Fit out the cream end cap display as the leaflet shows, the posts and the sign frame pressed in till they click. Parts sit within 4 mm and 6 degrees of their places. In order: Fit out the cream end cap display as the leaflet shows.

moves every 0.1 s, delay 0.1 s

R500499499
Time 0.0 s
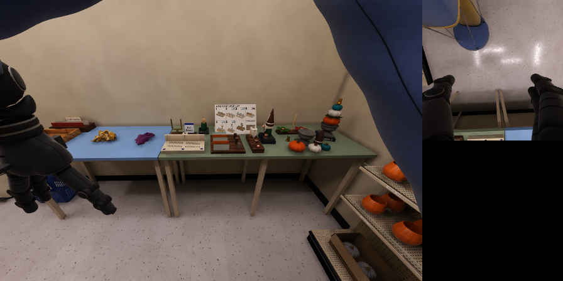C530 R422573309500600499401500510152t500408677i515590678m485590678e529455318 E506530

R500497499
R500492499e500494501
R500486498e500486501
R499480498e500480501
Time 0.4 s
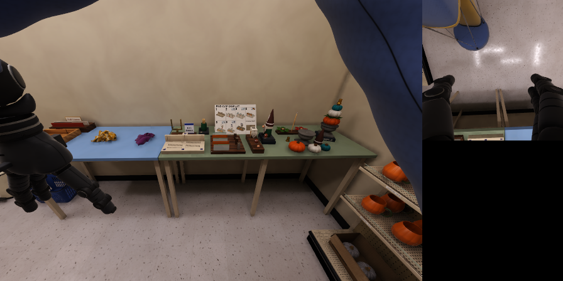C530 R422572309500600499401500510152t500408677i515590678m485590678e529455317 E506530

R499475499e501478500
R500473499e502477500
R500474499e501478500
R500477498e501479501
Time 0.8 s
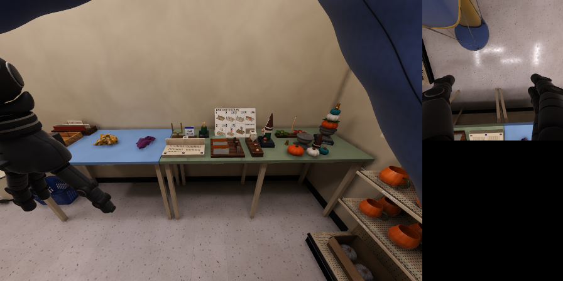C530 R422571309500600499401500510152t500408677i515590678m485590678e530455317 E506530

R500478498e500480501
R500479499e500480501
R500479499e500480501
R500478499e500480501
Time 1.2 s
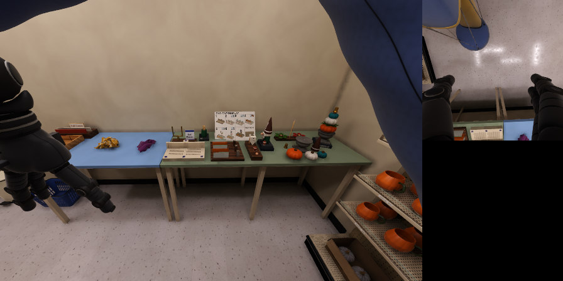C530 R422571309500600499401500510152t500408677i515590678m485590678e530455317 E506530

R500479498e500480501
R500479498e500480501
R500479499e500480501
R500480499e500481502
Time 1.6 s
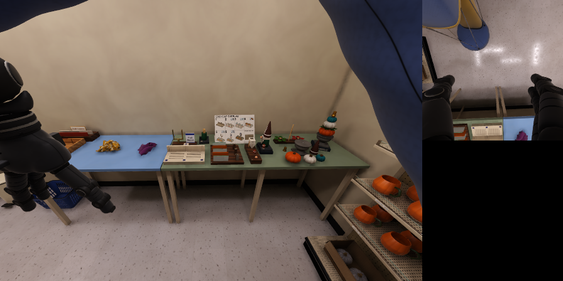C530 R422571309500600499401500510152t500408677i515590678m485590678e530455317 E506530

R500484499e499482503
R499491498e499488503
Re499496502
R500499499
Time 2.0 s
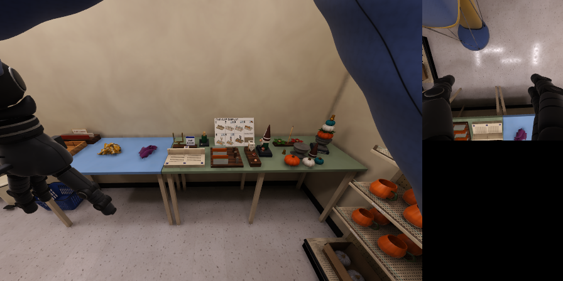C530 R421573309500600499401500510152t500408677i515590678m485590678e529455317 E506530

hold
hold
hold
B501501500
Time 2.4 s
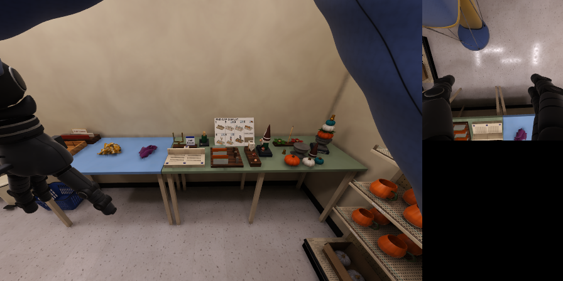C530 R422573309500600499401500510152t500408677i515590678m485590678e529455317 E506530

B505503501
B510506502
B515509502
B521512503
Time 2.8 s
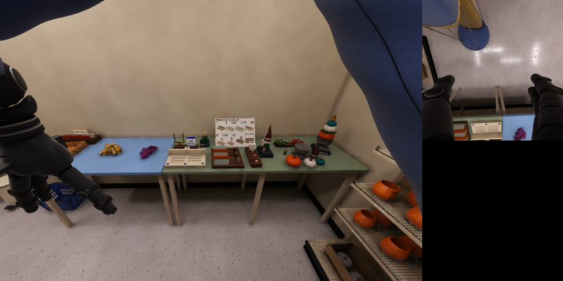C530 R422573310500600500401500510152t500408677i515590678m485590678e529455318 E506530

B526515504
B531518504
B535520505
B539523506
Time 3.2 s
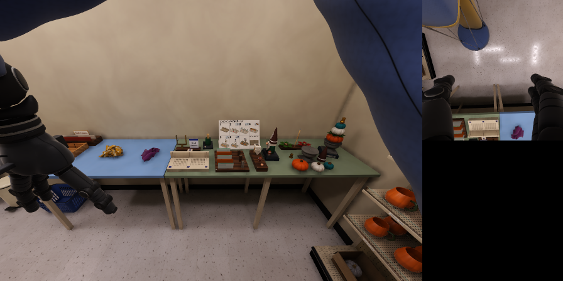C530 R422573310500600499401500510152t500408677i515590678m485590678e530455316 E506530

B543525506
B547527506
B550529507
B552531508
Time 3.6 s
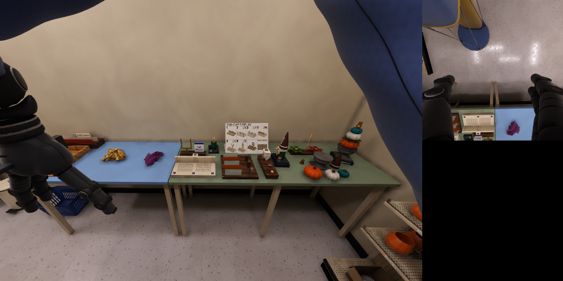C530 R422573310500600499401500510152t500408677i515590678m485590678e531455315 E506530

B554532508
B556533508
B557533509
B557533509
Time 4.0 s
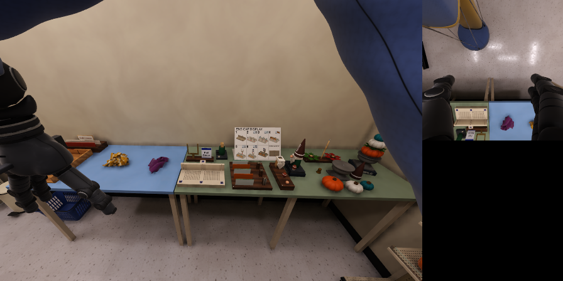C530 R422573309500600499401500510152t500408677i515590678m485590678e531455314 E506530

B557533508
B556533508
B555533508
B554532508
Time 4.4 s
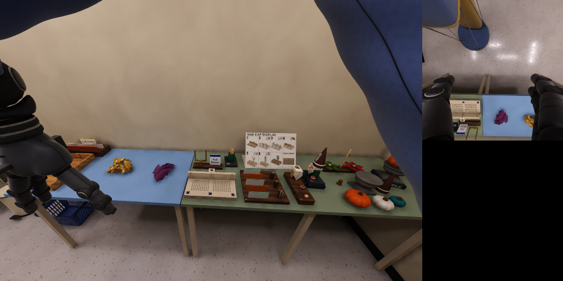C530 R422573309500600499401500510152t500408677i515590678m485590678e531454314 E506530

B552530507
B549528507
B545527507
B542525506
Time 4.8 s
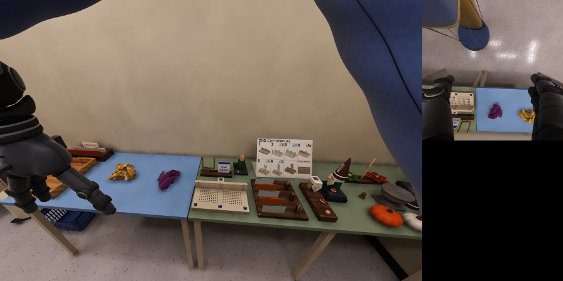C530 R422573309500600499401500510152t500408677i515590678m485590678e531454314 E506530

B538522505
B534520505
B529517505
B524514504
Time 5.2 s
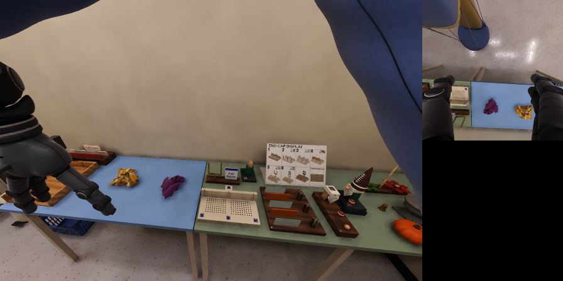C530 R422573309500600499401500510152t500408677i515590678m485590678e530454315 E506530

B519511503
B514508502
B509505501
hold
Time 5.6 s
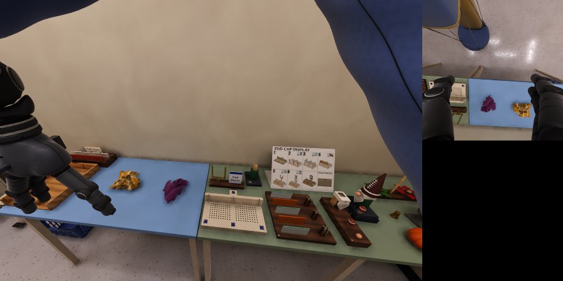C530 R422573309500600499401500510152t500408677i515590678m485590678e530454316 E506530

hold
hold
hold
hold
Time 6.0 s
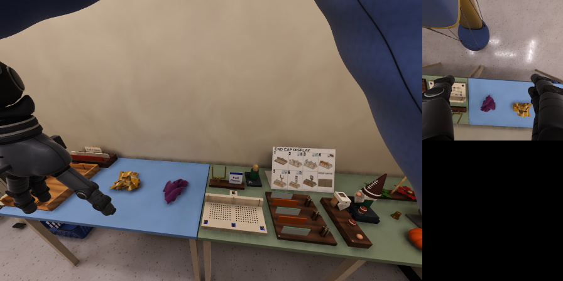C530 R422573309500600499401500510152t500408677i515590678m485590678e529454317 E506530

hold
hold
hold
hold
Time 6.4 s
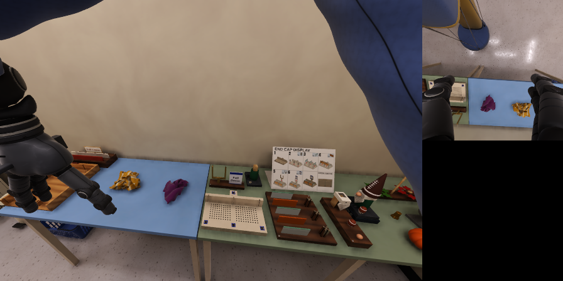C530 R422573309500600499401500510152t500408677i515590678m485590678e529454317 E506530

E497503
E479518
E451542
E426563
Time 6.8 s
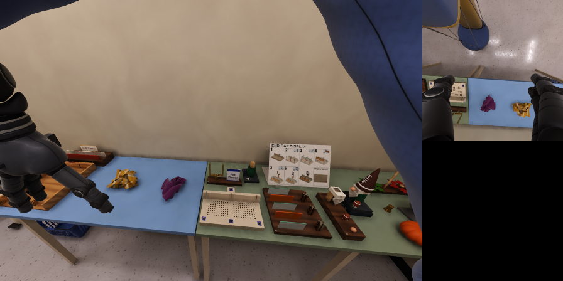C532 R419572306500600499400500506152t500408677i515590678m485590678e526454319 E503532

E419568
E436554
hold
hold
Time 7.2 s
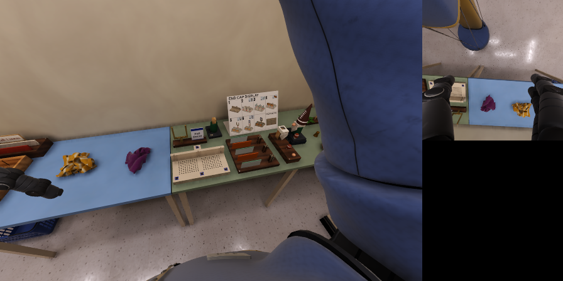C547 R400568280500600499403500476152t500408677i515590678m485590678e499450323 E486546

hold
hold
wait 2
R501499500
R506501503500499500500
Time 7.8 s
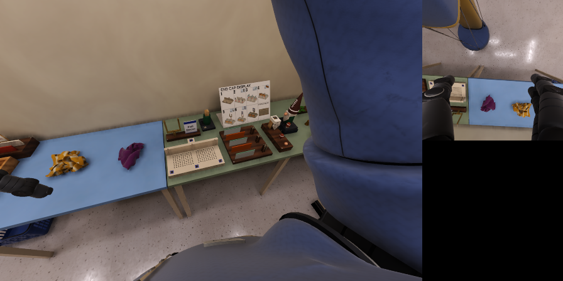C548 R399567276500600499404500473152t500408677i515590678m485590678e496449324 E484548

R513503507500498500500
R524507515500496500500
R535510523500493500500e531501524
R543512528499492500500e538501527
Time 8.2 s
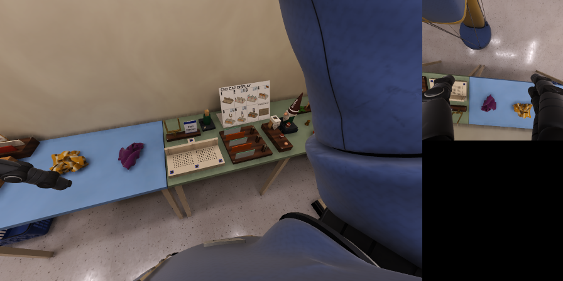C548 R406570282500600499405500468152t500408677i515590678m485590678e501449328 E484548

R546513530500492500500e541502528
R546513530500492500500e541503527
R545513529500492500500e542504524
R544513529500491499500e543505522
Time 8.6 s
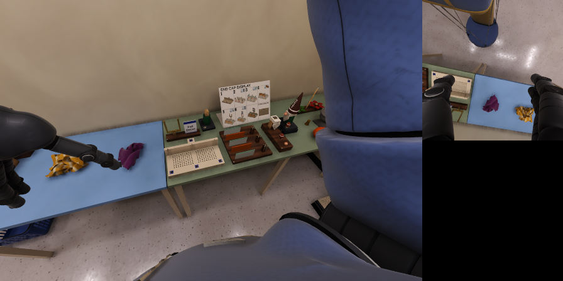C549 R425576295499600499410499457152t500408677i515590678m485590678e517450339 E484548

R544514530500491499500e543506521
R543514530500492499500e543506519
R543513530500492499500e544507518
R543513529501492499500e545508516
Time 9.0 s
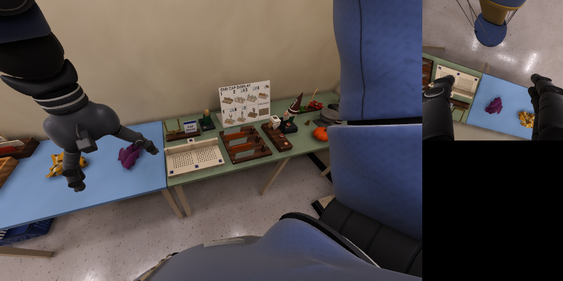C549 R444583308500600498416499446152t500408677i515590678m485590678e537453348 E484548

R544513529501492500500e546510515
R544514529500492500500e547511513
R543514530500492499500e547512511
R543513530501492499500e547514509
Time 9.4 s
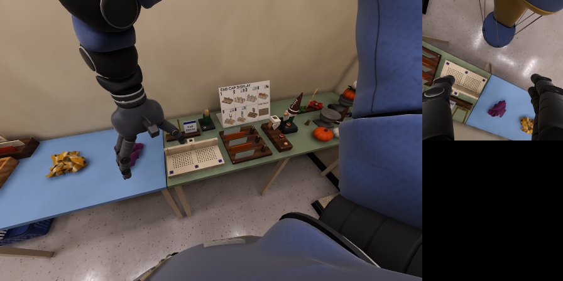C549 R463589321499600497423498436152t500408677i515590678m485590678e557457355 E484548

R543513529501492499500e548515508
R543513529501491500500e549515506
R543513530501491500500e550516504
R543513530501492499500e549518503
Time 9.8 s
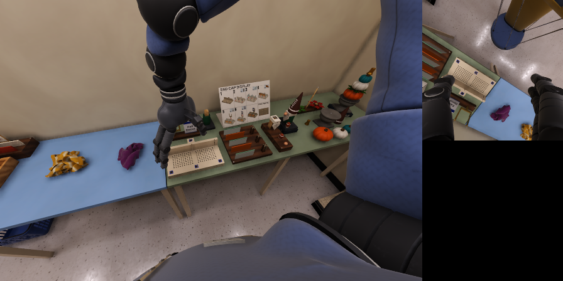C549 R482595335499600498433498426152t500408677i515590678m485590678e578463358 E484548

R543513530501492499500e548520501
R542513530501492499500e549520499
R542513530501492499500e548521498
R543513530501492499500e547522496
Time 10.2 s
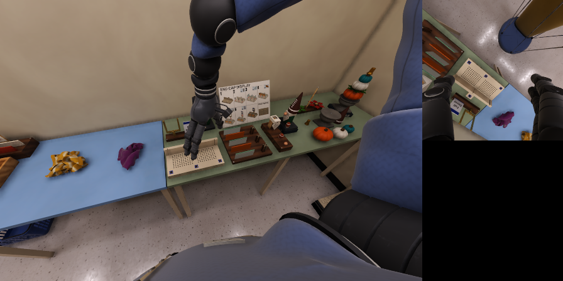C549 R501601348500600497442497418152t500408677i515590678m485590678e599471358 E484548

R543513531501492500500e547522493
R543513531501492499500e545523492
R543513530501492499500e542524490
R542513531501492499500e541524489
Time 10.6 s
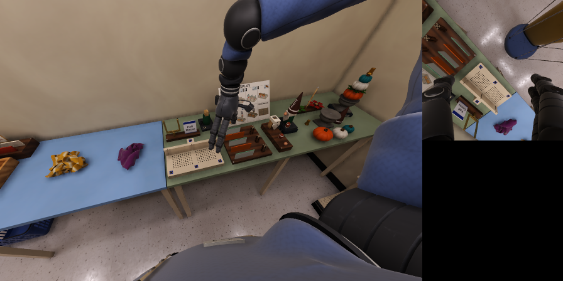C549 R520608361500600497453497412152t500408677i515590678m485590678e619481355 E484548

R542512532501492499500e538523489
R543513532501492499500e536523488
R543513531501492499500e535523487
R543512531501492499500e533521486
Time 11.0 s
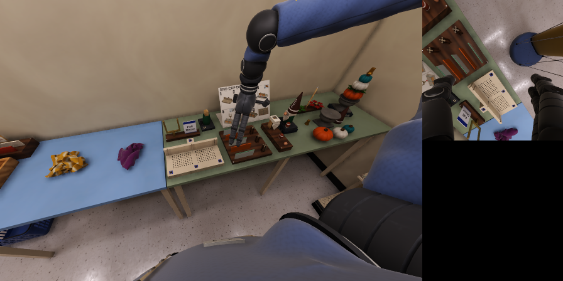C549 R539615374500600496464496407152t500408677i515590678m485590678e635490350 E484548

R543512532502492499500e529521487
R543512532502492499500e526522488
R543513532501492499500
R542512532501492499500e526532491
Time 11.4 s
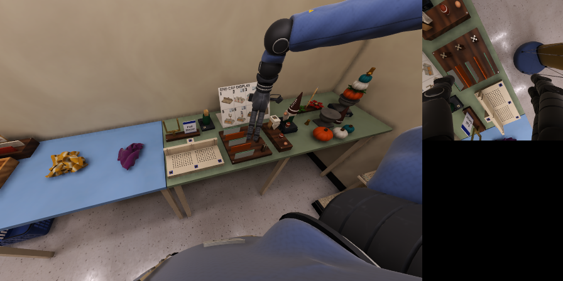C549 R558621388500600496476496403152t500408677i515590678m485590678e648500344 E484548

R540511530501492499500e523531492
R536509526501493499500e516521493
R529507522502495499500e509512495
R518504515502497499500
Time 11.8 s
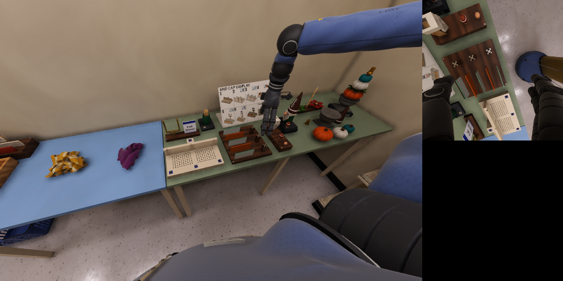C549 R575626399500600495487495401152t500408677i515590678m485590678e657510340 E484548

R509501508501498499500
R503498503
hold
R499498499
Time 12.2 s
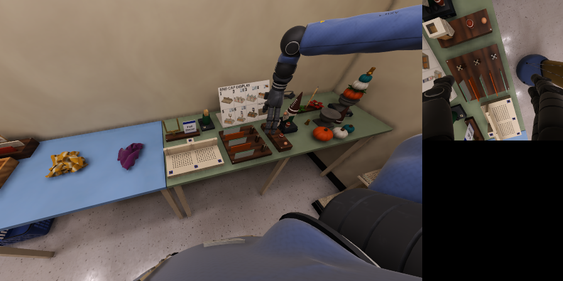C549 R579628403501600496490496401152t500408677i515590678m485590678e658512339 E484548

hold
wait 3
R498497498
R498496498
R498497498
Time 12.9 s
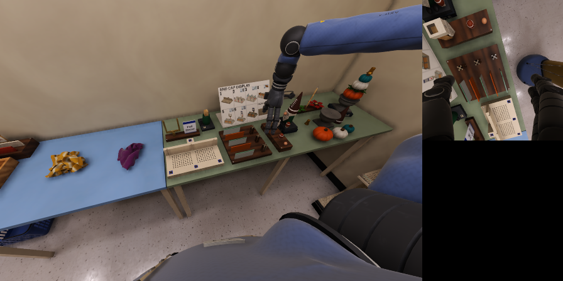C549 R579627403501600496490496401152t500408677i515590678m485590678e658512339 E484548

hold
hold
R501504498t500506500i500494500m500494500
R503512498t500512500i500488500m500488500
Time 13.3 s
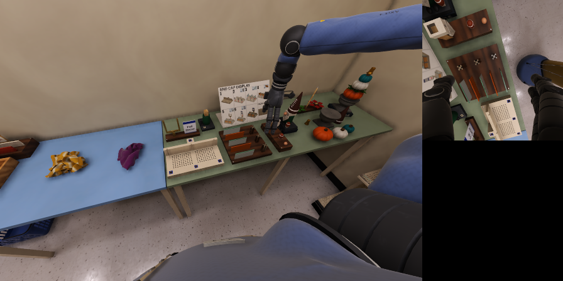C549 R579627403501600496490496401152t500408677i515590678m485590678e658512340 E484548

R506525497t500511500i500489500m500489500
R509537496t500510499i500490499m500490499e505518502
R510544495501500500500t500507499i500489499m500489499e506521502
R510546495t500506500i500489500m500489500e505522503
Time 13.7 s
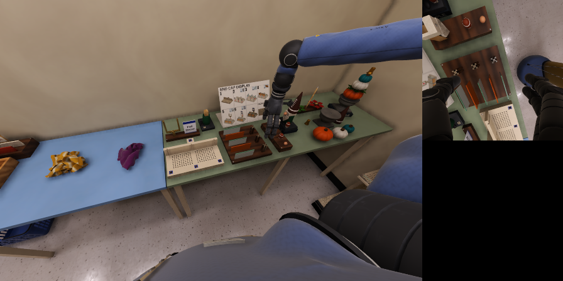C549 R582640402501600496490496401130t500422677i515576678m485576678e659517340 E484548

R509547495t500506500i500488500m500488500e505522503
R508545496t500507500i500487500m500487500
R505538497t500508500i500488500m500488500e505528503
R503531498t500508500i500488500m500488500e506532502
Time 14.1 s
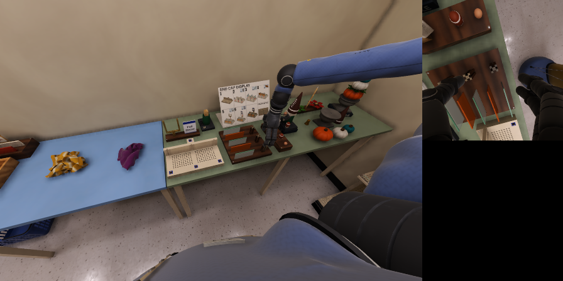C549 R586661400501600496490496401107t500431677i515560678m485560678e660525343 E484548

R501521498t500508500i500488500m500488500e506528500
R500511498t500509500i500488500m500488500e506518498
R499503498t500509500i500488500m500488500e504509498
R499500499t500510500i500488500m500488500
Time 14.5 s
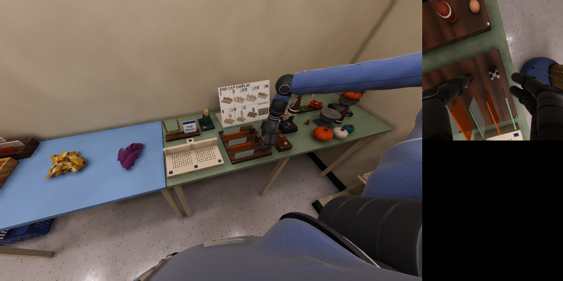C549 R587669400501600497490497401083t500440677i515547678m485547678e662535343 E484548

Rt500510500i500490500m500490500
Rt500511500i500495500m500495500
Rt500512500i500496500m500496500
Rt500512500i500495500m500495500
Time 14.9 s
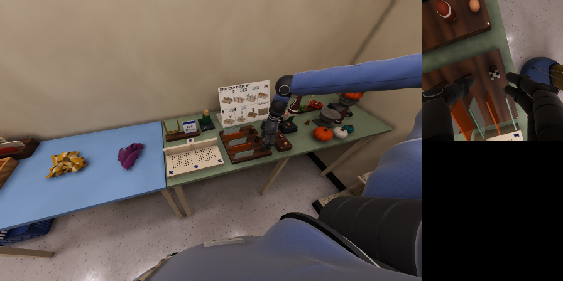C549 R587669400501600497490497401061t500453677i515536678m485536678e662536343 E484548

R500502498t500512500i500488500m500488500
R500507498t500512500i500488500m500488500e500509501
R499513498t500512500i500488500m500488500e503517500
R499516499t500512500i500489500m500489500e502522501
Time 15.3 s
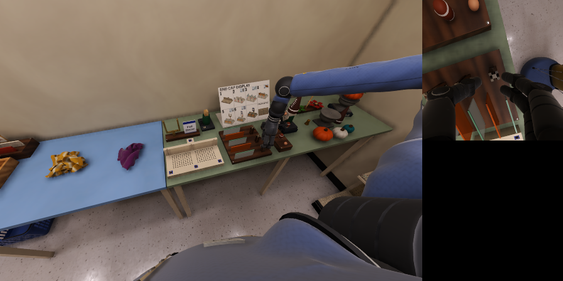C549 R587672400501600497490497401035t500467677i515525678m485525678e662537344 E484548

R500515499t500512500i500495500m500495500e503519500
R500510498t500505500i500500499m500496500e503514499
R499504498t500505500i500503500m500498500e502508499
Rt500508496i500491497m500492497
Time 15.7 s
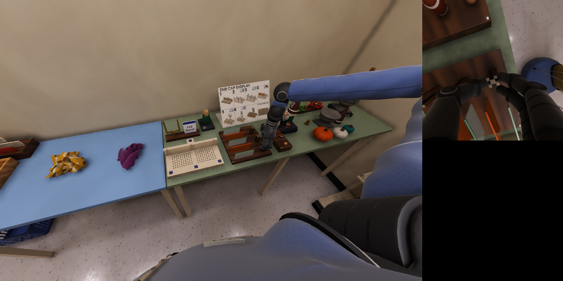C549 R587678400501600497490497401017t500479677i515520678m485518678e663545344 E484548

Rt500520491i500481494m500484494
Rt500528485i500473490m500477490
Rt500527486i500473489
Rt500527485i500469486m500488493
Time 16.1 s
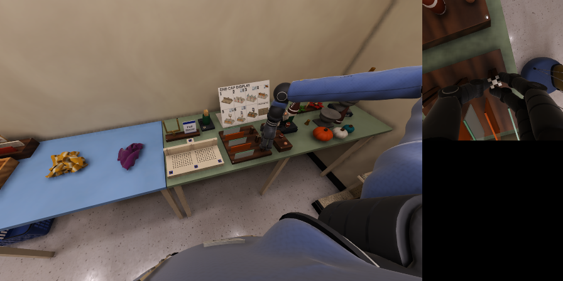C549 R587678400501600497490497401002t500486674i515520678m485501672e663545344 E484548

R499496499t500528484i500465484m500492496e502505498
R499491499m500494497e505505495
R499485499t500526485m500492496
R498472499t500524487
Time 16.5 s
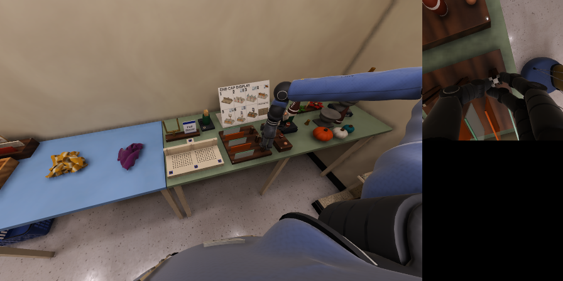C549 R587676400501600497490497401000t500488673i515521679m485498670e663546343 E484548

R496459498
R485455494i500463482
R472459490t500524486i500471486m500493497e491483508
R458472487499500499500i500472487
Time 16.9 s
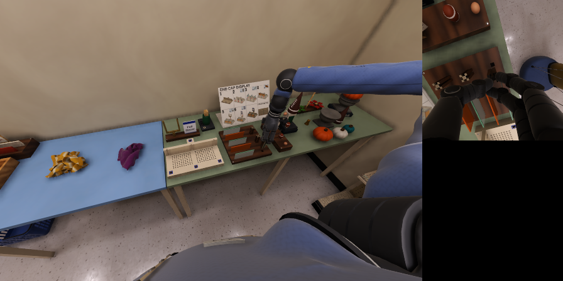C549 R583661399501600497490498401000t500490673i515515678m485496670e665543341 E484548

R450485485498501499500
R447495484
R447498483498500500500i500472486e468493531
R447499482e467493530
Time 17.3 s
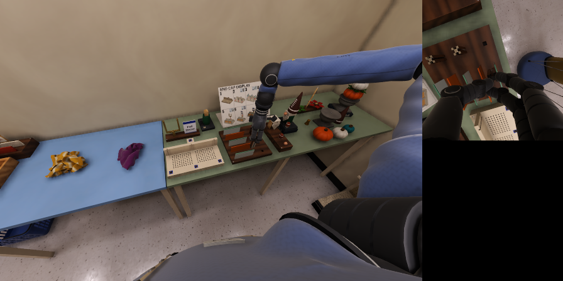C549 R563655393502600496489496401000t500490673i515515678m485497670e655536352 E484548

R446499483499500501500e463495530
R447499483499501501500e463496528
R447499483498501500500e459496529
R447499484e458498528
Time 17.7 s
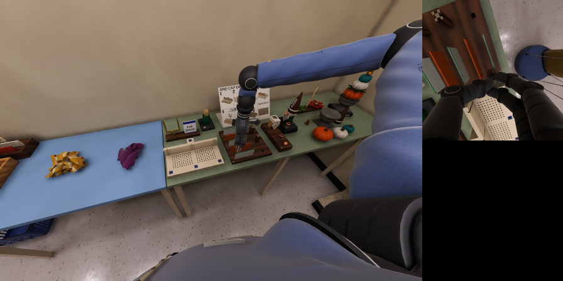C549 R540655387502600495488495401000t500490673i515515678m485497670e638533365 E484548

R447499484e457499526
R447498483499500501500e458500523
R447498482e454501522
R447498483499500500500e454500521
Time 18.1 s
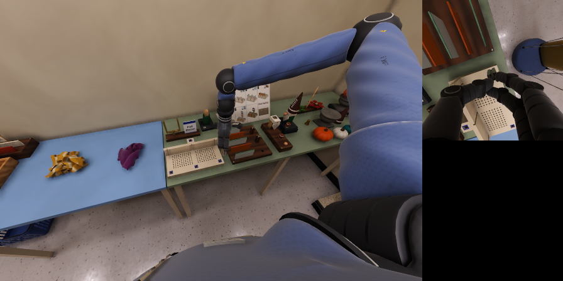C549 R518655380503600493488493401000t500490673i515515678m485497670e618531377 E484548

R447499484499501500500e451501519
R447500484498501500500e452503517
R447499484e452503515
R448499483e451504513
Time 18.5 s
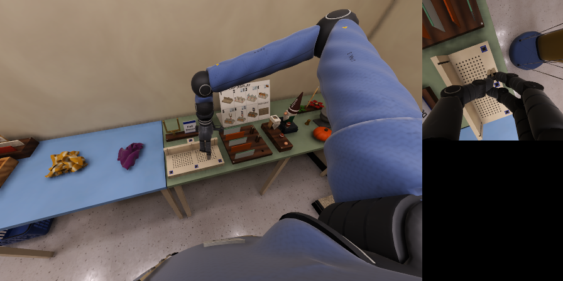C549 R496655374503600491487491401000t500490673i515515678m485497670e595531386 E484548

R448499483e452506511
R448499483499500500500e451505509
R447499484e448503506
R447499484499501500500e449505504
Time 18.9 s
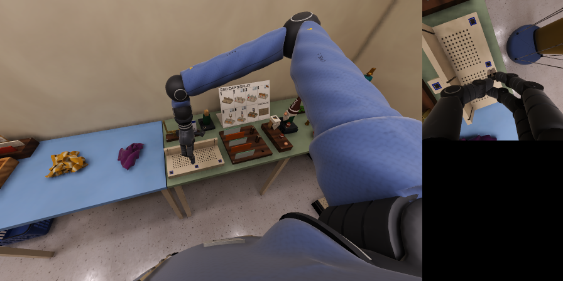C549 R473656367504599490487491401000t500490673i515515678m485497670e572532391 E484548

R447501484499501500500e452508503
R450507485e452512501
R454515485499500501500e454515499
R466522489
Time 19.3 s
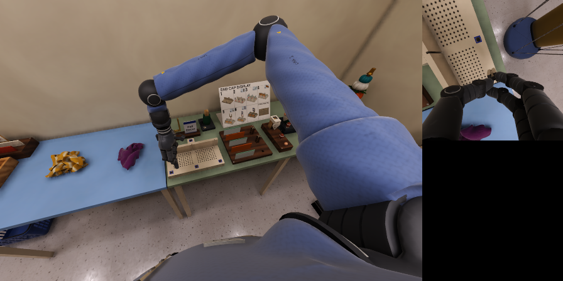C549 R452658361504599489486489402000t500490673i515515678m485497670e550535392 E484548

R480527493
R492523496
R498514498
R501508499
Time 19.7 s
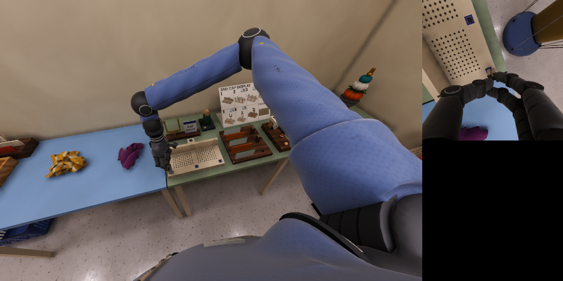C549 R444667359503599488486488402000t500490673i515515678m485497670e539542392 E484548

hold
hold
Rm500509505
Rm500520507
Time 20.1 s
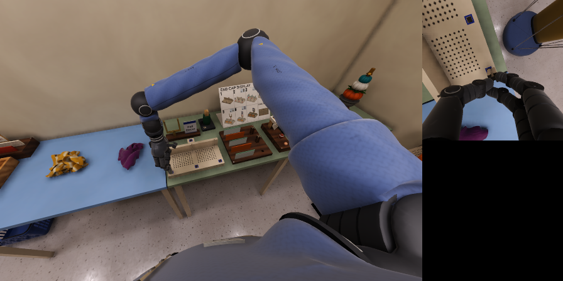C549 R444667360503599488486488402000t500491673i515515678m485497670e538543393 E484548

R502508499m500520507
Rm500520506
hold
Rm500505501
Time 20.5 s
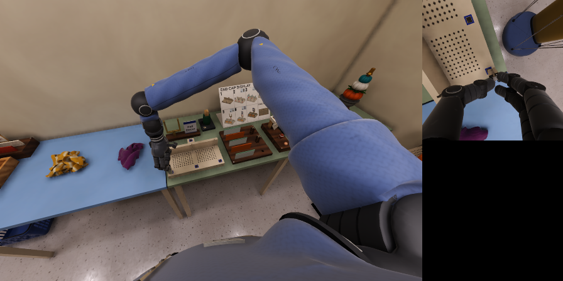C549 R444667360504599487486488402001t500494671i515518678m485517677e538543393 E484548

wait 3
Rt500511494i500483494
Rt500499500i500499500
Rt500498500i500501500m500502500
Rt500497500i500503500m500503500
Rt500496501i500504501m500504500
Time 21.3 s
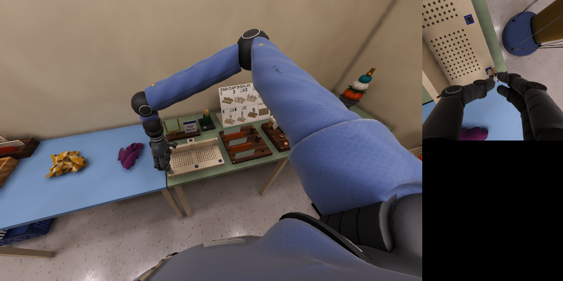C549 R444668360503599487486488402004t500493671i515519677m485521678e538543393 E484548

Rm500501500
Rt500496502m500498500
Rt500495503i500500501
R501503497502499500500t500494503
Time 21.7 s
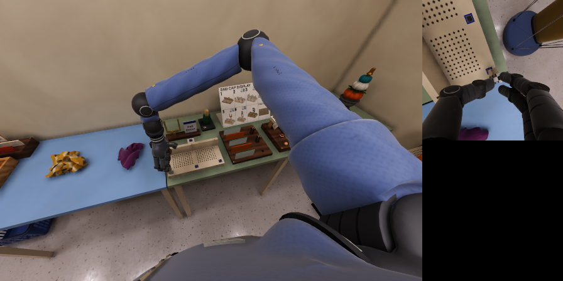C549 R444668360503599488486488402008t500493670i515524678m485523678e538543393 E484548

R500504496505498501500t500493503
R499505495506498502500t500493504i500498500
R499504496505498501500t500496502
R499502497503498501500i500497499
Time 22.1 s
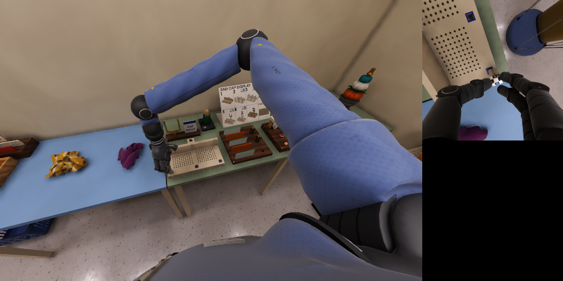C549 R444670359502600493488493401014t500486673i515525679m485521678e537543392 E484548

R499502498502499501500i500497499
R499502498t500502500
R499501498501500500500t500503499
R499501499t500504499i500497499
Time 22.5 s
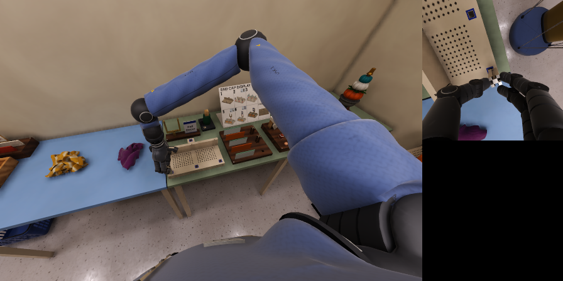C549 R443671358501600496490496401015t500485674i515523679m485521678e537543392 E484548

Rt500504498
Rt500504498
Rt500504498
Rt500504498
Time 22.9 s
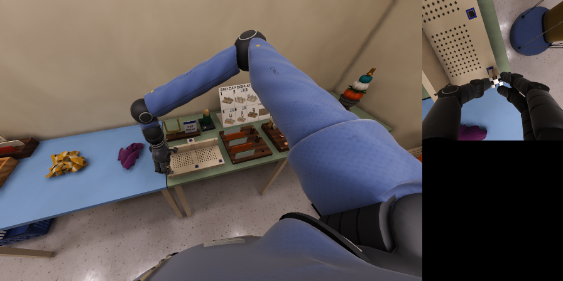C549 R443671358501600497490497401013t500487673i515524679m485521678e536543392 E484548

Rt500492504i500497499m500496500
R499498498
R499497498i500498499m500496500
R499496499m500496500
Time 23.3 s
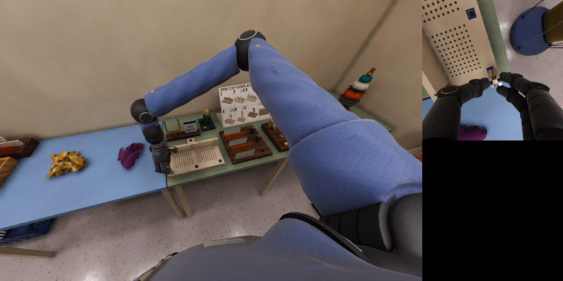C549 R443671358501600497490497401016t500482675i515523678m485518678e536543392 E484548

R500496500499500500500m500496500
R500495503497501499500t500499500m500496500
R500496505496502499500m500496500
R500497505496502498500m500496500
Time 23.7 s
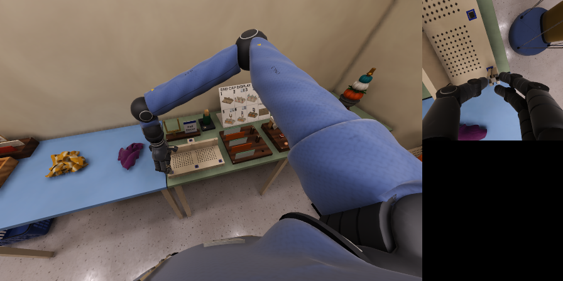C549 R443670359501600495489495401016t500479677i515522678m485514678e537543392 E484548

R500499504496502498500m500496500
R500499503497501499500m500496500
R500500501m500501500
Rt500513495i500490497m500492496
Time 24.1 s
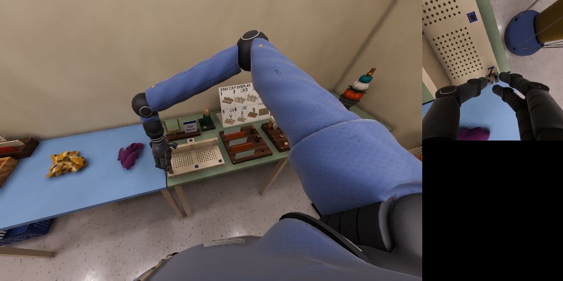C549 R444669361503599489487489401015t500478677i515522678m485510678e539544392 E484548

Rt500503500i500497500m500497500
Rt500500501i500500501
Rt500509497i500490497m500495498
Rt500523489i500480492m500485492
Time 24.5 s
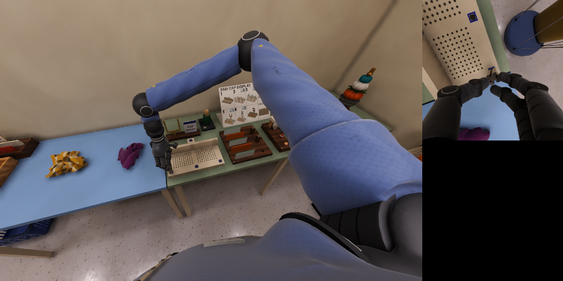C549 R444669361503599489487489401009t500481676i515521678m485506677e539544392 E484548

Rt500532482i500473488m500478487
R500500499t500528484i500472487m500484490
Rt500528485i500469486m500486492
Rt500527485m500487493
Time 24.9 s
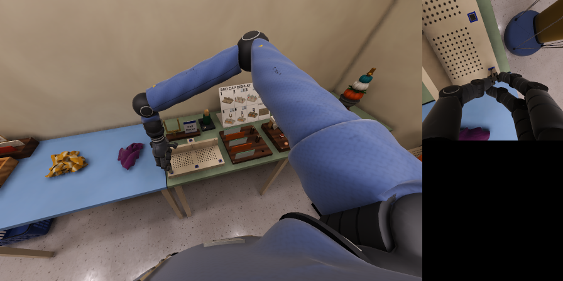C549 R444670361503599489487489401000t500487674i515521678m485496672e539544392 E484548

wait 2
R500498499
R500497499500501499500
R499496498501504498500
R498497497503507496500e485494497
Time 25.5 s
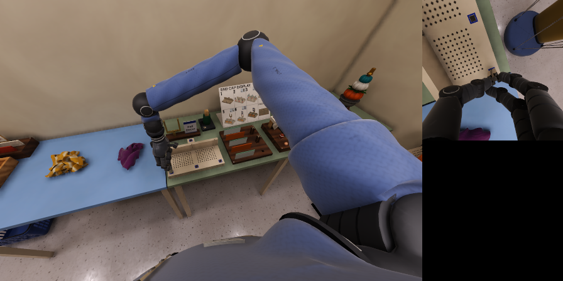C549 R444669361504599489485489402000t500487674i515521678m485496672e539544392 E484548

R497498497504508495500e478485495
R497498497504508495500e478478494
R498498498502505497500
R500499498t500526486i500468485
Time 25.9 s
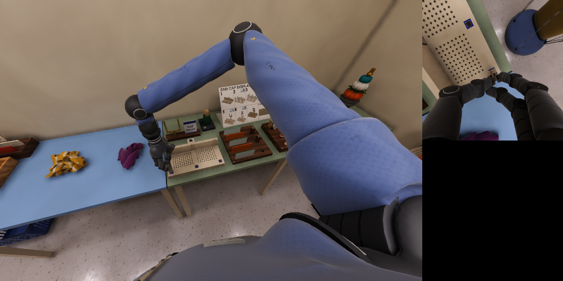C549 R444669361509599493474496404000t500487674i515521678m485496672e531538391 E484548

hold
hold
hold
R499499499500500499500
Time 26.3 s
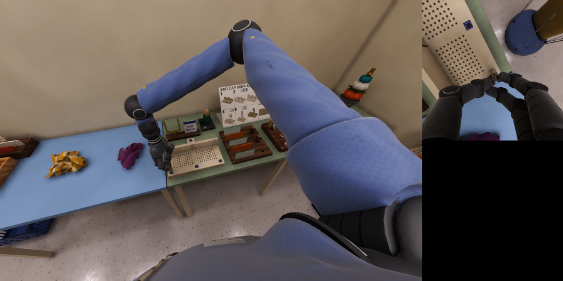C549 R444669361509599493474495404000t500487674i515521678m485495672e530537390 E484548

R499501499
R500502499
R500503498
R500504499
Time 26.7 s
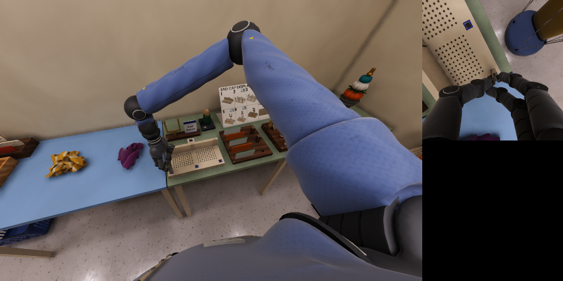C549 R444670361510599493473495404000t500487674i515521678m485495672e530537390 E484548

R499505499
R499505499
R499504498e498502500
R500504498
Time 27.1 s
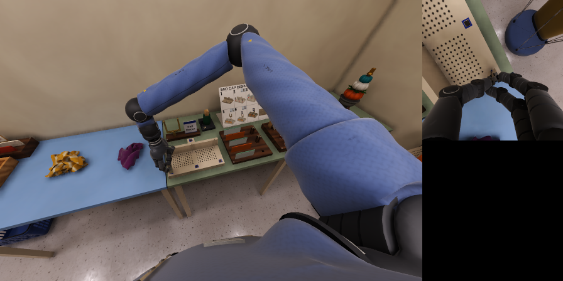C549 R444672361510599492473495404000t500487674i515521678m485495672e529539390 E484548

R499504498
R499505499
R500506499
R500508499t500526487i500467485
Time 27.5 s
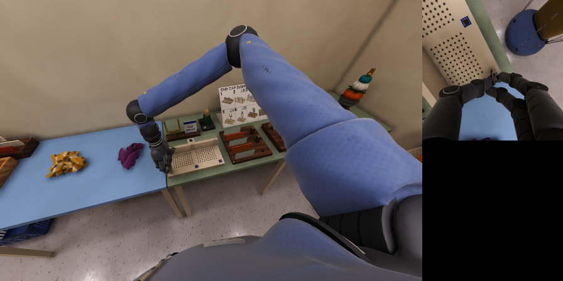C549 R444674361510599493474495404000t500487674i515521678m485495672e528540390 E484548

R500509499
R500509498t500528484i500471488
R500499499
hold
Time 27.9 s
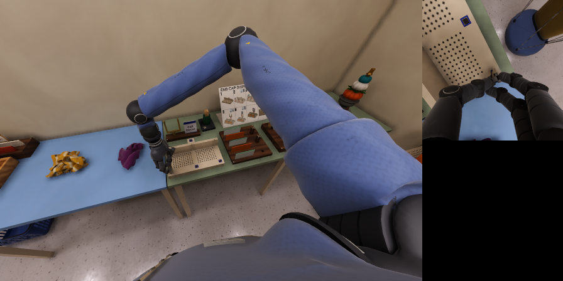C549 R443674361510599492474495404000t500487674i515522678m485496672e528541391 E484548

hold
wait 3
R501500498t500514493i500484494m500493496
R501501498t500501500i500499500m500499500
Rt500499500i500501500m500501500
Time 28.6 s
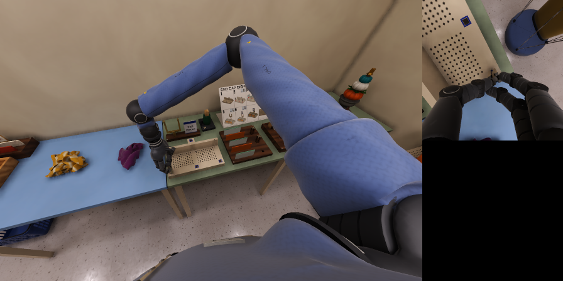C549 R444674361510599492473495404000t500487674i515522678m485496672e529540390 E484548

R501500499t500498500i500502500m500503500
R500494499t500497500i500503500m500504500
R501485499t500491500i500507499m500515502
R505472500t500481501i500516499m500534504
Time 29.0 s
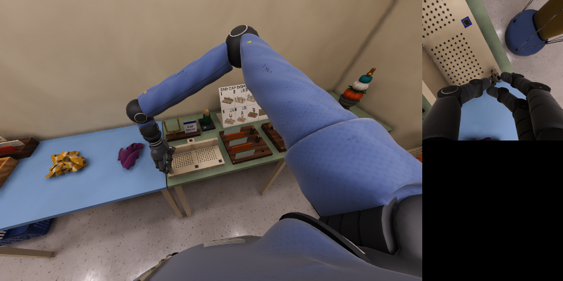C549 R444673361510599492474495404006t500484674i515526679m485499672e529540390 E484548

R513463504t500483502i500513500m500535505
R528469511t500488502i500506500m500524503e534477502
R541481517500499500500i500498500m500510502e547484504
R549491521500498501500e555492504
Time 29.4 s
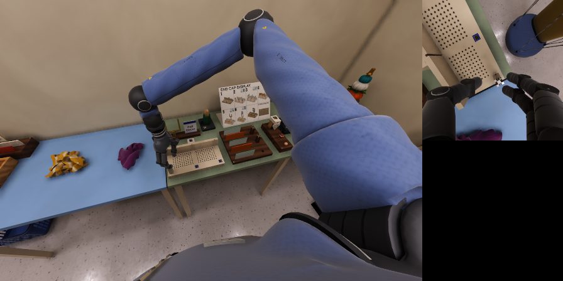C549 R453660365510599493474496404047t500466676i515538678m485533677e538531391 E484548

R551496522500498501500t500499500i500497500e556494502
R551499521500498501500t500499500e554496499
R550499520
R550498521501498500500
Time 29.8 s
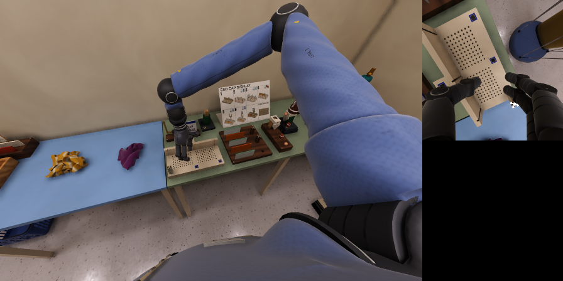C549 R474659374507599493477495403047t500464676i515535678m485534678e561527391 E484548

R550498521501498500500
R550499521501498500500e553497491
R551499521e553497489
R551499521501498501500e553500486
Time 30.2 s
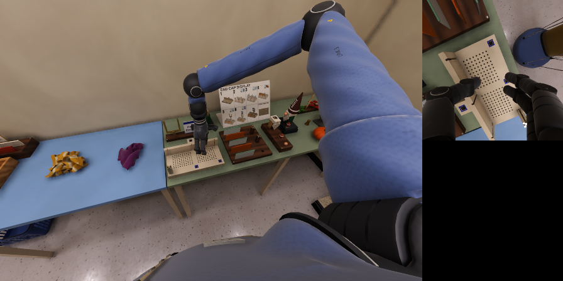C549 R496659383507600494480496402047t500464676i515535678m485534678e584526388 E484548

R550499522e551502485
R550499521500498501500e550502483
R550498521e547503482
R550498521501499500500e547503480
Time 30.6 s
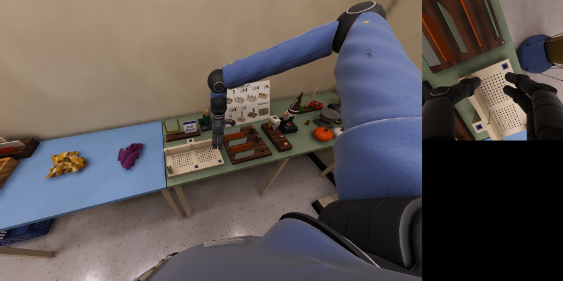C549 R518660393505600494482495402047t500464676i515535678m485534678e606526382 E484548

R550498522502498500500e544503479
R551499521501498500500e543504478
R550498522501498500500e540504478
R550498522501498500500e537506478
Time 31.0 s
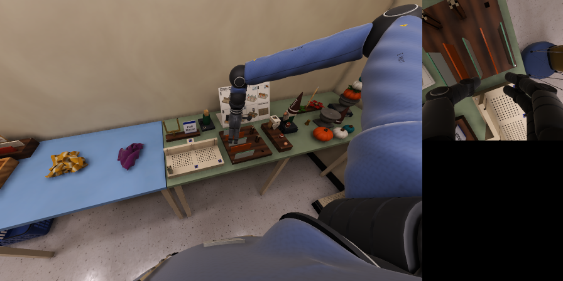C549 R540659402504600495485496401047t500464676i515535678m485534678e626527372 E484548

R550499521501498500500e536505477
R551500521501498501500e533506477
R550501522501498501500e531508478
R549504521501498500500e526509481
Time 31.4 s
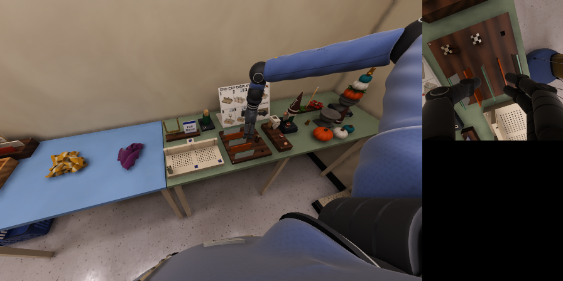C549 R562659412501600496488496401048t500464676i515535678m485534678e641529362 E484548

R546509519501499500500
R535515515e517521489
R524520510e511525495
R512517504501500499500
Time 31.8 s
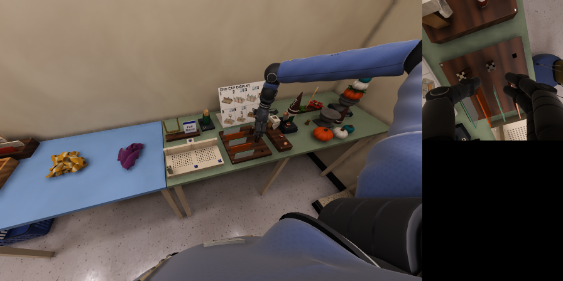C549 R579665419500600496489496401048t500464676i515535678m485534678e650534355 E484548

R503510501
R499504499
R498500498
hold
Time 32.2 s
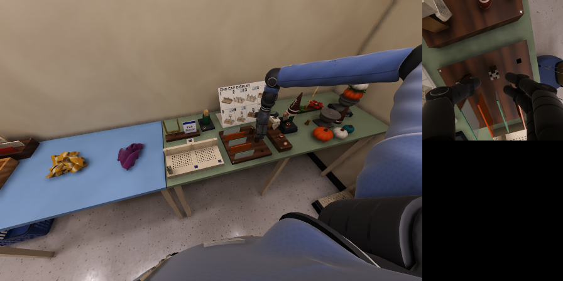C549 R581670420501600496490497401047t500464676i515535678m485534678e651539355 E484548

hold
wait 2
R499498499
R499497499
hold
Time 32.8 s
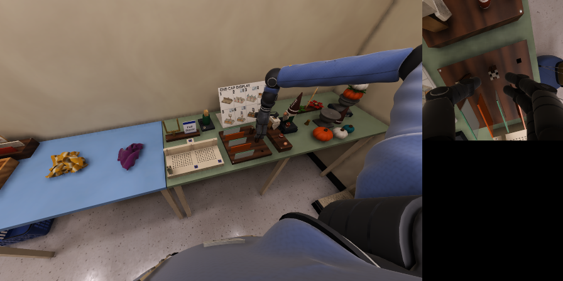C549 R581670420501600497490497401047t500464676i515535678m485534678e651539355 E484548

hold
hold
R499503499t500508500i500491500m500491500
R500509499t500512500i500488500m500488500
R500514499t500512500i500488500m500488500
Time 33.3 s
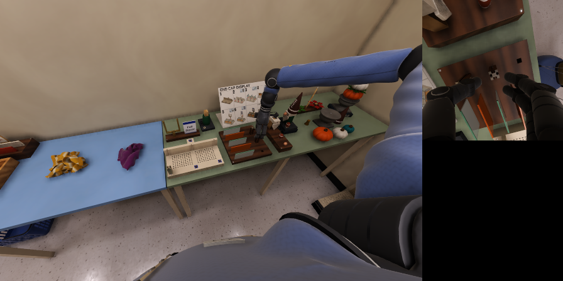C549 R581671420501600497490497401040t500468676i515531678m485530678e651539355 E484548

R500516499t500512500i500488500m500489500e500513502
R499513498t500508498i500493498m500493498e501515501
R499508498t500519492i500484494m500484494e502514500
R499502499t500530484i500475489m500475489
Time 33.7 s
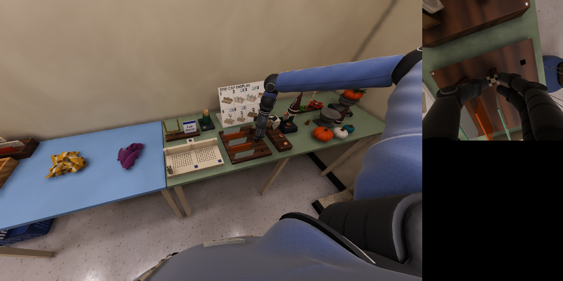C549 R581677420501600497490497401015t500481676i515519678m485518677e651543356 E484548

Rt500531483i500473488m500476489
Rt500526486i500471487m500485493
Rt500525487i500467486m500495498
Rt500521489i500472489m500499501
R499498499t500520491i500475491m500501502
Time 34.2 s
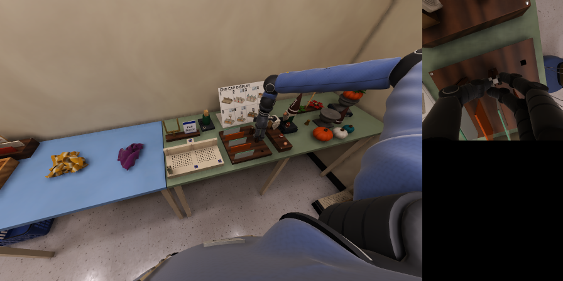C549 R581678420501600496490496401000t500487673i515521677m485499670e651545356 E484548

R499497499t500518492i500476491m500501501
R499491499t500515493i500477492m500502502
R499483499t500512495i500479493m500504502
R498469498t500507497i500483494m500507503
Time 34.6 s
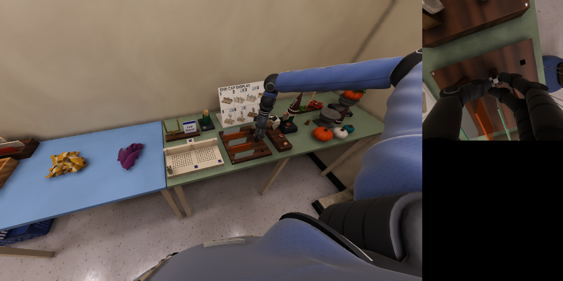C549 R581676420501600496490497401001t500487674i515522678m485500671e651545356 E484548

R495458496t500504499i500485496m500509504
R484455491t500501499i500488496m500509503
R471460485t500499500i500489497m500506502e492485505
R459474480498500499500i500491497m500504502e484486513
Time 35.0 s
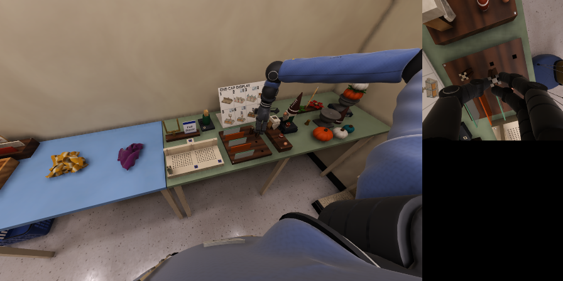C549 R577660418501600497489497401008t500484675i515520678m485509675e653540353 E484548

R453488477t500504499i500490497m500502501e477491519
R450497475498500500500t500510496i500487495m500497499e474495521
R450499474498500500500t500513495i500486494m500494497
R451499474498501500500i500485495m500494498
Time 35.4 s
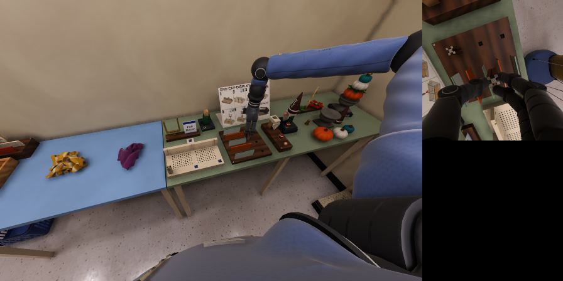C549 R557655409502600495489496401009t500483676i515519678m485510675e645534360 E484548

R451499474t500510496m500497499
R451499474498500500500t500508497i500487495m500500501e470498521
R451499475498500500500t500506498i500488495m500503501e465499522
R450498475t500504499i500489496m500504502e464497521
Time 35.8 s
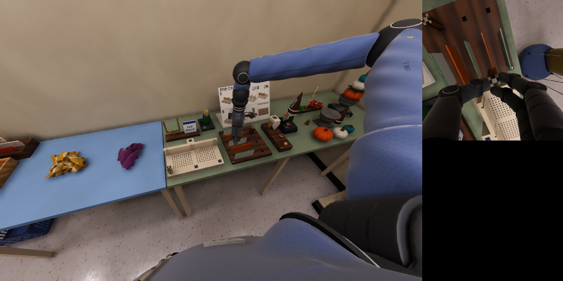C549 R537655399503600493489494401006t500484675i515520679m485506674e632534370 E484548

R450499475498501501500t500502500i500491497m500505502e460486519
R450499475t500502499e458485518
R451498475498500500500t500501499i500493497m500504501e457494518
R451499474498500500500t500501499i500494498e459500517
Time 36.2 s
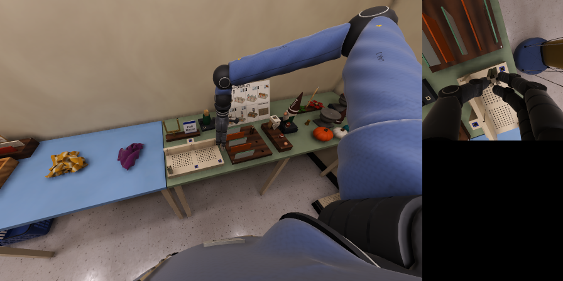C549 R516656389503600492488492401010t500482676i515519678m485511676e614528379 E484548

R451500475t500502499i500494498e457503516
R451500475499501500500t500506498i500492497m500499499e456505515
R451501475498501500500t500511496i500489496m500495498e456507514
R454509476t500516494i500485495m500491497e456511512
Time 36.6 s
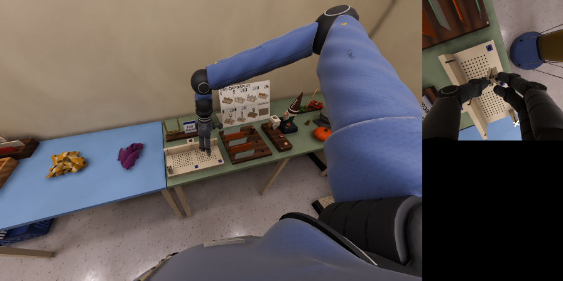C549 R495656379503599490487490401011t500481676i515518678m485512676e594528386 E484548

R459516479i500484494e458515510
R471523485t500512495m500496498e470519508
R484526492t500507497i500487495m500501500
R494521496t500504499i500489496m500505502
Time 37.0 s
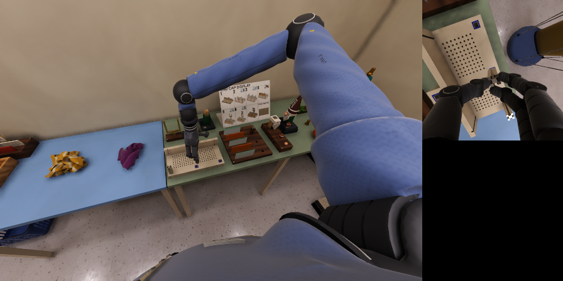C549 R481664372504599489487489401005t500485675i515520679m485505674e576533391 E484548

R499513498t500502500i500491497m500506503
R500504499t500501500m500506503
Rt500501500i500493498m500505502
Rt500501499i500494498
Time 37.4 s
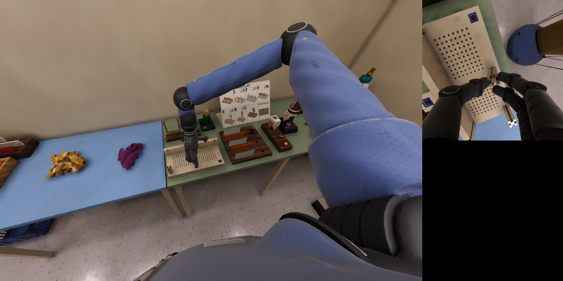C549 R479669371503599489487489401010t500482677i515519679m485511677e573539392 E484548

Ri500495498
Ri500496499m500502501
hold
Rt500504498i500494498m500500499
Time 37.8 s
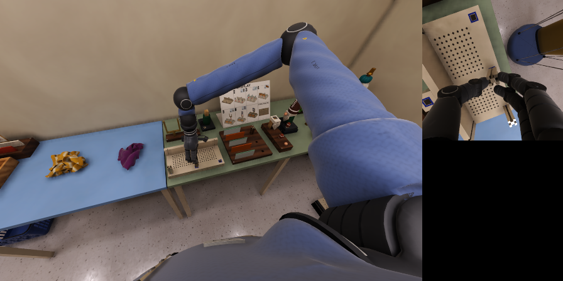C549 R480669371503599489487489401013t500481677i515519678m485514678e574539392 E484548

R500499499t500505499i500493498m500498499
hold
Rt500507498i500491497m500497499
hold
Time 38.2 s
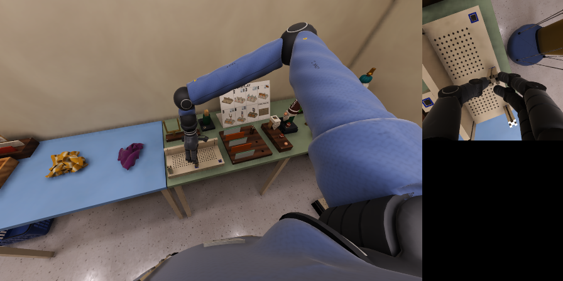C549 R480670371503599489487489401011t500482677i515519679m485512677e574539392 E484548

Rt500505498i500493497m500499500
R500499497501500500500t500502499i500494498m500502501
R500499495504499502500t500501499i500495498m500503501
R500499494507499503500t500501500m500503501
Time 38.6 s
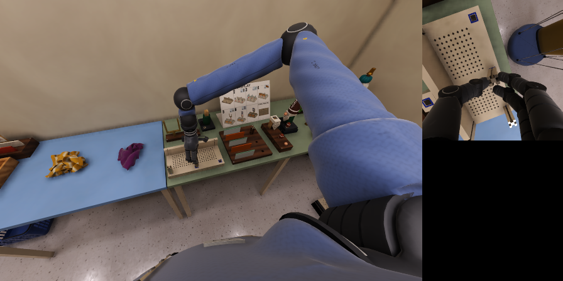C549 R480670371503599490487490401011t500482677i515519679m485512677e574539392 E484548

R500498493508499503500i500496499
R499499494506499502500t500504499i500494498m500501500
R499502496t500505498i500493498m500499500
R499503498t500504498i500494498m500499500
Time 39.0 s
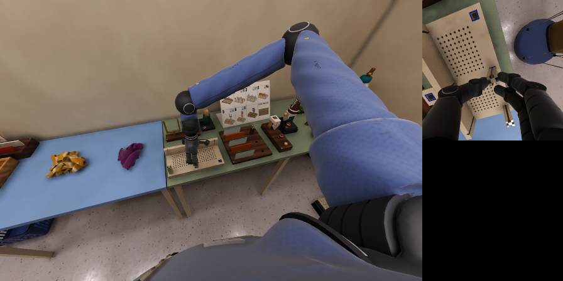C549 R480670370499600499489499401012t500481677i515519679m485514677e575538392 E484548

R499503499t500503499i500495498m500500501
R500499499t500502499m500501500
R500498498
hold
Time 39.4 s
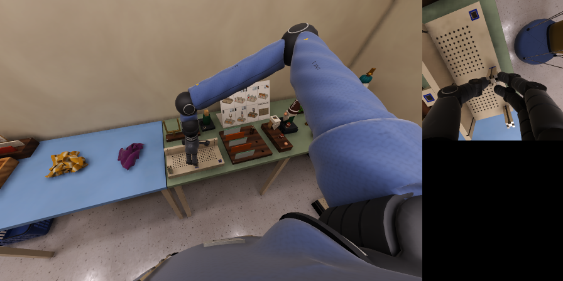C549 R480670370499600499489499401012t500481677i515519678m485514678e575539392 E484548

Rt500503499
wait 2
Rt500505498i500494498m500498499
R499497499t500510497i500490497m500495498
Rt500513495i500488496m500493497
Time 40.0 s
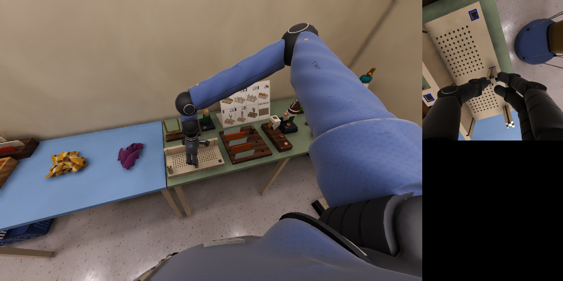C549 R480671369499600499489499401012t500481676i515519678m485514677e575539392 E484548

R499497498501499500500i500487496m500493498
R498499497502499501500t500509496i500488496m500497499
R498501498t500505498i500489496m500501501
R499503499501500500500t500503499i500491497m500504502
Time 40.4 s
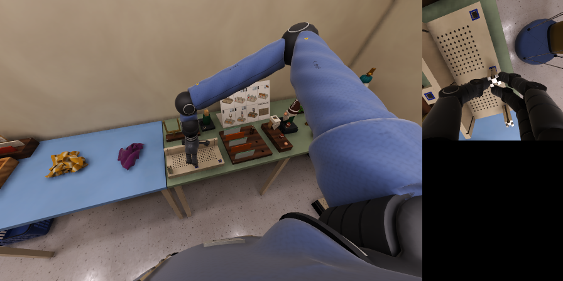C549 R480670369499600501490500401006t500484676i515520679m485507675e575539392 E484548

R499503499t500501500i500492497m500505502
R499499499t500500501i500494498m500505502
Rt500501500
hold
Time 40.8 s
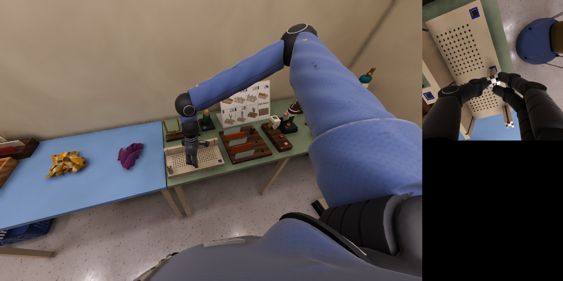C549 R479671369499600501490501401011t500482677i515519678m485511677e574539392 E484548

hold
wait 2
Rm500501500
R500498498t500502499i500496499
R500497498
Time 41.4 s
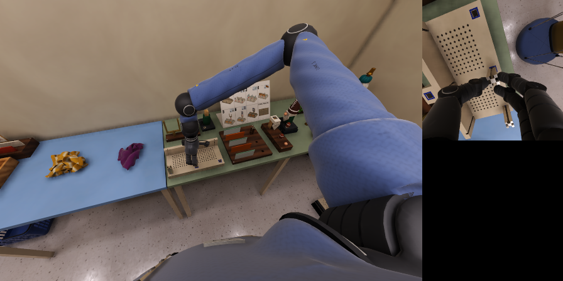C549 R479671369499600501490501401012t500481677i515519678m485513677e575539392 E484548

R500497498t500503499i500495499
R500498498t500505498i500494498m500499499
R500500498t500506498i500493498m500498499
R499501498
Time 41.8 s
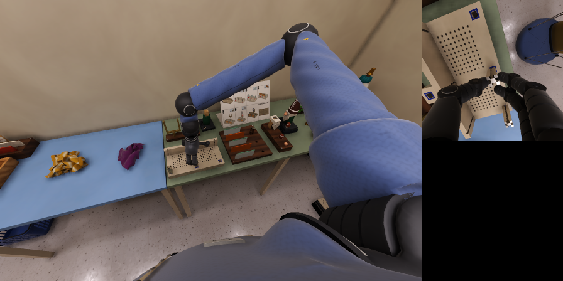C549 R480670369499600501490501401012t500481677i515518678m485513677e575539392 E484548

R499502499t500506498i500492498m500498500
R499502499i500492497
R499499499i500493498
Rt500504499m500501500
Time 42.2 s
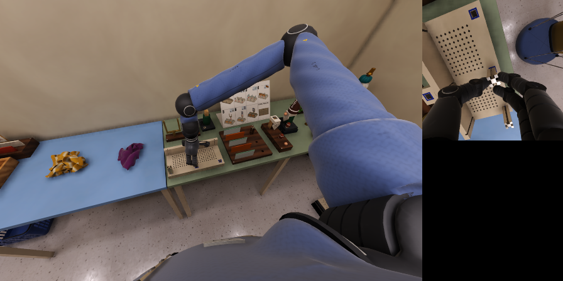C549 R480671369499600501490501401010t500482676i515519678m485511677e575540392 E484548

Rm500501500
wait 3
Rt500502500i500499499m500502501
Rt500528486i500478490m500508501
hold
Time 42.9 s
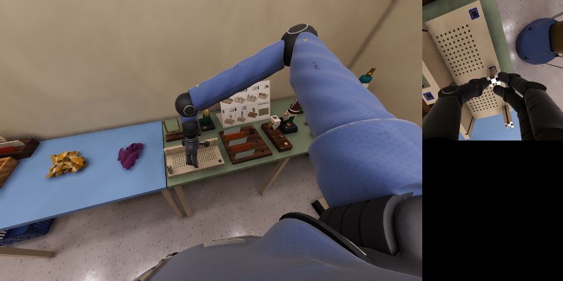C549 R480671369499600501490501401011t500482677i515519679m485512677e575540392 E484548

Rt500525488
Rt500519491i500472489
Ri500470488
Rt500516492
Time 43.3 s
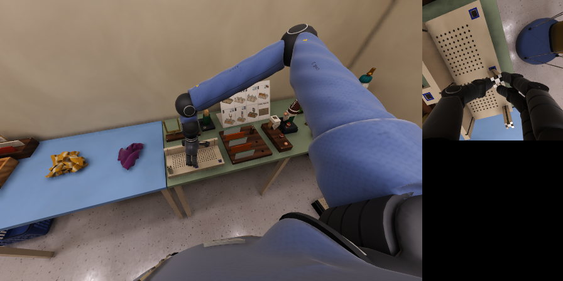C549 R480671369499600501490501401009t500490674i515524679m485520678e575540392 E484548

hold
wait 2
R500497499
R500496499
R499497500497501499500
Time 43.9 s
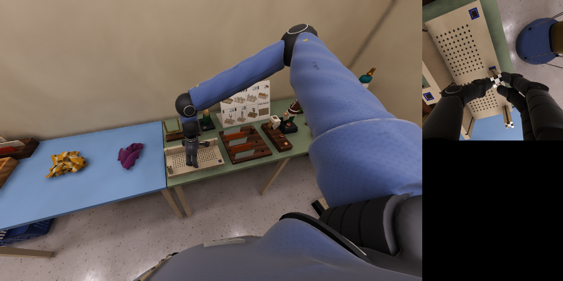C549 R480671369499600501490501401010t500490674i515524679m485520678e575539392 E484548

R499498502493502497500
R499499504491502496500
R498499504491502496500
R498500504491502496500
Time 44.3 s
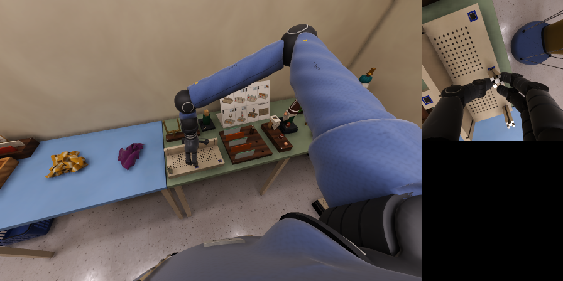C549 R480670370502600493488493401010t500490674i515524679m485520678e574540392 E484548

R499500503492502496500
hold
hold
R500498499500500500500
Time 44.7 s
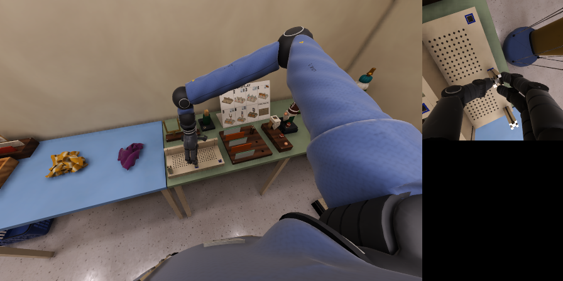C549 R480671371506598482484483403010t500490674i515524679m485520678e573541392 E484548

hold
R499499499
R499500498
R499501498499500500500
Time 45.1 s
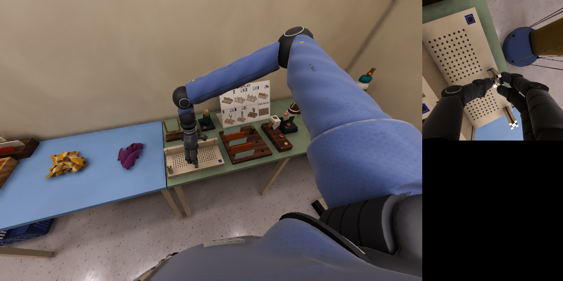C549 R480671371506598482484483403010t500490674i515524679m485520678e573541392 E484548

R500502498
R500503499
R499504499
R499504499
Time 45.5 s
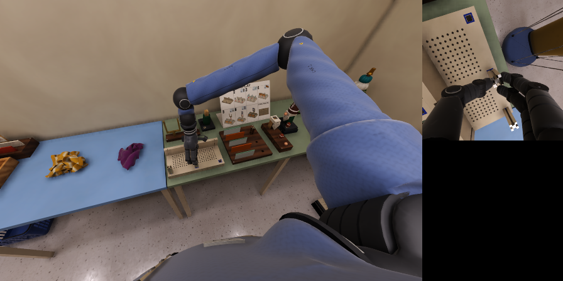C549 R480672371506598481484482403010t500490674i515524679m485520678e573543392 E484548

R499504498
R499504498
R499504499
R500505499
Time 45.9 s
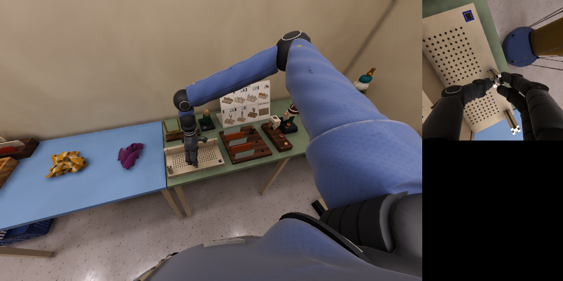C549 R480674371506598481484482403010t500490674i515524679m485520678e572544393 E484548

R500505499
R499505499
R499507498
R500509498
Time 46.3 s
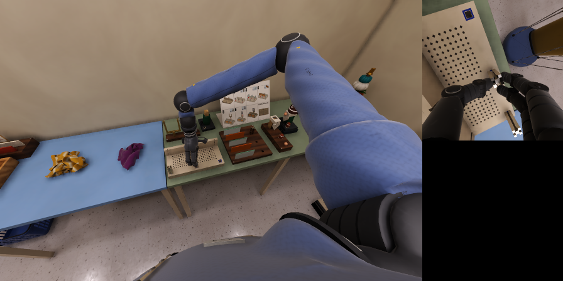C549 R480676371506598481484482403009t500490674i515524679m485520678e572545393 E484548

hold
R499499499
R499499498
hold
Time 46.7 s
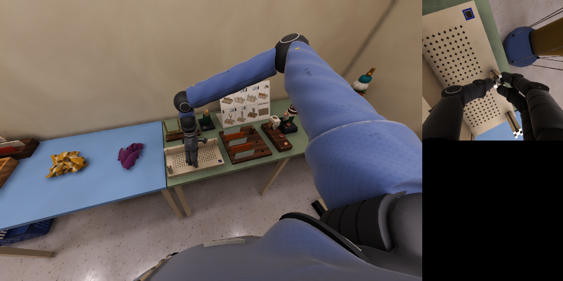C549 R480676372506598480484482403009t500491673i515524679m485520678e572546393 E484548

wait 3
Rt500515493i500471489
R499501497t500507497i500486496
Rt500499500i500500501
R499502498t500498500i500502500m500502500
R499501498t500497500i500503500m500504500
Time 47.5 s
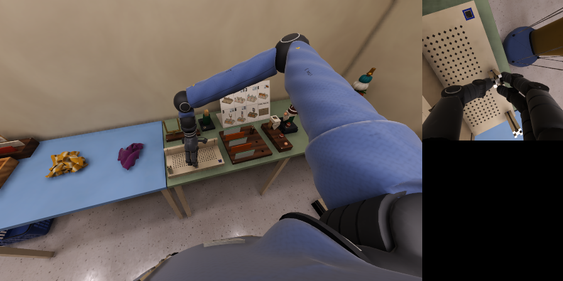C549 R480676371506598481484482403010t500490674i515525680m485520678e572546393 E484548

R500494498t500497500i500503499m500505500
R500485498t500486501i500507499m500509500
R501471499t500476502i500511499m500514500
R506461503t500480502i500507499m500509500
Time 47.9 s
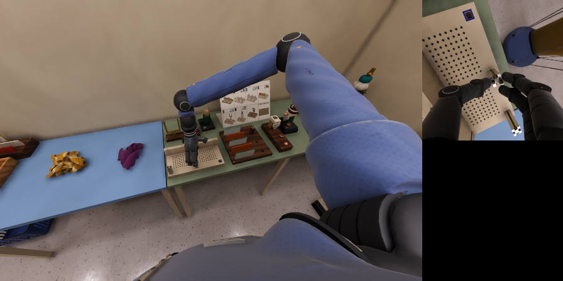C549 R480674371506598481484482403020t500484674i515529679m485525678e573544392 E484548

R520465513501500500500i500502499e527477494
R532477523501499500500e536481492
R541488529502499500500e541487490
R543494531502499500500e542493489
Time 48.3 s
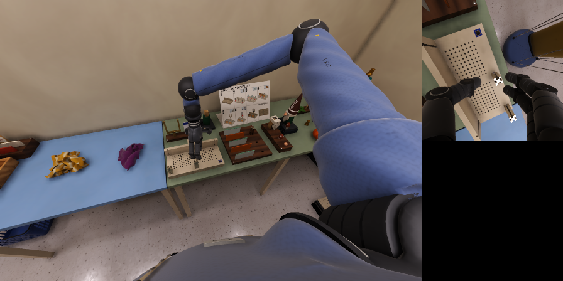C549 R488661377505598482485483403047t500465676i515535678m485534678e583536390 E484548

R542497531502499500500e542496489
R541498530503500500500e538499489
R542499529503500500500e536501488
R542499530503499500500e535500487
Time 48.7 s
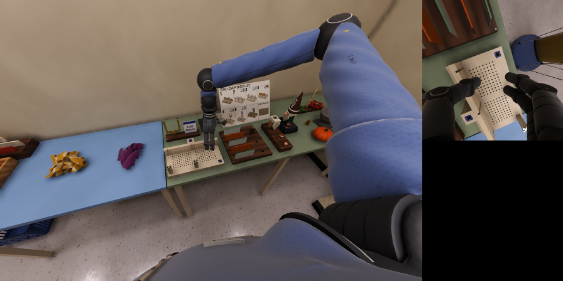C549 R506660390504599485486486402047t500464676i515535678m485534678e600533385 E484548

R543499531e535499486
R543498531503499500500e532500486
R542498531e531500486
R542499530503500500500e529501486
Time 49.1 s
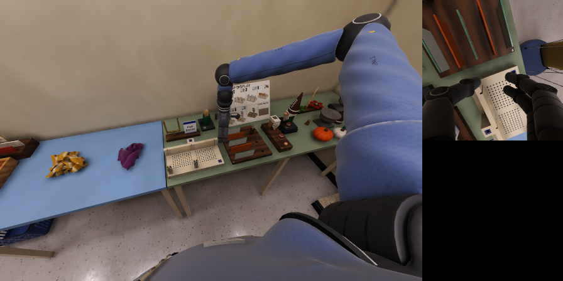C549 R525659404503599488487488401047t500464676i515535678m485534678e615532379 E484548

R542499530503500500500e525502487
R542498530503499500500e524502487
R542498530503499500500e521503488
R542499531e521502488
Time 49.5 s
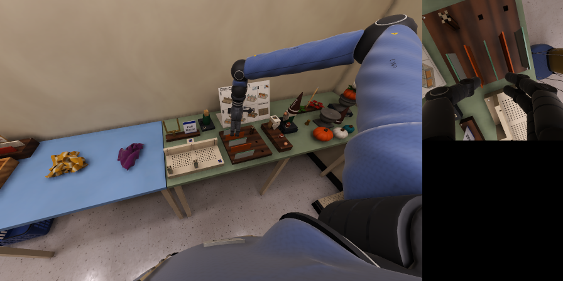C549 R543660417502600491488491401047t500464676i515535678m485534678e626532373 E484548

R542499530503500500500e519505489
R542501530504499500500e518505489
R542505529504499500500e515507491
R538508527e511509494
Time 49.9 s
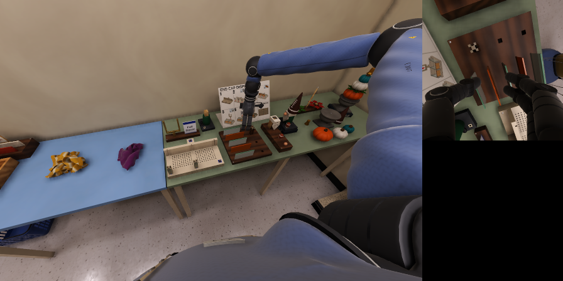C549 R561660430501600494489494401047t500464676i515535678m485534678e635533368 E484548

R530513521e504510499
R520518515e498510503
R510516507
R502510501
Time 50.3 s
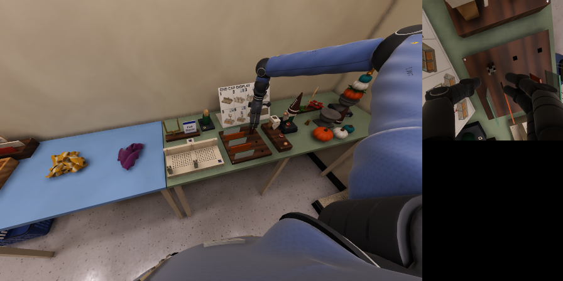C549 R575666440501600495489496401047t500464676i515535678m485534678e637536366 E484548

R499503499
R499500498501500500500
hold
hold
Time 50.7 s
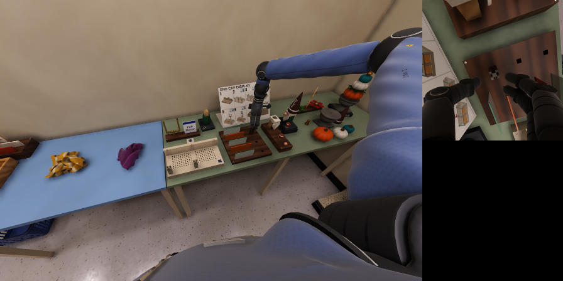C549 R576669441501600496490496401048t500464676i515535678m485534678e637538367 E484548

hold
hold
R498498498
hold
hold
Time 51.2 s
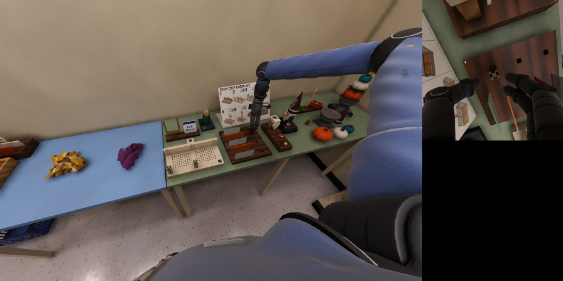C549 R576670440501600497490497401048t500464676i515535678m485534678e637538366 E484548

R499498499
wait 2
R500503499t500507501i500491500m500492500
R500509499t500511501i500488500m500488500
R500514498t500511500i500488500m500488500
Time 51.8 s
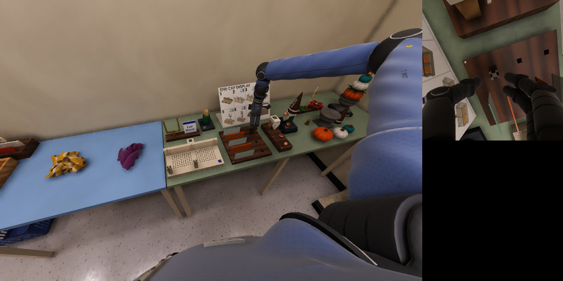C549 R576671441501600496490497401041t500467677i515531678m485531678e637538367 E484548

R499516499t500512500i500488500m500488500
R499513499t500505498i500496499m500497499
R499509498t500516494i500488496m500489496
Rt500527488i500479492m500480492
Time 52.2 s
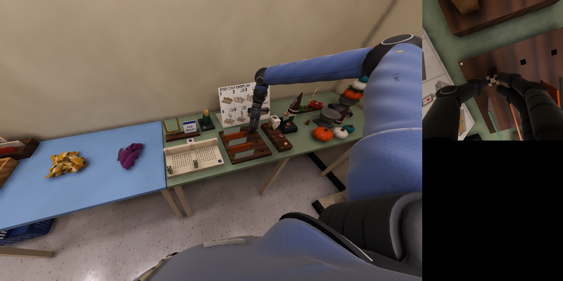C549 R576678440501600496490496401017t500479676i515520678m485519677e636542368 E484548

Rt500526488i500478491m500480492
Rt500520491m500487495
R499499499i500473490m500495499
Rt500516493i500474490m500500501
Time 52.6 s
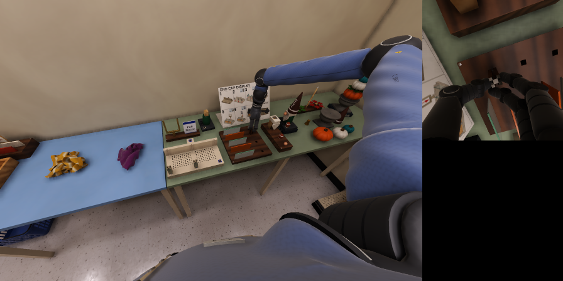C549 R576678440501600496489496401002t500487674i515522678m485502671e636542368 E484548

R499498499
R499496499i500477492
R500491499t500514494i500479493m500501501
R500483499t500511496i500481494m500503502
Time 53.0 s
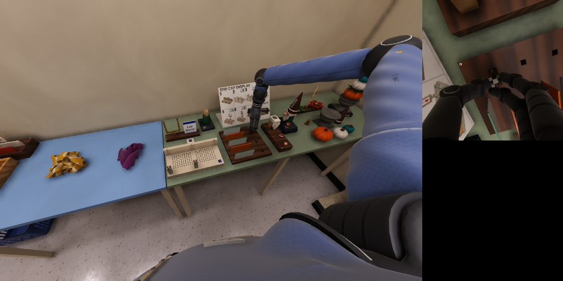C549 R576678440501600496490496401002t500487674i515522678m485502672e636542368 E484548

R498470498t500507497i500483494m500505502e502487497
R496459496t500504498i500486495m500507502e502482496
R489456489t500501499i500488496m500508503e503482495
R481461479499500500500t500499500i500490497m500507503e502486496
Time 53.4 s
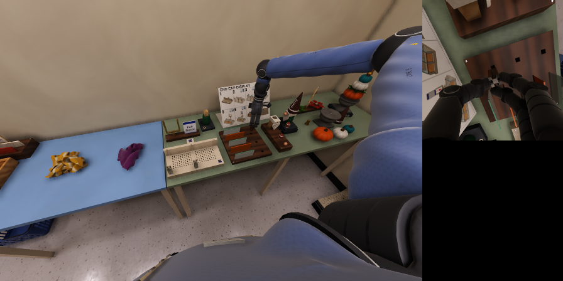C549 R575665440501600497490497401006t500485675i515521679m485507674e638536366 E484548

R472473471497501499500t500503499i500487496m500503502e495491502
R466487466496501499500t500510497i500485495m500497499e489496507
R462496464496501499500t500514494i500484494m500494497e485498510
R461499463496501499500t500514495e486500510
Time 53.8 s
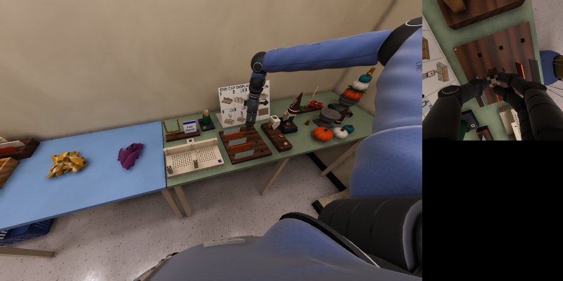C549 R563656428502600494489494401009t500483676i515519678m485510676e637531365 E484548

R462499462496501499500t500510496i500486495m500498499e484500511
R463499461496501499500t500507497i500487495m500501501e484501511
R463499462496501500500t500505498i500488496m500503502e483502511
R463500462496501500500t500504499i500489496m500504502e481504512
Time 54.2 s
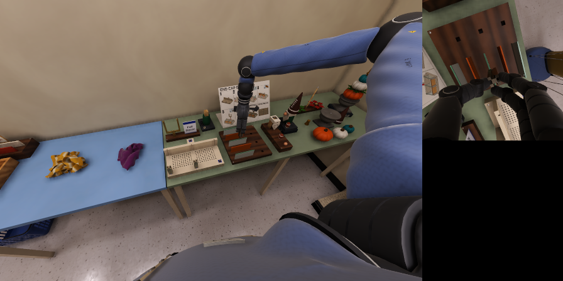C549 R547656412504599489487490401007t500484675i515520679m485507674e631530370 E484548

R462500463t500504499i500490497e480502512
R462500463497500500500t500504499m500503501
R462500463496501499500t500503499i500491497m500503501
R463502463495501499500t500502499i500492497m500503501
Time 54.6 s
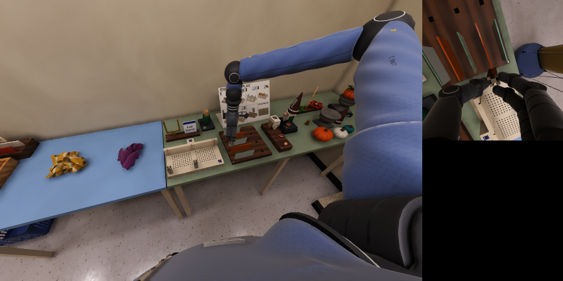C549 R531656397504599486486486402010t500483676i515519679m485511676e623530375 E484548

R465509464496501500500i500493497m500503501e473509514
R469515469497501500500i500494498e475512513
R478522477t500505498i500492497m500499500e480516511
R487525486t500509497i500490497m500497499e489518507
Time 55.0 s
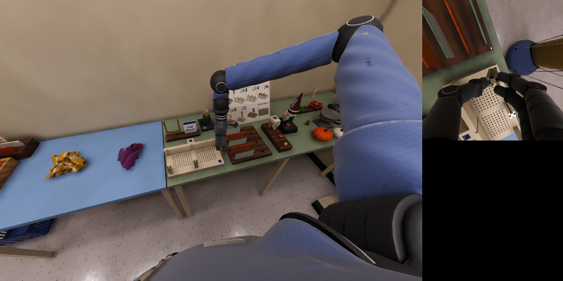C549 R517662384506598481484482403012t500482677i515519678m485514677e611533381 E484548

R495519493t500510496i500488496m500495498
R499511498
R499503499t500508497i500489496m500498499
Rt500506498m500501500
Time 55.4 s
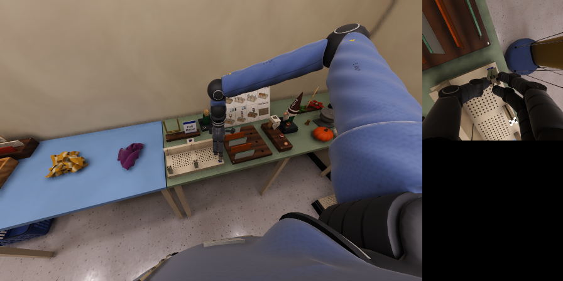C549 R515669381505598480484482403008t500483676i515519679m485510675e607538383 E484548

Rt500505499i500490497m500502501
hold
Rt500511497i500489498m500510503
Rt500531483i500478490
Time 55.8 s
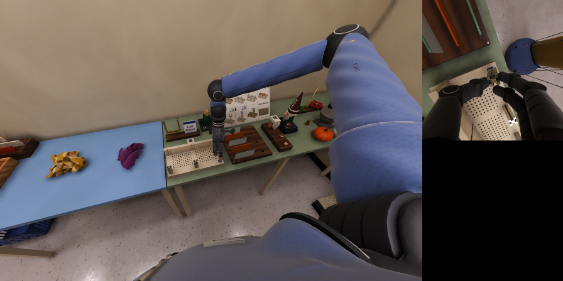C549 R515669381505598481484482403010t500483677i515519679m485511676e607539384 E484548

Rt500530484i500477490
Rt500526486i500474488
Rt500519490i500468486
hold
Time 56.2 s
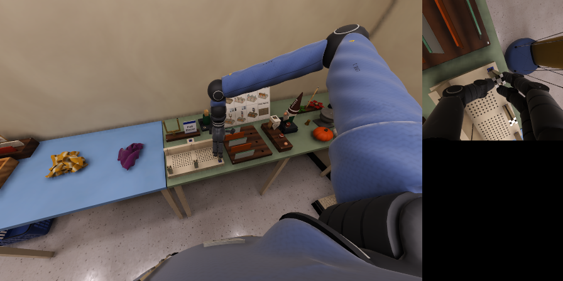C549 R515669381505598480484482403007t500493672i515527680m485520678e607539383 E484548

Rt500517491
hold
hold
hold
R500499499498500499500
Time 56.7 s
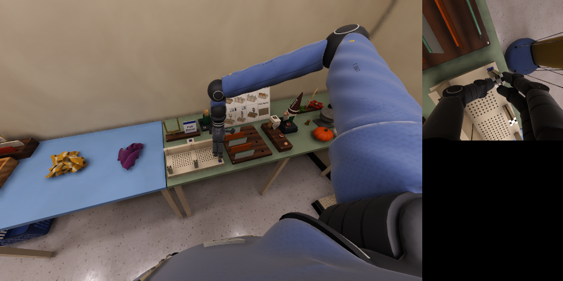C549 R515669381505598480484482403008t500493673i515526680m485520678e607539383 E484548

R500500500497500498500
R500502500496501497500
R500505500496501497500
R500504500498500498500
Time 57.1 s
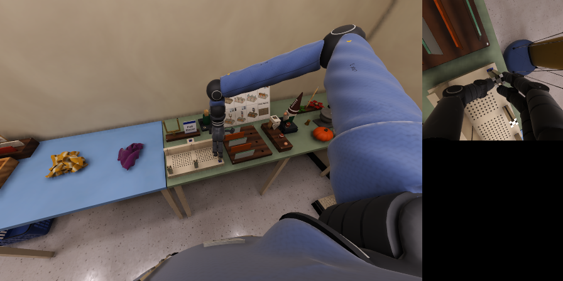C549 R515670382507597476483478404008t500493673i515526680m485520678e605539384 E484548

hold
hold
hold
R499498498
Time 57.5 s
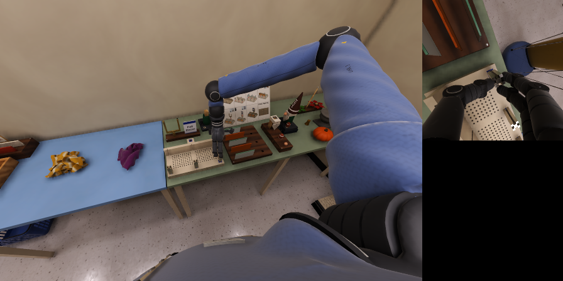C549 R516671382509596475483476404008t500493673i515526680m485520678e603540385 E484548

hold
R499500498501500499500
R499501498
R499503498501500500500
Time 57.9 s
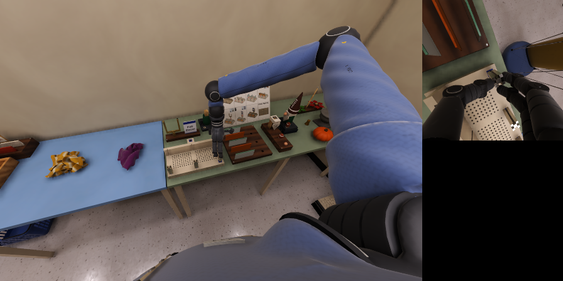C549 R516671381509596475483477404008t500493673i515526680m485520678e603540385 E484548

R499504498
R500504498
R500504499
R499505499
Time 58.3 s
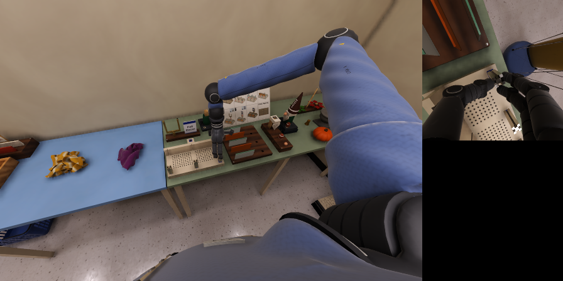C549 R516673381509597476483478404008t500493673i515526680m485520678e603541385 E484548

R499505499
R499504499
R500504499
R500504498
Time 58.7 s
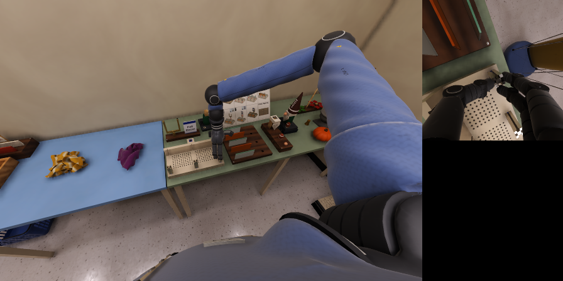C549 R516676381509597476483478404008t500493673i515526680m485520678e602543386 E484548

R500506498
R499508499
R499508499
hold
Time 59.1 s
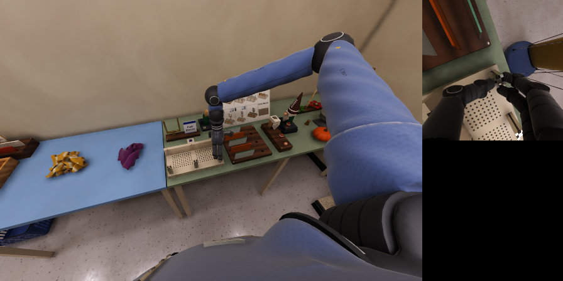C549 R516677382509597476483477404007t500494672i515527680m485520678e602544386 E484548

R499506497
R499499498
hold
hold
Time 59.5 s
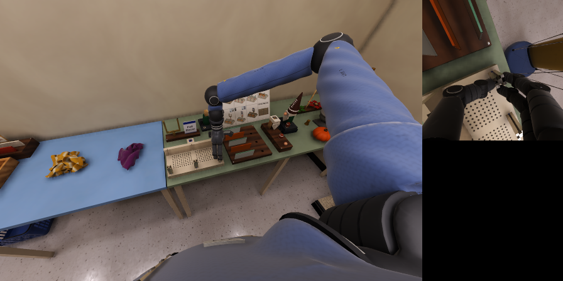C549 R516676382510596475483477404007t500494672i515527680m485520678e602544386 E484548

hold
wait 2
R499500496t500508496i500482495
R499500495t500501500i500499500
R499500494t500499500i500502500m500502500
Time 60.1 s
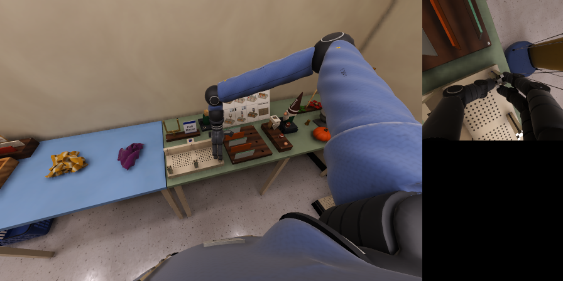C549 R516676382509597476483478404007t500494672i515527680m485520678e602544386 E484548

R500499493t500498500i500503500m500503500
R500494494t500498500i500504500m500505500
R501487495t500489501i500505499m500507500
R502473497t500486502i500500499m500504500
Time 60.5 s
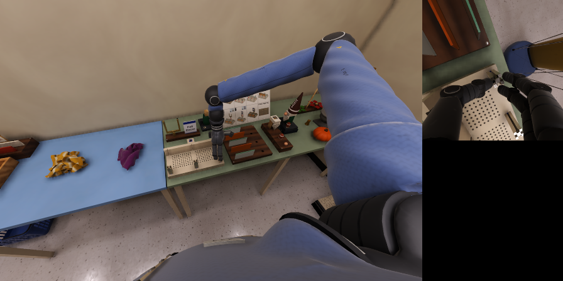C549 R516675380509597476483478404016t500488674i515530680m485523678e603543385 E484548

R505461499500499500500t500484502i500496499
R516465501501497503500t500490502i500494499e527480487
R527477503502495506500t500496501
R533488504504493510500t500501501
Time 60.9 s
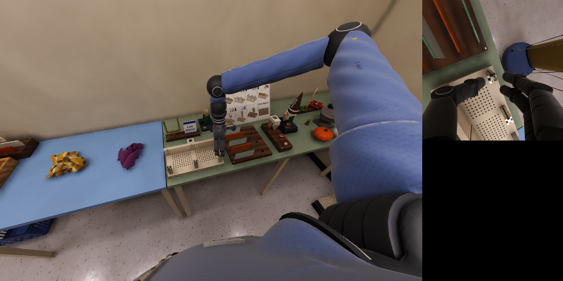C549 R519663381508597477485478403033t500472676i515529679m485527678e610536382 E484548

R533493505505491513500
R534495505505491514500
R536497505505490514500
R537499505505490513500e561513453
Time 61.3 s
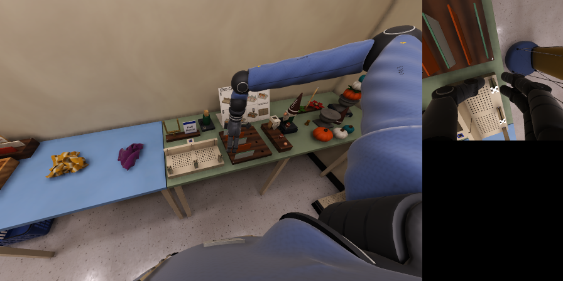C549 R533660383493598483500483401031t500473677i515527679m485527678e635538368 E484548

R535500505505490513500e558514451
R531501505505490514500e551517451
R528503504505491514500e546517452
R528507504505493511500
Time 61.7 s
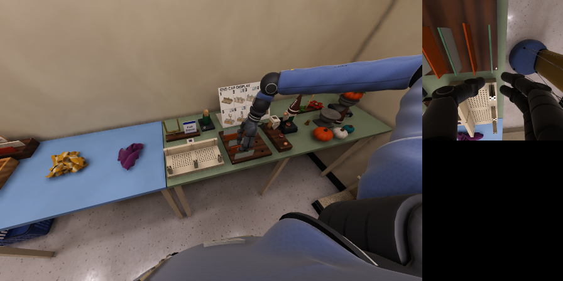C549 R547660386476596488518492402031t500473677i515527679m485527678e659543348 E484548

R527511504504494508500
R522518503502497505500
R516521503
R508518501500500500500
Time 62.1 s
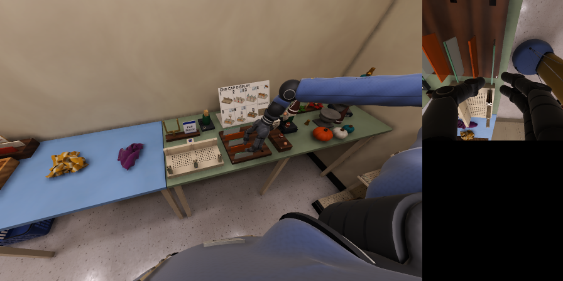C549 R558666388464593490527500404031t500473677i515527679m485527678e670549335 E484548

R503511499
R500504499
hold
hold
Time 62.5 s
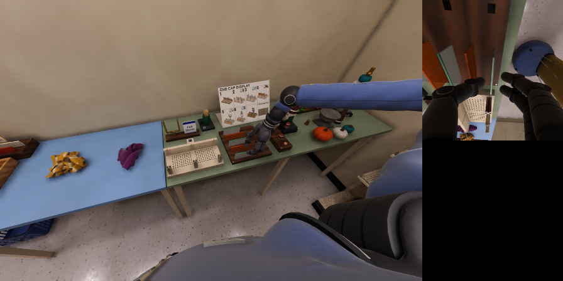C549 R561672388464593490527500404031t500473677i515527679m485527678e671551334 E484548

R499503499t500505500i500495500m500495500
R500509500i500494500
R500514501t500505500i500494500m500495500
R499515500t500505500i500494500m500495500
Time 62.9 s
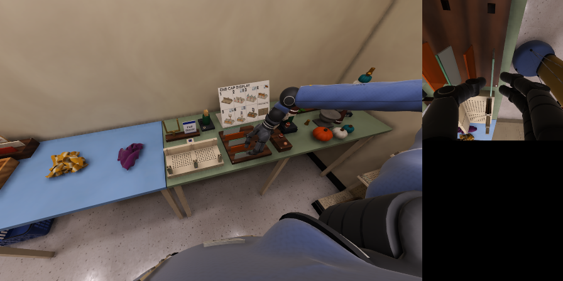C549 R561674389464593490527500404024t500476677i515523679m485524678e670552335 E484548

R499512499t500505500i500494500m500495500
R500508499t500505500i500494500m500495500
R500503499t500505500i500494500m500495500e500500501
Rt500505500i500494500m500495500e500497501
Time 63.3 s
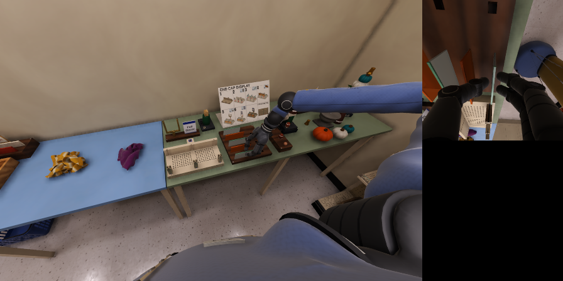C549 R561679389464593490527500404012t500482677i515516679m485518678e669553336 E484548

Rt500505500i500494500m500495500
Rt500505500i500494500m500494500
Rt500503500i500498499m500494500
Rt500500499m500494500
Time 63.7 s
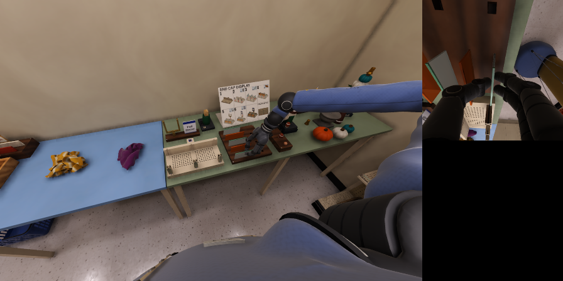C549 R561679389464593490527500404002t500487677i515511679m485512678e669552337 E484548

Rt500513494i500488495m500491496
R499499498t500526486i500478490m500482491
Rt500536478i500471485m500475485
hold
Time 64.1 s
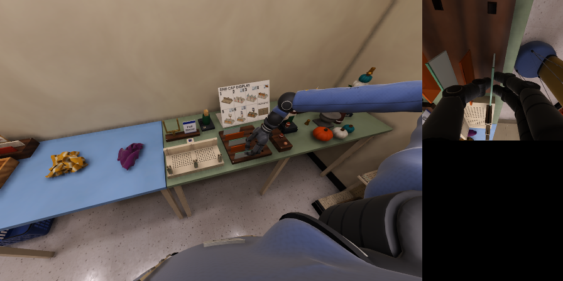C549 R561680389464593490527500404000t500488677i515509678m485509678e669552337 E484548

R499497499
R499491499
R499483499
R500470499
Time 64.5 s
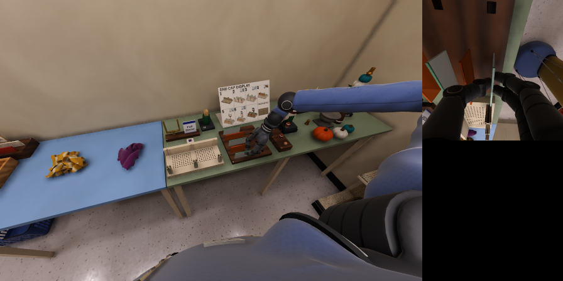C549 R561678389464593490527500404000t500489676i515509678m485509678e669552336 E484548

R499459499
R499454499
R499455499
R499465498e503492494
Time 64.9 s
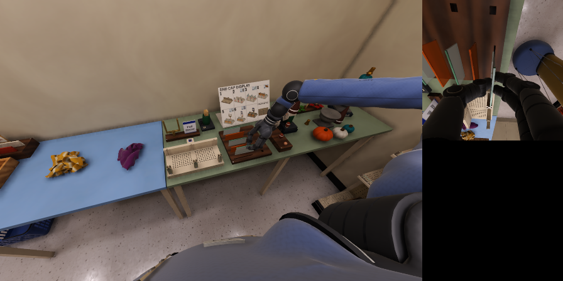C549 R561663389464593490527500404000t500490676i515509678m485509678e672549332 E484548

R499477499e502493497
R499488499
R499495499500500500500
R499499499
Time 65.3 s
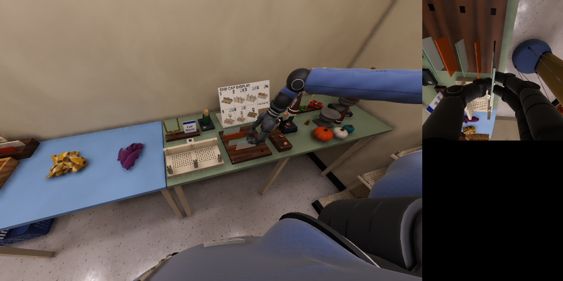C549 R561653389464593490527500404000t500490676i515509678m485509678e673546330 E484548

hold
hold
hold
R493498498500498500500
R484498498500495500500
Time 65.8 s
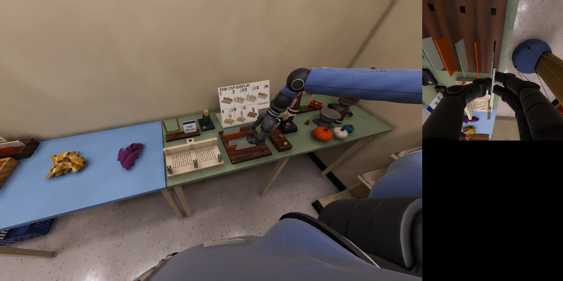C549 R561653389464593490527500404000t500490676i515509678m485509678e673546330 E484548

R470498497500489499500
R459498496500485499500e469487539
R451497495500482499500
R448497495500481499500
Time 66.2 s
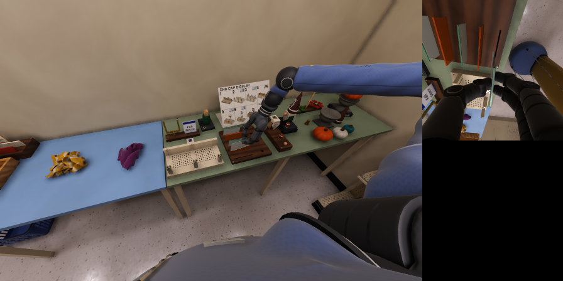C549 R550653389466593485540500408000t500490676i515509678m485509678e664543342 E484548

R447497495500481499500
R447497494500481499500e448488544
R448496494500480499500e444487542
R447496495500480500500e441489539
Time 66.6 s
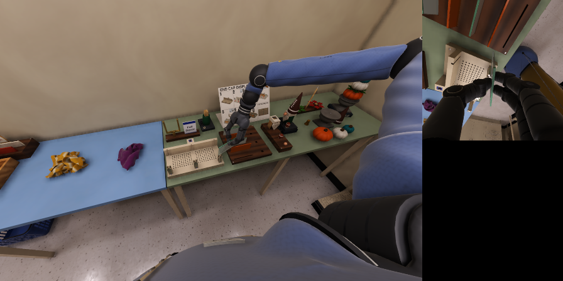C549 R528653387473593476564498423000t500490676i515509678m485509678e644538362 E484548

R447497495500481500500e441490535
R447498495500481499500e437491533
R447497495500481499500e434493530
R447497495500481500500e433491525
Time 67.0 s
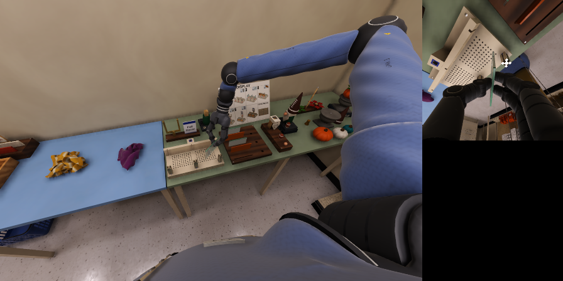C549 R506652385483593469584497445000t500490676i515509678m485509678e617532378 E484548

R447497495500481500500e431492522
R447497494500480499500e429493519
R447497494500480499500e427493515
R447498494500481499500t500533480m500474485e426492510
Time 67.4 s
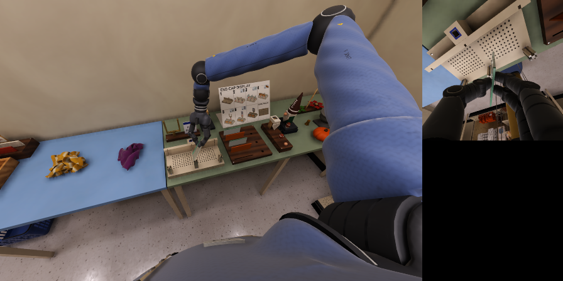C549 R484651383493593464596496471000t500490676i515509678m485509678e588528388 E484548

R447497495501481500500e426491505
R448497495501481500500e426492501
R453498495500481499500e428492497
R459498496500481499500
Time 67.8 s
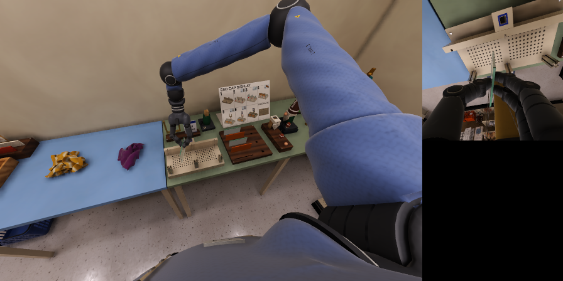C549 R462650382505593464600495500000t500490676i515509678m485509677e556524390 E484548

R467499496501482499500
R473501496501485500500
R473507497500491500500
R473512497
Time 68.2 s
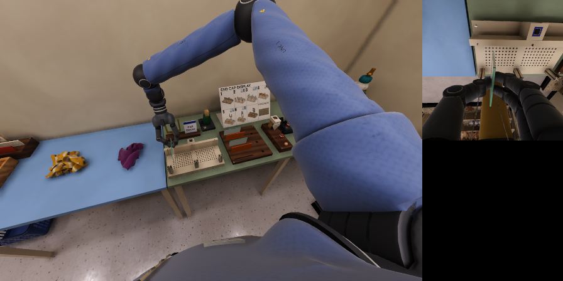C549 R448651380515593466596494526000t500490676i515509678m485509677e532520387 E484548

R481512497
R492509498
R499504499
hold
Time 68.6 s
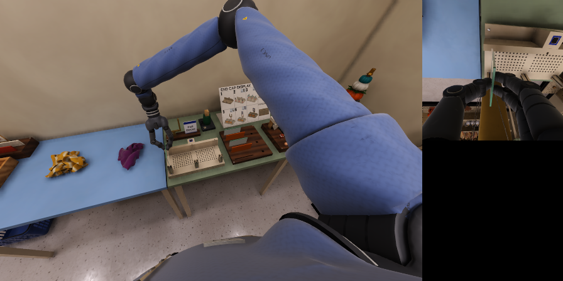C549 R440656380516593466596494528000t500490676i515509678m485509677e523524386 E484548

R500499498
hold
hold
R499499499
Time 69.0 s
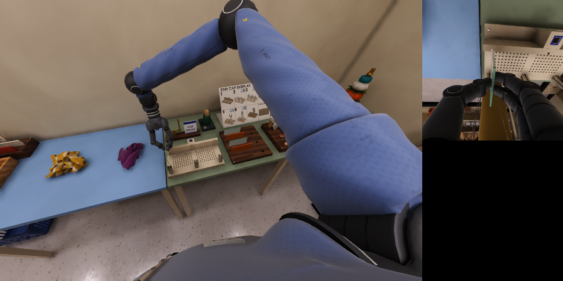C549 R440656380516593466596494528000t500490676i515509678m485509677e523524386 E484548

hold
R500499499
hold
hold
hold
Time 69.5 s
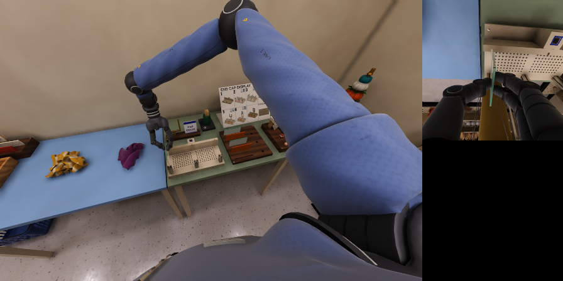C549 R440656380516593466596494528000t500490676i515509678m485509677e523524386 E484548

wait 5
R499499499
R499500499
R498500499499500500500
R498500500
R498501500499501501500
R499503499
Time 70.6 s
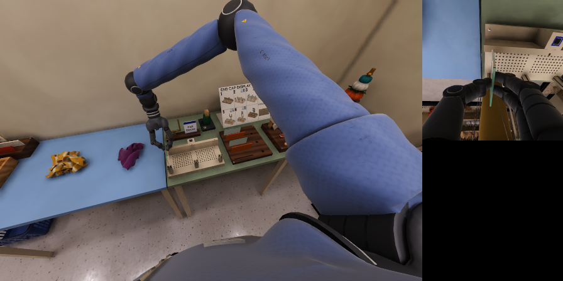C549 R440657380516593465596495528000t500490676i515509678m485509677e523525386 E484548

R499504499
R499504499
hold
R499500498
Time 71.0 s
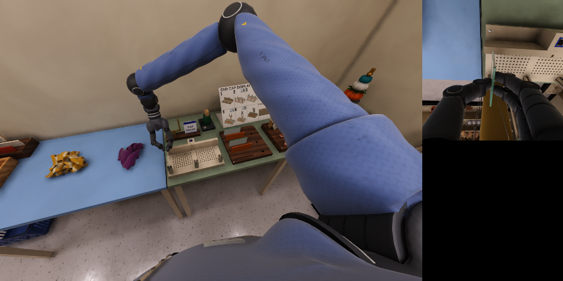C549 R440659381514592465596496528000t500490676i515509678m485509677e523527387 E484548

hold
hold
R500499499
R500503499
R500510499
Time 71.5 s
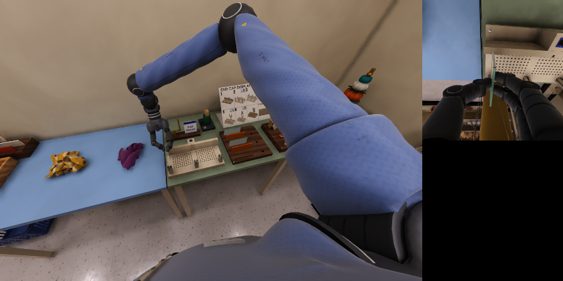C549 R440659381514592465596496528000t500490676i515509678m485509677e523527387 E484548

R499518499
R499525499
R499525498
R499518498
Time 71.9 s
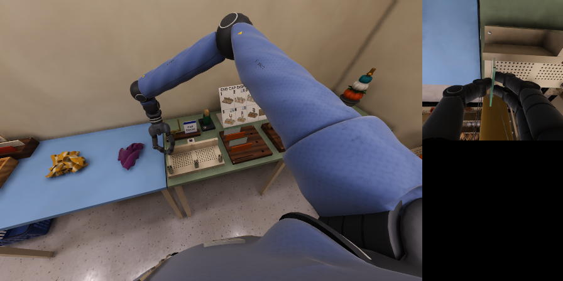C549 R440668381515592465596495528000t500490676i515509678m485509677e522532387 E484548

R499510498
hold
R500500499
hold
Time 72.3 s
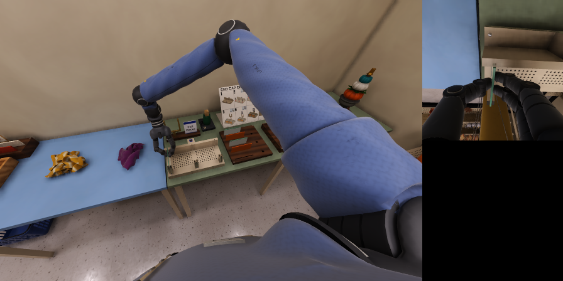C549 R440672380515592465596495528000t500490676i515509678m485509677e521536388 E484548

hold
R499500498t500519491i500484494m500484493
Rt500502499i500498499m500498499
Rt500499500i500501500m500501500
Rt500498500i500502500m500502500
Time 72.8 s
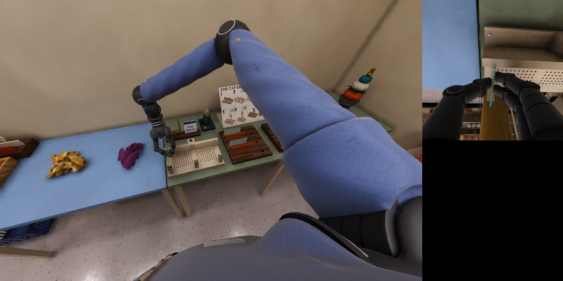C549 R440672381514592465596496527000t500489676i515510678m485510678e521536388 E484548

R500494499t500497500i500503500m500503500
R501486499t500493500i500508500m500507500
R509474502t500484500i500515500m500514500
R519468504500501500500t500488500
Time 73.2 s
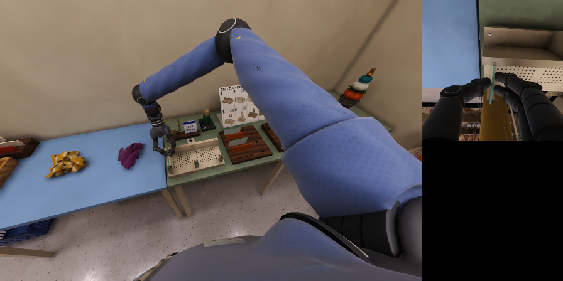C549 R440670380514592465596495528006t500485676i515513678m485514678e522535388 E484548

R527475507500506500500i500508500
R530487508500511500500
R531495509499515500500e547504508
R532496509500518500500e551506507
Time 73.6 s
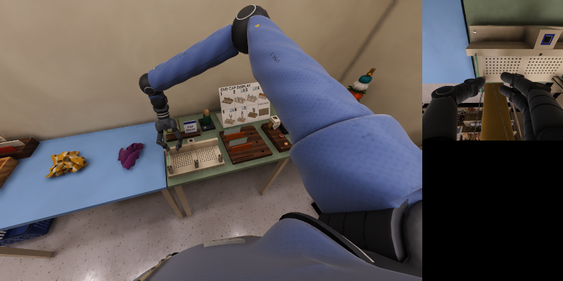C549 R450660384511593464598496519030t500473676i515526679m485526678e536529390 E484548

R537497510500520500500e558507505
R544498511500520501500
R548499513500519501500
R549498514500519501500
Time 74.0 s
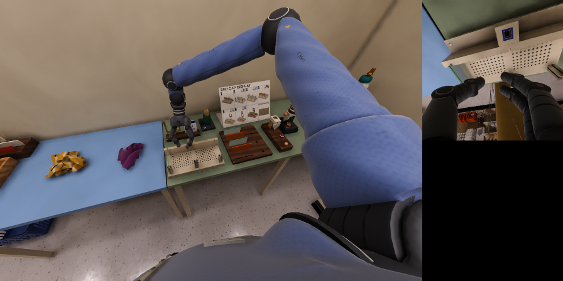C549 R466660388500593463600496492030t500473676i515526679m485526678e561530392 E484548

R549498514500519500500
R549498513500519500500
R548499513500519500500e562508486
R548499513500519501500e559508483
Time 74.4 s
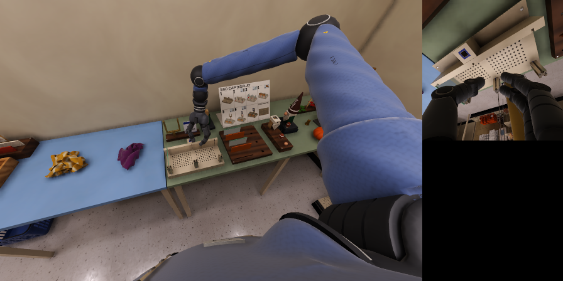C549 R487659395489593465593497464030t500473676i515526679m485526678e590534388 E484548

R548498514500519501500e559508480
R549498514500519500500e557510478
R549499514500519500500e553509476
R548499513501519500500e551508474
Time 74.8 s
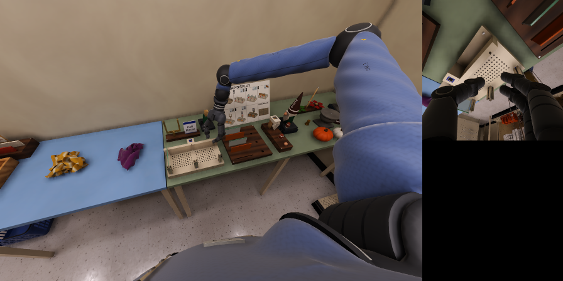C549 R508660401479593469579498439030t500473676i515526679m485526678e615538380 E484548

R548499513501520500500e549509472
R547498513500520501500e547509470
R541499511500519501500
R534500509501519500500
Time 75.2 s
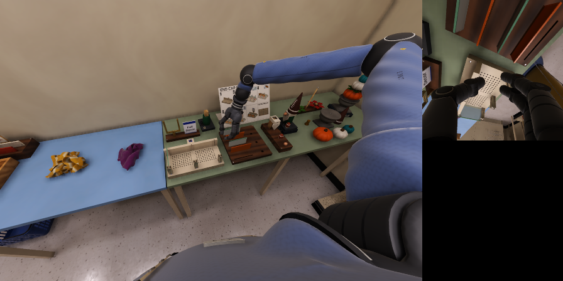C549 R528660407470593477558499419030t500473676i515526679m485526678e637541367 E484548

R526500507501519500500
R523502506500518500500
R528505507500513500500
R533511509501508500500e518508483
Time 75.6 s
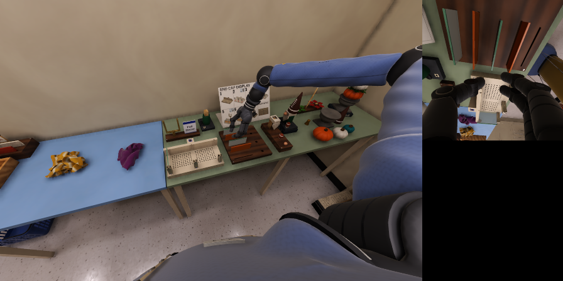C549 R541661412465593487534499406030t500473676i515526679m485526678e650544357 E484548

R530518508e512507489
R521522506
R511519502
R503512500
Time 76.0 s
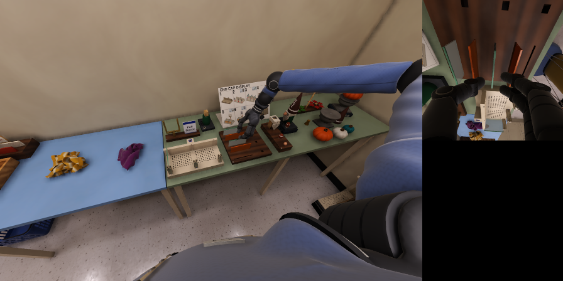C549 R553669415464593490527500404030t500473676i515526679m485526678e655548352 E484548

hold
R499499498
hold
hold
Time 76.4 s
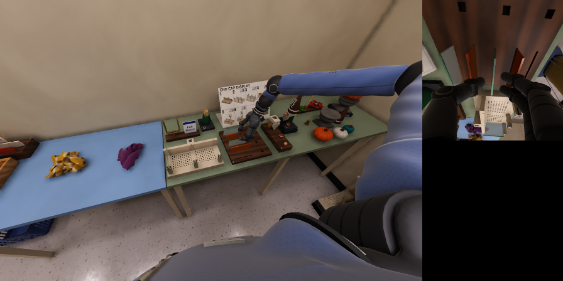C549 R554672415464593490527500404030t500473676i515526679m485526678e656549352 E484548

hold
hold
hold
R499498499
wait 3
R499503498t500504500i500494499m500495500
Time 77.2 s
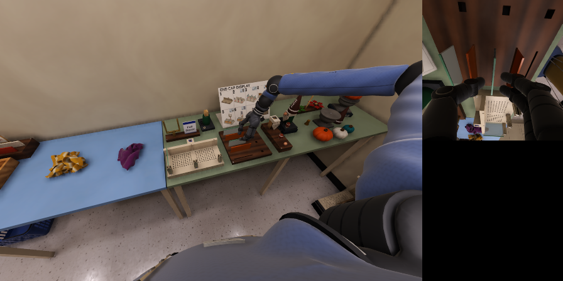C549 R554672415464593490527500404030t500473676i515526679m485526678e656549352 E484548

R498508498500501500500
R499513498t500504500i500494500m500495500
R499515498t500504500i500495500m500495500
R499513498t500504500i500496500m500495500
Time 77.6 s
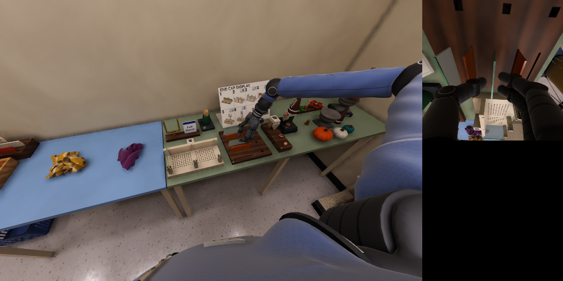C549 R554676415464593490527500404021t500477676i515520678m485521678e655551353 E484548

R499508499t500504500i500495500m500495500
R500503498t500504500i500495500m500495500
R500500498t500504500i500495500m500495500
Rt500504500i500495500m500495500
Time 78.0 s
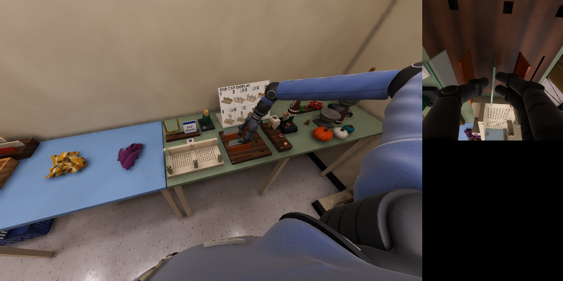C549 R554680415464593490527500404011t500482676i515515678m485515678e655553353 E484548

Rt500504500i500495500m500495500
Rt500504500i500495500m500495500
Rt500504500i500495500m500495500
Rt500505498i500495498m500496498
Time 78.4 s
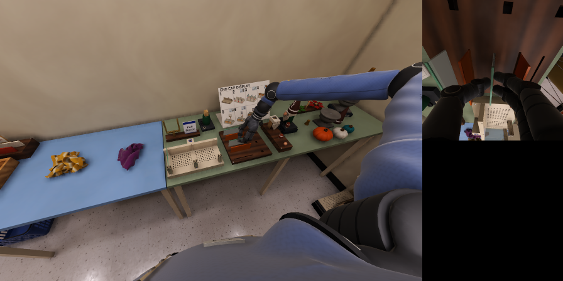C549 R554680415464593490526500404002t500486677i515510679m485510678e655553353 E484548

Rt500518491i500486493m500486493
Rt500529483i500476487m500477488
Rt500532480i500474485m500475486
R499497499t500532481i500473486
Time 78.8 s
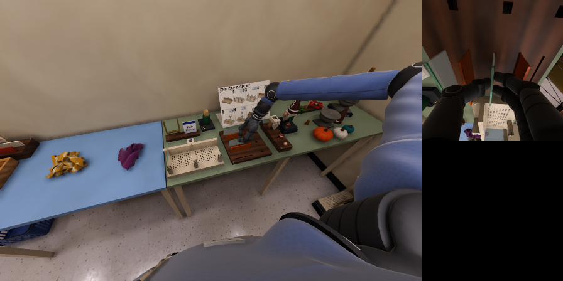C549 R554680415464593490527500404000t500488675i515508678m485508677e655553353 E484548

R499491499m500475486
R499482499m500475487
R499470499e503488496
R499459499e505484494
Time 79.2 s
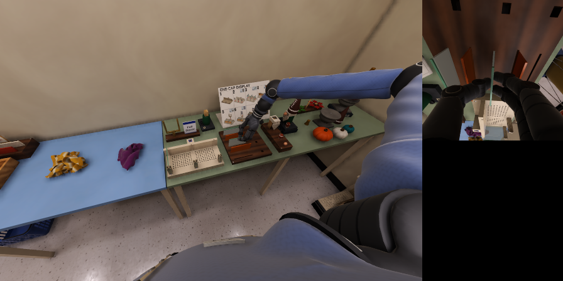C549 R554676415464593490527500404000t500488675i515508678m485508677e655552352 E484548

R499453499e506484493
R499455499e505485494
R499466499e503490496
R499477499
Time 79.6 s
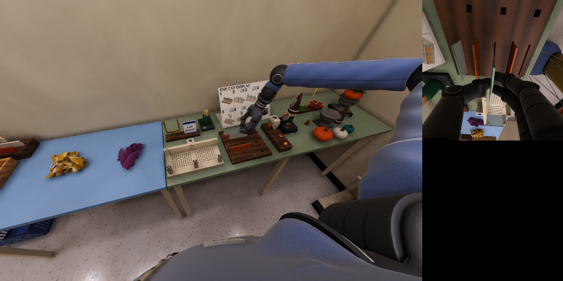C549 R554657415464593491526501404000t500488675i515508678m485508677e658545349 E484548

R499488499
hold
hold
R495499497500497500500
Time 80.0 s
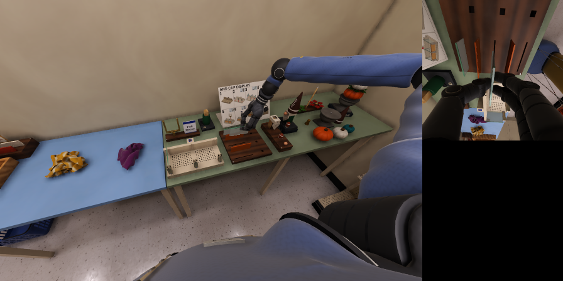C549 R554653415464593490526500404000t500488675i515508678m485508677e658542349 E484548

R490498495500494500500
R481498493500490499500
R473497491500485499500
R467497489499482499500
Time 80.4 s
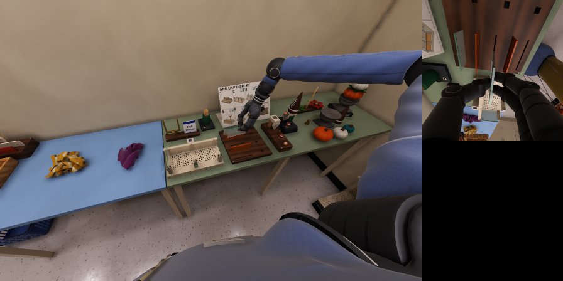C549 R548653413466593486537500407000t500488675i515508678m485508677e655542352 E484548

R466497488499481499500e467491528
R465498488500481499500e466489527
R465497488500481499500
R466497488500480499500
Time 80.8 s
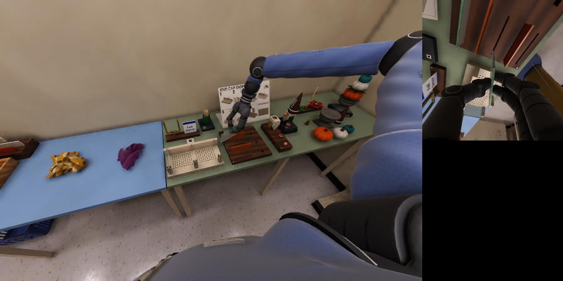C549 R534653409472593477561499421000t500488675i515508678m485508677e642538363 E484548

R466497488500480499500
R466497488499481499500
R466497488499481499500e456490523
R465497488500481499500e455488521
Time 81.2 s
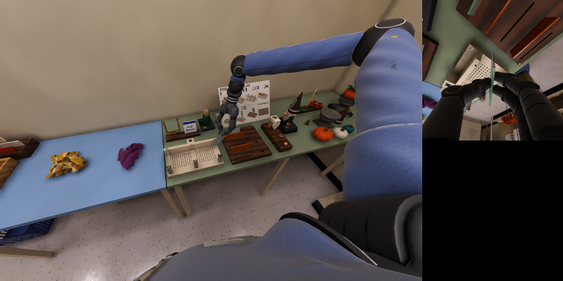C549 R520652404481593469581497442000t500488675i515508678m485508677e625534374 E484548

R465497488500481499500
R465497488500481499500
R465497488500480499500
R465497487500480499500
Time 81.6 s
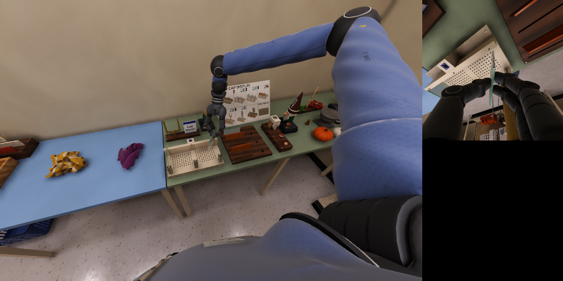C549 R506651400492593465594496467000t500488675i515508678m485508677e606529382 E484548

R465497487500481499500
R467497488500481499500e449489510
R469498489500481499500
R473498490500481499500
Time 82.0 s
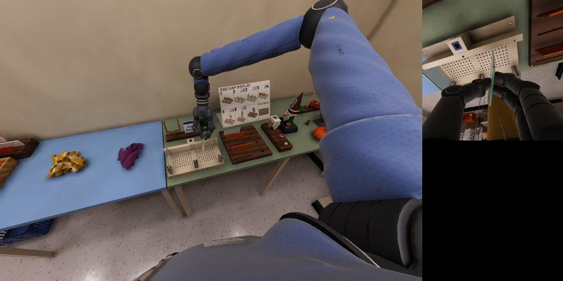C549 R492650395503593464600495496000t500488675i515508678m485508677e585525387 E484548

R477499491500481499500t500531482i500473485
R481500492500482499500
R482501493500484499500
R478505492500490500500
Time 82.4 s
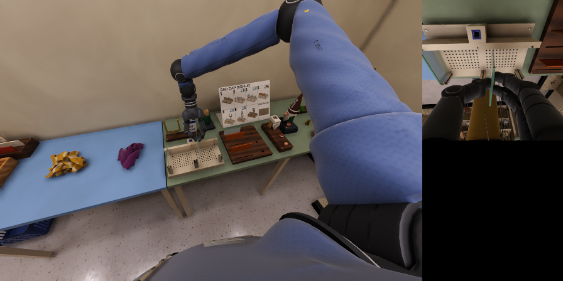C549 R483651392514593465597494523000t500488675i515508678m485508677e566521389 E484548

R475510490500496500500
R483512492
R493510497
R498505499
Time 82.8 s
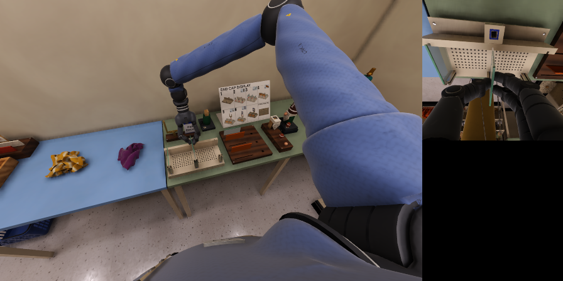C549 R476655389517593466595493529000t500488675i515508678m485508677e555523390 E484548

hold
hold
hold
hold
hold
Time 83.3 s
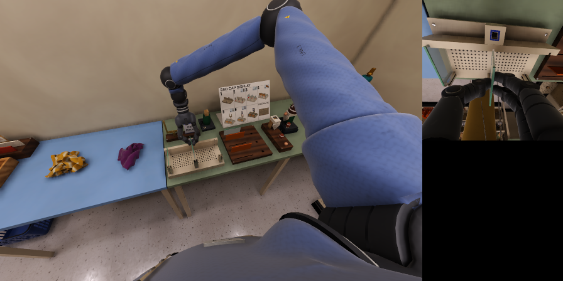C549 R475656389516593466596494529000t500488675i515508678m485508677e554524390 E484548

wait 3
R500499499
R500499500499500500500
R501500500
R501500500498500501500
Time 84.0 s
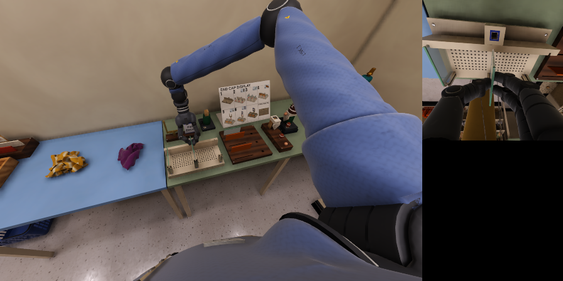C549 R475656390516592465596494529000t500488675i515508678m485508677e554524390 E484548

R500501500
R500503499
R499504498
R499504498
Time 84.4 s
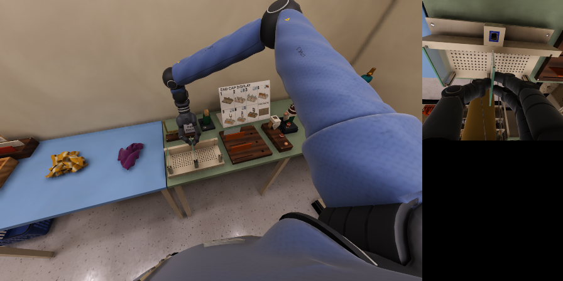C549 R476658390515592464596495529000t500488675i515508678m485508677e555525391 E484548

R499503499
hold
hold
hold
R499506498
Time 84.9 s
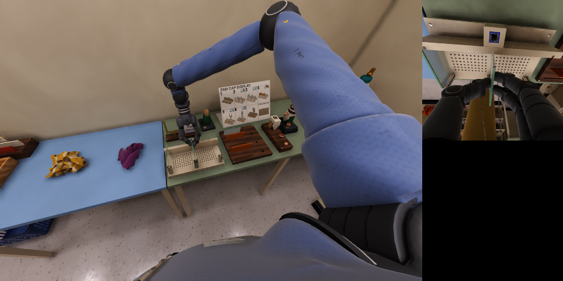C549 R476659390515592464596495529000t500488675i515508678m485508677e555526391 E484548

R499515498
R499523499e493516503
R499526500e493517503
R500522498e493514502
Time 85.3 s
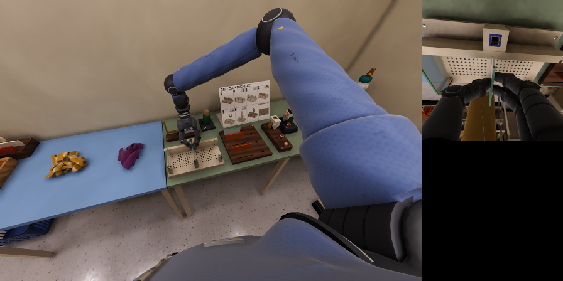C549 R476667390516592464596495529000t500488675i515508678m485508677e553530392 E484548

R500514498e495510501
Re499507501
hold
R500499499
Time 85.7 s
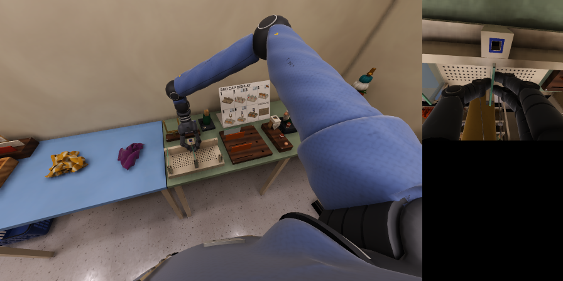C549 R476672390516592464596495529000t500488675i515508678m485508677e552534392 E484548

hold
R499499499
hold
Rt500516492i500485493m500487494
R499500499t500499500i500499500m500499500
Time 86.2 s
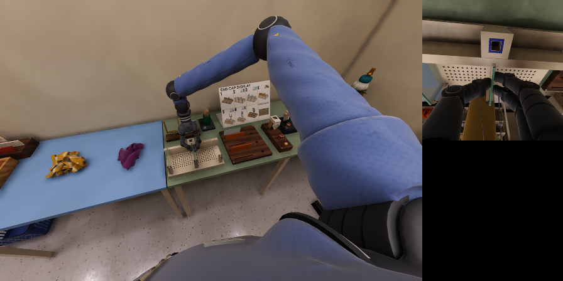C549 R476673390515592464596495529000t500488675i515508678m485508677e552535392 E484548

Rt500499500i500501500m500501500
Rt500498500i500503500m500503500
R500497498t500497500i500504500m500504500
R500490498t500492500i500511500m500510500
R503479502t500485501i500516500m500515500
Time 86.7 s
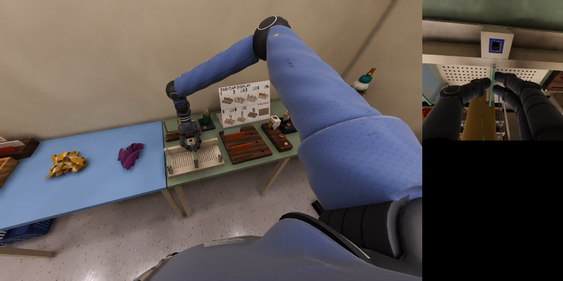C549 R476673390516592464596495529003t500485676i515511678m485511678e552535392 E484548

R511469507t500490501i500513500
R517470511500503500500
R520480513500509500500t500499500
R521491514500515500500
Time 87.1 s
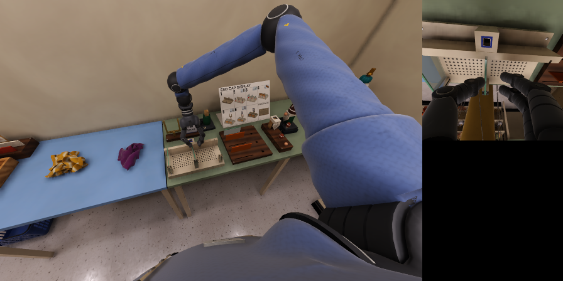C549 R480662393515592464596495527029t500473677i515526678m485525678e558528391 E484548

R520496514500518500500
R520497514500519500500
R521497515501519500500
R524497516501519501500
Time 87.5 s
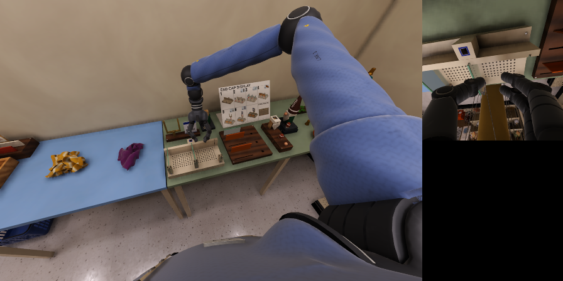C549 R489660399505592462600495503031t500473676i515526678m485526678e573530390 E484548

R528498518500519501500e539509494
R530499520500519501500e540507492
R529499521501519501500
R530499520501519500500
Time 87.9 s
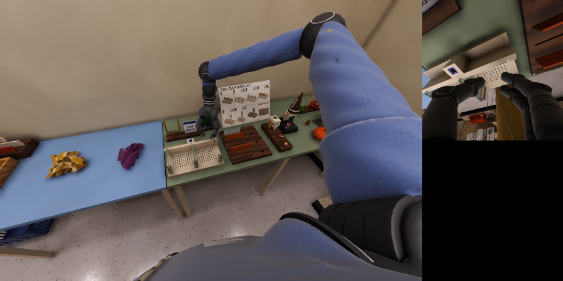C549 R500659408494592462597497475031t500473676i515526678m485526678e591532388 E484548

R530498520501519500500
R529498520501519501500
R529498520501519501500
R530498519500519500500
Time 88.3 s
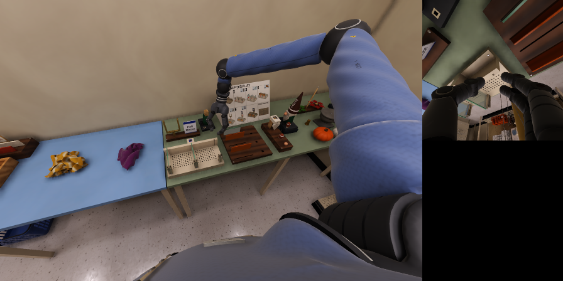C549 R513659417483593467586497449031t500473676i515526678m485526678e608536382 E484548

R529498519500519500500
R528499519501519501500
R526500517501519501500e528507486
R523499515501519501500e527508486
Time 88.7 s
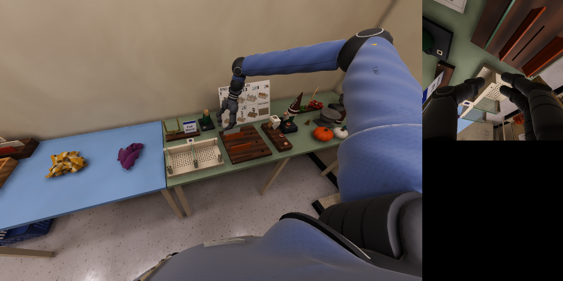C549 R525659426474593473568498427031t500473676i515526678m485526678e622540376 E484548

R519499513501519500500e525510487
R517501510501520500500e522511487
R514501508501519501500
R516503511501516501500
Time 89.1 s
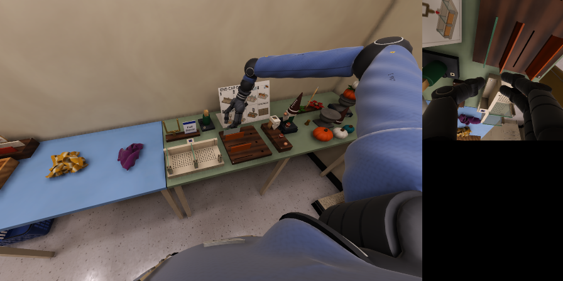C549 R534661432467593482545499410031t500473676i515526678m485526678e633544370 E484548

R523507515501512500500
R524513517501507500500
R521520515500503500500
R513521509
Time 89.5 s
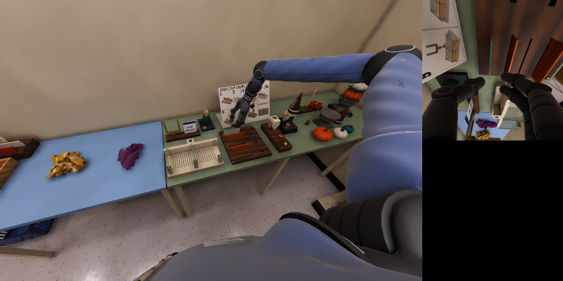C549 R543665439464593490528500404031t500473676i515526678m485526678e639548366 E484548

R505515503
R500508499
hold
R499498498
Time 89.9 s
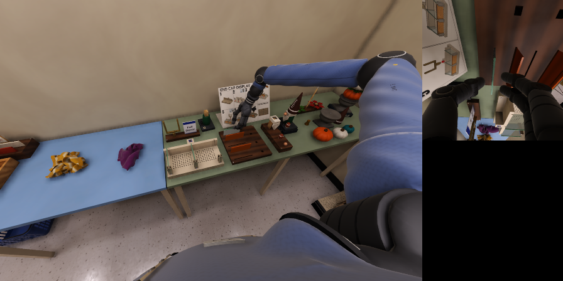C549 R547672441464593489527499404031t500473676i515526678m485526678e638551367 E484548

hold
hold
R499503499t500505500i500495500m500496500
R499508498
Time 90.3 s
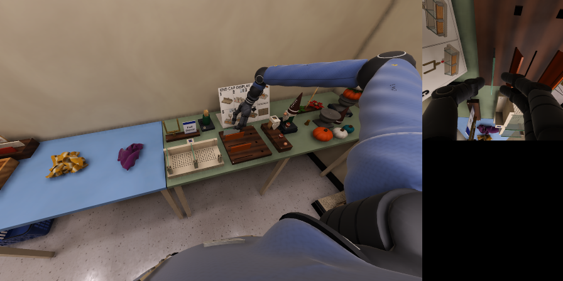C549 R547672441464593489527499404031t500473676i515526678m485526678e638551367 E484548

R500513498501501500500i500495500m500496500
R500515498t500505500i500495500m500496500
R500513498t500505500i500495500m500496500
R499508499500500500500i500495500m500496500
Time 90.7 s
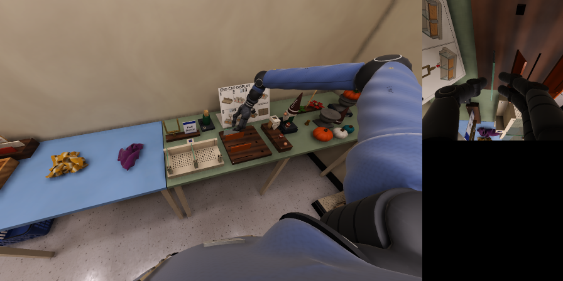C549 R547678441464593490526500404021t500478676i515521678m485522678e638554367 E484548

R499503499t500505500i500495500m500496500
Rt500505500i500495500m500496500
Ri500495500m500496500
Rt500505500i500495500m500496500
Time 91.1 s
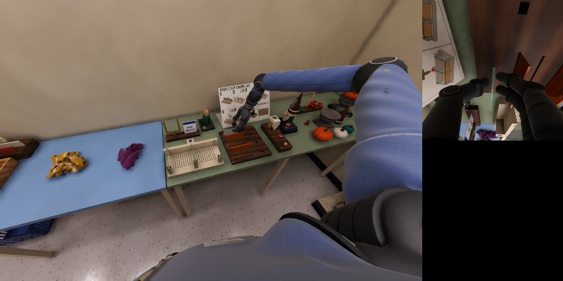C549 R547680441464593490526500404009t500484676i515515678m485517678e637555368 E484548

Rt500505500i500495500m500496500
Ri500495500m500496500
Rt500499500i500499499m500496500
Rm500495500
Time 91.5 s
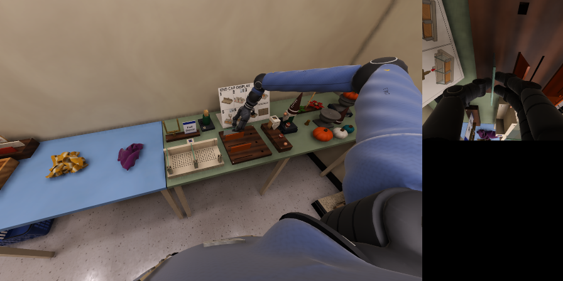C549 R547680441464593490526500404001t500488677i515512679m485513678e637555368 E484548

Rt500508496i500493497m500496498
Rt500523489i500483493m500488494
R500497499t500534481i500474488m500479489
R499491499t500534479i500472486m500475487e498494502
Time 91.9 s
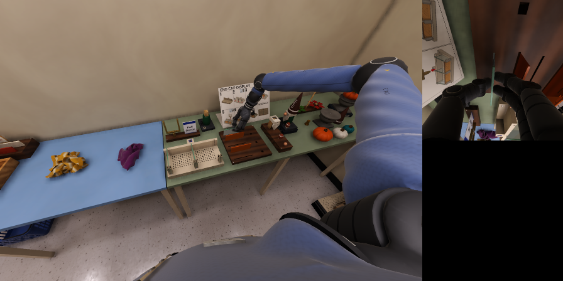C549 R547680441464593490526500404000t500489676i515510678m485511678e637555368 E484548

R499483499e501492501
R499469499e503488498
R500458499
R499453499
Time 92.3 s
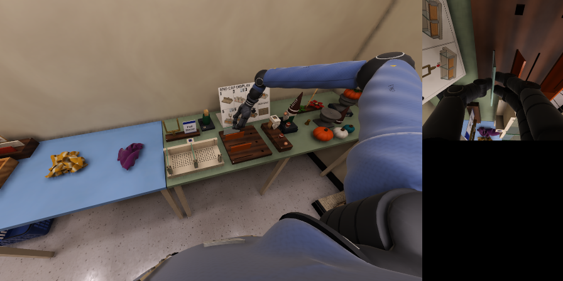C549 R547673441464593490526500403000t500491676i515510678m485511677e639551367 E484548

R499455498
R499465498
R499477499
R499488500
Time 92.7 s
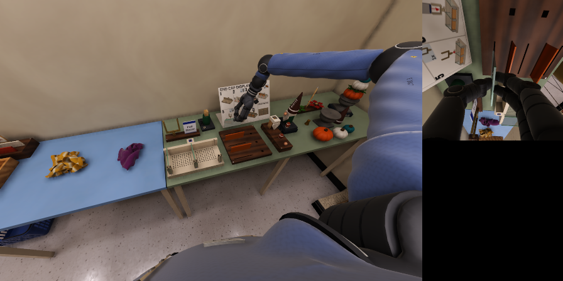C549 R547656441464593491526500403000t500491676i515510678m485511677e641544364 E484548

hold
hold
hold
hold
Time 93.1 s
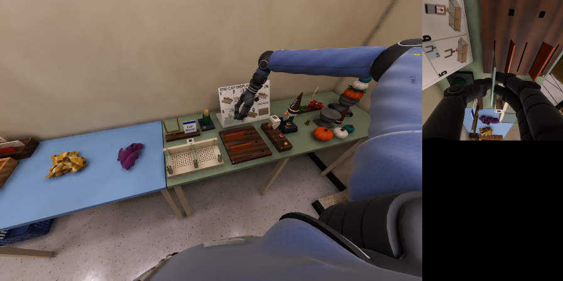C549 R547653441464593490526500403000t500491676i515510678m485511677e641543364 E484548

hold
R499498498
R500498497
hold
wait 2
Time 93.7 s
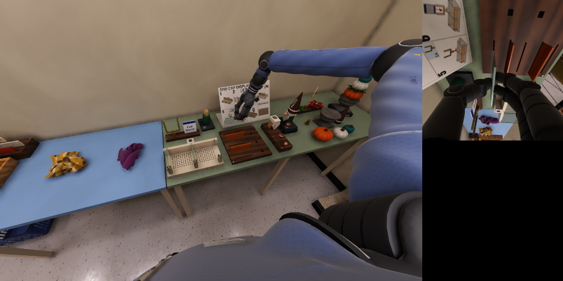C549 R547653441464593490526500403000t500491676i515510678m485511677e642543364 E484548

R497498497500498500500
R494498494500495500500
R491498490500490499500
R487497486500485499500e484492511
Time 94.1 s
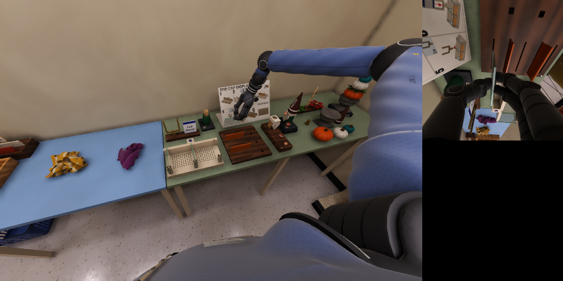C549 R545653439464593488531500405000t500491676i515510678m485511677e641543365 E484548

R484497483500482499500t500532480m500474486e480490513
R484497481500481498500
R484497481499481498500
R484497481499481499500
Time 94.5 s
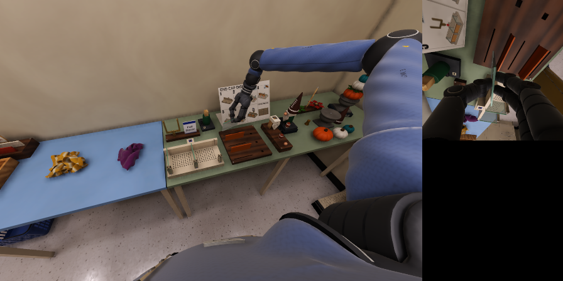C549 R539653433470593480555499416000t500491676i515510678m485511677e634539369 E484548

R484497481499481499500
R484496481500481499500
R483496481500481498500
R483497481499481498500
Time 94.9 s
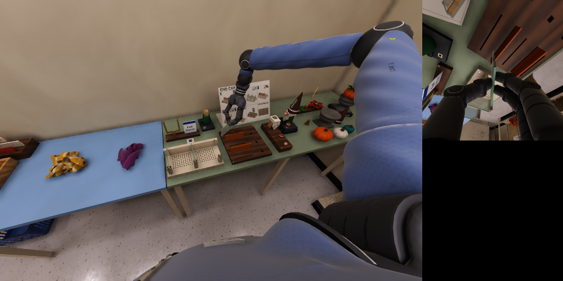C549 R533652425478593472576498435000t500491676i515510678m485511677e626535374 E484548

R483497481499481499500e470489513
R483497481499481499500
R484496481500481499500
R484497481500481499500
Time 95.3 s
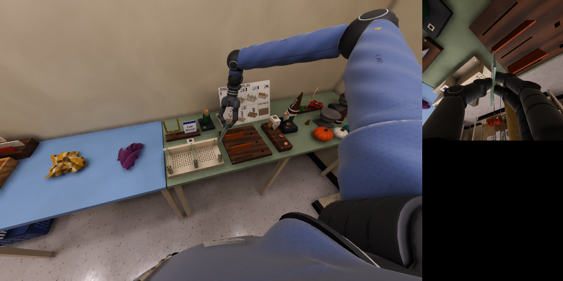C549 R526651417488593466591496458000t500491676i515510678m485511677e615530378 E484548

R484497481499481498500
R484497482499481498500
R485498483500481499500
R487498485500481499500
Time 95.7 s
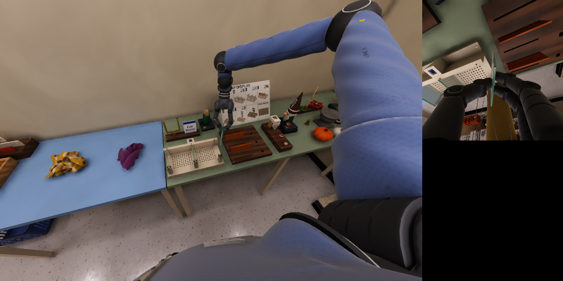C549 R520650410500593464599494486000t500491676i515510678m485511677e604526382 E484548

R489498487499481499500
R490498488499481499500
R491499489500481498500e472489505
R491501489500483498500e472491505
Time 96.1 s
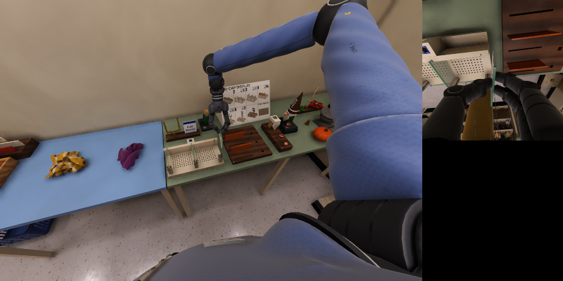C549 R516650405511593465599494514000t500491676i515510678m485511677e593522385 E484548

R487505485500490499500e480501505
R484510481e487509505
R489511485
R495509493
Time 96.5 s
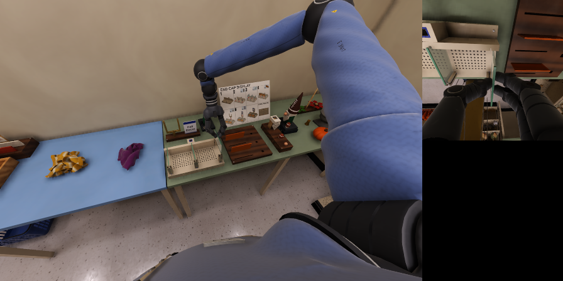C549 R511654399517593467596492526000t500491676i515510678m485511677e585521387 E484548

hold
hold
R499498499
hold
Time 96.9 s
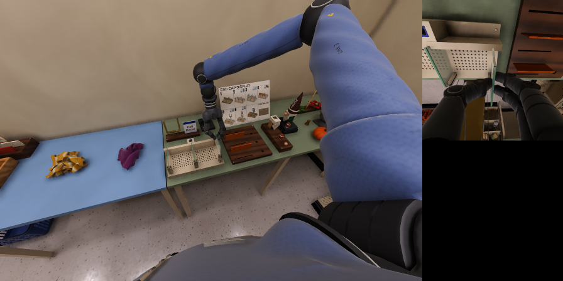C549 R511656399516593466596492526000t500491676i515510678m485511677e584522387 E484548

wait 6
R499499499
R500500500499499501500
R500501500498499501500
R500502501
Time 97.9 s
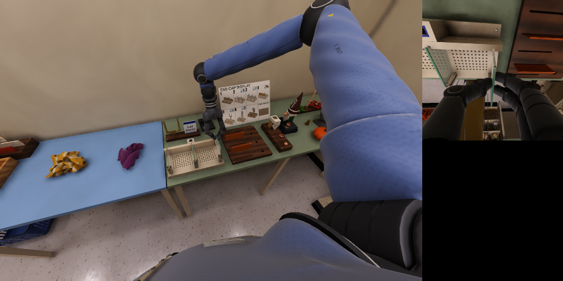C549 R511656399516593466596493527000t500491676i515510678m485511677e584523387 E484548

R500503500
R500503499
R499503498
R499503498
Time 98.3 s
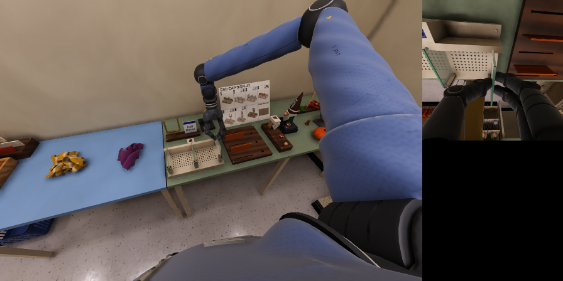C549 R511658399516592465596494527000t500491676i515510678m485511677e584524388 E484548

R499502498
Rt500531481m500473485
hold
hold
R500506499
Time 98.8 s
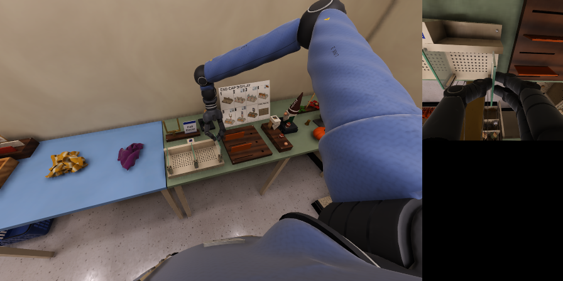C549 R511659399516592465596494527000t500491676i515510678m485510677e584525388 E484548

R500515499
R500523498
R499526499
R499522499
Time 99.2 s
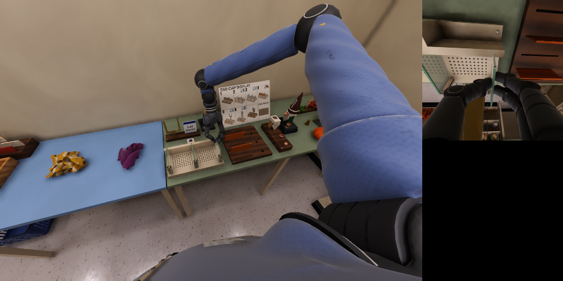C549 R511665399516592465596494527000t500491676i515510678m485510677e583529389 E484548

R499513499
R499505498
hold
hold
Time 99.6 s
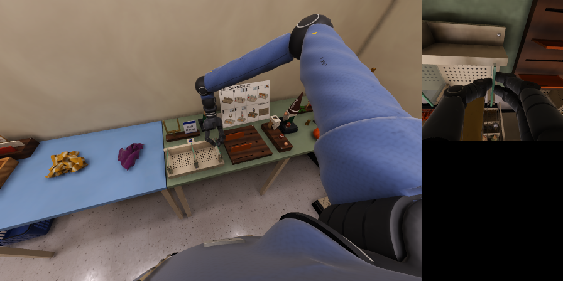C549 R511672399516592465596494527000t500491676i515510678m485510677e581534390 E484548

hold
R499500499t500524486i500479490m500479489
Rt500509496i500493497m500493497
Rt500499500i500501500m500501500
Rt500498500i500502500m500502500
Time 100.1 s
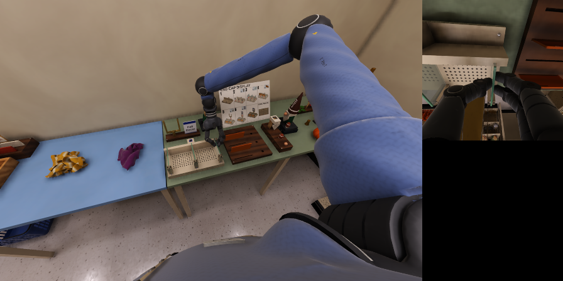C549 R511673399516592465596494527000t500490676i515511678m485511677e581534390 E484548

R500494498t500497500i500503500m500503500
R501485498t500496500i500503500m500503500e502491498
R507473499t500486500i500512500m500512500e510482495
R515467499500501500500t500486500i500513500m500512500e517481493
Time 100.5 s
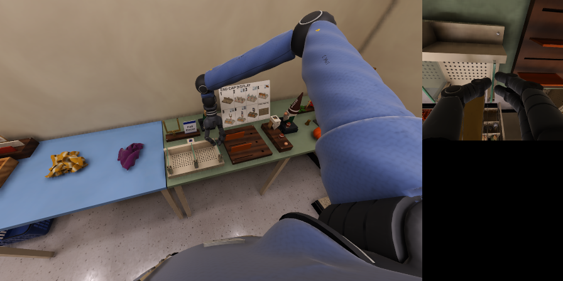C549 R512669399516592465596494527006t500486676i515514678m485515678e582531389 E484548

R518474500500507501500e526489492
R517487500499513501500i500505500
R516495501499517500500
R513497501500518500500
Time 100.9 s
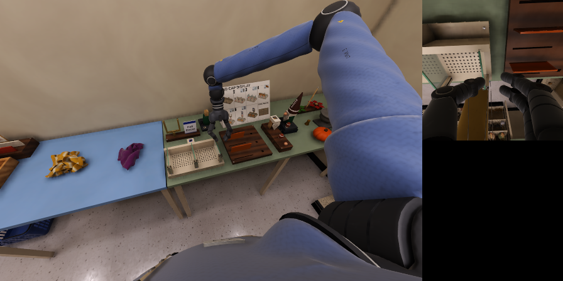C549 R519660400510592463599495514030t500473676i515526678m485526678e593526386 E484548

R512497500501518501500
R513496499501518501500
R515497498500519501500
R515497499500519501500
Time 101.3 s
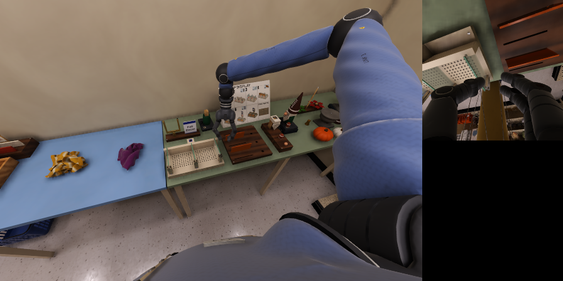C549 R525659400500593463599495487031t500473676i515526678m485526678e608530382 E484548

R516498500500518501500
R517498500500518501500
R518498499501519501500
R519498499501519500500e535508481
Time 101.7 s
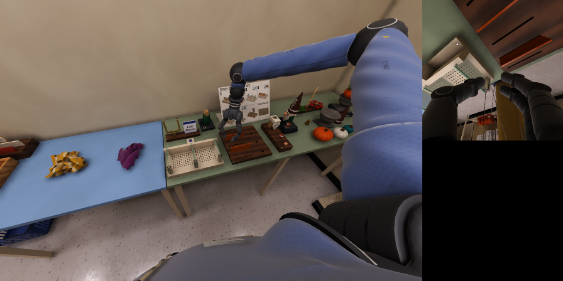C549 R532659401488593465592497461031t500473676i515526678m485526678e623534375 E484548

R519499499500518501500e531506481
R517499500500518501500e532509480
R516499500501518501500
R515499499501519501500
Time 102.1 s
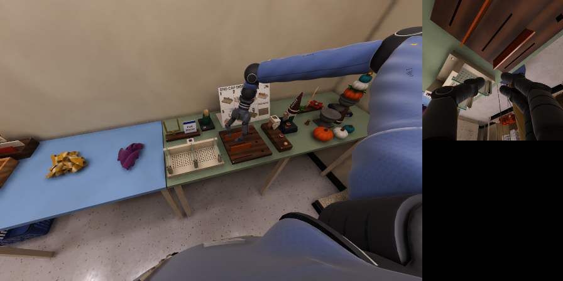C549 R539659401479593470578498437031t500473676i515526678m485526678e637537367 E484548

R514500499500519501500
R513500499500518501500
R512500499501518501500
R511500499501519501500
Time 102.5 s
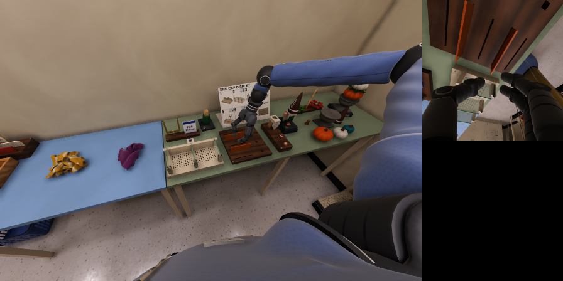C549 R545660401471593478558499418031t500473676i515526678m485526678e649542357 E484548

R510500498500519501500
R511501498500518501500e521507479
R515505499501514500500
R520509500501511500500
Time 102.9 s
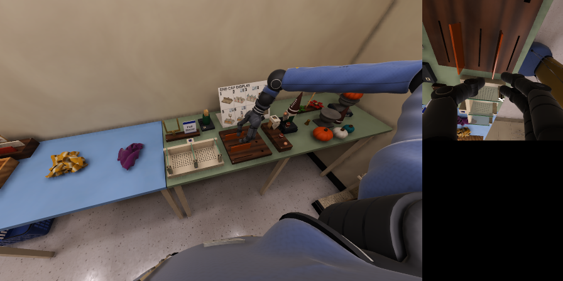C549 R550661402465593487534500406031t500473676i515526678m485526678e659546348 E484548

R521517500
R517522500500502500500
R509519500
R502512499
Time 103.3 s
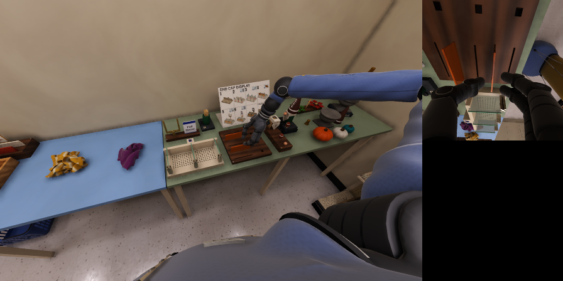C549 R558669402464593490527500404031t500473676i515526678m485526678e664549343 E484548

R499504498
R499500498
hold
hold
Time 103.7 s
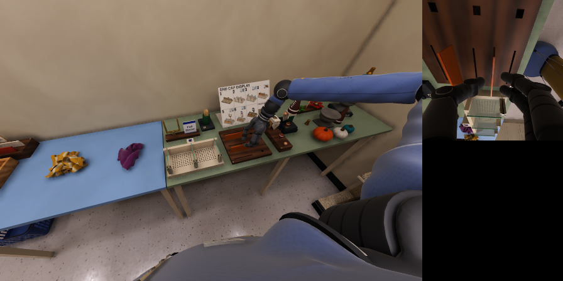C549 R558671402464593490527500404031t500473676i515526678m485526678e664551343 E484548

R499503499t500503501i500495500m500497501
R499509499t500504501m500496501
R499514498t500504500i500494500m500496500e497503504
R499515499t500506500i500494500m500494500
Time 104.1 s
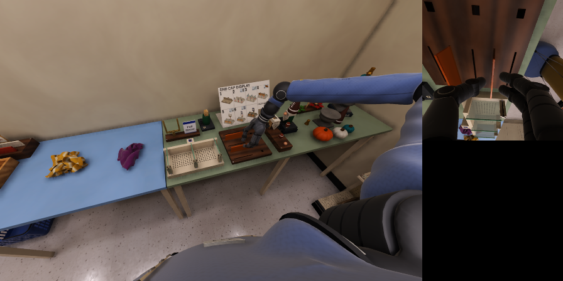C549 R558674402464593490527500404025t500476677i515522678m485524679e664551343 E484548

R499512499t500506500i500494500m500494500
R499508498t500505500i500494500
R500503498t500505500i500494500m500494500
Rt500505500i500494500m500494500
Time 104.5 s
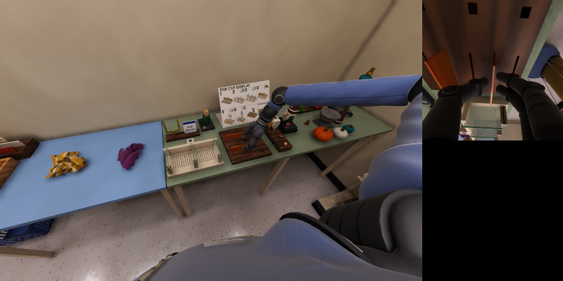C549 R558680402464593490527500404012t500482677i515516678m485518679e662553345 E484548

Rt500505500i500494500m500494500
Rt500505500i500494500m500494500
Rt500505500m500494500
Rt500507497i500494497m500495497
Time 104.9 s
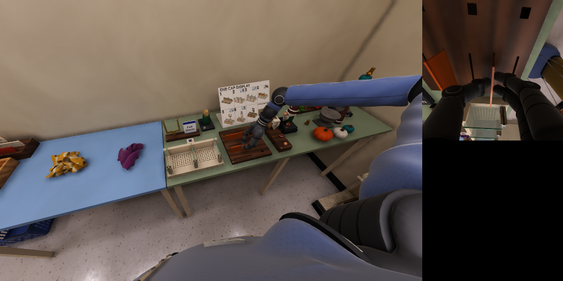C549 R558680402464593490527500404001t500487677i515510679m485511679e663553345 E484548

Rt500519490i500484492m500486493
Rt500530481i500475486m500477487
Rt500533479i500473484m500475486
Ri500472485m500474486
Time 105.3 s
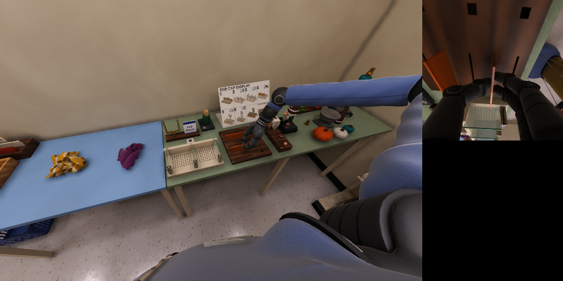C549 R558680402464593490527500404000t500489676i515509678m485509677e662553345 E484548

R499497499
R499491499
R499483499
R499469499
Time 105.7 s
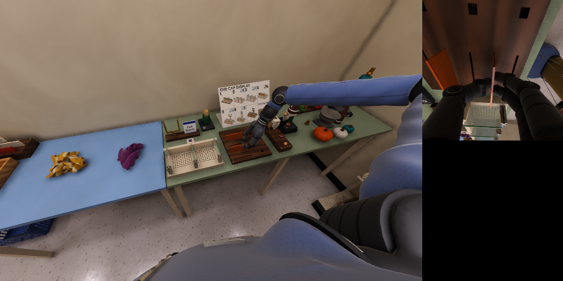C549 R558678402464593490527500404000t500489676i515509678m485509677e663553344 E484548

R498456499
R496448497e505485492
R490448494e504482495
R477457490499500500500
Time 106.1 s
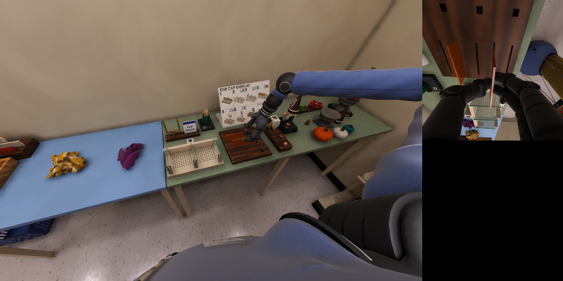C549 R557660402464593490527500404000t500490676i515509678m485509677e665548341 E484548

R463469484
R453483480498500500500
R449493478e478494524
R449498477498499500500e473494527
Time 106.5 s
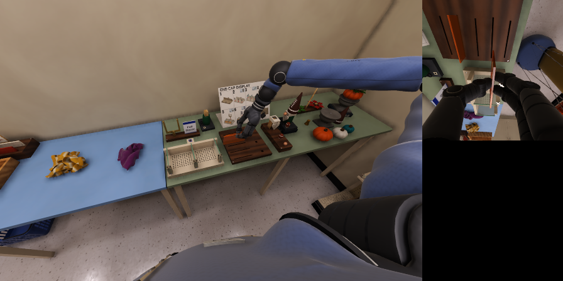C549 R541649395464593489526499404000t500490676i515509678m485509677e661543346 E484548

R449497476e471496527
R449497476499500500500e470498527
R449497476499500500500e470498527
R450498477499500500500e467499527
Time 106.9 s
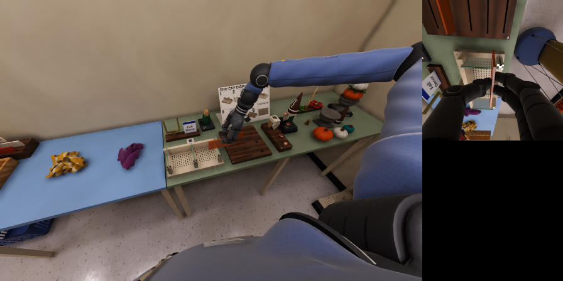C549 R520649386466593488527497404000t500490676i515509678m485509677e649540358 E484548

R449497478499500500500e465499527
R449497478498500500500e462499527
R449498477e460500526
R449498477499500500500e458500525
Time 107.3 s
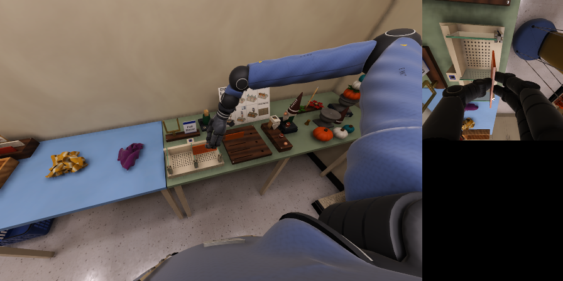C549 R499648377466593486527495404000t500490676i515509678m485509677e632539371 E484548

R450498477499500500500e456501523
R451499477e456503521
R453502479499500500500e458505520
R462509483e465509516
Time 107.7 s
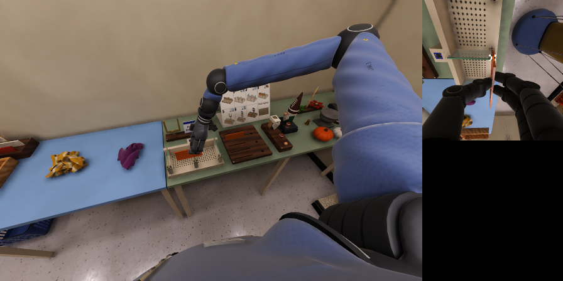C549 R478648368467593485527494404000t500490676i515509678m485509677e612538381 E484548

R473515488e476512511
R487515493e489513505
R496510497e498509501
R500504499500500501500
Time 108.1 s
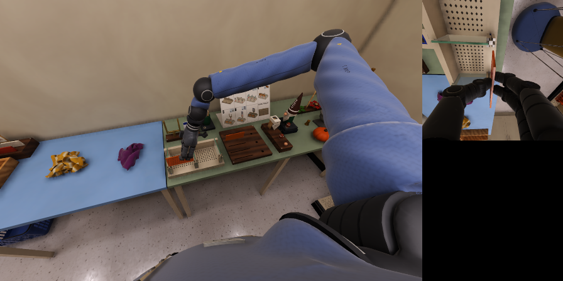C549 R468654364468593484527493404000t500490676i515509678m485509677e599542387 E484548

R500500499
Rt500531481i500471484m500475487
hold
hold
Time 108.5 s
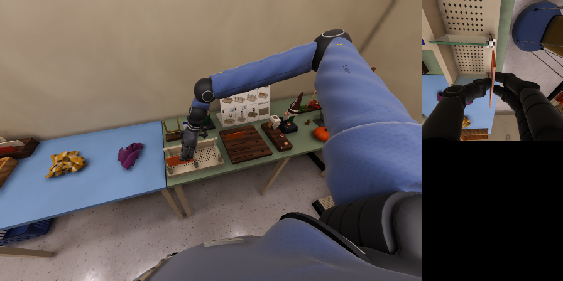C549 R468654364467593484527493404000t500490676i515509678m485509677e599542387 E484548

hold
hold
R500499499
hold
hold
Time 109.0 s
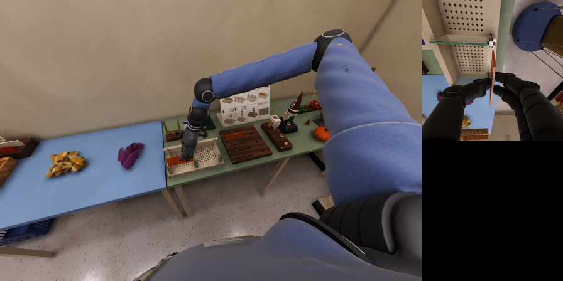C549 R468655365467593484527493404000t500490676i515509678m485509677e599542387 E484548

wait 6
R499500499
R500501500
R501502500
R501502501501500500500
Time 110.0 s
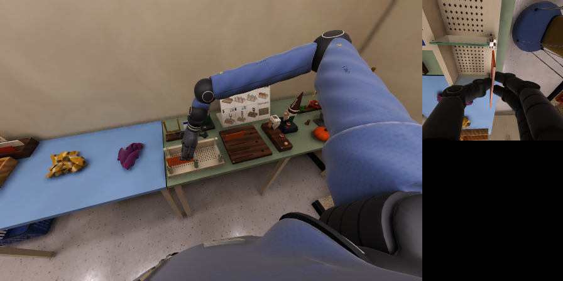C549 R469655365467593484527493404000t500490676i515509678m485509677e599542387 E484548

R501502501
R501502501501500500500
R500503500
R499504499
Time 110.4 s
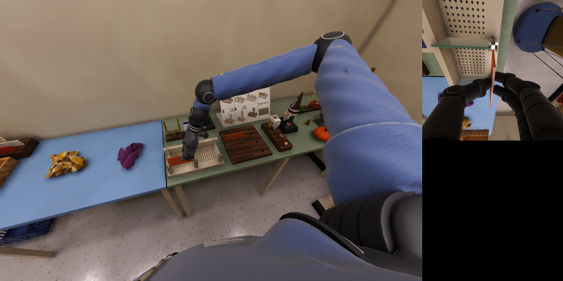C549 R469657366467593485527494404000t500490676i515509678m485509677e600543387 E484548

R499504499
R500503499
R500502498
hold
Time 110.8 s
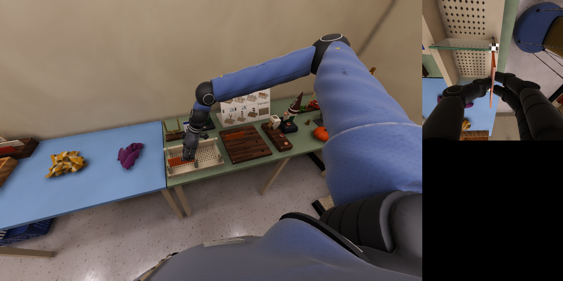C549 R469659366467593485527494404000t500490676i515509678m485509677e600545387 E484548

hold
R499499499
hold
R499502499
R499509499
R499518499
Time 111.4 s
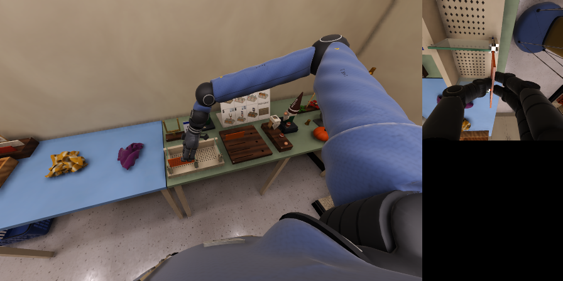C549 R469660366467593485527494404000t500490676i515509678m485509677e600545387 E484548

R499525499e500516502
R500525499e499515501
R500519499501500500500
R500512498
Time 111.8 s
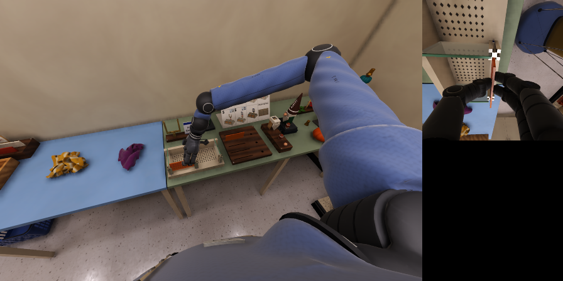C549 R469671366467593484527494404000t500490676i515509678m485509677e598553388 E484548

hold
hold
hold
R499500499t500518491i500483492m500486494
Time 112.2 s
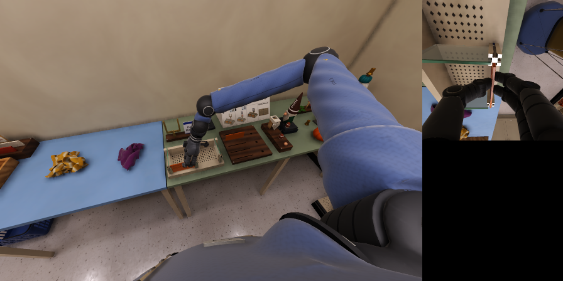C549 R469673366467593485528494404000t500490676i515509678m485509677e598554388 E484548

Rt500502499i500498499m500498499
R499500499t500499500i500501500m500501500
R499499499t500498500i500502500m500502500
R499493499t500497500i500503500m500503500
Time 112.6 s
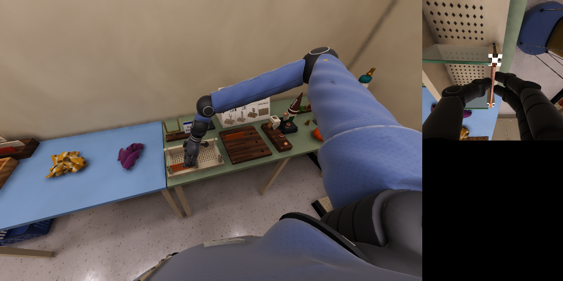C549 R469673366467593485528494404001t500488676i515511678m485511678e598554388 E484548

R500485500t500493500i500508500m500507500
R506473504t500485500i500516499m500514500
R514466509t500488500i500513500e522478492
R527472520i500508500e533482487
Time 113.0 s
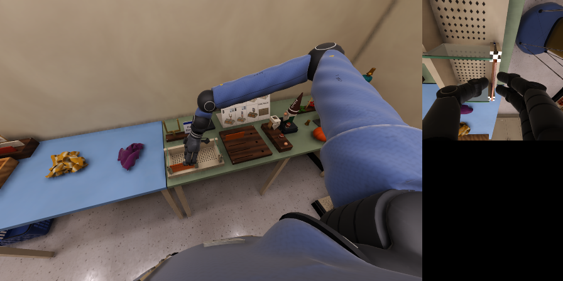C549 R471666367467593485527495404021t500477676i515521678m485520678e600551387 E484548

R538484528501500500500e543488483
R543493533m500501500e545494481
R543497534501500501500e541497480
R543499533
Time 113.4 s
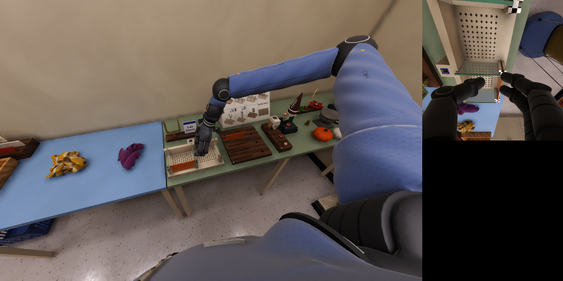C549 R487660380466593486527496404030t500473676i515526678m485526678e616544380 E484548

R543498533501500500500
R544500533
R544499534e530500481
R543499534502500500500e525498482
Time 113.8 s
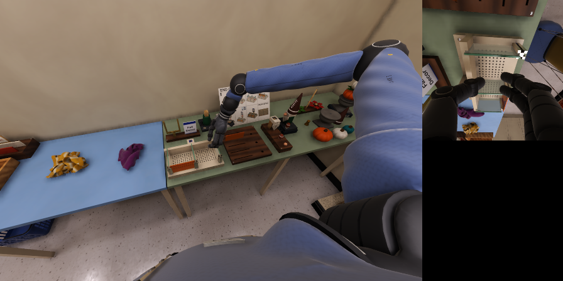C549 R506661394465593486528496404030t500473676i515526678m485526678e631545372 E484548

R543498533e523499483
R543498533e521499485
R544499533e517500487
R544500533502501499500e517500487
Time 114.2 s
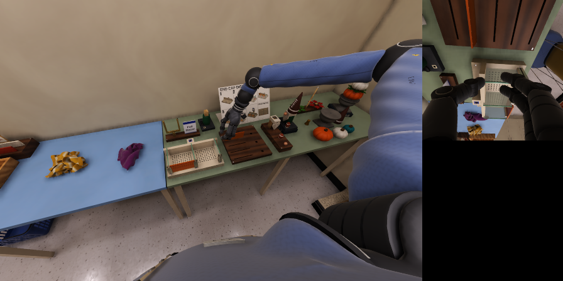C549 R525659409464593488528498404030t500473676i515526678m485526678e642543364 E484548

R543503533e515502489
R542507532502500500500e510503492
R538512530
R529519522
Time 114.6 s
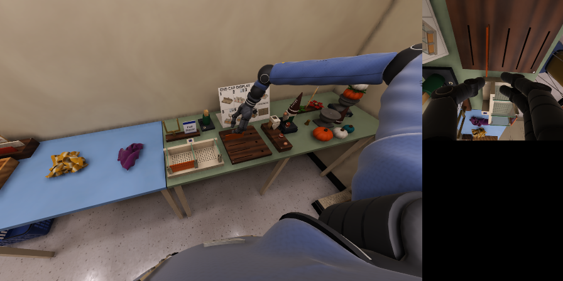C549 R544662423463592489527500404030t500473676i515526678m485526678e647544359 E484548

R519523513
R508518506
R502511501
hold
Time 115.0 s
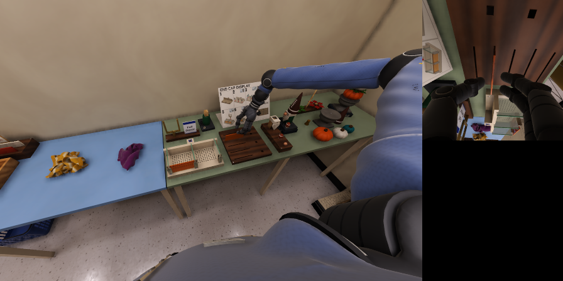C549 R551671428464593489527499404030t500473676i515526678m485526678e647547359 E484548

R499500498
hold
hold
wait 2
R499498499
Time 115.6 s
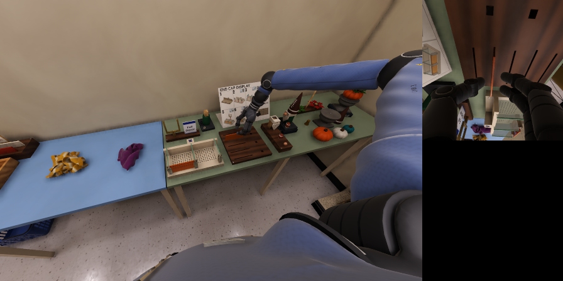C549 R551672428464593490527500404030t500473676i515526678m485526678e647548360 E484548

hold
R499497499
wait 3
R499504499t500504500i500495500m500495500
R499509499
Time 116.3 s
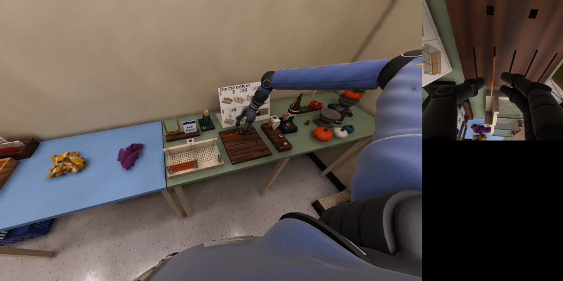C549 R551672428464593490527500404030t500473676i515526678m485526678e647548360 E484548

R499513499
R499515499t500504501i500495500m500495500
R499513499i500495500m500495500
R499508499t500504500i500495500m500495500
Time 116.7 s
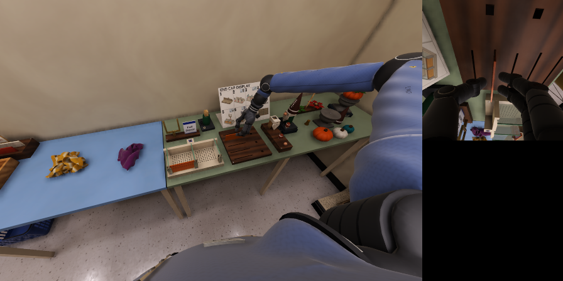C549 R551678429464593489527500404021t500477676i515521678m485521678e646551361 E484548

R500503498t500505500i500495500m500495500
Rt500505500i500495500m500495500
R499498499500501500500t500505500i500495500m500495500
R499498499t500505500i500495500m500495500
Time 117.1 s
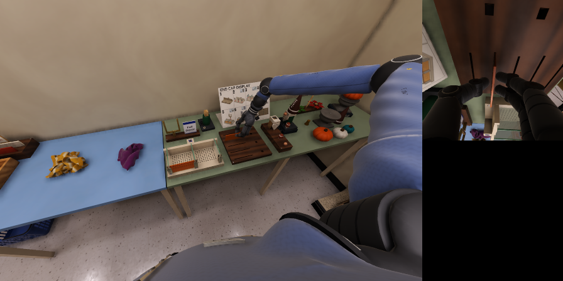C549 R551680429464593490527500404009t500483677i515515678m485515678e646552361 E484548

Rt500505500i500495500m500495500
Rt500505500i500495500m500495500
Rt500506497i500495498m500496498
Rt500519490i500485493m500486493
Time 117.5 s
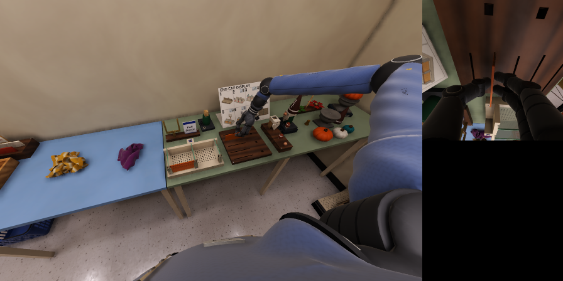C549 R551680429464593490526500404001t500487677i515511679m485510679e646552361 E484548

Rt500530482i500476487m500477488
Rt500532479i500474485m500475486
R499497499t500532480i500473485m500474486
R499492499e499495501
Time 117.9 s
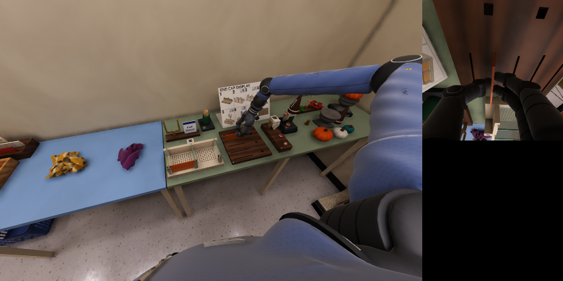C549 R551680429464593490526499404000t500489676i515509678m485509677e646552361 E484548

R499483499
R499470499
R499458499
R498450497
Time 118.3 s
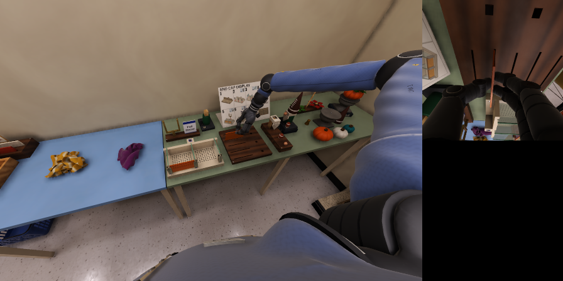C549 R551673428464593490526500404000t500489675i515509677m485509677e647548360 E484548

R495449492e506481493
R486456483
R476466473499499499500
R469480465498499499500
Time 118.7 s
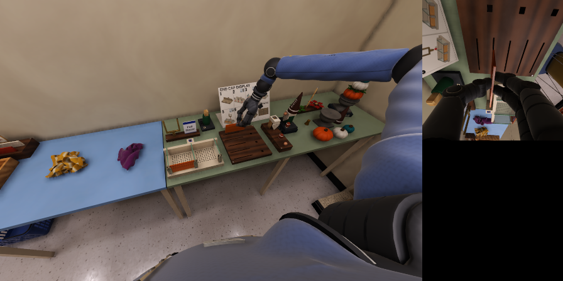C549 R548654426464593490526500403000t500489675i515509677m485509677e650541356 E484548

R465491461
R465498459498500500500e494501505
R465498459498500500500e491499507
R465497459498499500500e491499508
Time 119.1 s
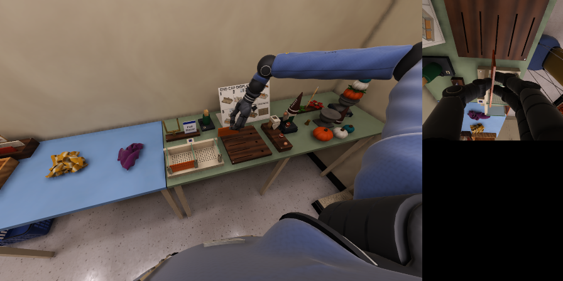C549 R535649410465593489527498404000t500489675i515509677m485509677e649539357 E484548

R465497459498499500500e490501509
R465498459498500500500e488502510
R465499459497500500500e485502512
R466500460e482502513
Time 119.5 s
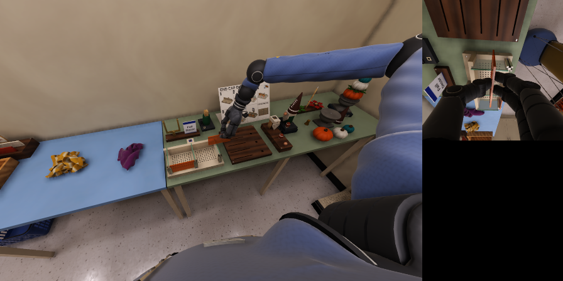C549 R520648394466593487527496404000t500489675i515509677m485509677e644538362 E484548

R468502463498499500500
R474509470
R481515478499500500500
R491514488
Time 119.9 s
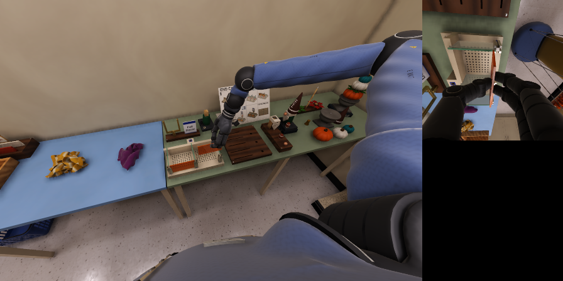C549 R507651379467593484528494404000t500489675i515509677m485509677e636540368 E484548

R497510495
hold
R499500499
hold
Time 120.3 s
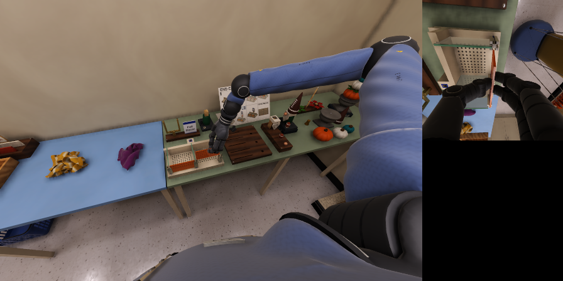C549 R505656376467593484528493404000t500489675i515509677m485509677e634543370 E484548

hold
hold
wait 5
R500500498
R500501497501500501500
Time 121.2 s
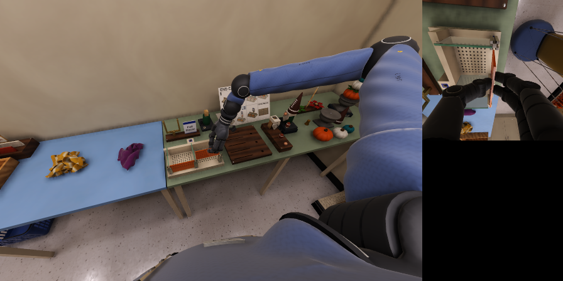C549 R505656376467593484528493404000t500489675i515509677m485509677e634543370 E484548

R500502496501499501500
R501502496501499501500
R500503498
R499504499
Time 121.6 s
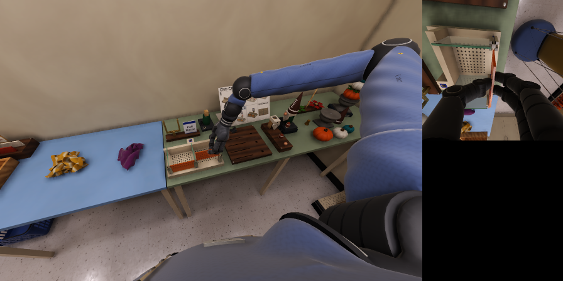C549 R505657375466593485528495404000t500489675i515509677m485509677e635544369 E484548

R499504499
R499504499
Rt500531482i500473485
hold
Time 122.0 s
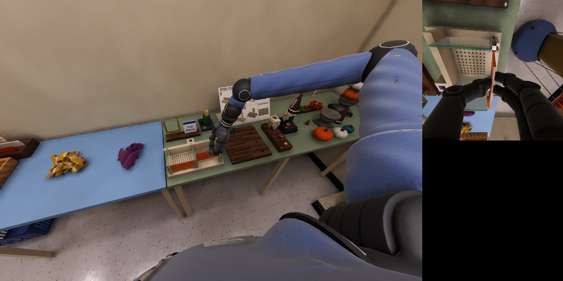C549 R505660376466593484529495404000t500489675i515509677m485509677e635545369 E484548

hold
R499506498e501502500
R499515498e501508501
R499523499e499514502
R500526499501500500500e498514502
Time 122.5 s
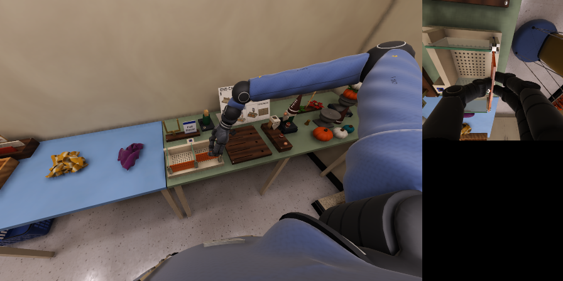C549 R505663376466593485529495404000t500489675i515509677m485509677e634546370 E484548

R500522499
R499513499
R500507499
R499501499
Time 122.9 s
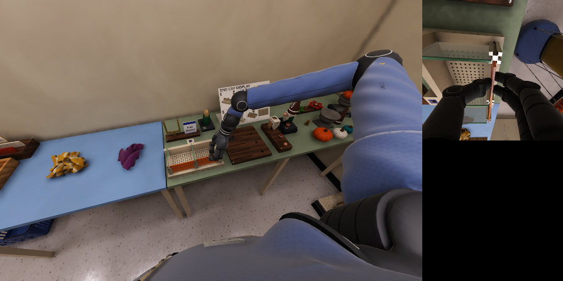C549 R505673375466593485529495404000t500489675i515509677m485509677e633552371 E484548

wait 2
R499499499t500524487i500479489m500480490
R499500499t500508496i500492497m500493497
Rt500499500i500501500m500501500
R499498499t500498500i500502500m500502500
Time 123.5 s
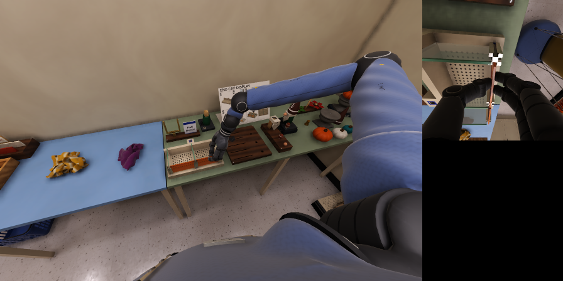C549 R505674376466593485529495404000t500489675i515509678m485510677e633552371 E484548

R499492499t500497500i500503500m500503500
R498485499t500496500i500503500m500503500
R494473503t500487500i500513500m500513500
R489465509500501500500t500480501i500521500m500520500e497482501
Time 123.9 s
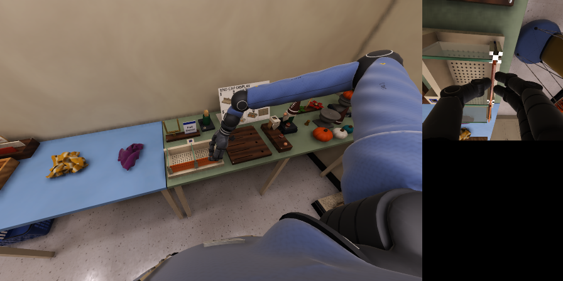C549 R505671376465593485529495404005t500486676i515513678m485513678e633551371 E484548

R483470514499505499500t500474501i500526500m500526500e489483506
R480480516499509499500t500472500i500528500m500528500
R480488515499514498500t500472500i500528500m500528500
R483492513499517498500t500472500i500528500m500528500
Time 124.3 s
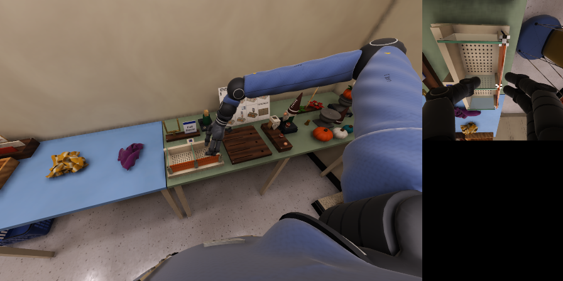C549 R499659381465593487522494403057t500459677i515539678m485538678e629544373 E484548

R483492513499519498500t500477500i500524500m500525500
R481491514500519498500
R477491517500518498500e478496511
R474492520499518498500e476495512
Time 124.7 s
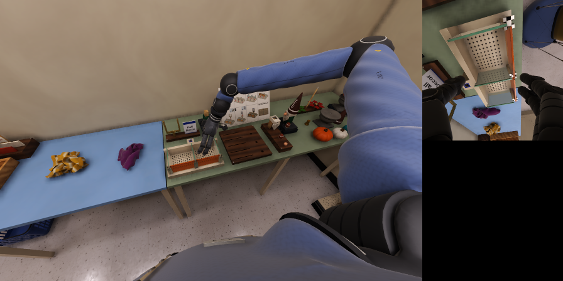C549 R491656388466594495495493400117t500429677i515569679m485569678e622544377 E484548

R473492522499519498500e474495512
R473492521500519498500e472497512
R473491521500518498500e471497512
R473492521500518498500e468497512
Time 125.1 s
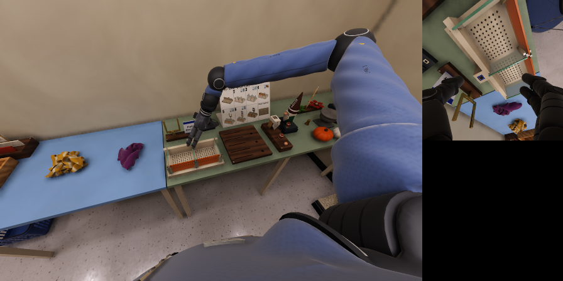C549 R481653398468595503468492406121t500427677i515571679m485571678e610540382 E484548

R473493521500518498500e468496511
R473492521500518498500e468496510
R473491522500519498500e465497510
R473491522500519498500e464497509
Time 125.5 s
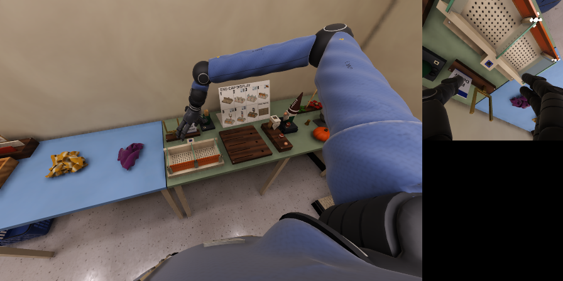C549 R470650408473596509444492418121t500427677i515571679m485571678e596538387 E484548

R473492521499518498500e463498508
R474493521499518498500e462499507
R474492520500518498500e461498506
R476493519500519498500e463496504
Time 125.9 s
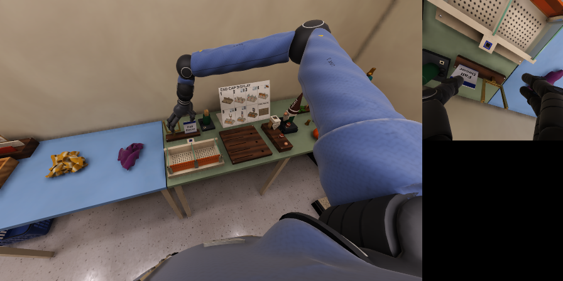C549 R459647418479597514423493437121t500427677i515571679m485571678e580537391 E484548

R479493516500519498500e466497503
R482493514500518498500
R484495512500518498500
R485497511500518498500
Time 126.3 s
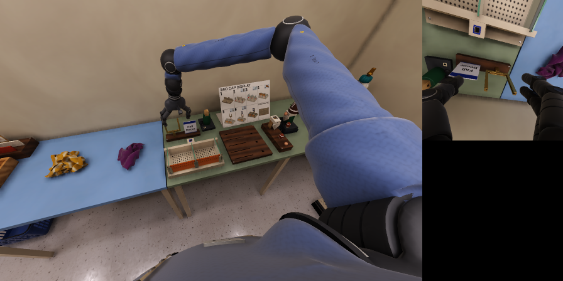C549 R451645425487597518408495460121t500427677i515571679m485571678e565535392 E484548

R484497512500516498500
R482497514500513498500e466492498
R479500517e464485496
R477501518501502500500
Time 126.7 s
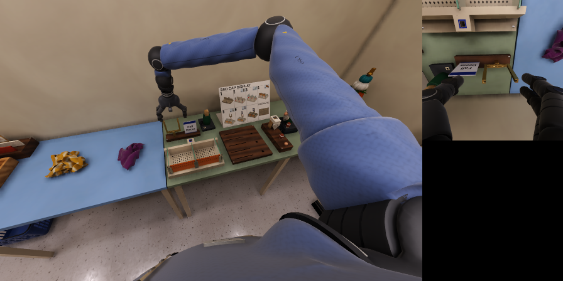C549 R444644431494598519401497483121t500427677i515571679m485571678e551534392 E484548

R484504512
R493506505
R499504501
hold
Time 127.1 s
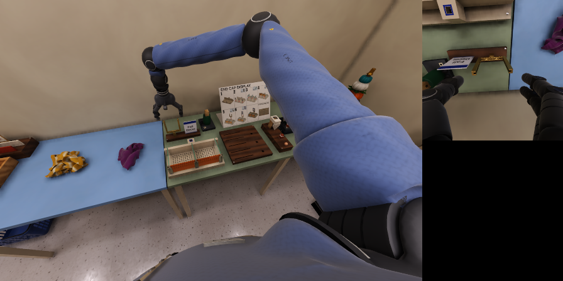C549 R438646437495598519401497485121t500427677i515571679m485571678e543533391 E484548

hold
hold
hold
R500504498t500506500i500497500m500496500
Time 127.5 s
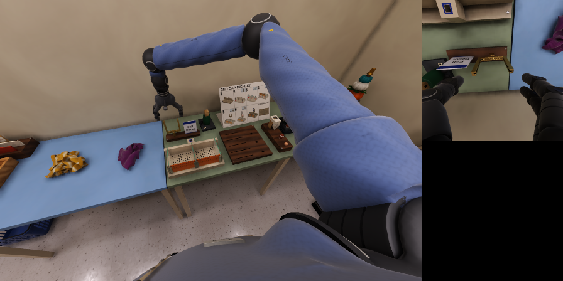C549 R438647437494598520401497485121t500427677i515571679m485571678e543533391 E484548

R502510497t500514500i500489500m500488500
R502515497
R502517497t500508500i500489500m500488500
R501515497t500503500i500489500m500488500
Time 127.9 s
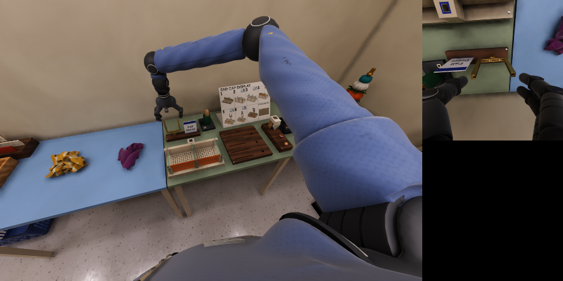C549 R439651437494598520401497485101t500438677i515563678m485562678e543536392 E484548

R500510498t500502500i500497500m500488500
R499504499t500494500i500501500m500501500
Rt500511500i500489499m500492499
Rt500530497i500474498m500479497
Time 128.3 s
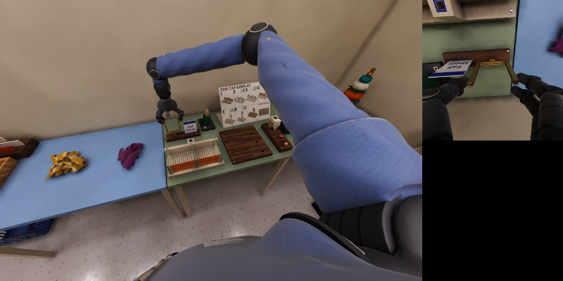C549 R439656436494598520401497485093t500439677i515559678m485551678e543539392 E484548

Rt500548490i500460493m500464493
Rt500544490i500459493
Rt500544488i500448490m500478494
Rt500542489i500443489
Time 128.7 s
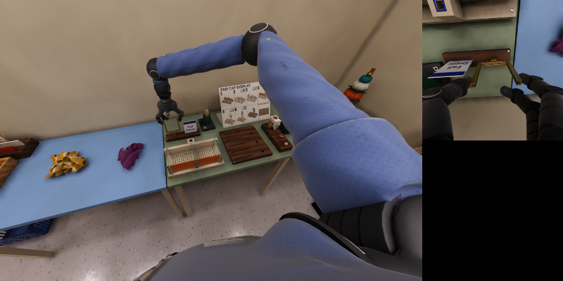C549 R439656437494598520401497485071t500449676i515563678m485522673e543539392 E484548

Rt500537491i500449492m500497500
Rt500536492i500445490
R499493498t500539490i500443489m500500501
R499488498t500540490i500442489m500498500e499493499
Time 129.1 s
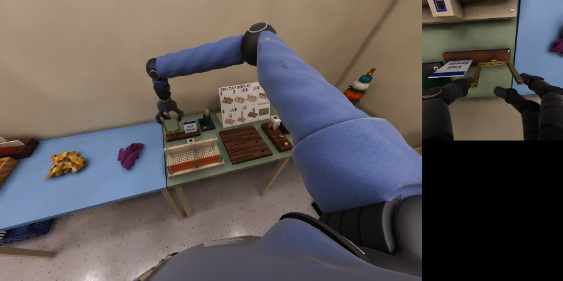C549 R439656436495598520401498485066t500450676i515564678m485514671e543539392 E484548

R499478499
R499470499
R499465498
R500465498
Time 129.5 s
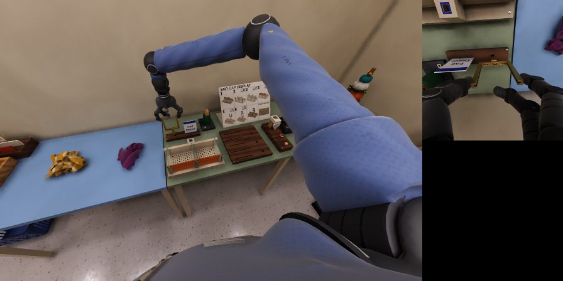C549 R439648437494598520401497485065t500450676i515564678m485512671e544533391 E484548

R499471498e496478496
R500480499e493476495
R499489499500500499500e493484496
hold
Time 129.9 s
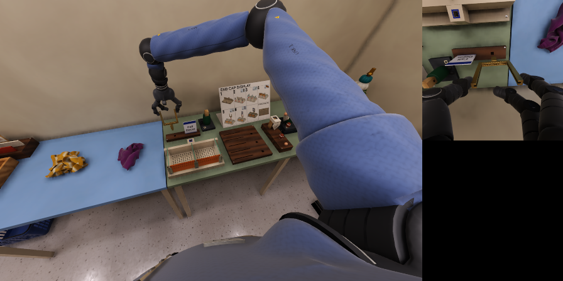C549 R439637436494598520401497485065t500450676i515564678m485512671e544524390 E484548

hold
hold
hold
hold
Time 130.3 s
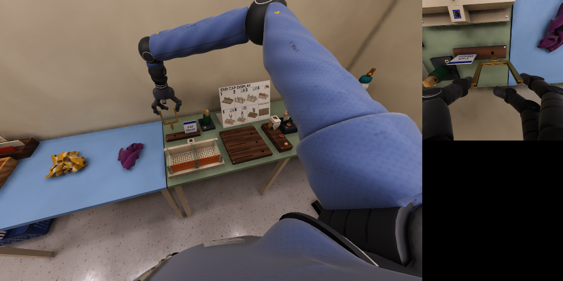C549 R439636437495598520401498485065t500450676i515564678m485512671e543522389 E484548

R499498497
hold
hold
hold
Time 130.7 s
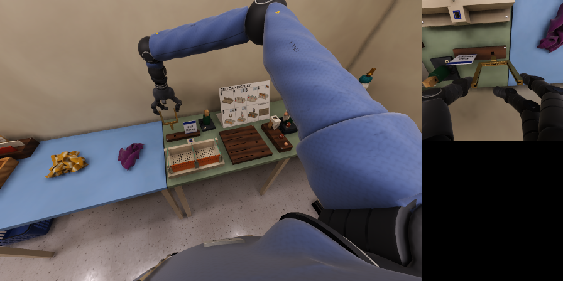C549 R439636436495598520401498485065t500450676i515564678m485512671e543522389 E484548

R505495495
R511492490
R521487482500500501500
R530485474
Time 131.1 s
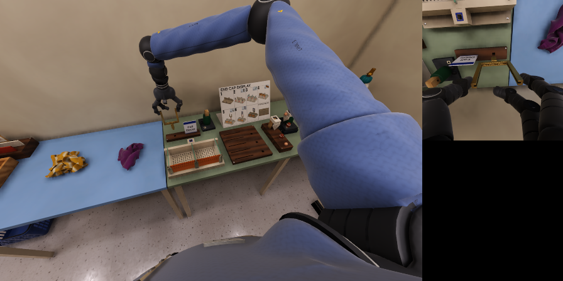C549 R441635435495598520401498485065t500450676i515564678m485512671e546521389 E484548

R538487468499500501500e545491498
R541491465499500502500e547494497
R541494466e548499497
R539497467498500501500e545501496
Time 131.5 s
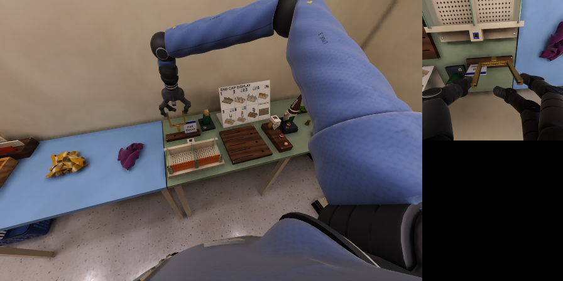C549 R456630423492598521401495485065t500450676i515564678m485512671e565516388 E484548

R533500471498500501500e538501495
R526502476
R516505485
R507506492
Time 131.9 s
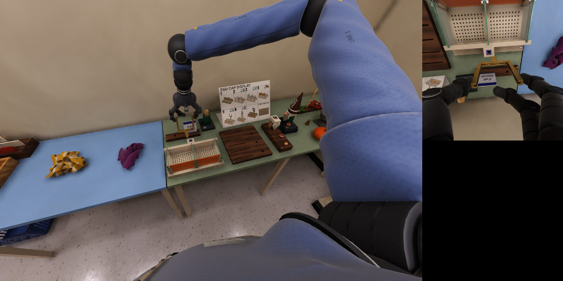C549 R470630411490598520401493485065t500450676i515564678m485512671e581516386 E484548

R501504497
hold
hold
hold
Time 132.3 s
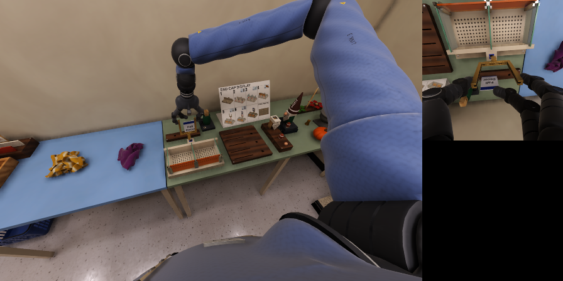C549 R472632410491598519401494485065t500450676i515564678m485512671e583517386 E484548

hold
hold
hold
hold
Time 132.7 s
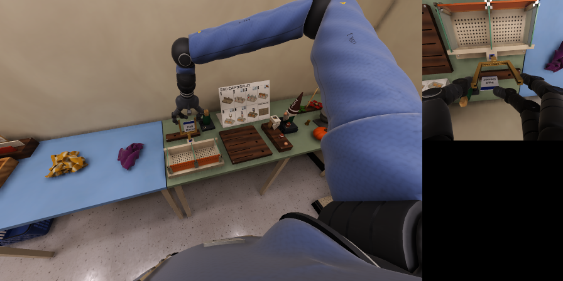C549 R472632410491598519401494485065t500450676i515564678m485512671e583517386 E484548

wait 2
R500501498500500499500
R501502499
R501503499500500498500
R500503499
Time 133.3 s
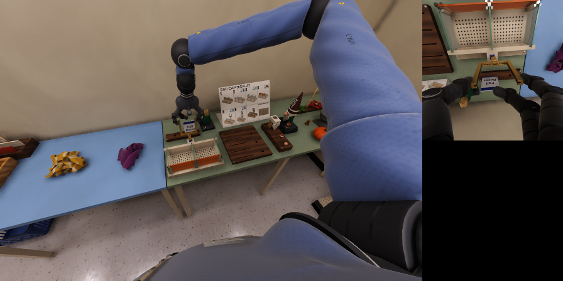C549 R473633410492598519401495485065t500450676i515564678m485512671e582518386 E484548

R499504498
R499504498
R500504498
R499504499
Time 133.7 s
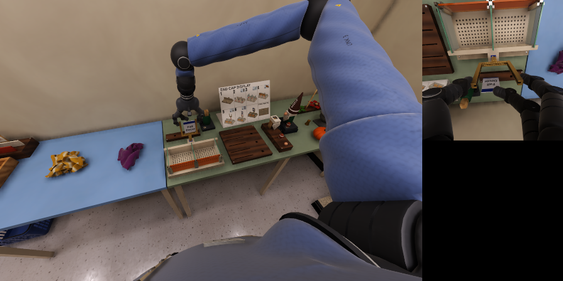C549 R473635410493598519401496485065t500450676i515564678m485512671e581519387 E484548

R499504499
R499504498
R499504498
R499504498
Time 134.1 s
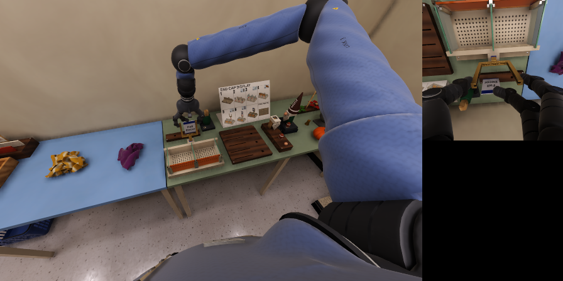C549 R473638410493598519401496485065t500450676i515564678m485512671e581520387 E484548

R499504499
R499506499
R500508499
R499499499
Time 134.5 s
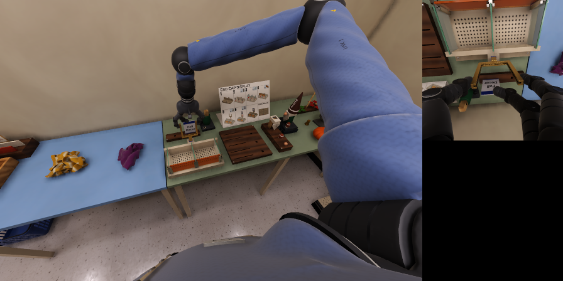C549 R473639410493598519401496485065t500450676i515564678m485512671e580521388 E484548

Rt500543488i500446491
hold
R500499498
hold
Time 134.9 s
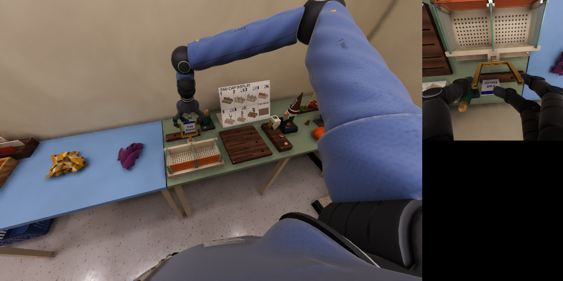C549 R473638410493598519401496485064t500452676i515566677m485512671e581521388 E484548

Rt500540489i500443491
Rt500538490i500448493
R499500499t500519497i500473500
R499501499t500499500i500500501
Rt500498500i500501500m500502500
R499501498t500497500i500502500m500503500
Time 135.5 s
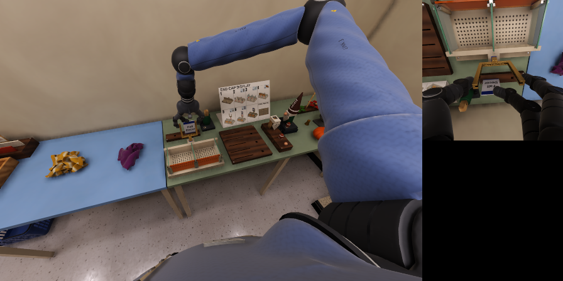C549 R473639410493598519401496485066t500451676i515569678m485512671e581521388 E484548

R496498498t500497500i500503500m500505501
R493493497t500492500i500507500m500517503
R492485497t500482500i500515500m500537506
R495476497t500480501i500516501m500547506
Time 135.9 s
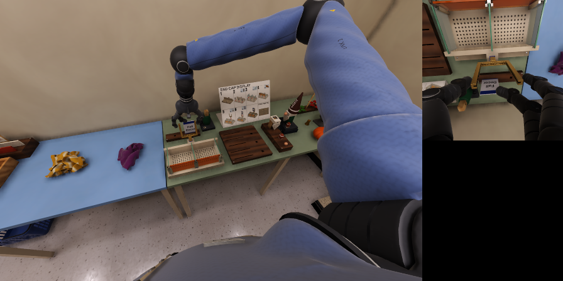C549 R471638409493598519401496485080t500445676i515574678m485522673e580521388 E484548

R498473498t500486501i500510501m500539504e500483495
R499479499t500495500i500501500m500524500e500482495
R499488499i500495500m500510500e499486496
Rt500501500i500493500m500504500e500496499
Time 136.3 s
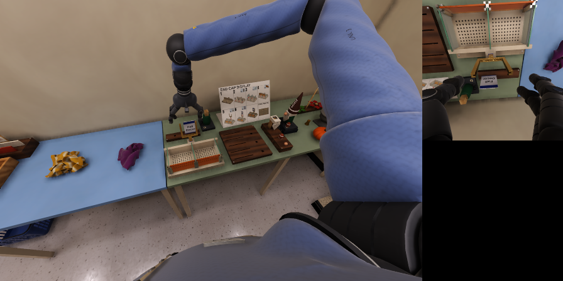C549 R471629409493598519401496485125t500429677i515585678m485566678e579514386 E484548

R499498499i500493500m500502500
Ri500494500
Ri500494500
Ri500494500
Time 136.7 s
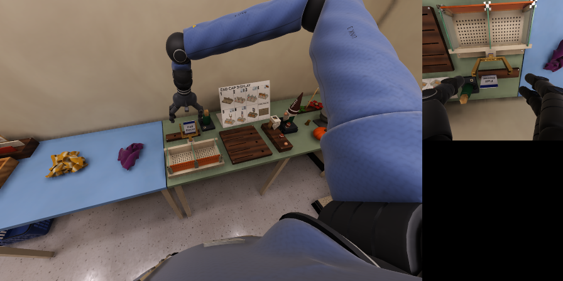C549 R471628410493598519401496485121t500429677i515577678m485569678e579513385 E484548

R500499498499500499500t500505500i500495500m500493500
R501500499498501499500t500510500i500489500m500488500
R503503500496502499500i500489500m500488500
R505505500493503498500t500507500i500489500m500488500e498500500
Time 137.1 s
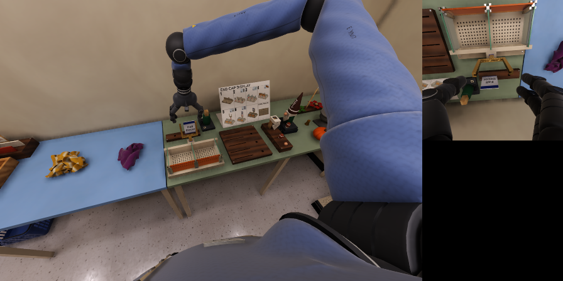C549 R471629410494598517401496486106t500435677i515568678m485561678e579513386 E484548

R505504500493503498500t500505500i500489500m500488500e495495499
R502502499495502498500t500504500i500489500m500488500e495494499
R501500498t500506500i500489500m500495500e497495499
Rt500508500i500488500m500495500e499497499
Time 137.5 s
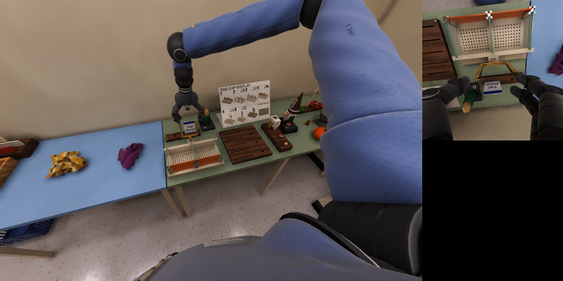C549 R473631410497600508401498490087t500441677i515554678m485548678e577511385 E484548

Rt500509500i500495500
Rt500510500i500495500m500497500
Rt500503500i500497500m500496500
Rt500516498i500485498m500486498
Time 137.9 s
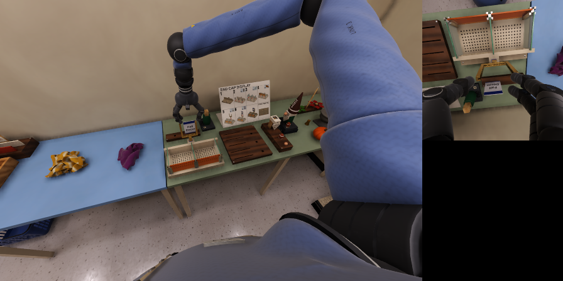C549 R473630410497600508401498490071t500452677i515546678m485545678e577509385 E484548

Rt500504500i500497500m500497500
Rt500501500i500501500m500503500
Rt500495501
hold
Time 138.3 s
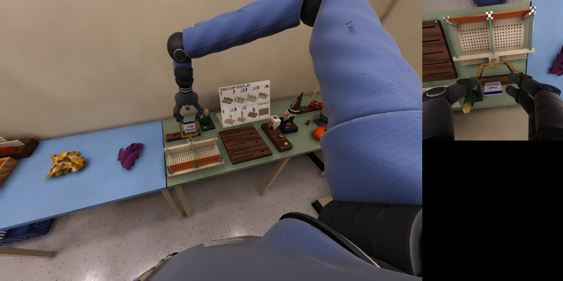C549 R473630410497600508401498490061t500457676i515542678m485541678e577509385 E484548

R499501499
R499503499t500499500
R499504498
R499504498
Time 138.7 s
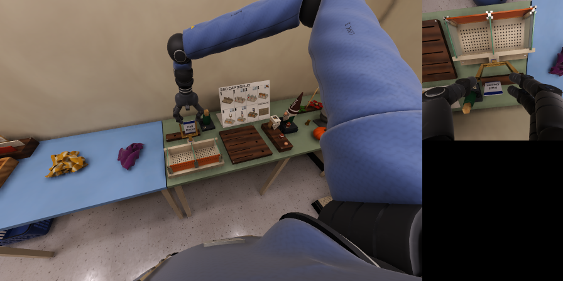C549 R473632410497600508401498490065t500455677i515543678m485544678e576510385 E484548

R499505498
R499505499
R499506499
R499507498i500501500
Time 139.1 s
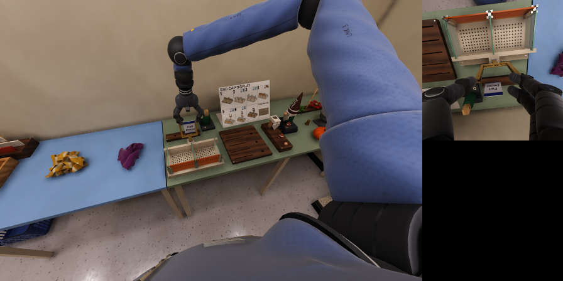C549 R473634410497600508401498490067t500454677i515543678m485544678e576511386 E484548

R499506498
R499505499i500501500
R500504499
R500504498500500500500
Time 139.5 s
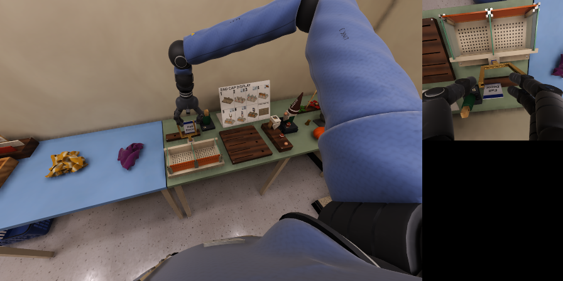C549 R473637410497600508401498490066t500454677i515543678m485544678e576513386 E484548

R500503498
hold
hold
hold
R499501498
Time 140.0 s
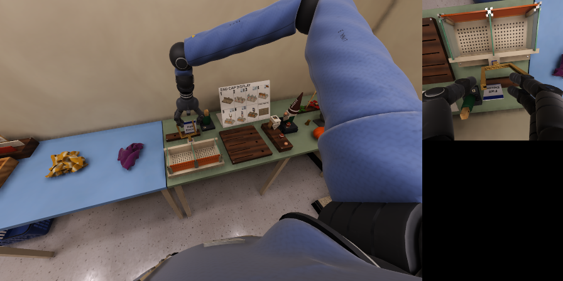C549 R473638410497600508401498490066t500454677i515544678m485544678e576514387 E484548

R499503498
R499503498
R499504499
R499505499
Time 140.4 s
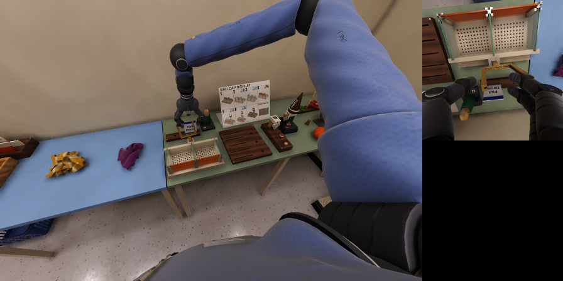C549 R473639410496600508401497490066t500454677i515543678m485544678e576515387 E484548

R498504498
R498503498i500503500
R498503498i500504501
R498504498i500505501e497502501
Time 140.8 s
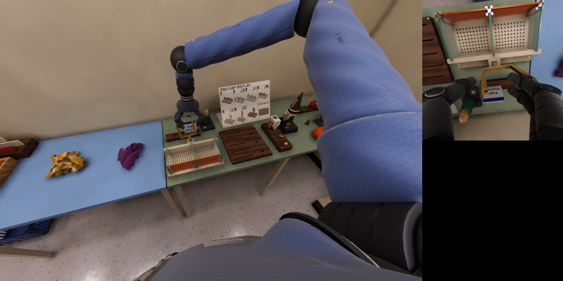C549 R473641410497600508401497490065t500455677i515540678m485544678e576517387 E484548

R498503499i500506501
R498501499i500504500
hold
hold
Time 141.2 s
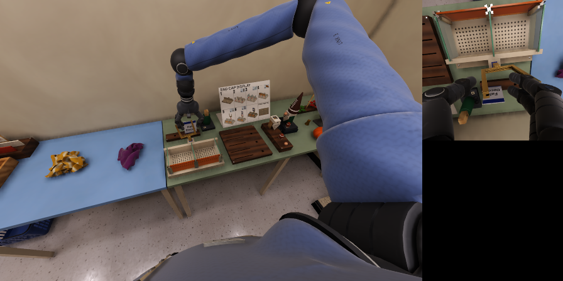C549 R473643410497600508401498490066t500455677i515543679m485544678e575517387 E484548

R499493499
R499486498
R498477498
R499472498
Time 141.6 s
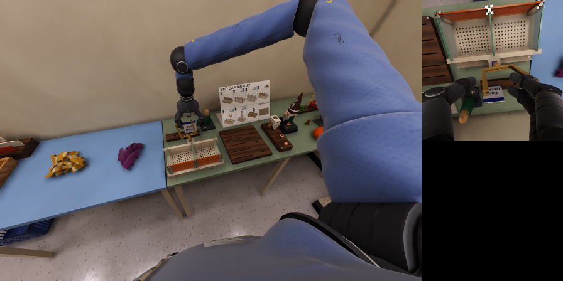C549 R473641409497600508401498490067t500455677i515544678m485544678e576516387 E484548

R498471498500500499500i500501499e499484495
R494474499500500497500i500499500e489483496
R483484497501500492500i500498500e462485499
R475496496503500488500e439487500
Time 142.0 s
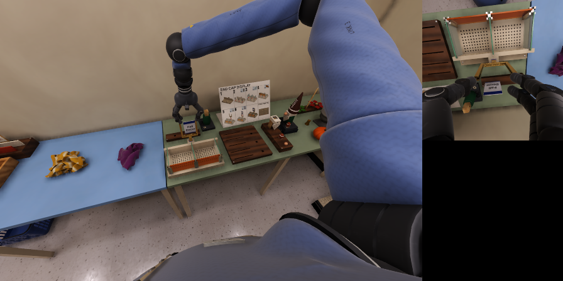C549 R472629410498600508401499490067t500455677i515546678m485544678e574509385 E484548

R475503496503500489500e441490499
R483504497502500492500e458492497
Re479496498
R501499498
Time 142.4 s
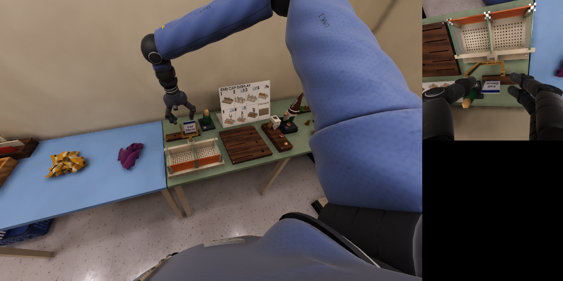C549 R465630409512599511401513490067t500455677i515544678m485544678e554503384 E484548

hold
hold
hold
hold
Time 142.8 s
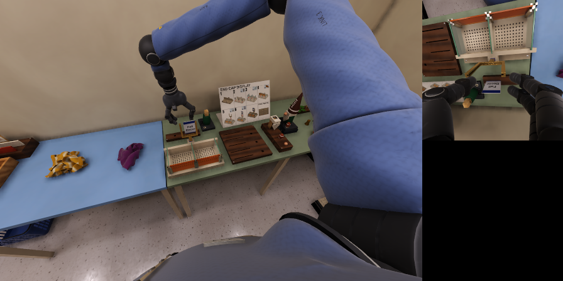C549 R464630409513599511401514490067t500455677i515544678m485544678e551503384 E484548

R497499498
R497499499
hold
hold
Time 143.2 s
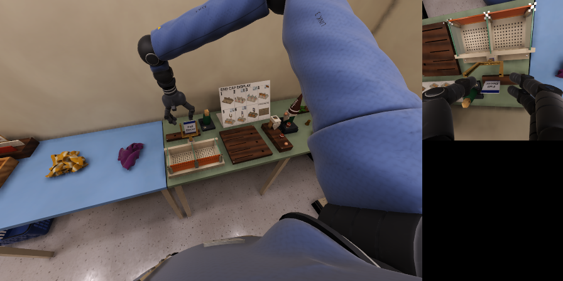C549 R464630409513599511402514490067t500455677i515544678m485544678e551503384 E484548

hold
hold
R503498499500500502500
R508497499499500505500
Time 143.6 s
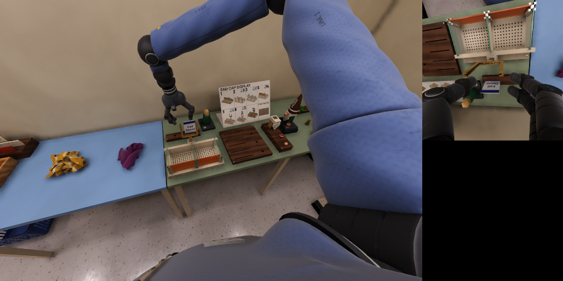C549 R464630409513599511401514490067t500455677i515544678m485544678e551503384 E484548

R514498501498501508500
R516499502498502510500
R513500501498501509500
R508500500499500506500
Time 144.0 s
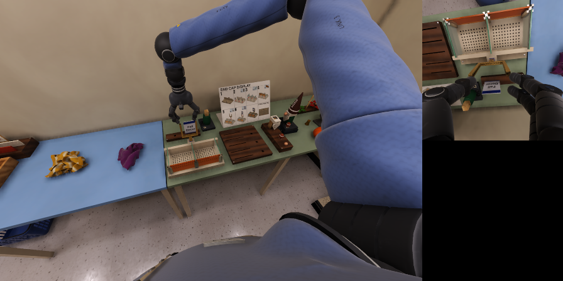C549 R469630410501600509400502491067t500455677i515544678m485544678e566505385 E484548

hold
hold
hold
R500498499
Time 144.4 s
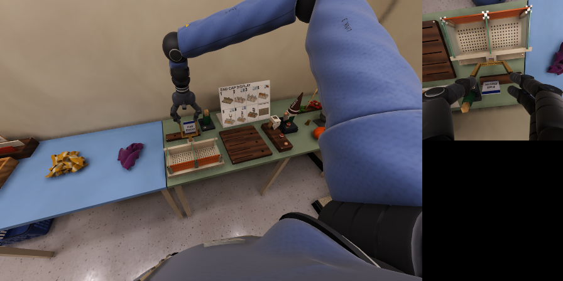C549 R470630410498600508400498491067t500455677i515544678m485544678e572507385 E484548

hold
hold
R500499499
R501499499
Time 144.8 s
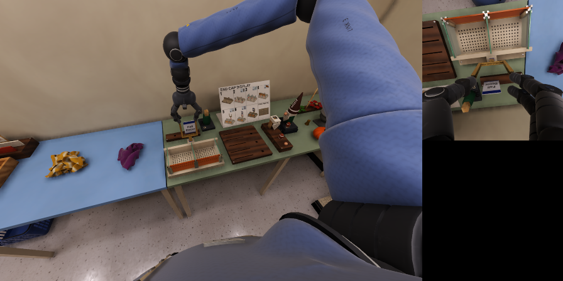C549 R471630410498600508400498491067t500455677i515544678m485544678e573507385 E484548

hold
R501498498
R500498498
hold
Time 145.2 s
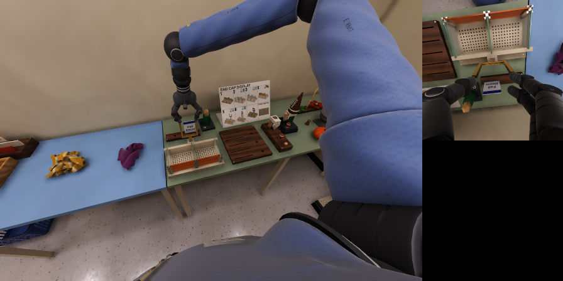C549 R471630410498600508400498491067t500455677i515544678m485544678e573507384 E484548

hold
R498500498
R498502498
R499503498
R499504499e500502501
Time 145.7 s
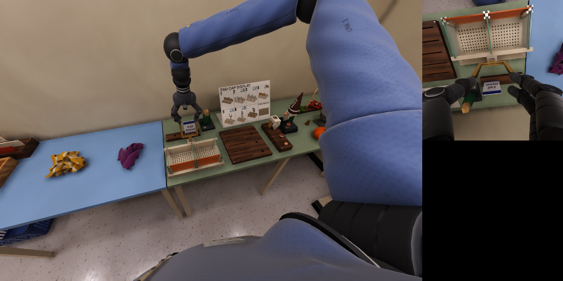C549 R471631410498600508400498491067t500455677i515544678m485544678e573508385 E484548

R499504499
R500505499500501500500
R500507499
R500508499
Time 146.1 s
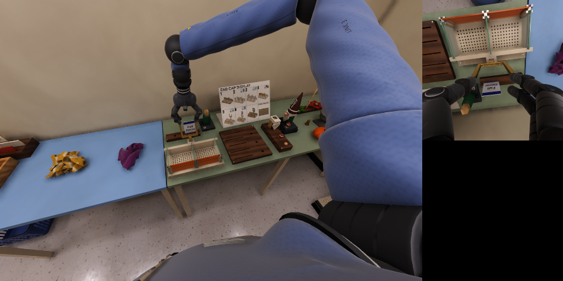C549 R471632410497600508400497492067t500455677i515544677m485544678e573508385 E484548

R500510499
R500513499
R500514499
R500516499i500499502
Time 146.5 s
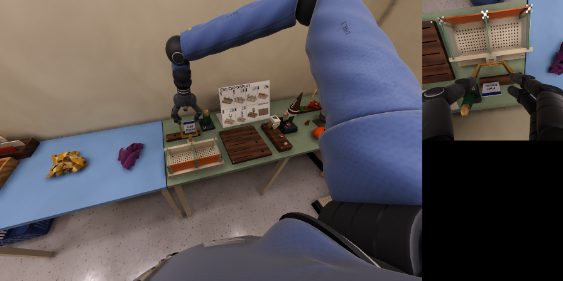C549 R471633411496600508400497492066t500455676i515545677m485544678e573509386 E484548

hold
R500499499500500500500i500499503
hold
R499501499501500499500t500500501i500499502
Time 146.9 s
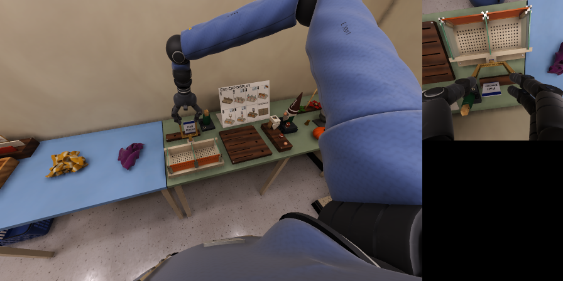C549 R471632411496600507400496492067t500455676i515544678m485544678e574509386 E484548

Ri500500501
hold
hold
R500495498i500492500m500493500
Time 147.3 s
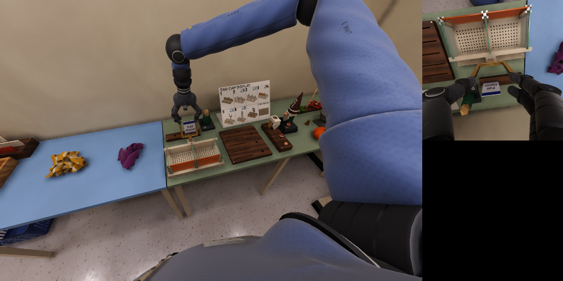C549 R471632410496600507400497492067t500454677i515543679m485544678e574509385 E484548

R500489499501499498500i500487499m500488500
R499487505502495499500t500500499i500487499m500488500
R498488509502490501500i500488499m500488500
R499492509502486502500i500495500m500495500e508497498
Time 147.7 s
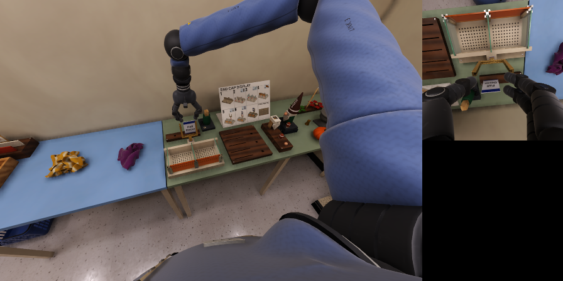C549 R471628412496600509401497487055t500455677i515531678m485533678e574507384 E484548

R500496508503484502500i500495500m500495500e510498498
R499498507503482503500t500507499i500496499m500495499e511501499
R499498507502482503500t500525495i500484495m500483495
R499497509502482503500t500506500i500499500m500498500
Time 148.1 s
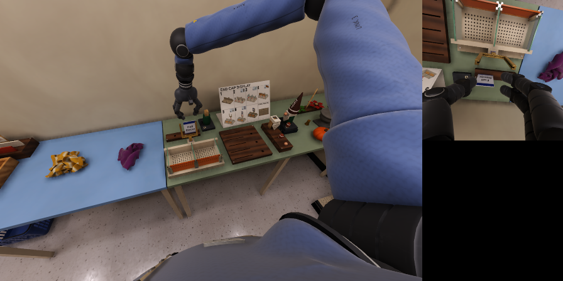C549 R470627416490599510407494463045t500458676i515525677m485526677e578506383 E484548

R498498510503482503500t500508501
R498498511503482503500t500503501i500501501m500500501
R499499511503482503500t500522493i500485495m500485495
R499499511503482503500t500503501i500502501m500502501e508502499
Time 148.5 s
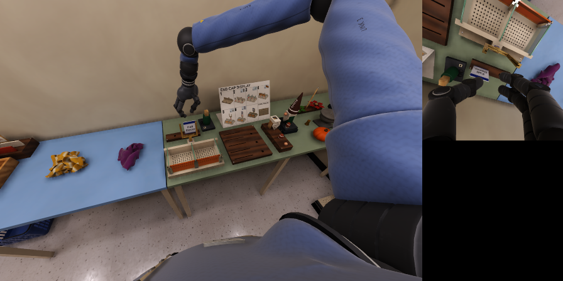C549 R470627421483598510421492439028t500471675i515522677m485522677e582507383 E484548

R498498511502482503500t500500501i500503501m500503501
R498498510502482503500t500493504i500511503m500511503
R499499510503482503500
R499500510503482503500
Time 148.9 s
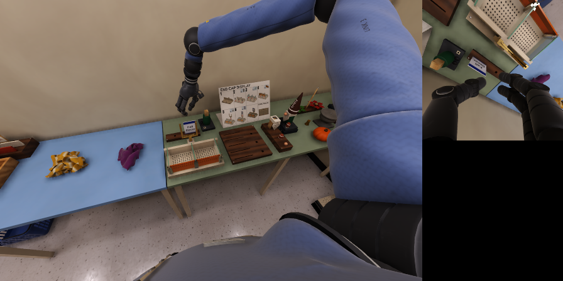C549 R469627426477597507440491420025t500475676i515523677m485523677e585507382 E484548

R499500510503482503500
R498501509503482503500
R498502509503482503500e500503501
R499503507502482502500
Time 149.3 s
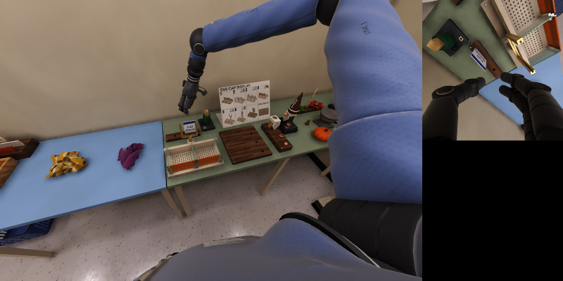C549 R469628431471596504465493407028t500474676i515525678m485525678e588509382 E484548

R499503507503482502500
R499504507503482503500
R499506508502482503500
R498517513502482503500
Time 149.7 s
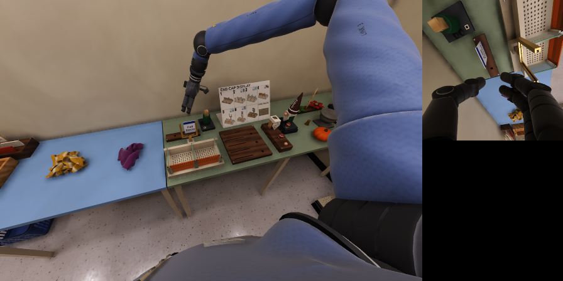C549 R469630434467594498491495401028t500474676i515525678m485525678e587509383 E484548

R497530518502483503500
R497541516502486502500
R498544512503488502500e491538512
R498541507503490502500e492538511
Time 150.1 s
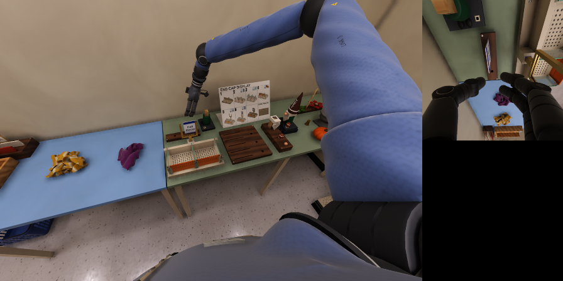C549 R468644441465593492515497401028t500474676i515525678m485525678e582517386 E484548

R500534504502492502500e492529508
R499521502501494501500
R499512501501497500500
R499504499501499500500
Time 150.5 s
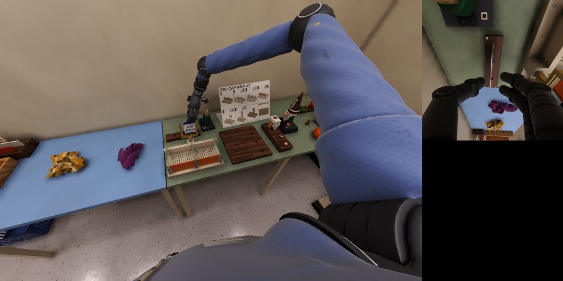C549 R468657443464593490526499404028t500474676i515525678m485525678e579528389 E484548

hold
hold
hold
R499503500t500504500i500496500m500496500
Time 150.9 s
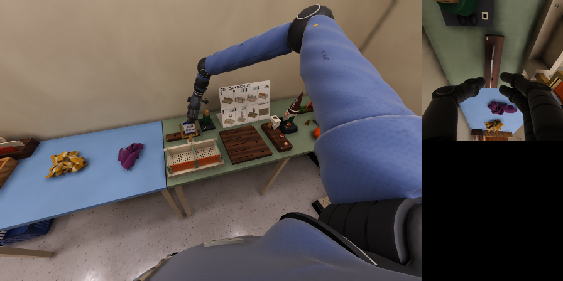C549 R468658443464593490527500404028t500474676i515525678m485525678e579528389 E484548

R499508501
R499514501t500504500i500496500m500496500
R499515501t500504500i500496500m500496500
R499513499t500504500i500496500m500496500
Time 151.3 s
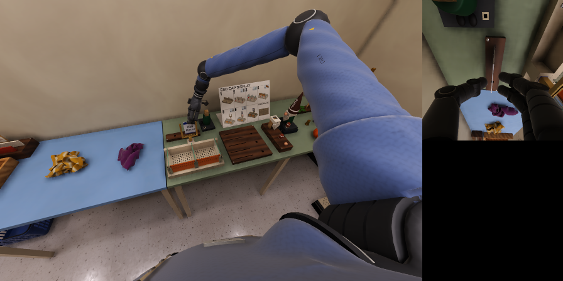C549 R468663444464593490527500404020t500478676i515521678m485521678e578531390 E484548

R499508498t500504500i500496500m500496500
R499503498t500504500i500496500m500496500
Rt500504500i500496500m500496500
Rt500504500i500496500m500496500
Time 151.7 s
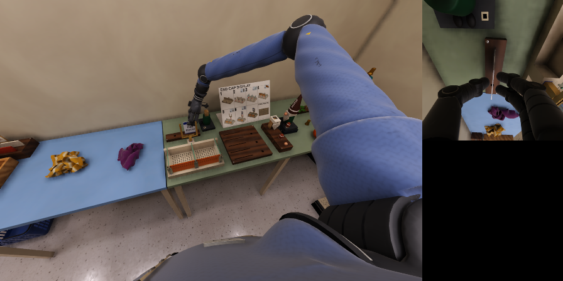C549 R468667444464593490526500404011t500483676i515517678m485517678e577534390 E484548

Rt500504500i500496500m500496500
Rt500504500i500496500m500496500
Rt500504500i500496500m500496500
Rt500504500i500496500m500496500
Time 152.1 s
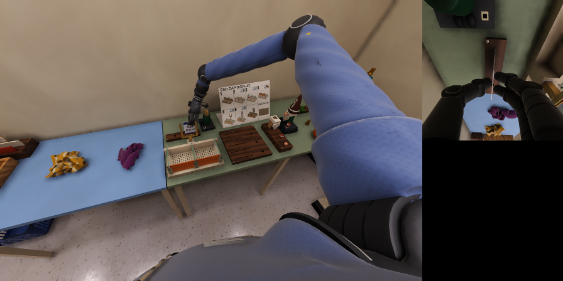C549 R468667444464593490527500404002t500488676i515512678m485512678e577534391 E484548

Rt500499500i500495500m500495500
Rt500502499i500498499m500498499
Rt500508496i500495497m500495497
Rt500515493i500492496m500492496
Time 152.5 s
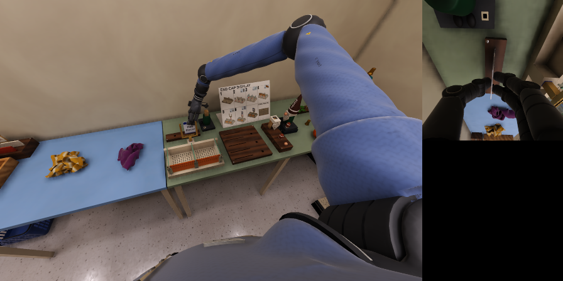C549 R468666444464593490527500404000t500488677i515510678m485509678e577534391 E484548

Rt500515493i500490496m500491496
R498498498i500490496m500490496
hold
hold
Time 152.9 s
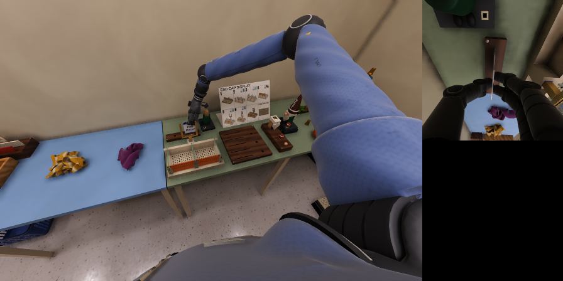C549 R467666444464593490527500404000t500490676i515510677m485509677e577534391 E484548

hold
R500491499
R500481499
R500465499
R500454498e503476495
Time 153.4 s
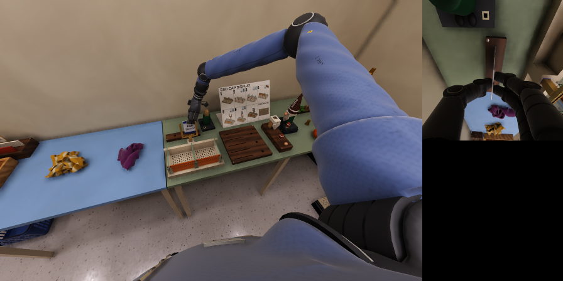C549 R467663444464593490527500404000t500490676i515510677m485509677e578532390 E484548

R499447499e503471493
R499450498e502473493
R499462498
R499474500
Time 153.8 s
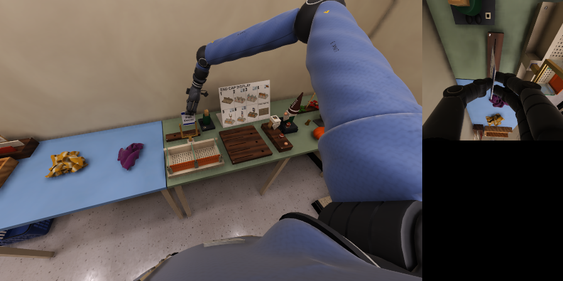C549 R467643444464593490526500404000t500490676i515510677m485509677e580519387 E484548

R499487500
hold
hold
R500493497
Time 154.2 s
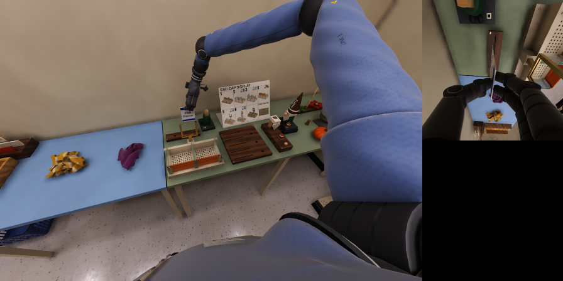C549 R467636444464593490526500404000t500490676i515510677m485509677e581516386 E484548

R500484496
R500470494
R500459492
R501452490
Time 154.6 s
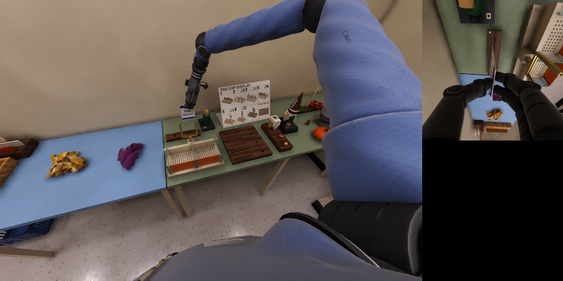C549 R468630443464593490526500404000t500490676i515510677m485509677e582513384 E484548

R501450488499499499500e502474490
R502452483e504474489
R503457475498500499500e510477488
R506467465497500499500e516484489
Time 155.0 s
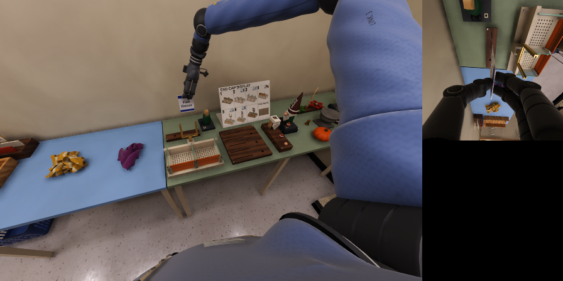C549 R468610438464593490527500404000t500490676i515510677m485509677e586501380 E484548

R507478456496499499500e518489490
R507490452496498499500
R507498453496498499500
R506506459497499499500
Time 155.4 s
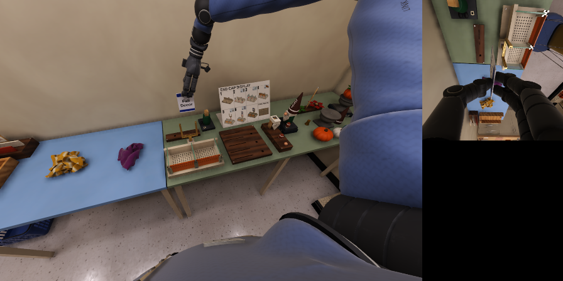C549 R471600422465593486527496404000t500490676i515510677m485509677e594495375 E484548

R504510468497500499500
R501511481
R500509492499499500500e501505502
R499505497
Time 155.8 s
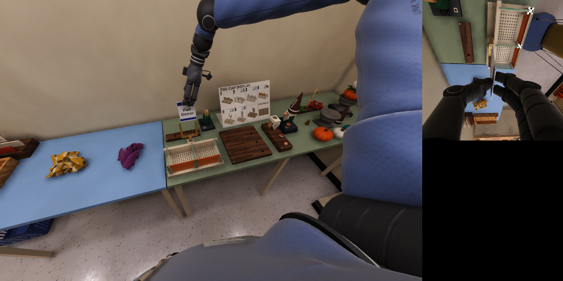C549 R473604409466593483528492404000t500490676i515510677m485509677e599497374 E484548

hold
hold
hold
hold
hold
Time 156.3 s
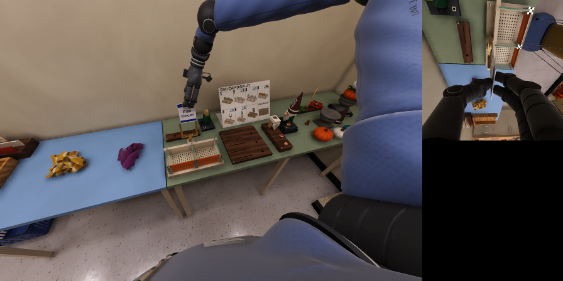C549 R473605408466592482529492404000t500490676i515510677m485509677e599497374 E484548

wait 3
R499499498
R498500498
R497501499i500489495
R496502499501501500500
R496502499
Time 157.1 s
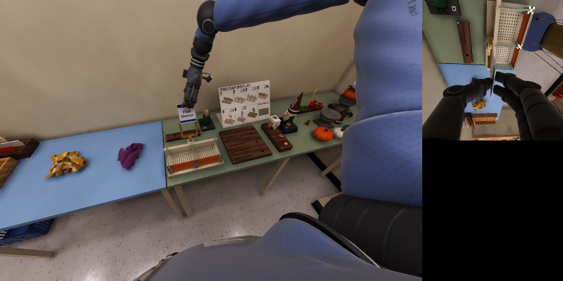C549 R473606409466592482529492405000t500490676i515510677m485509677e599498375 E484548

R496501498
R497501498
R498503498
R499504499
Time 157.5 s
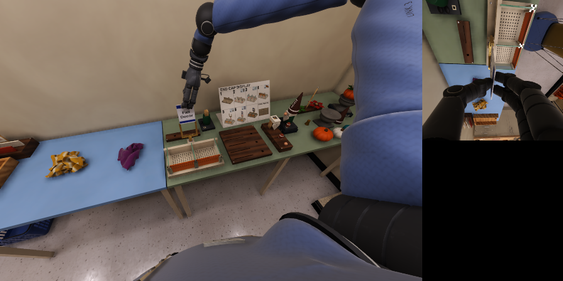C549 R472607408466593483528493404000t500490676i515510677m485509677e598498375 E484548

R499503499
R499502499
hold
R499499498
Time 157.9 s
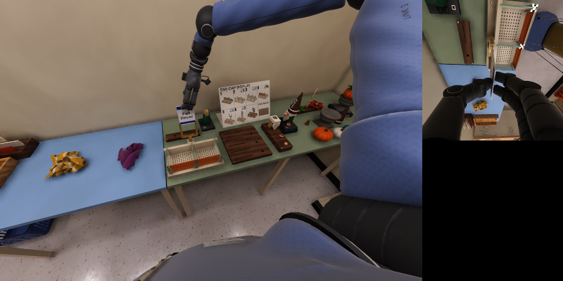C549 R472609409466593483528493404000t500490676i515510677m485509677e598500376 E484548

hold
hold
R499508498
R499519498
R499529499e498517508
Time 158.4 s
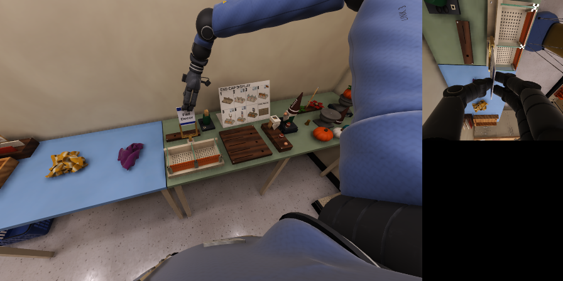C549 R472612409466593483528493404000t500490676i515509677m485509677e598500376 E484548

R499534499e497519509
R499537498e497520509
R499536498e497521509
R500526498e498518507
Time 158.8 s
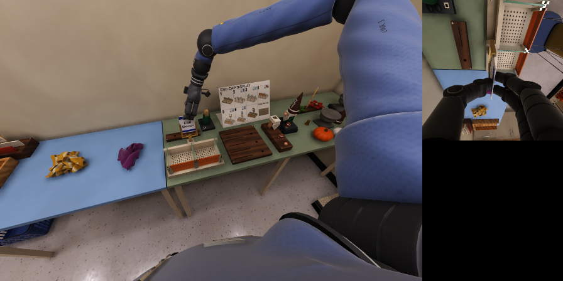C549 R472627408466593483528492404000t500490676i515509677m485509677e596507379 E484548

R500516498e500511504
R499507498
hold
hold
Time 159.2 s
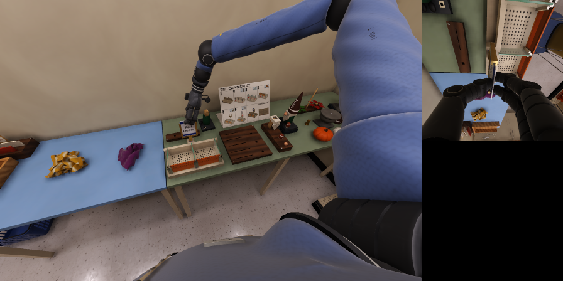C549 R472634408466593483528493404000t500490675i515510677m485509677e595512381 E484548

hold
R499500499t500506498i500494498m500495498
Rt500499500i500499500m500499500
Rt500498500i500502500m500502500
Rt500497500i500503500m500503500
R499494498t500497500i500504500m500504500
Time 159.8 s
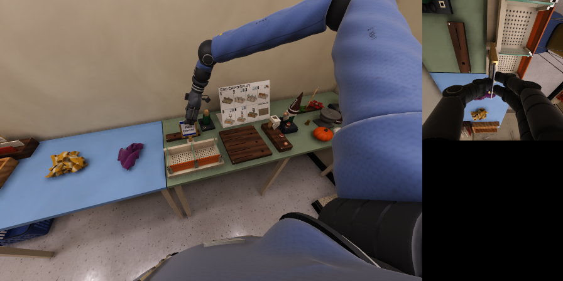C549 R472634409466593483528493404000t500488676i515510678m485510678e595512381 E484548

R500484498t500492500i500508500m500508500
R503468496t500484500i500516500m500516500
R509459493t500477500i500523500m500523500
R523462485t500473501i500527501m500527501e529482483
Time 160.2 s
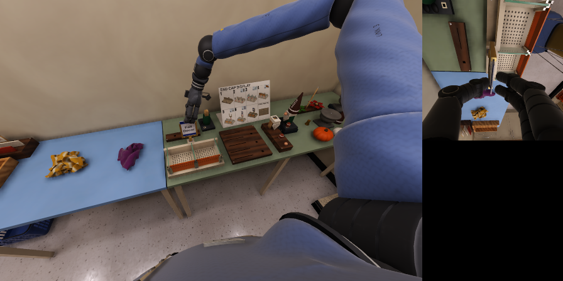C549 R472628408466593483528493404015t500480676i515518678m485518678e597509379 E484548

R537473476t500472500i500528500m500528500e542487479
R544483472t500472500i500528500m500528500e547495478
R544489472t500472500i500528500m500528500e546500478
R538493475t500474500i500528500m500528500e540502480
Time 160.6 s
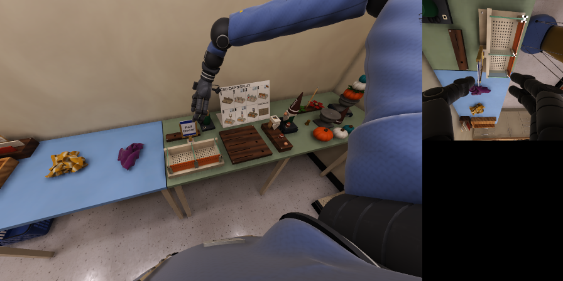C549 R486615400466593484528494404081t500447677i515551678m485551678e613503371 E484548

R530494480t500473500i500527500m500527500e533503483
R520496486t500478499i500522499m500522499e522504489
R511497491t500485499e513502493
R504498496e506501497
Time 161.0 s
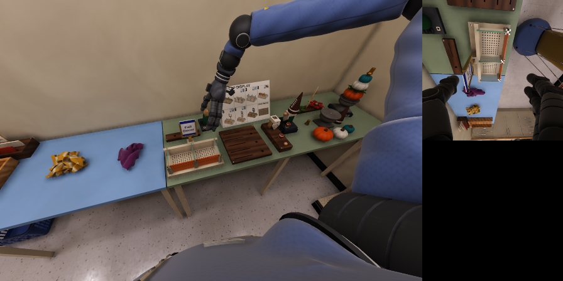C549 R499613392466592484527493404149t500414677i515585679m485585679e627504364 E484548

R501499498t500499500e503501499
hold
hold
hold
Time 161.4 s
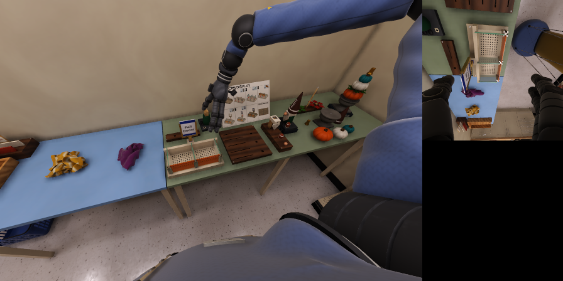C549 R501613391466593483528493404152t500408676i515590678m485590678e628503363 E484548

hold
hold
hold
hold
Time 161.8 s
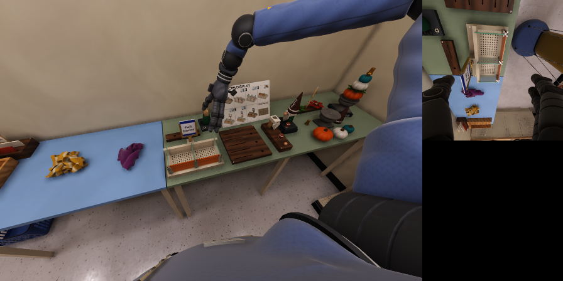C549 R501613391466593483528493404152t500408676i515590678m485590678e628503363 E484548

hold
hold
hold
hold
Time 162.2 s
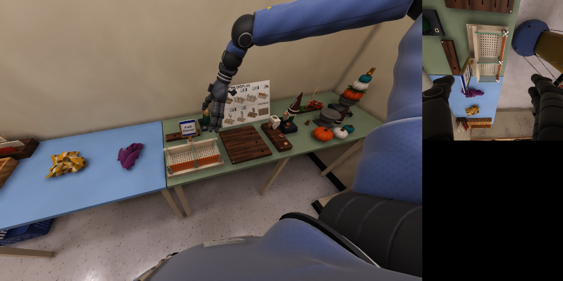C549 R501613391466593483528493404152t500408676i515590678m485590678e628503363 E484548

done
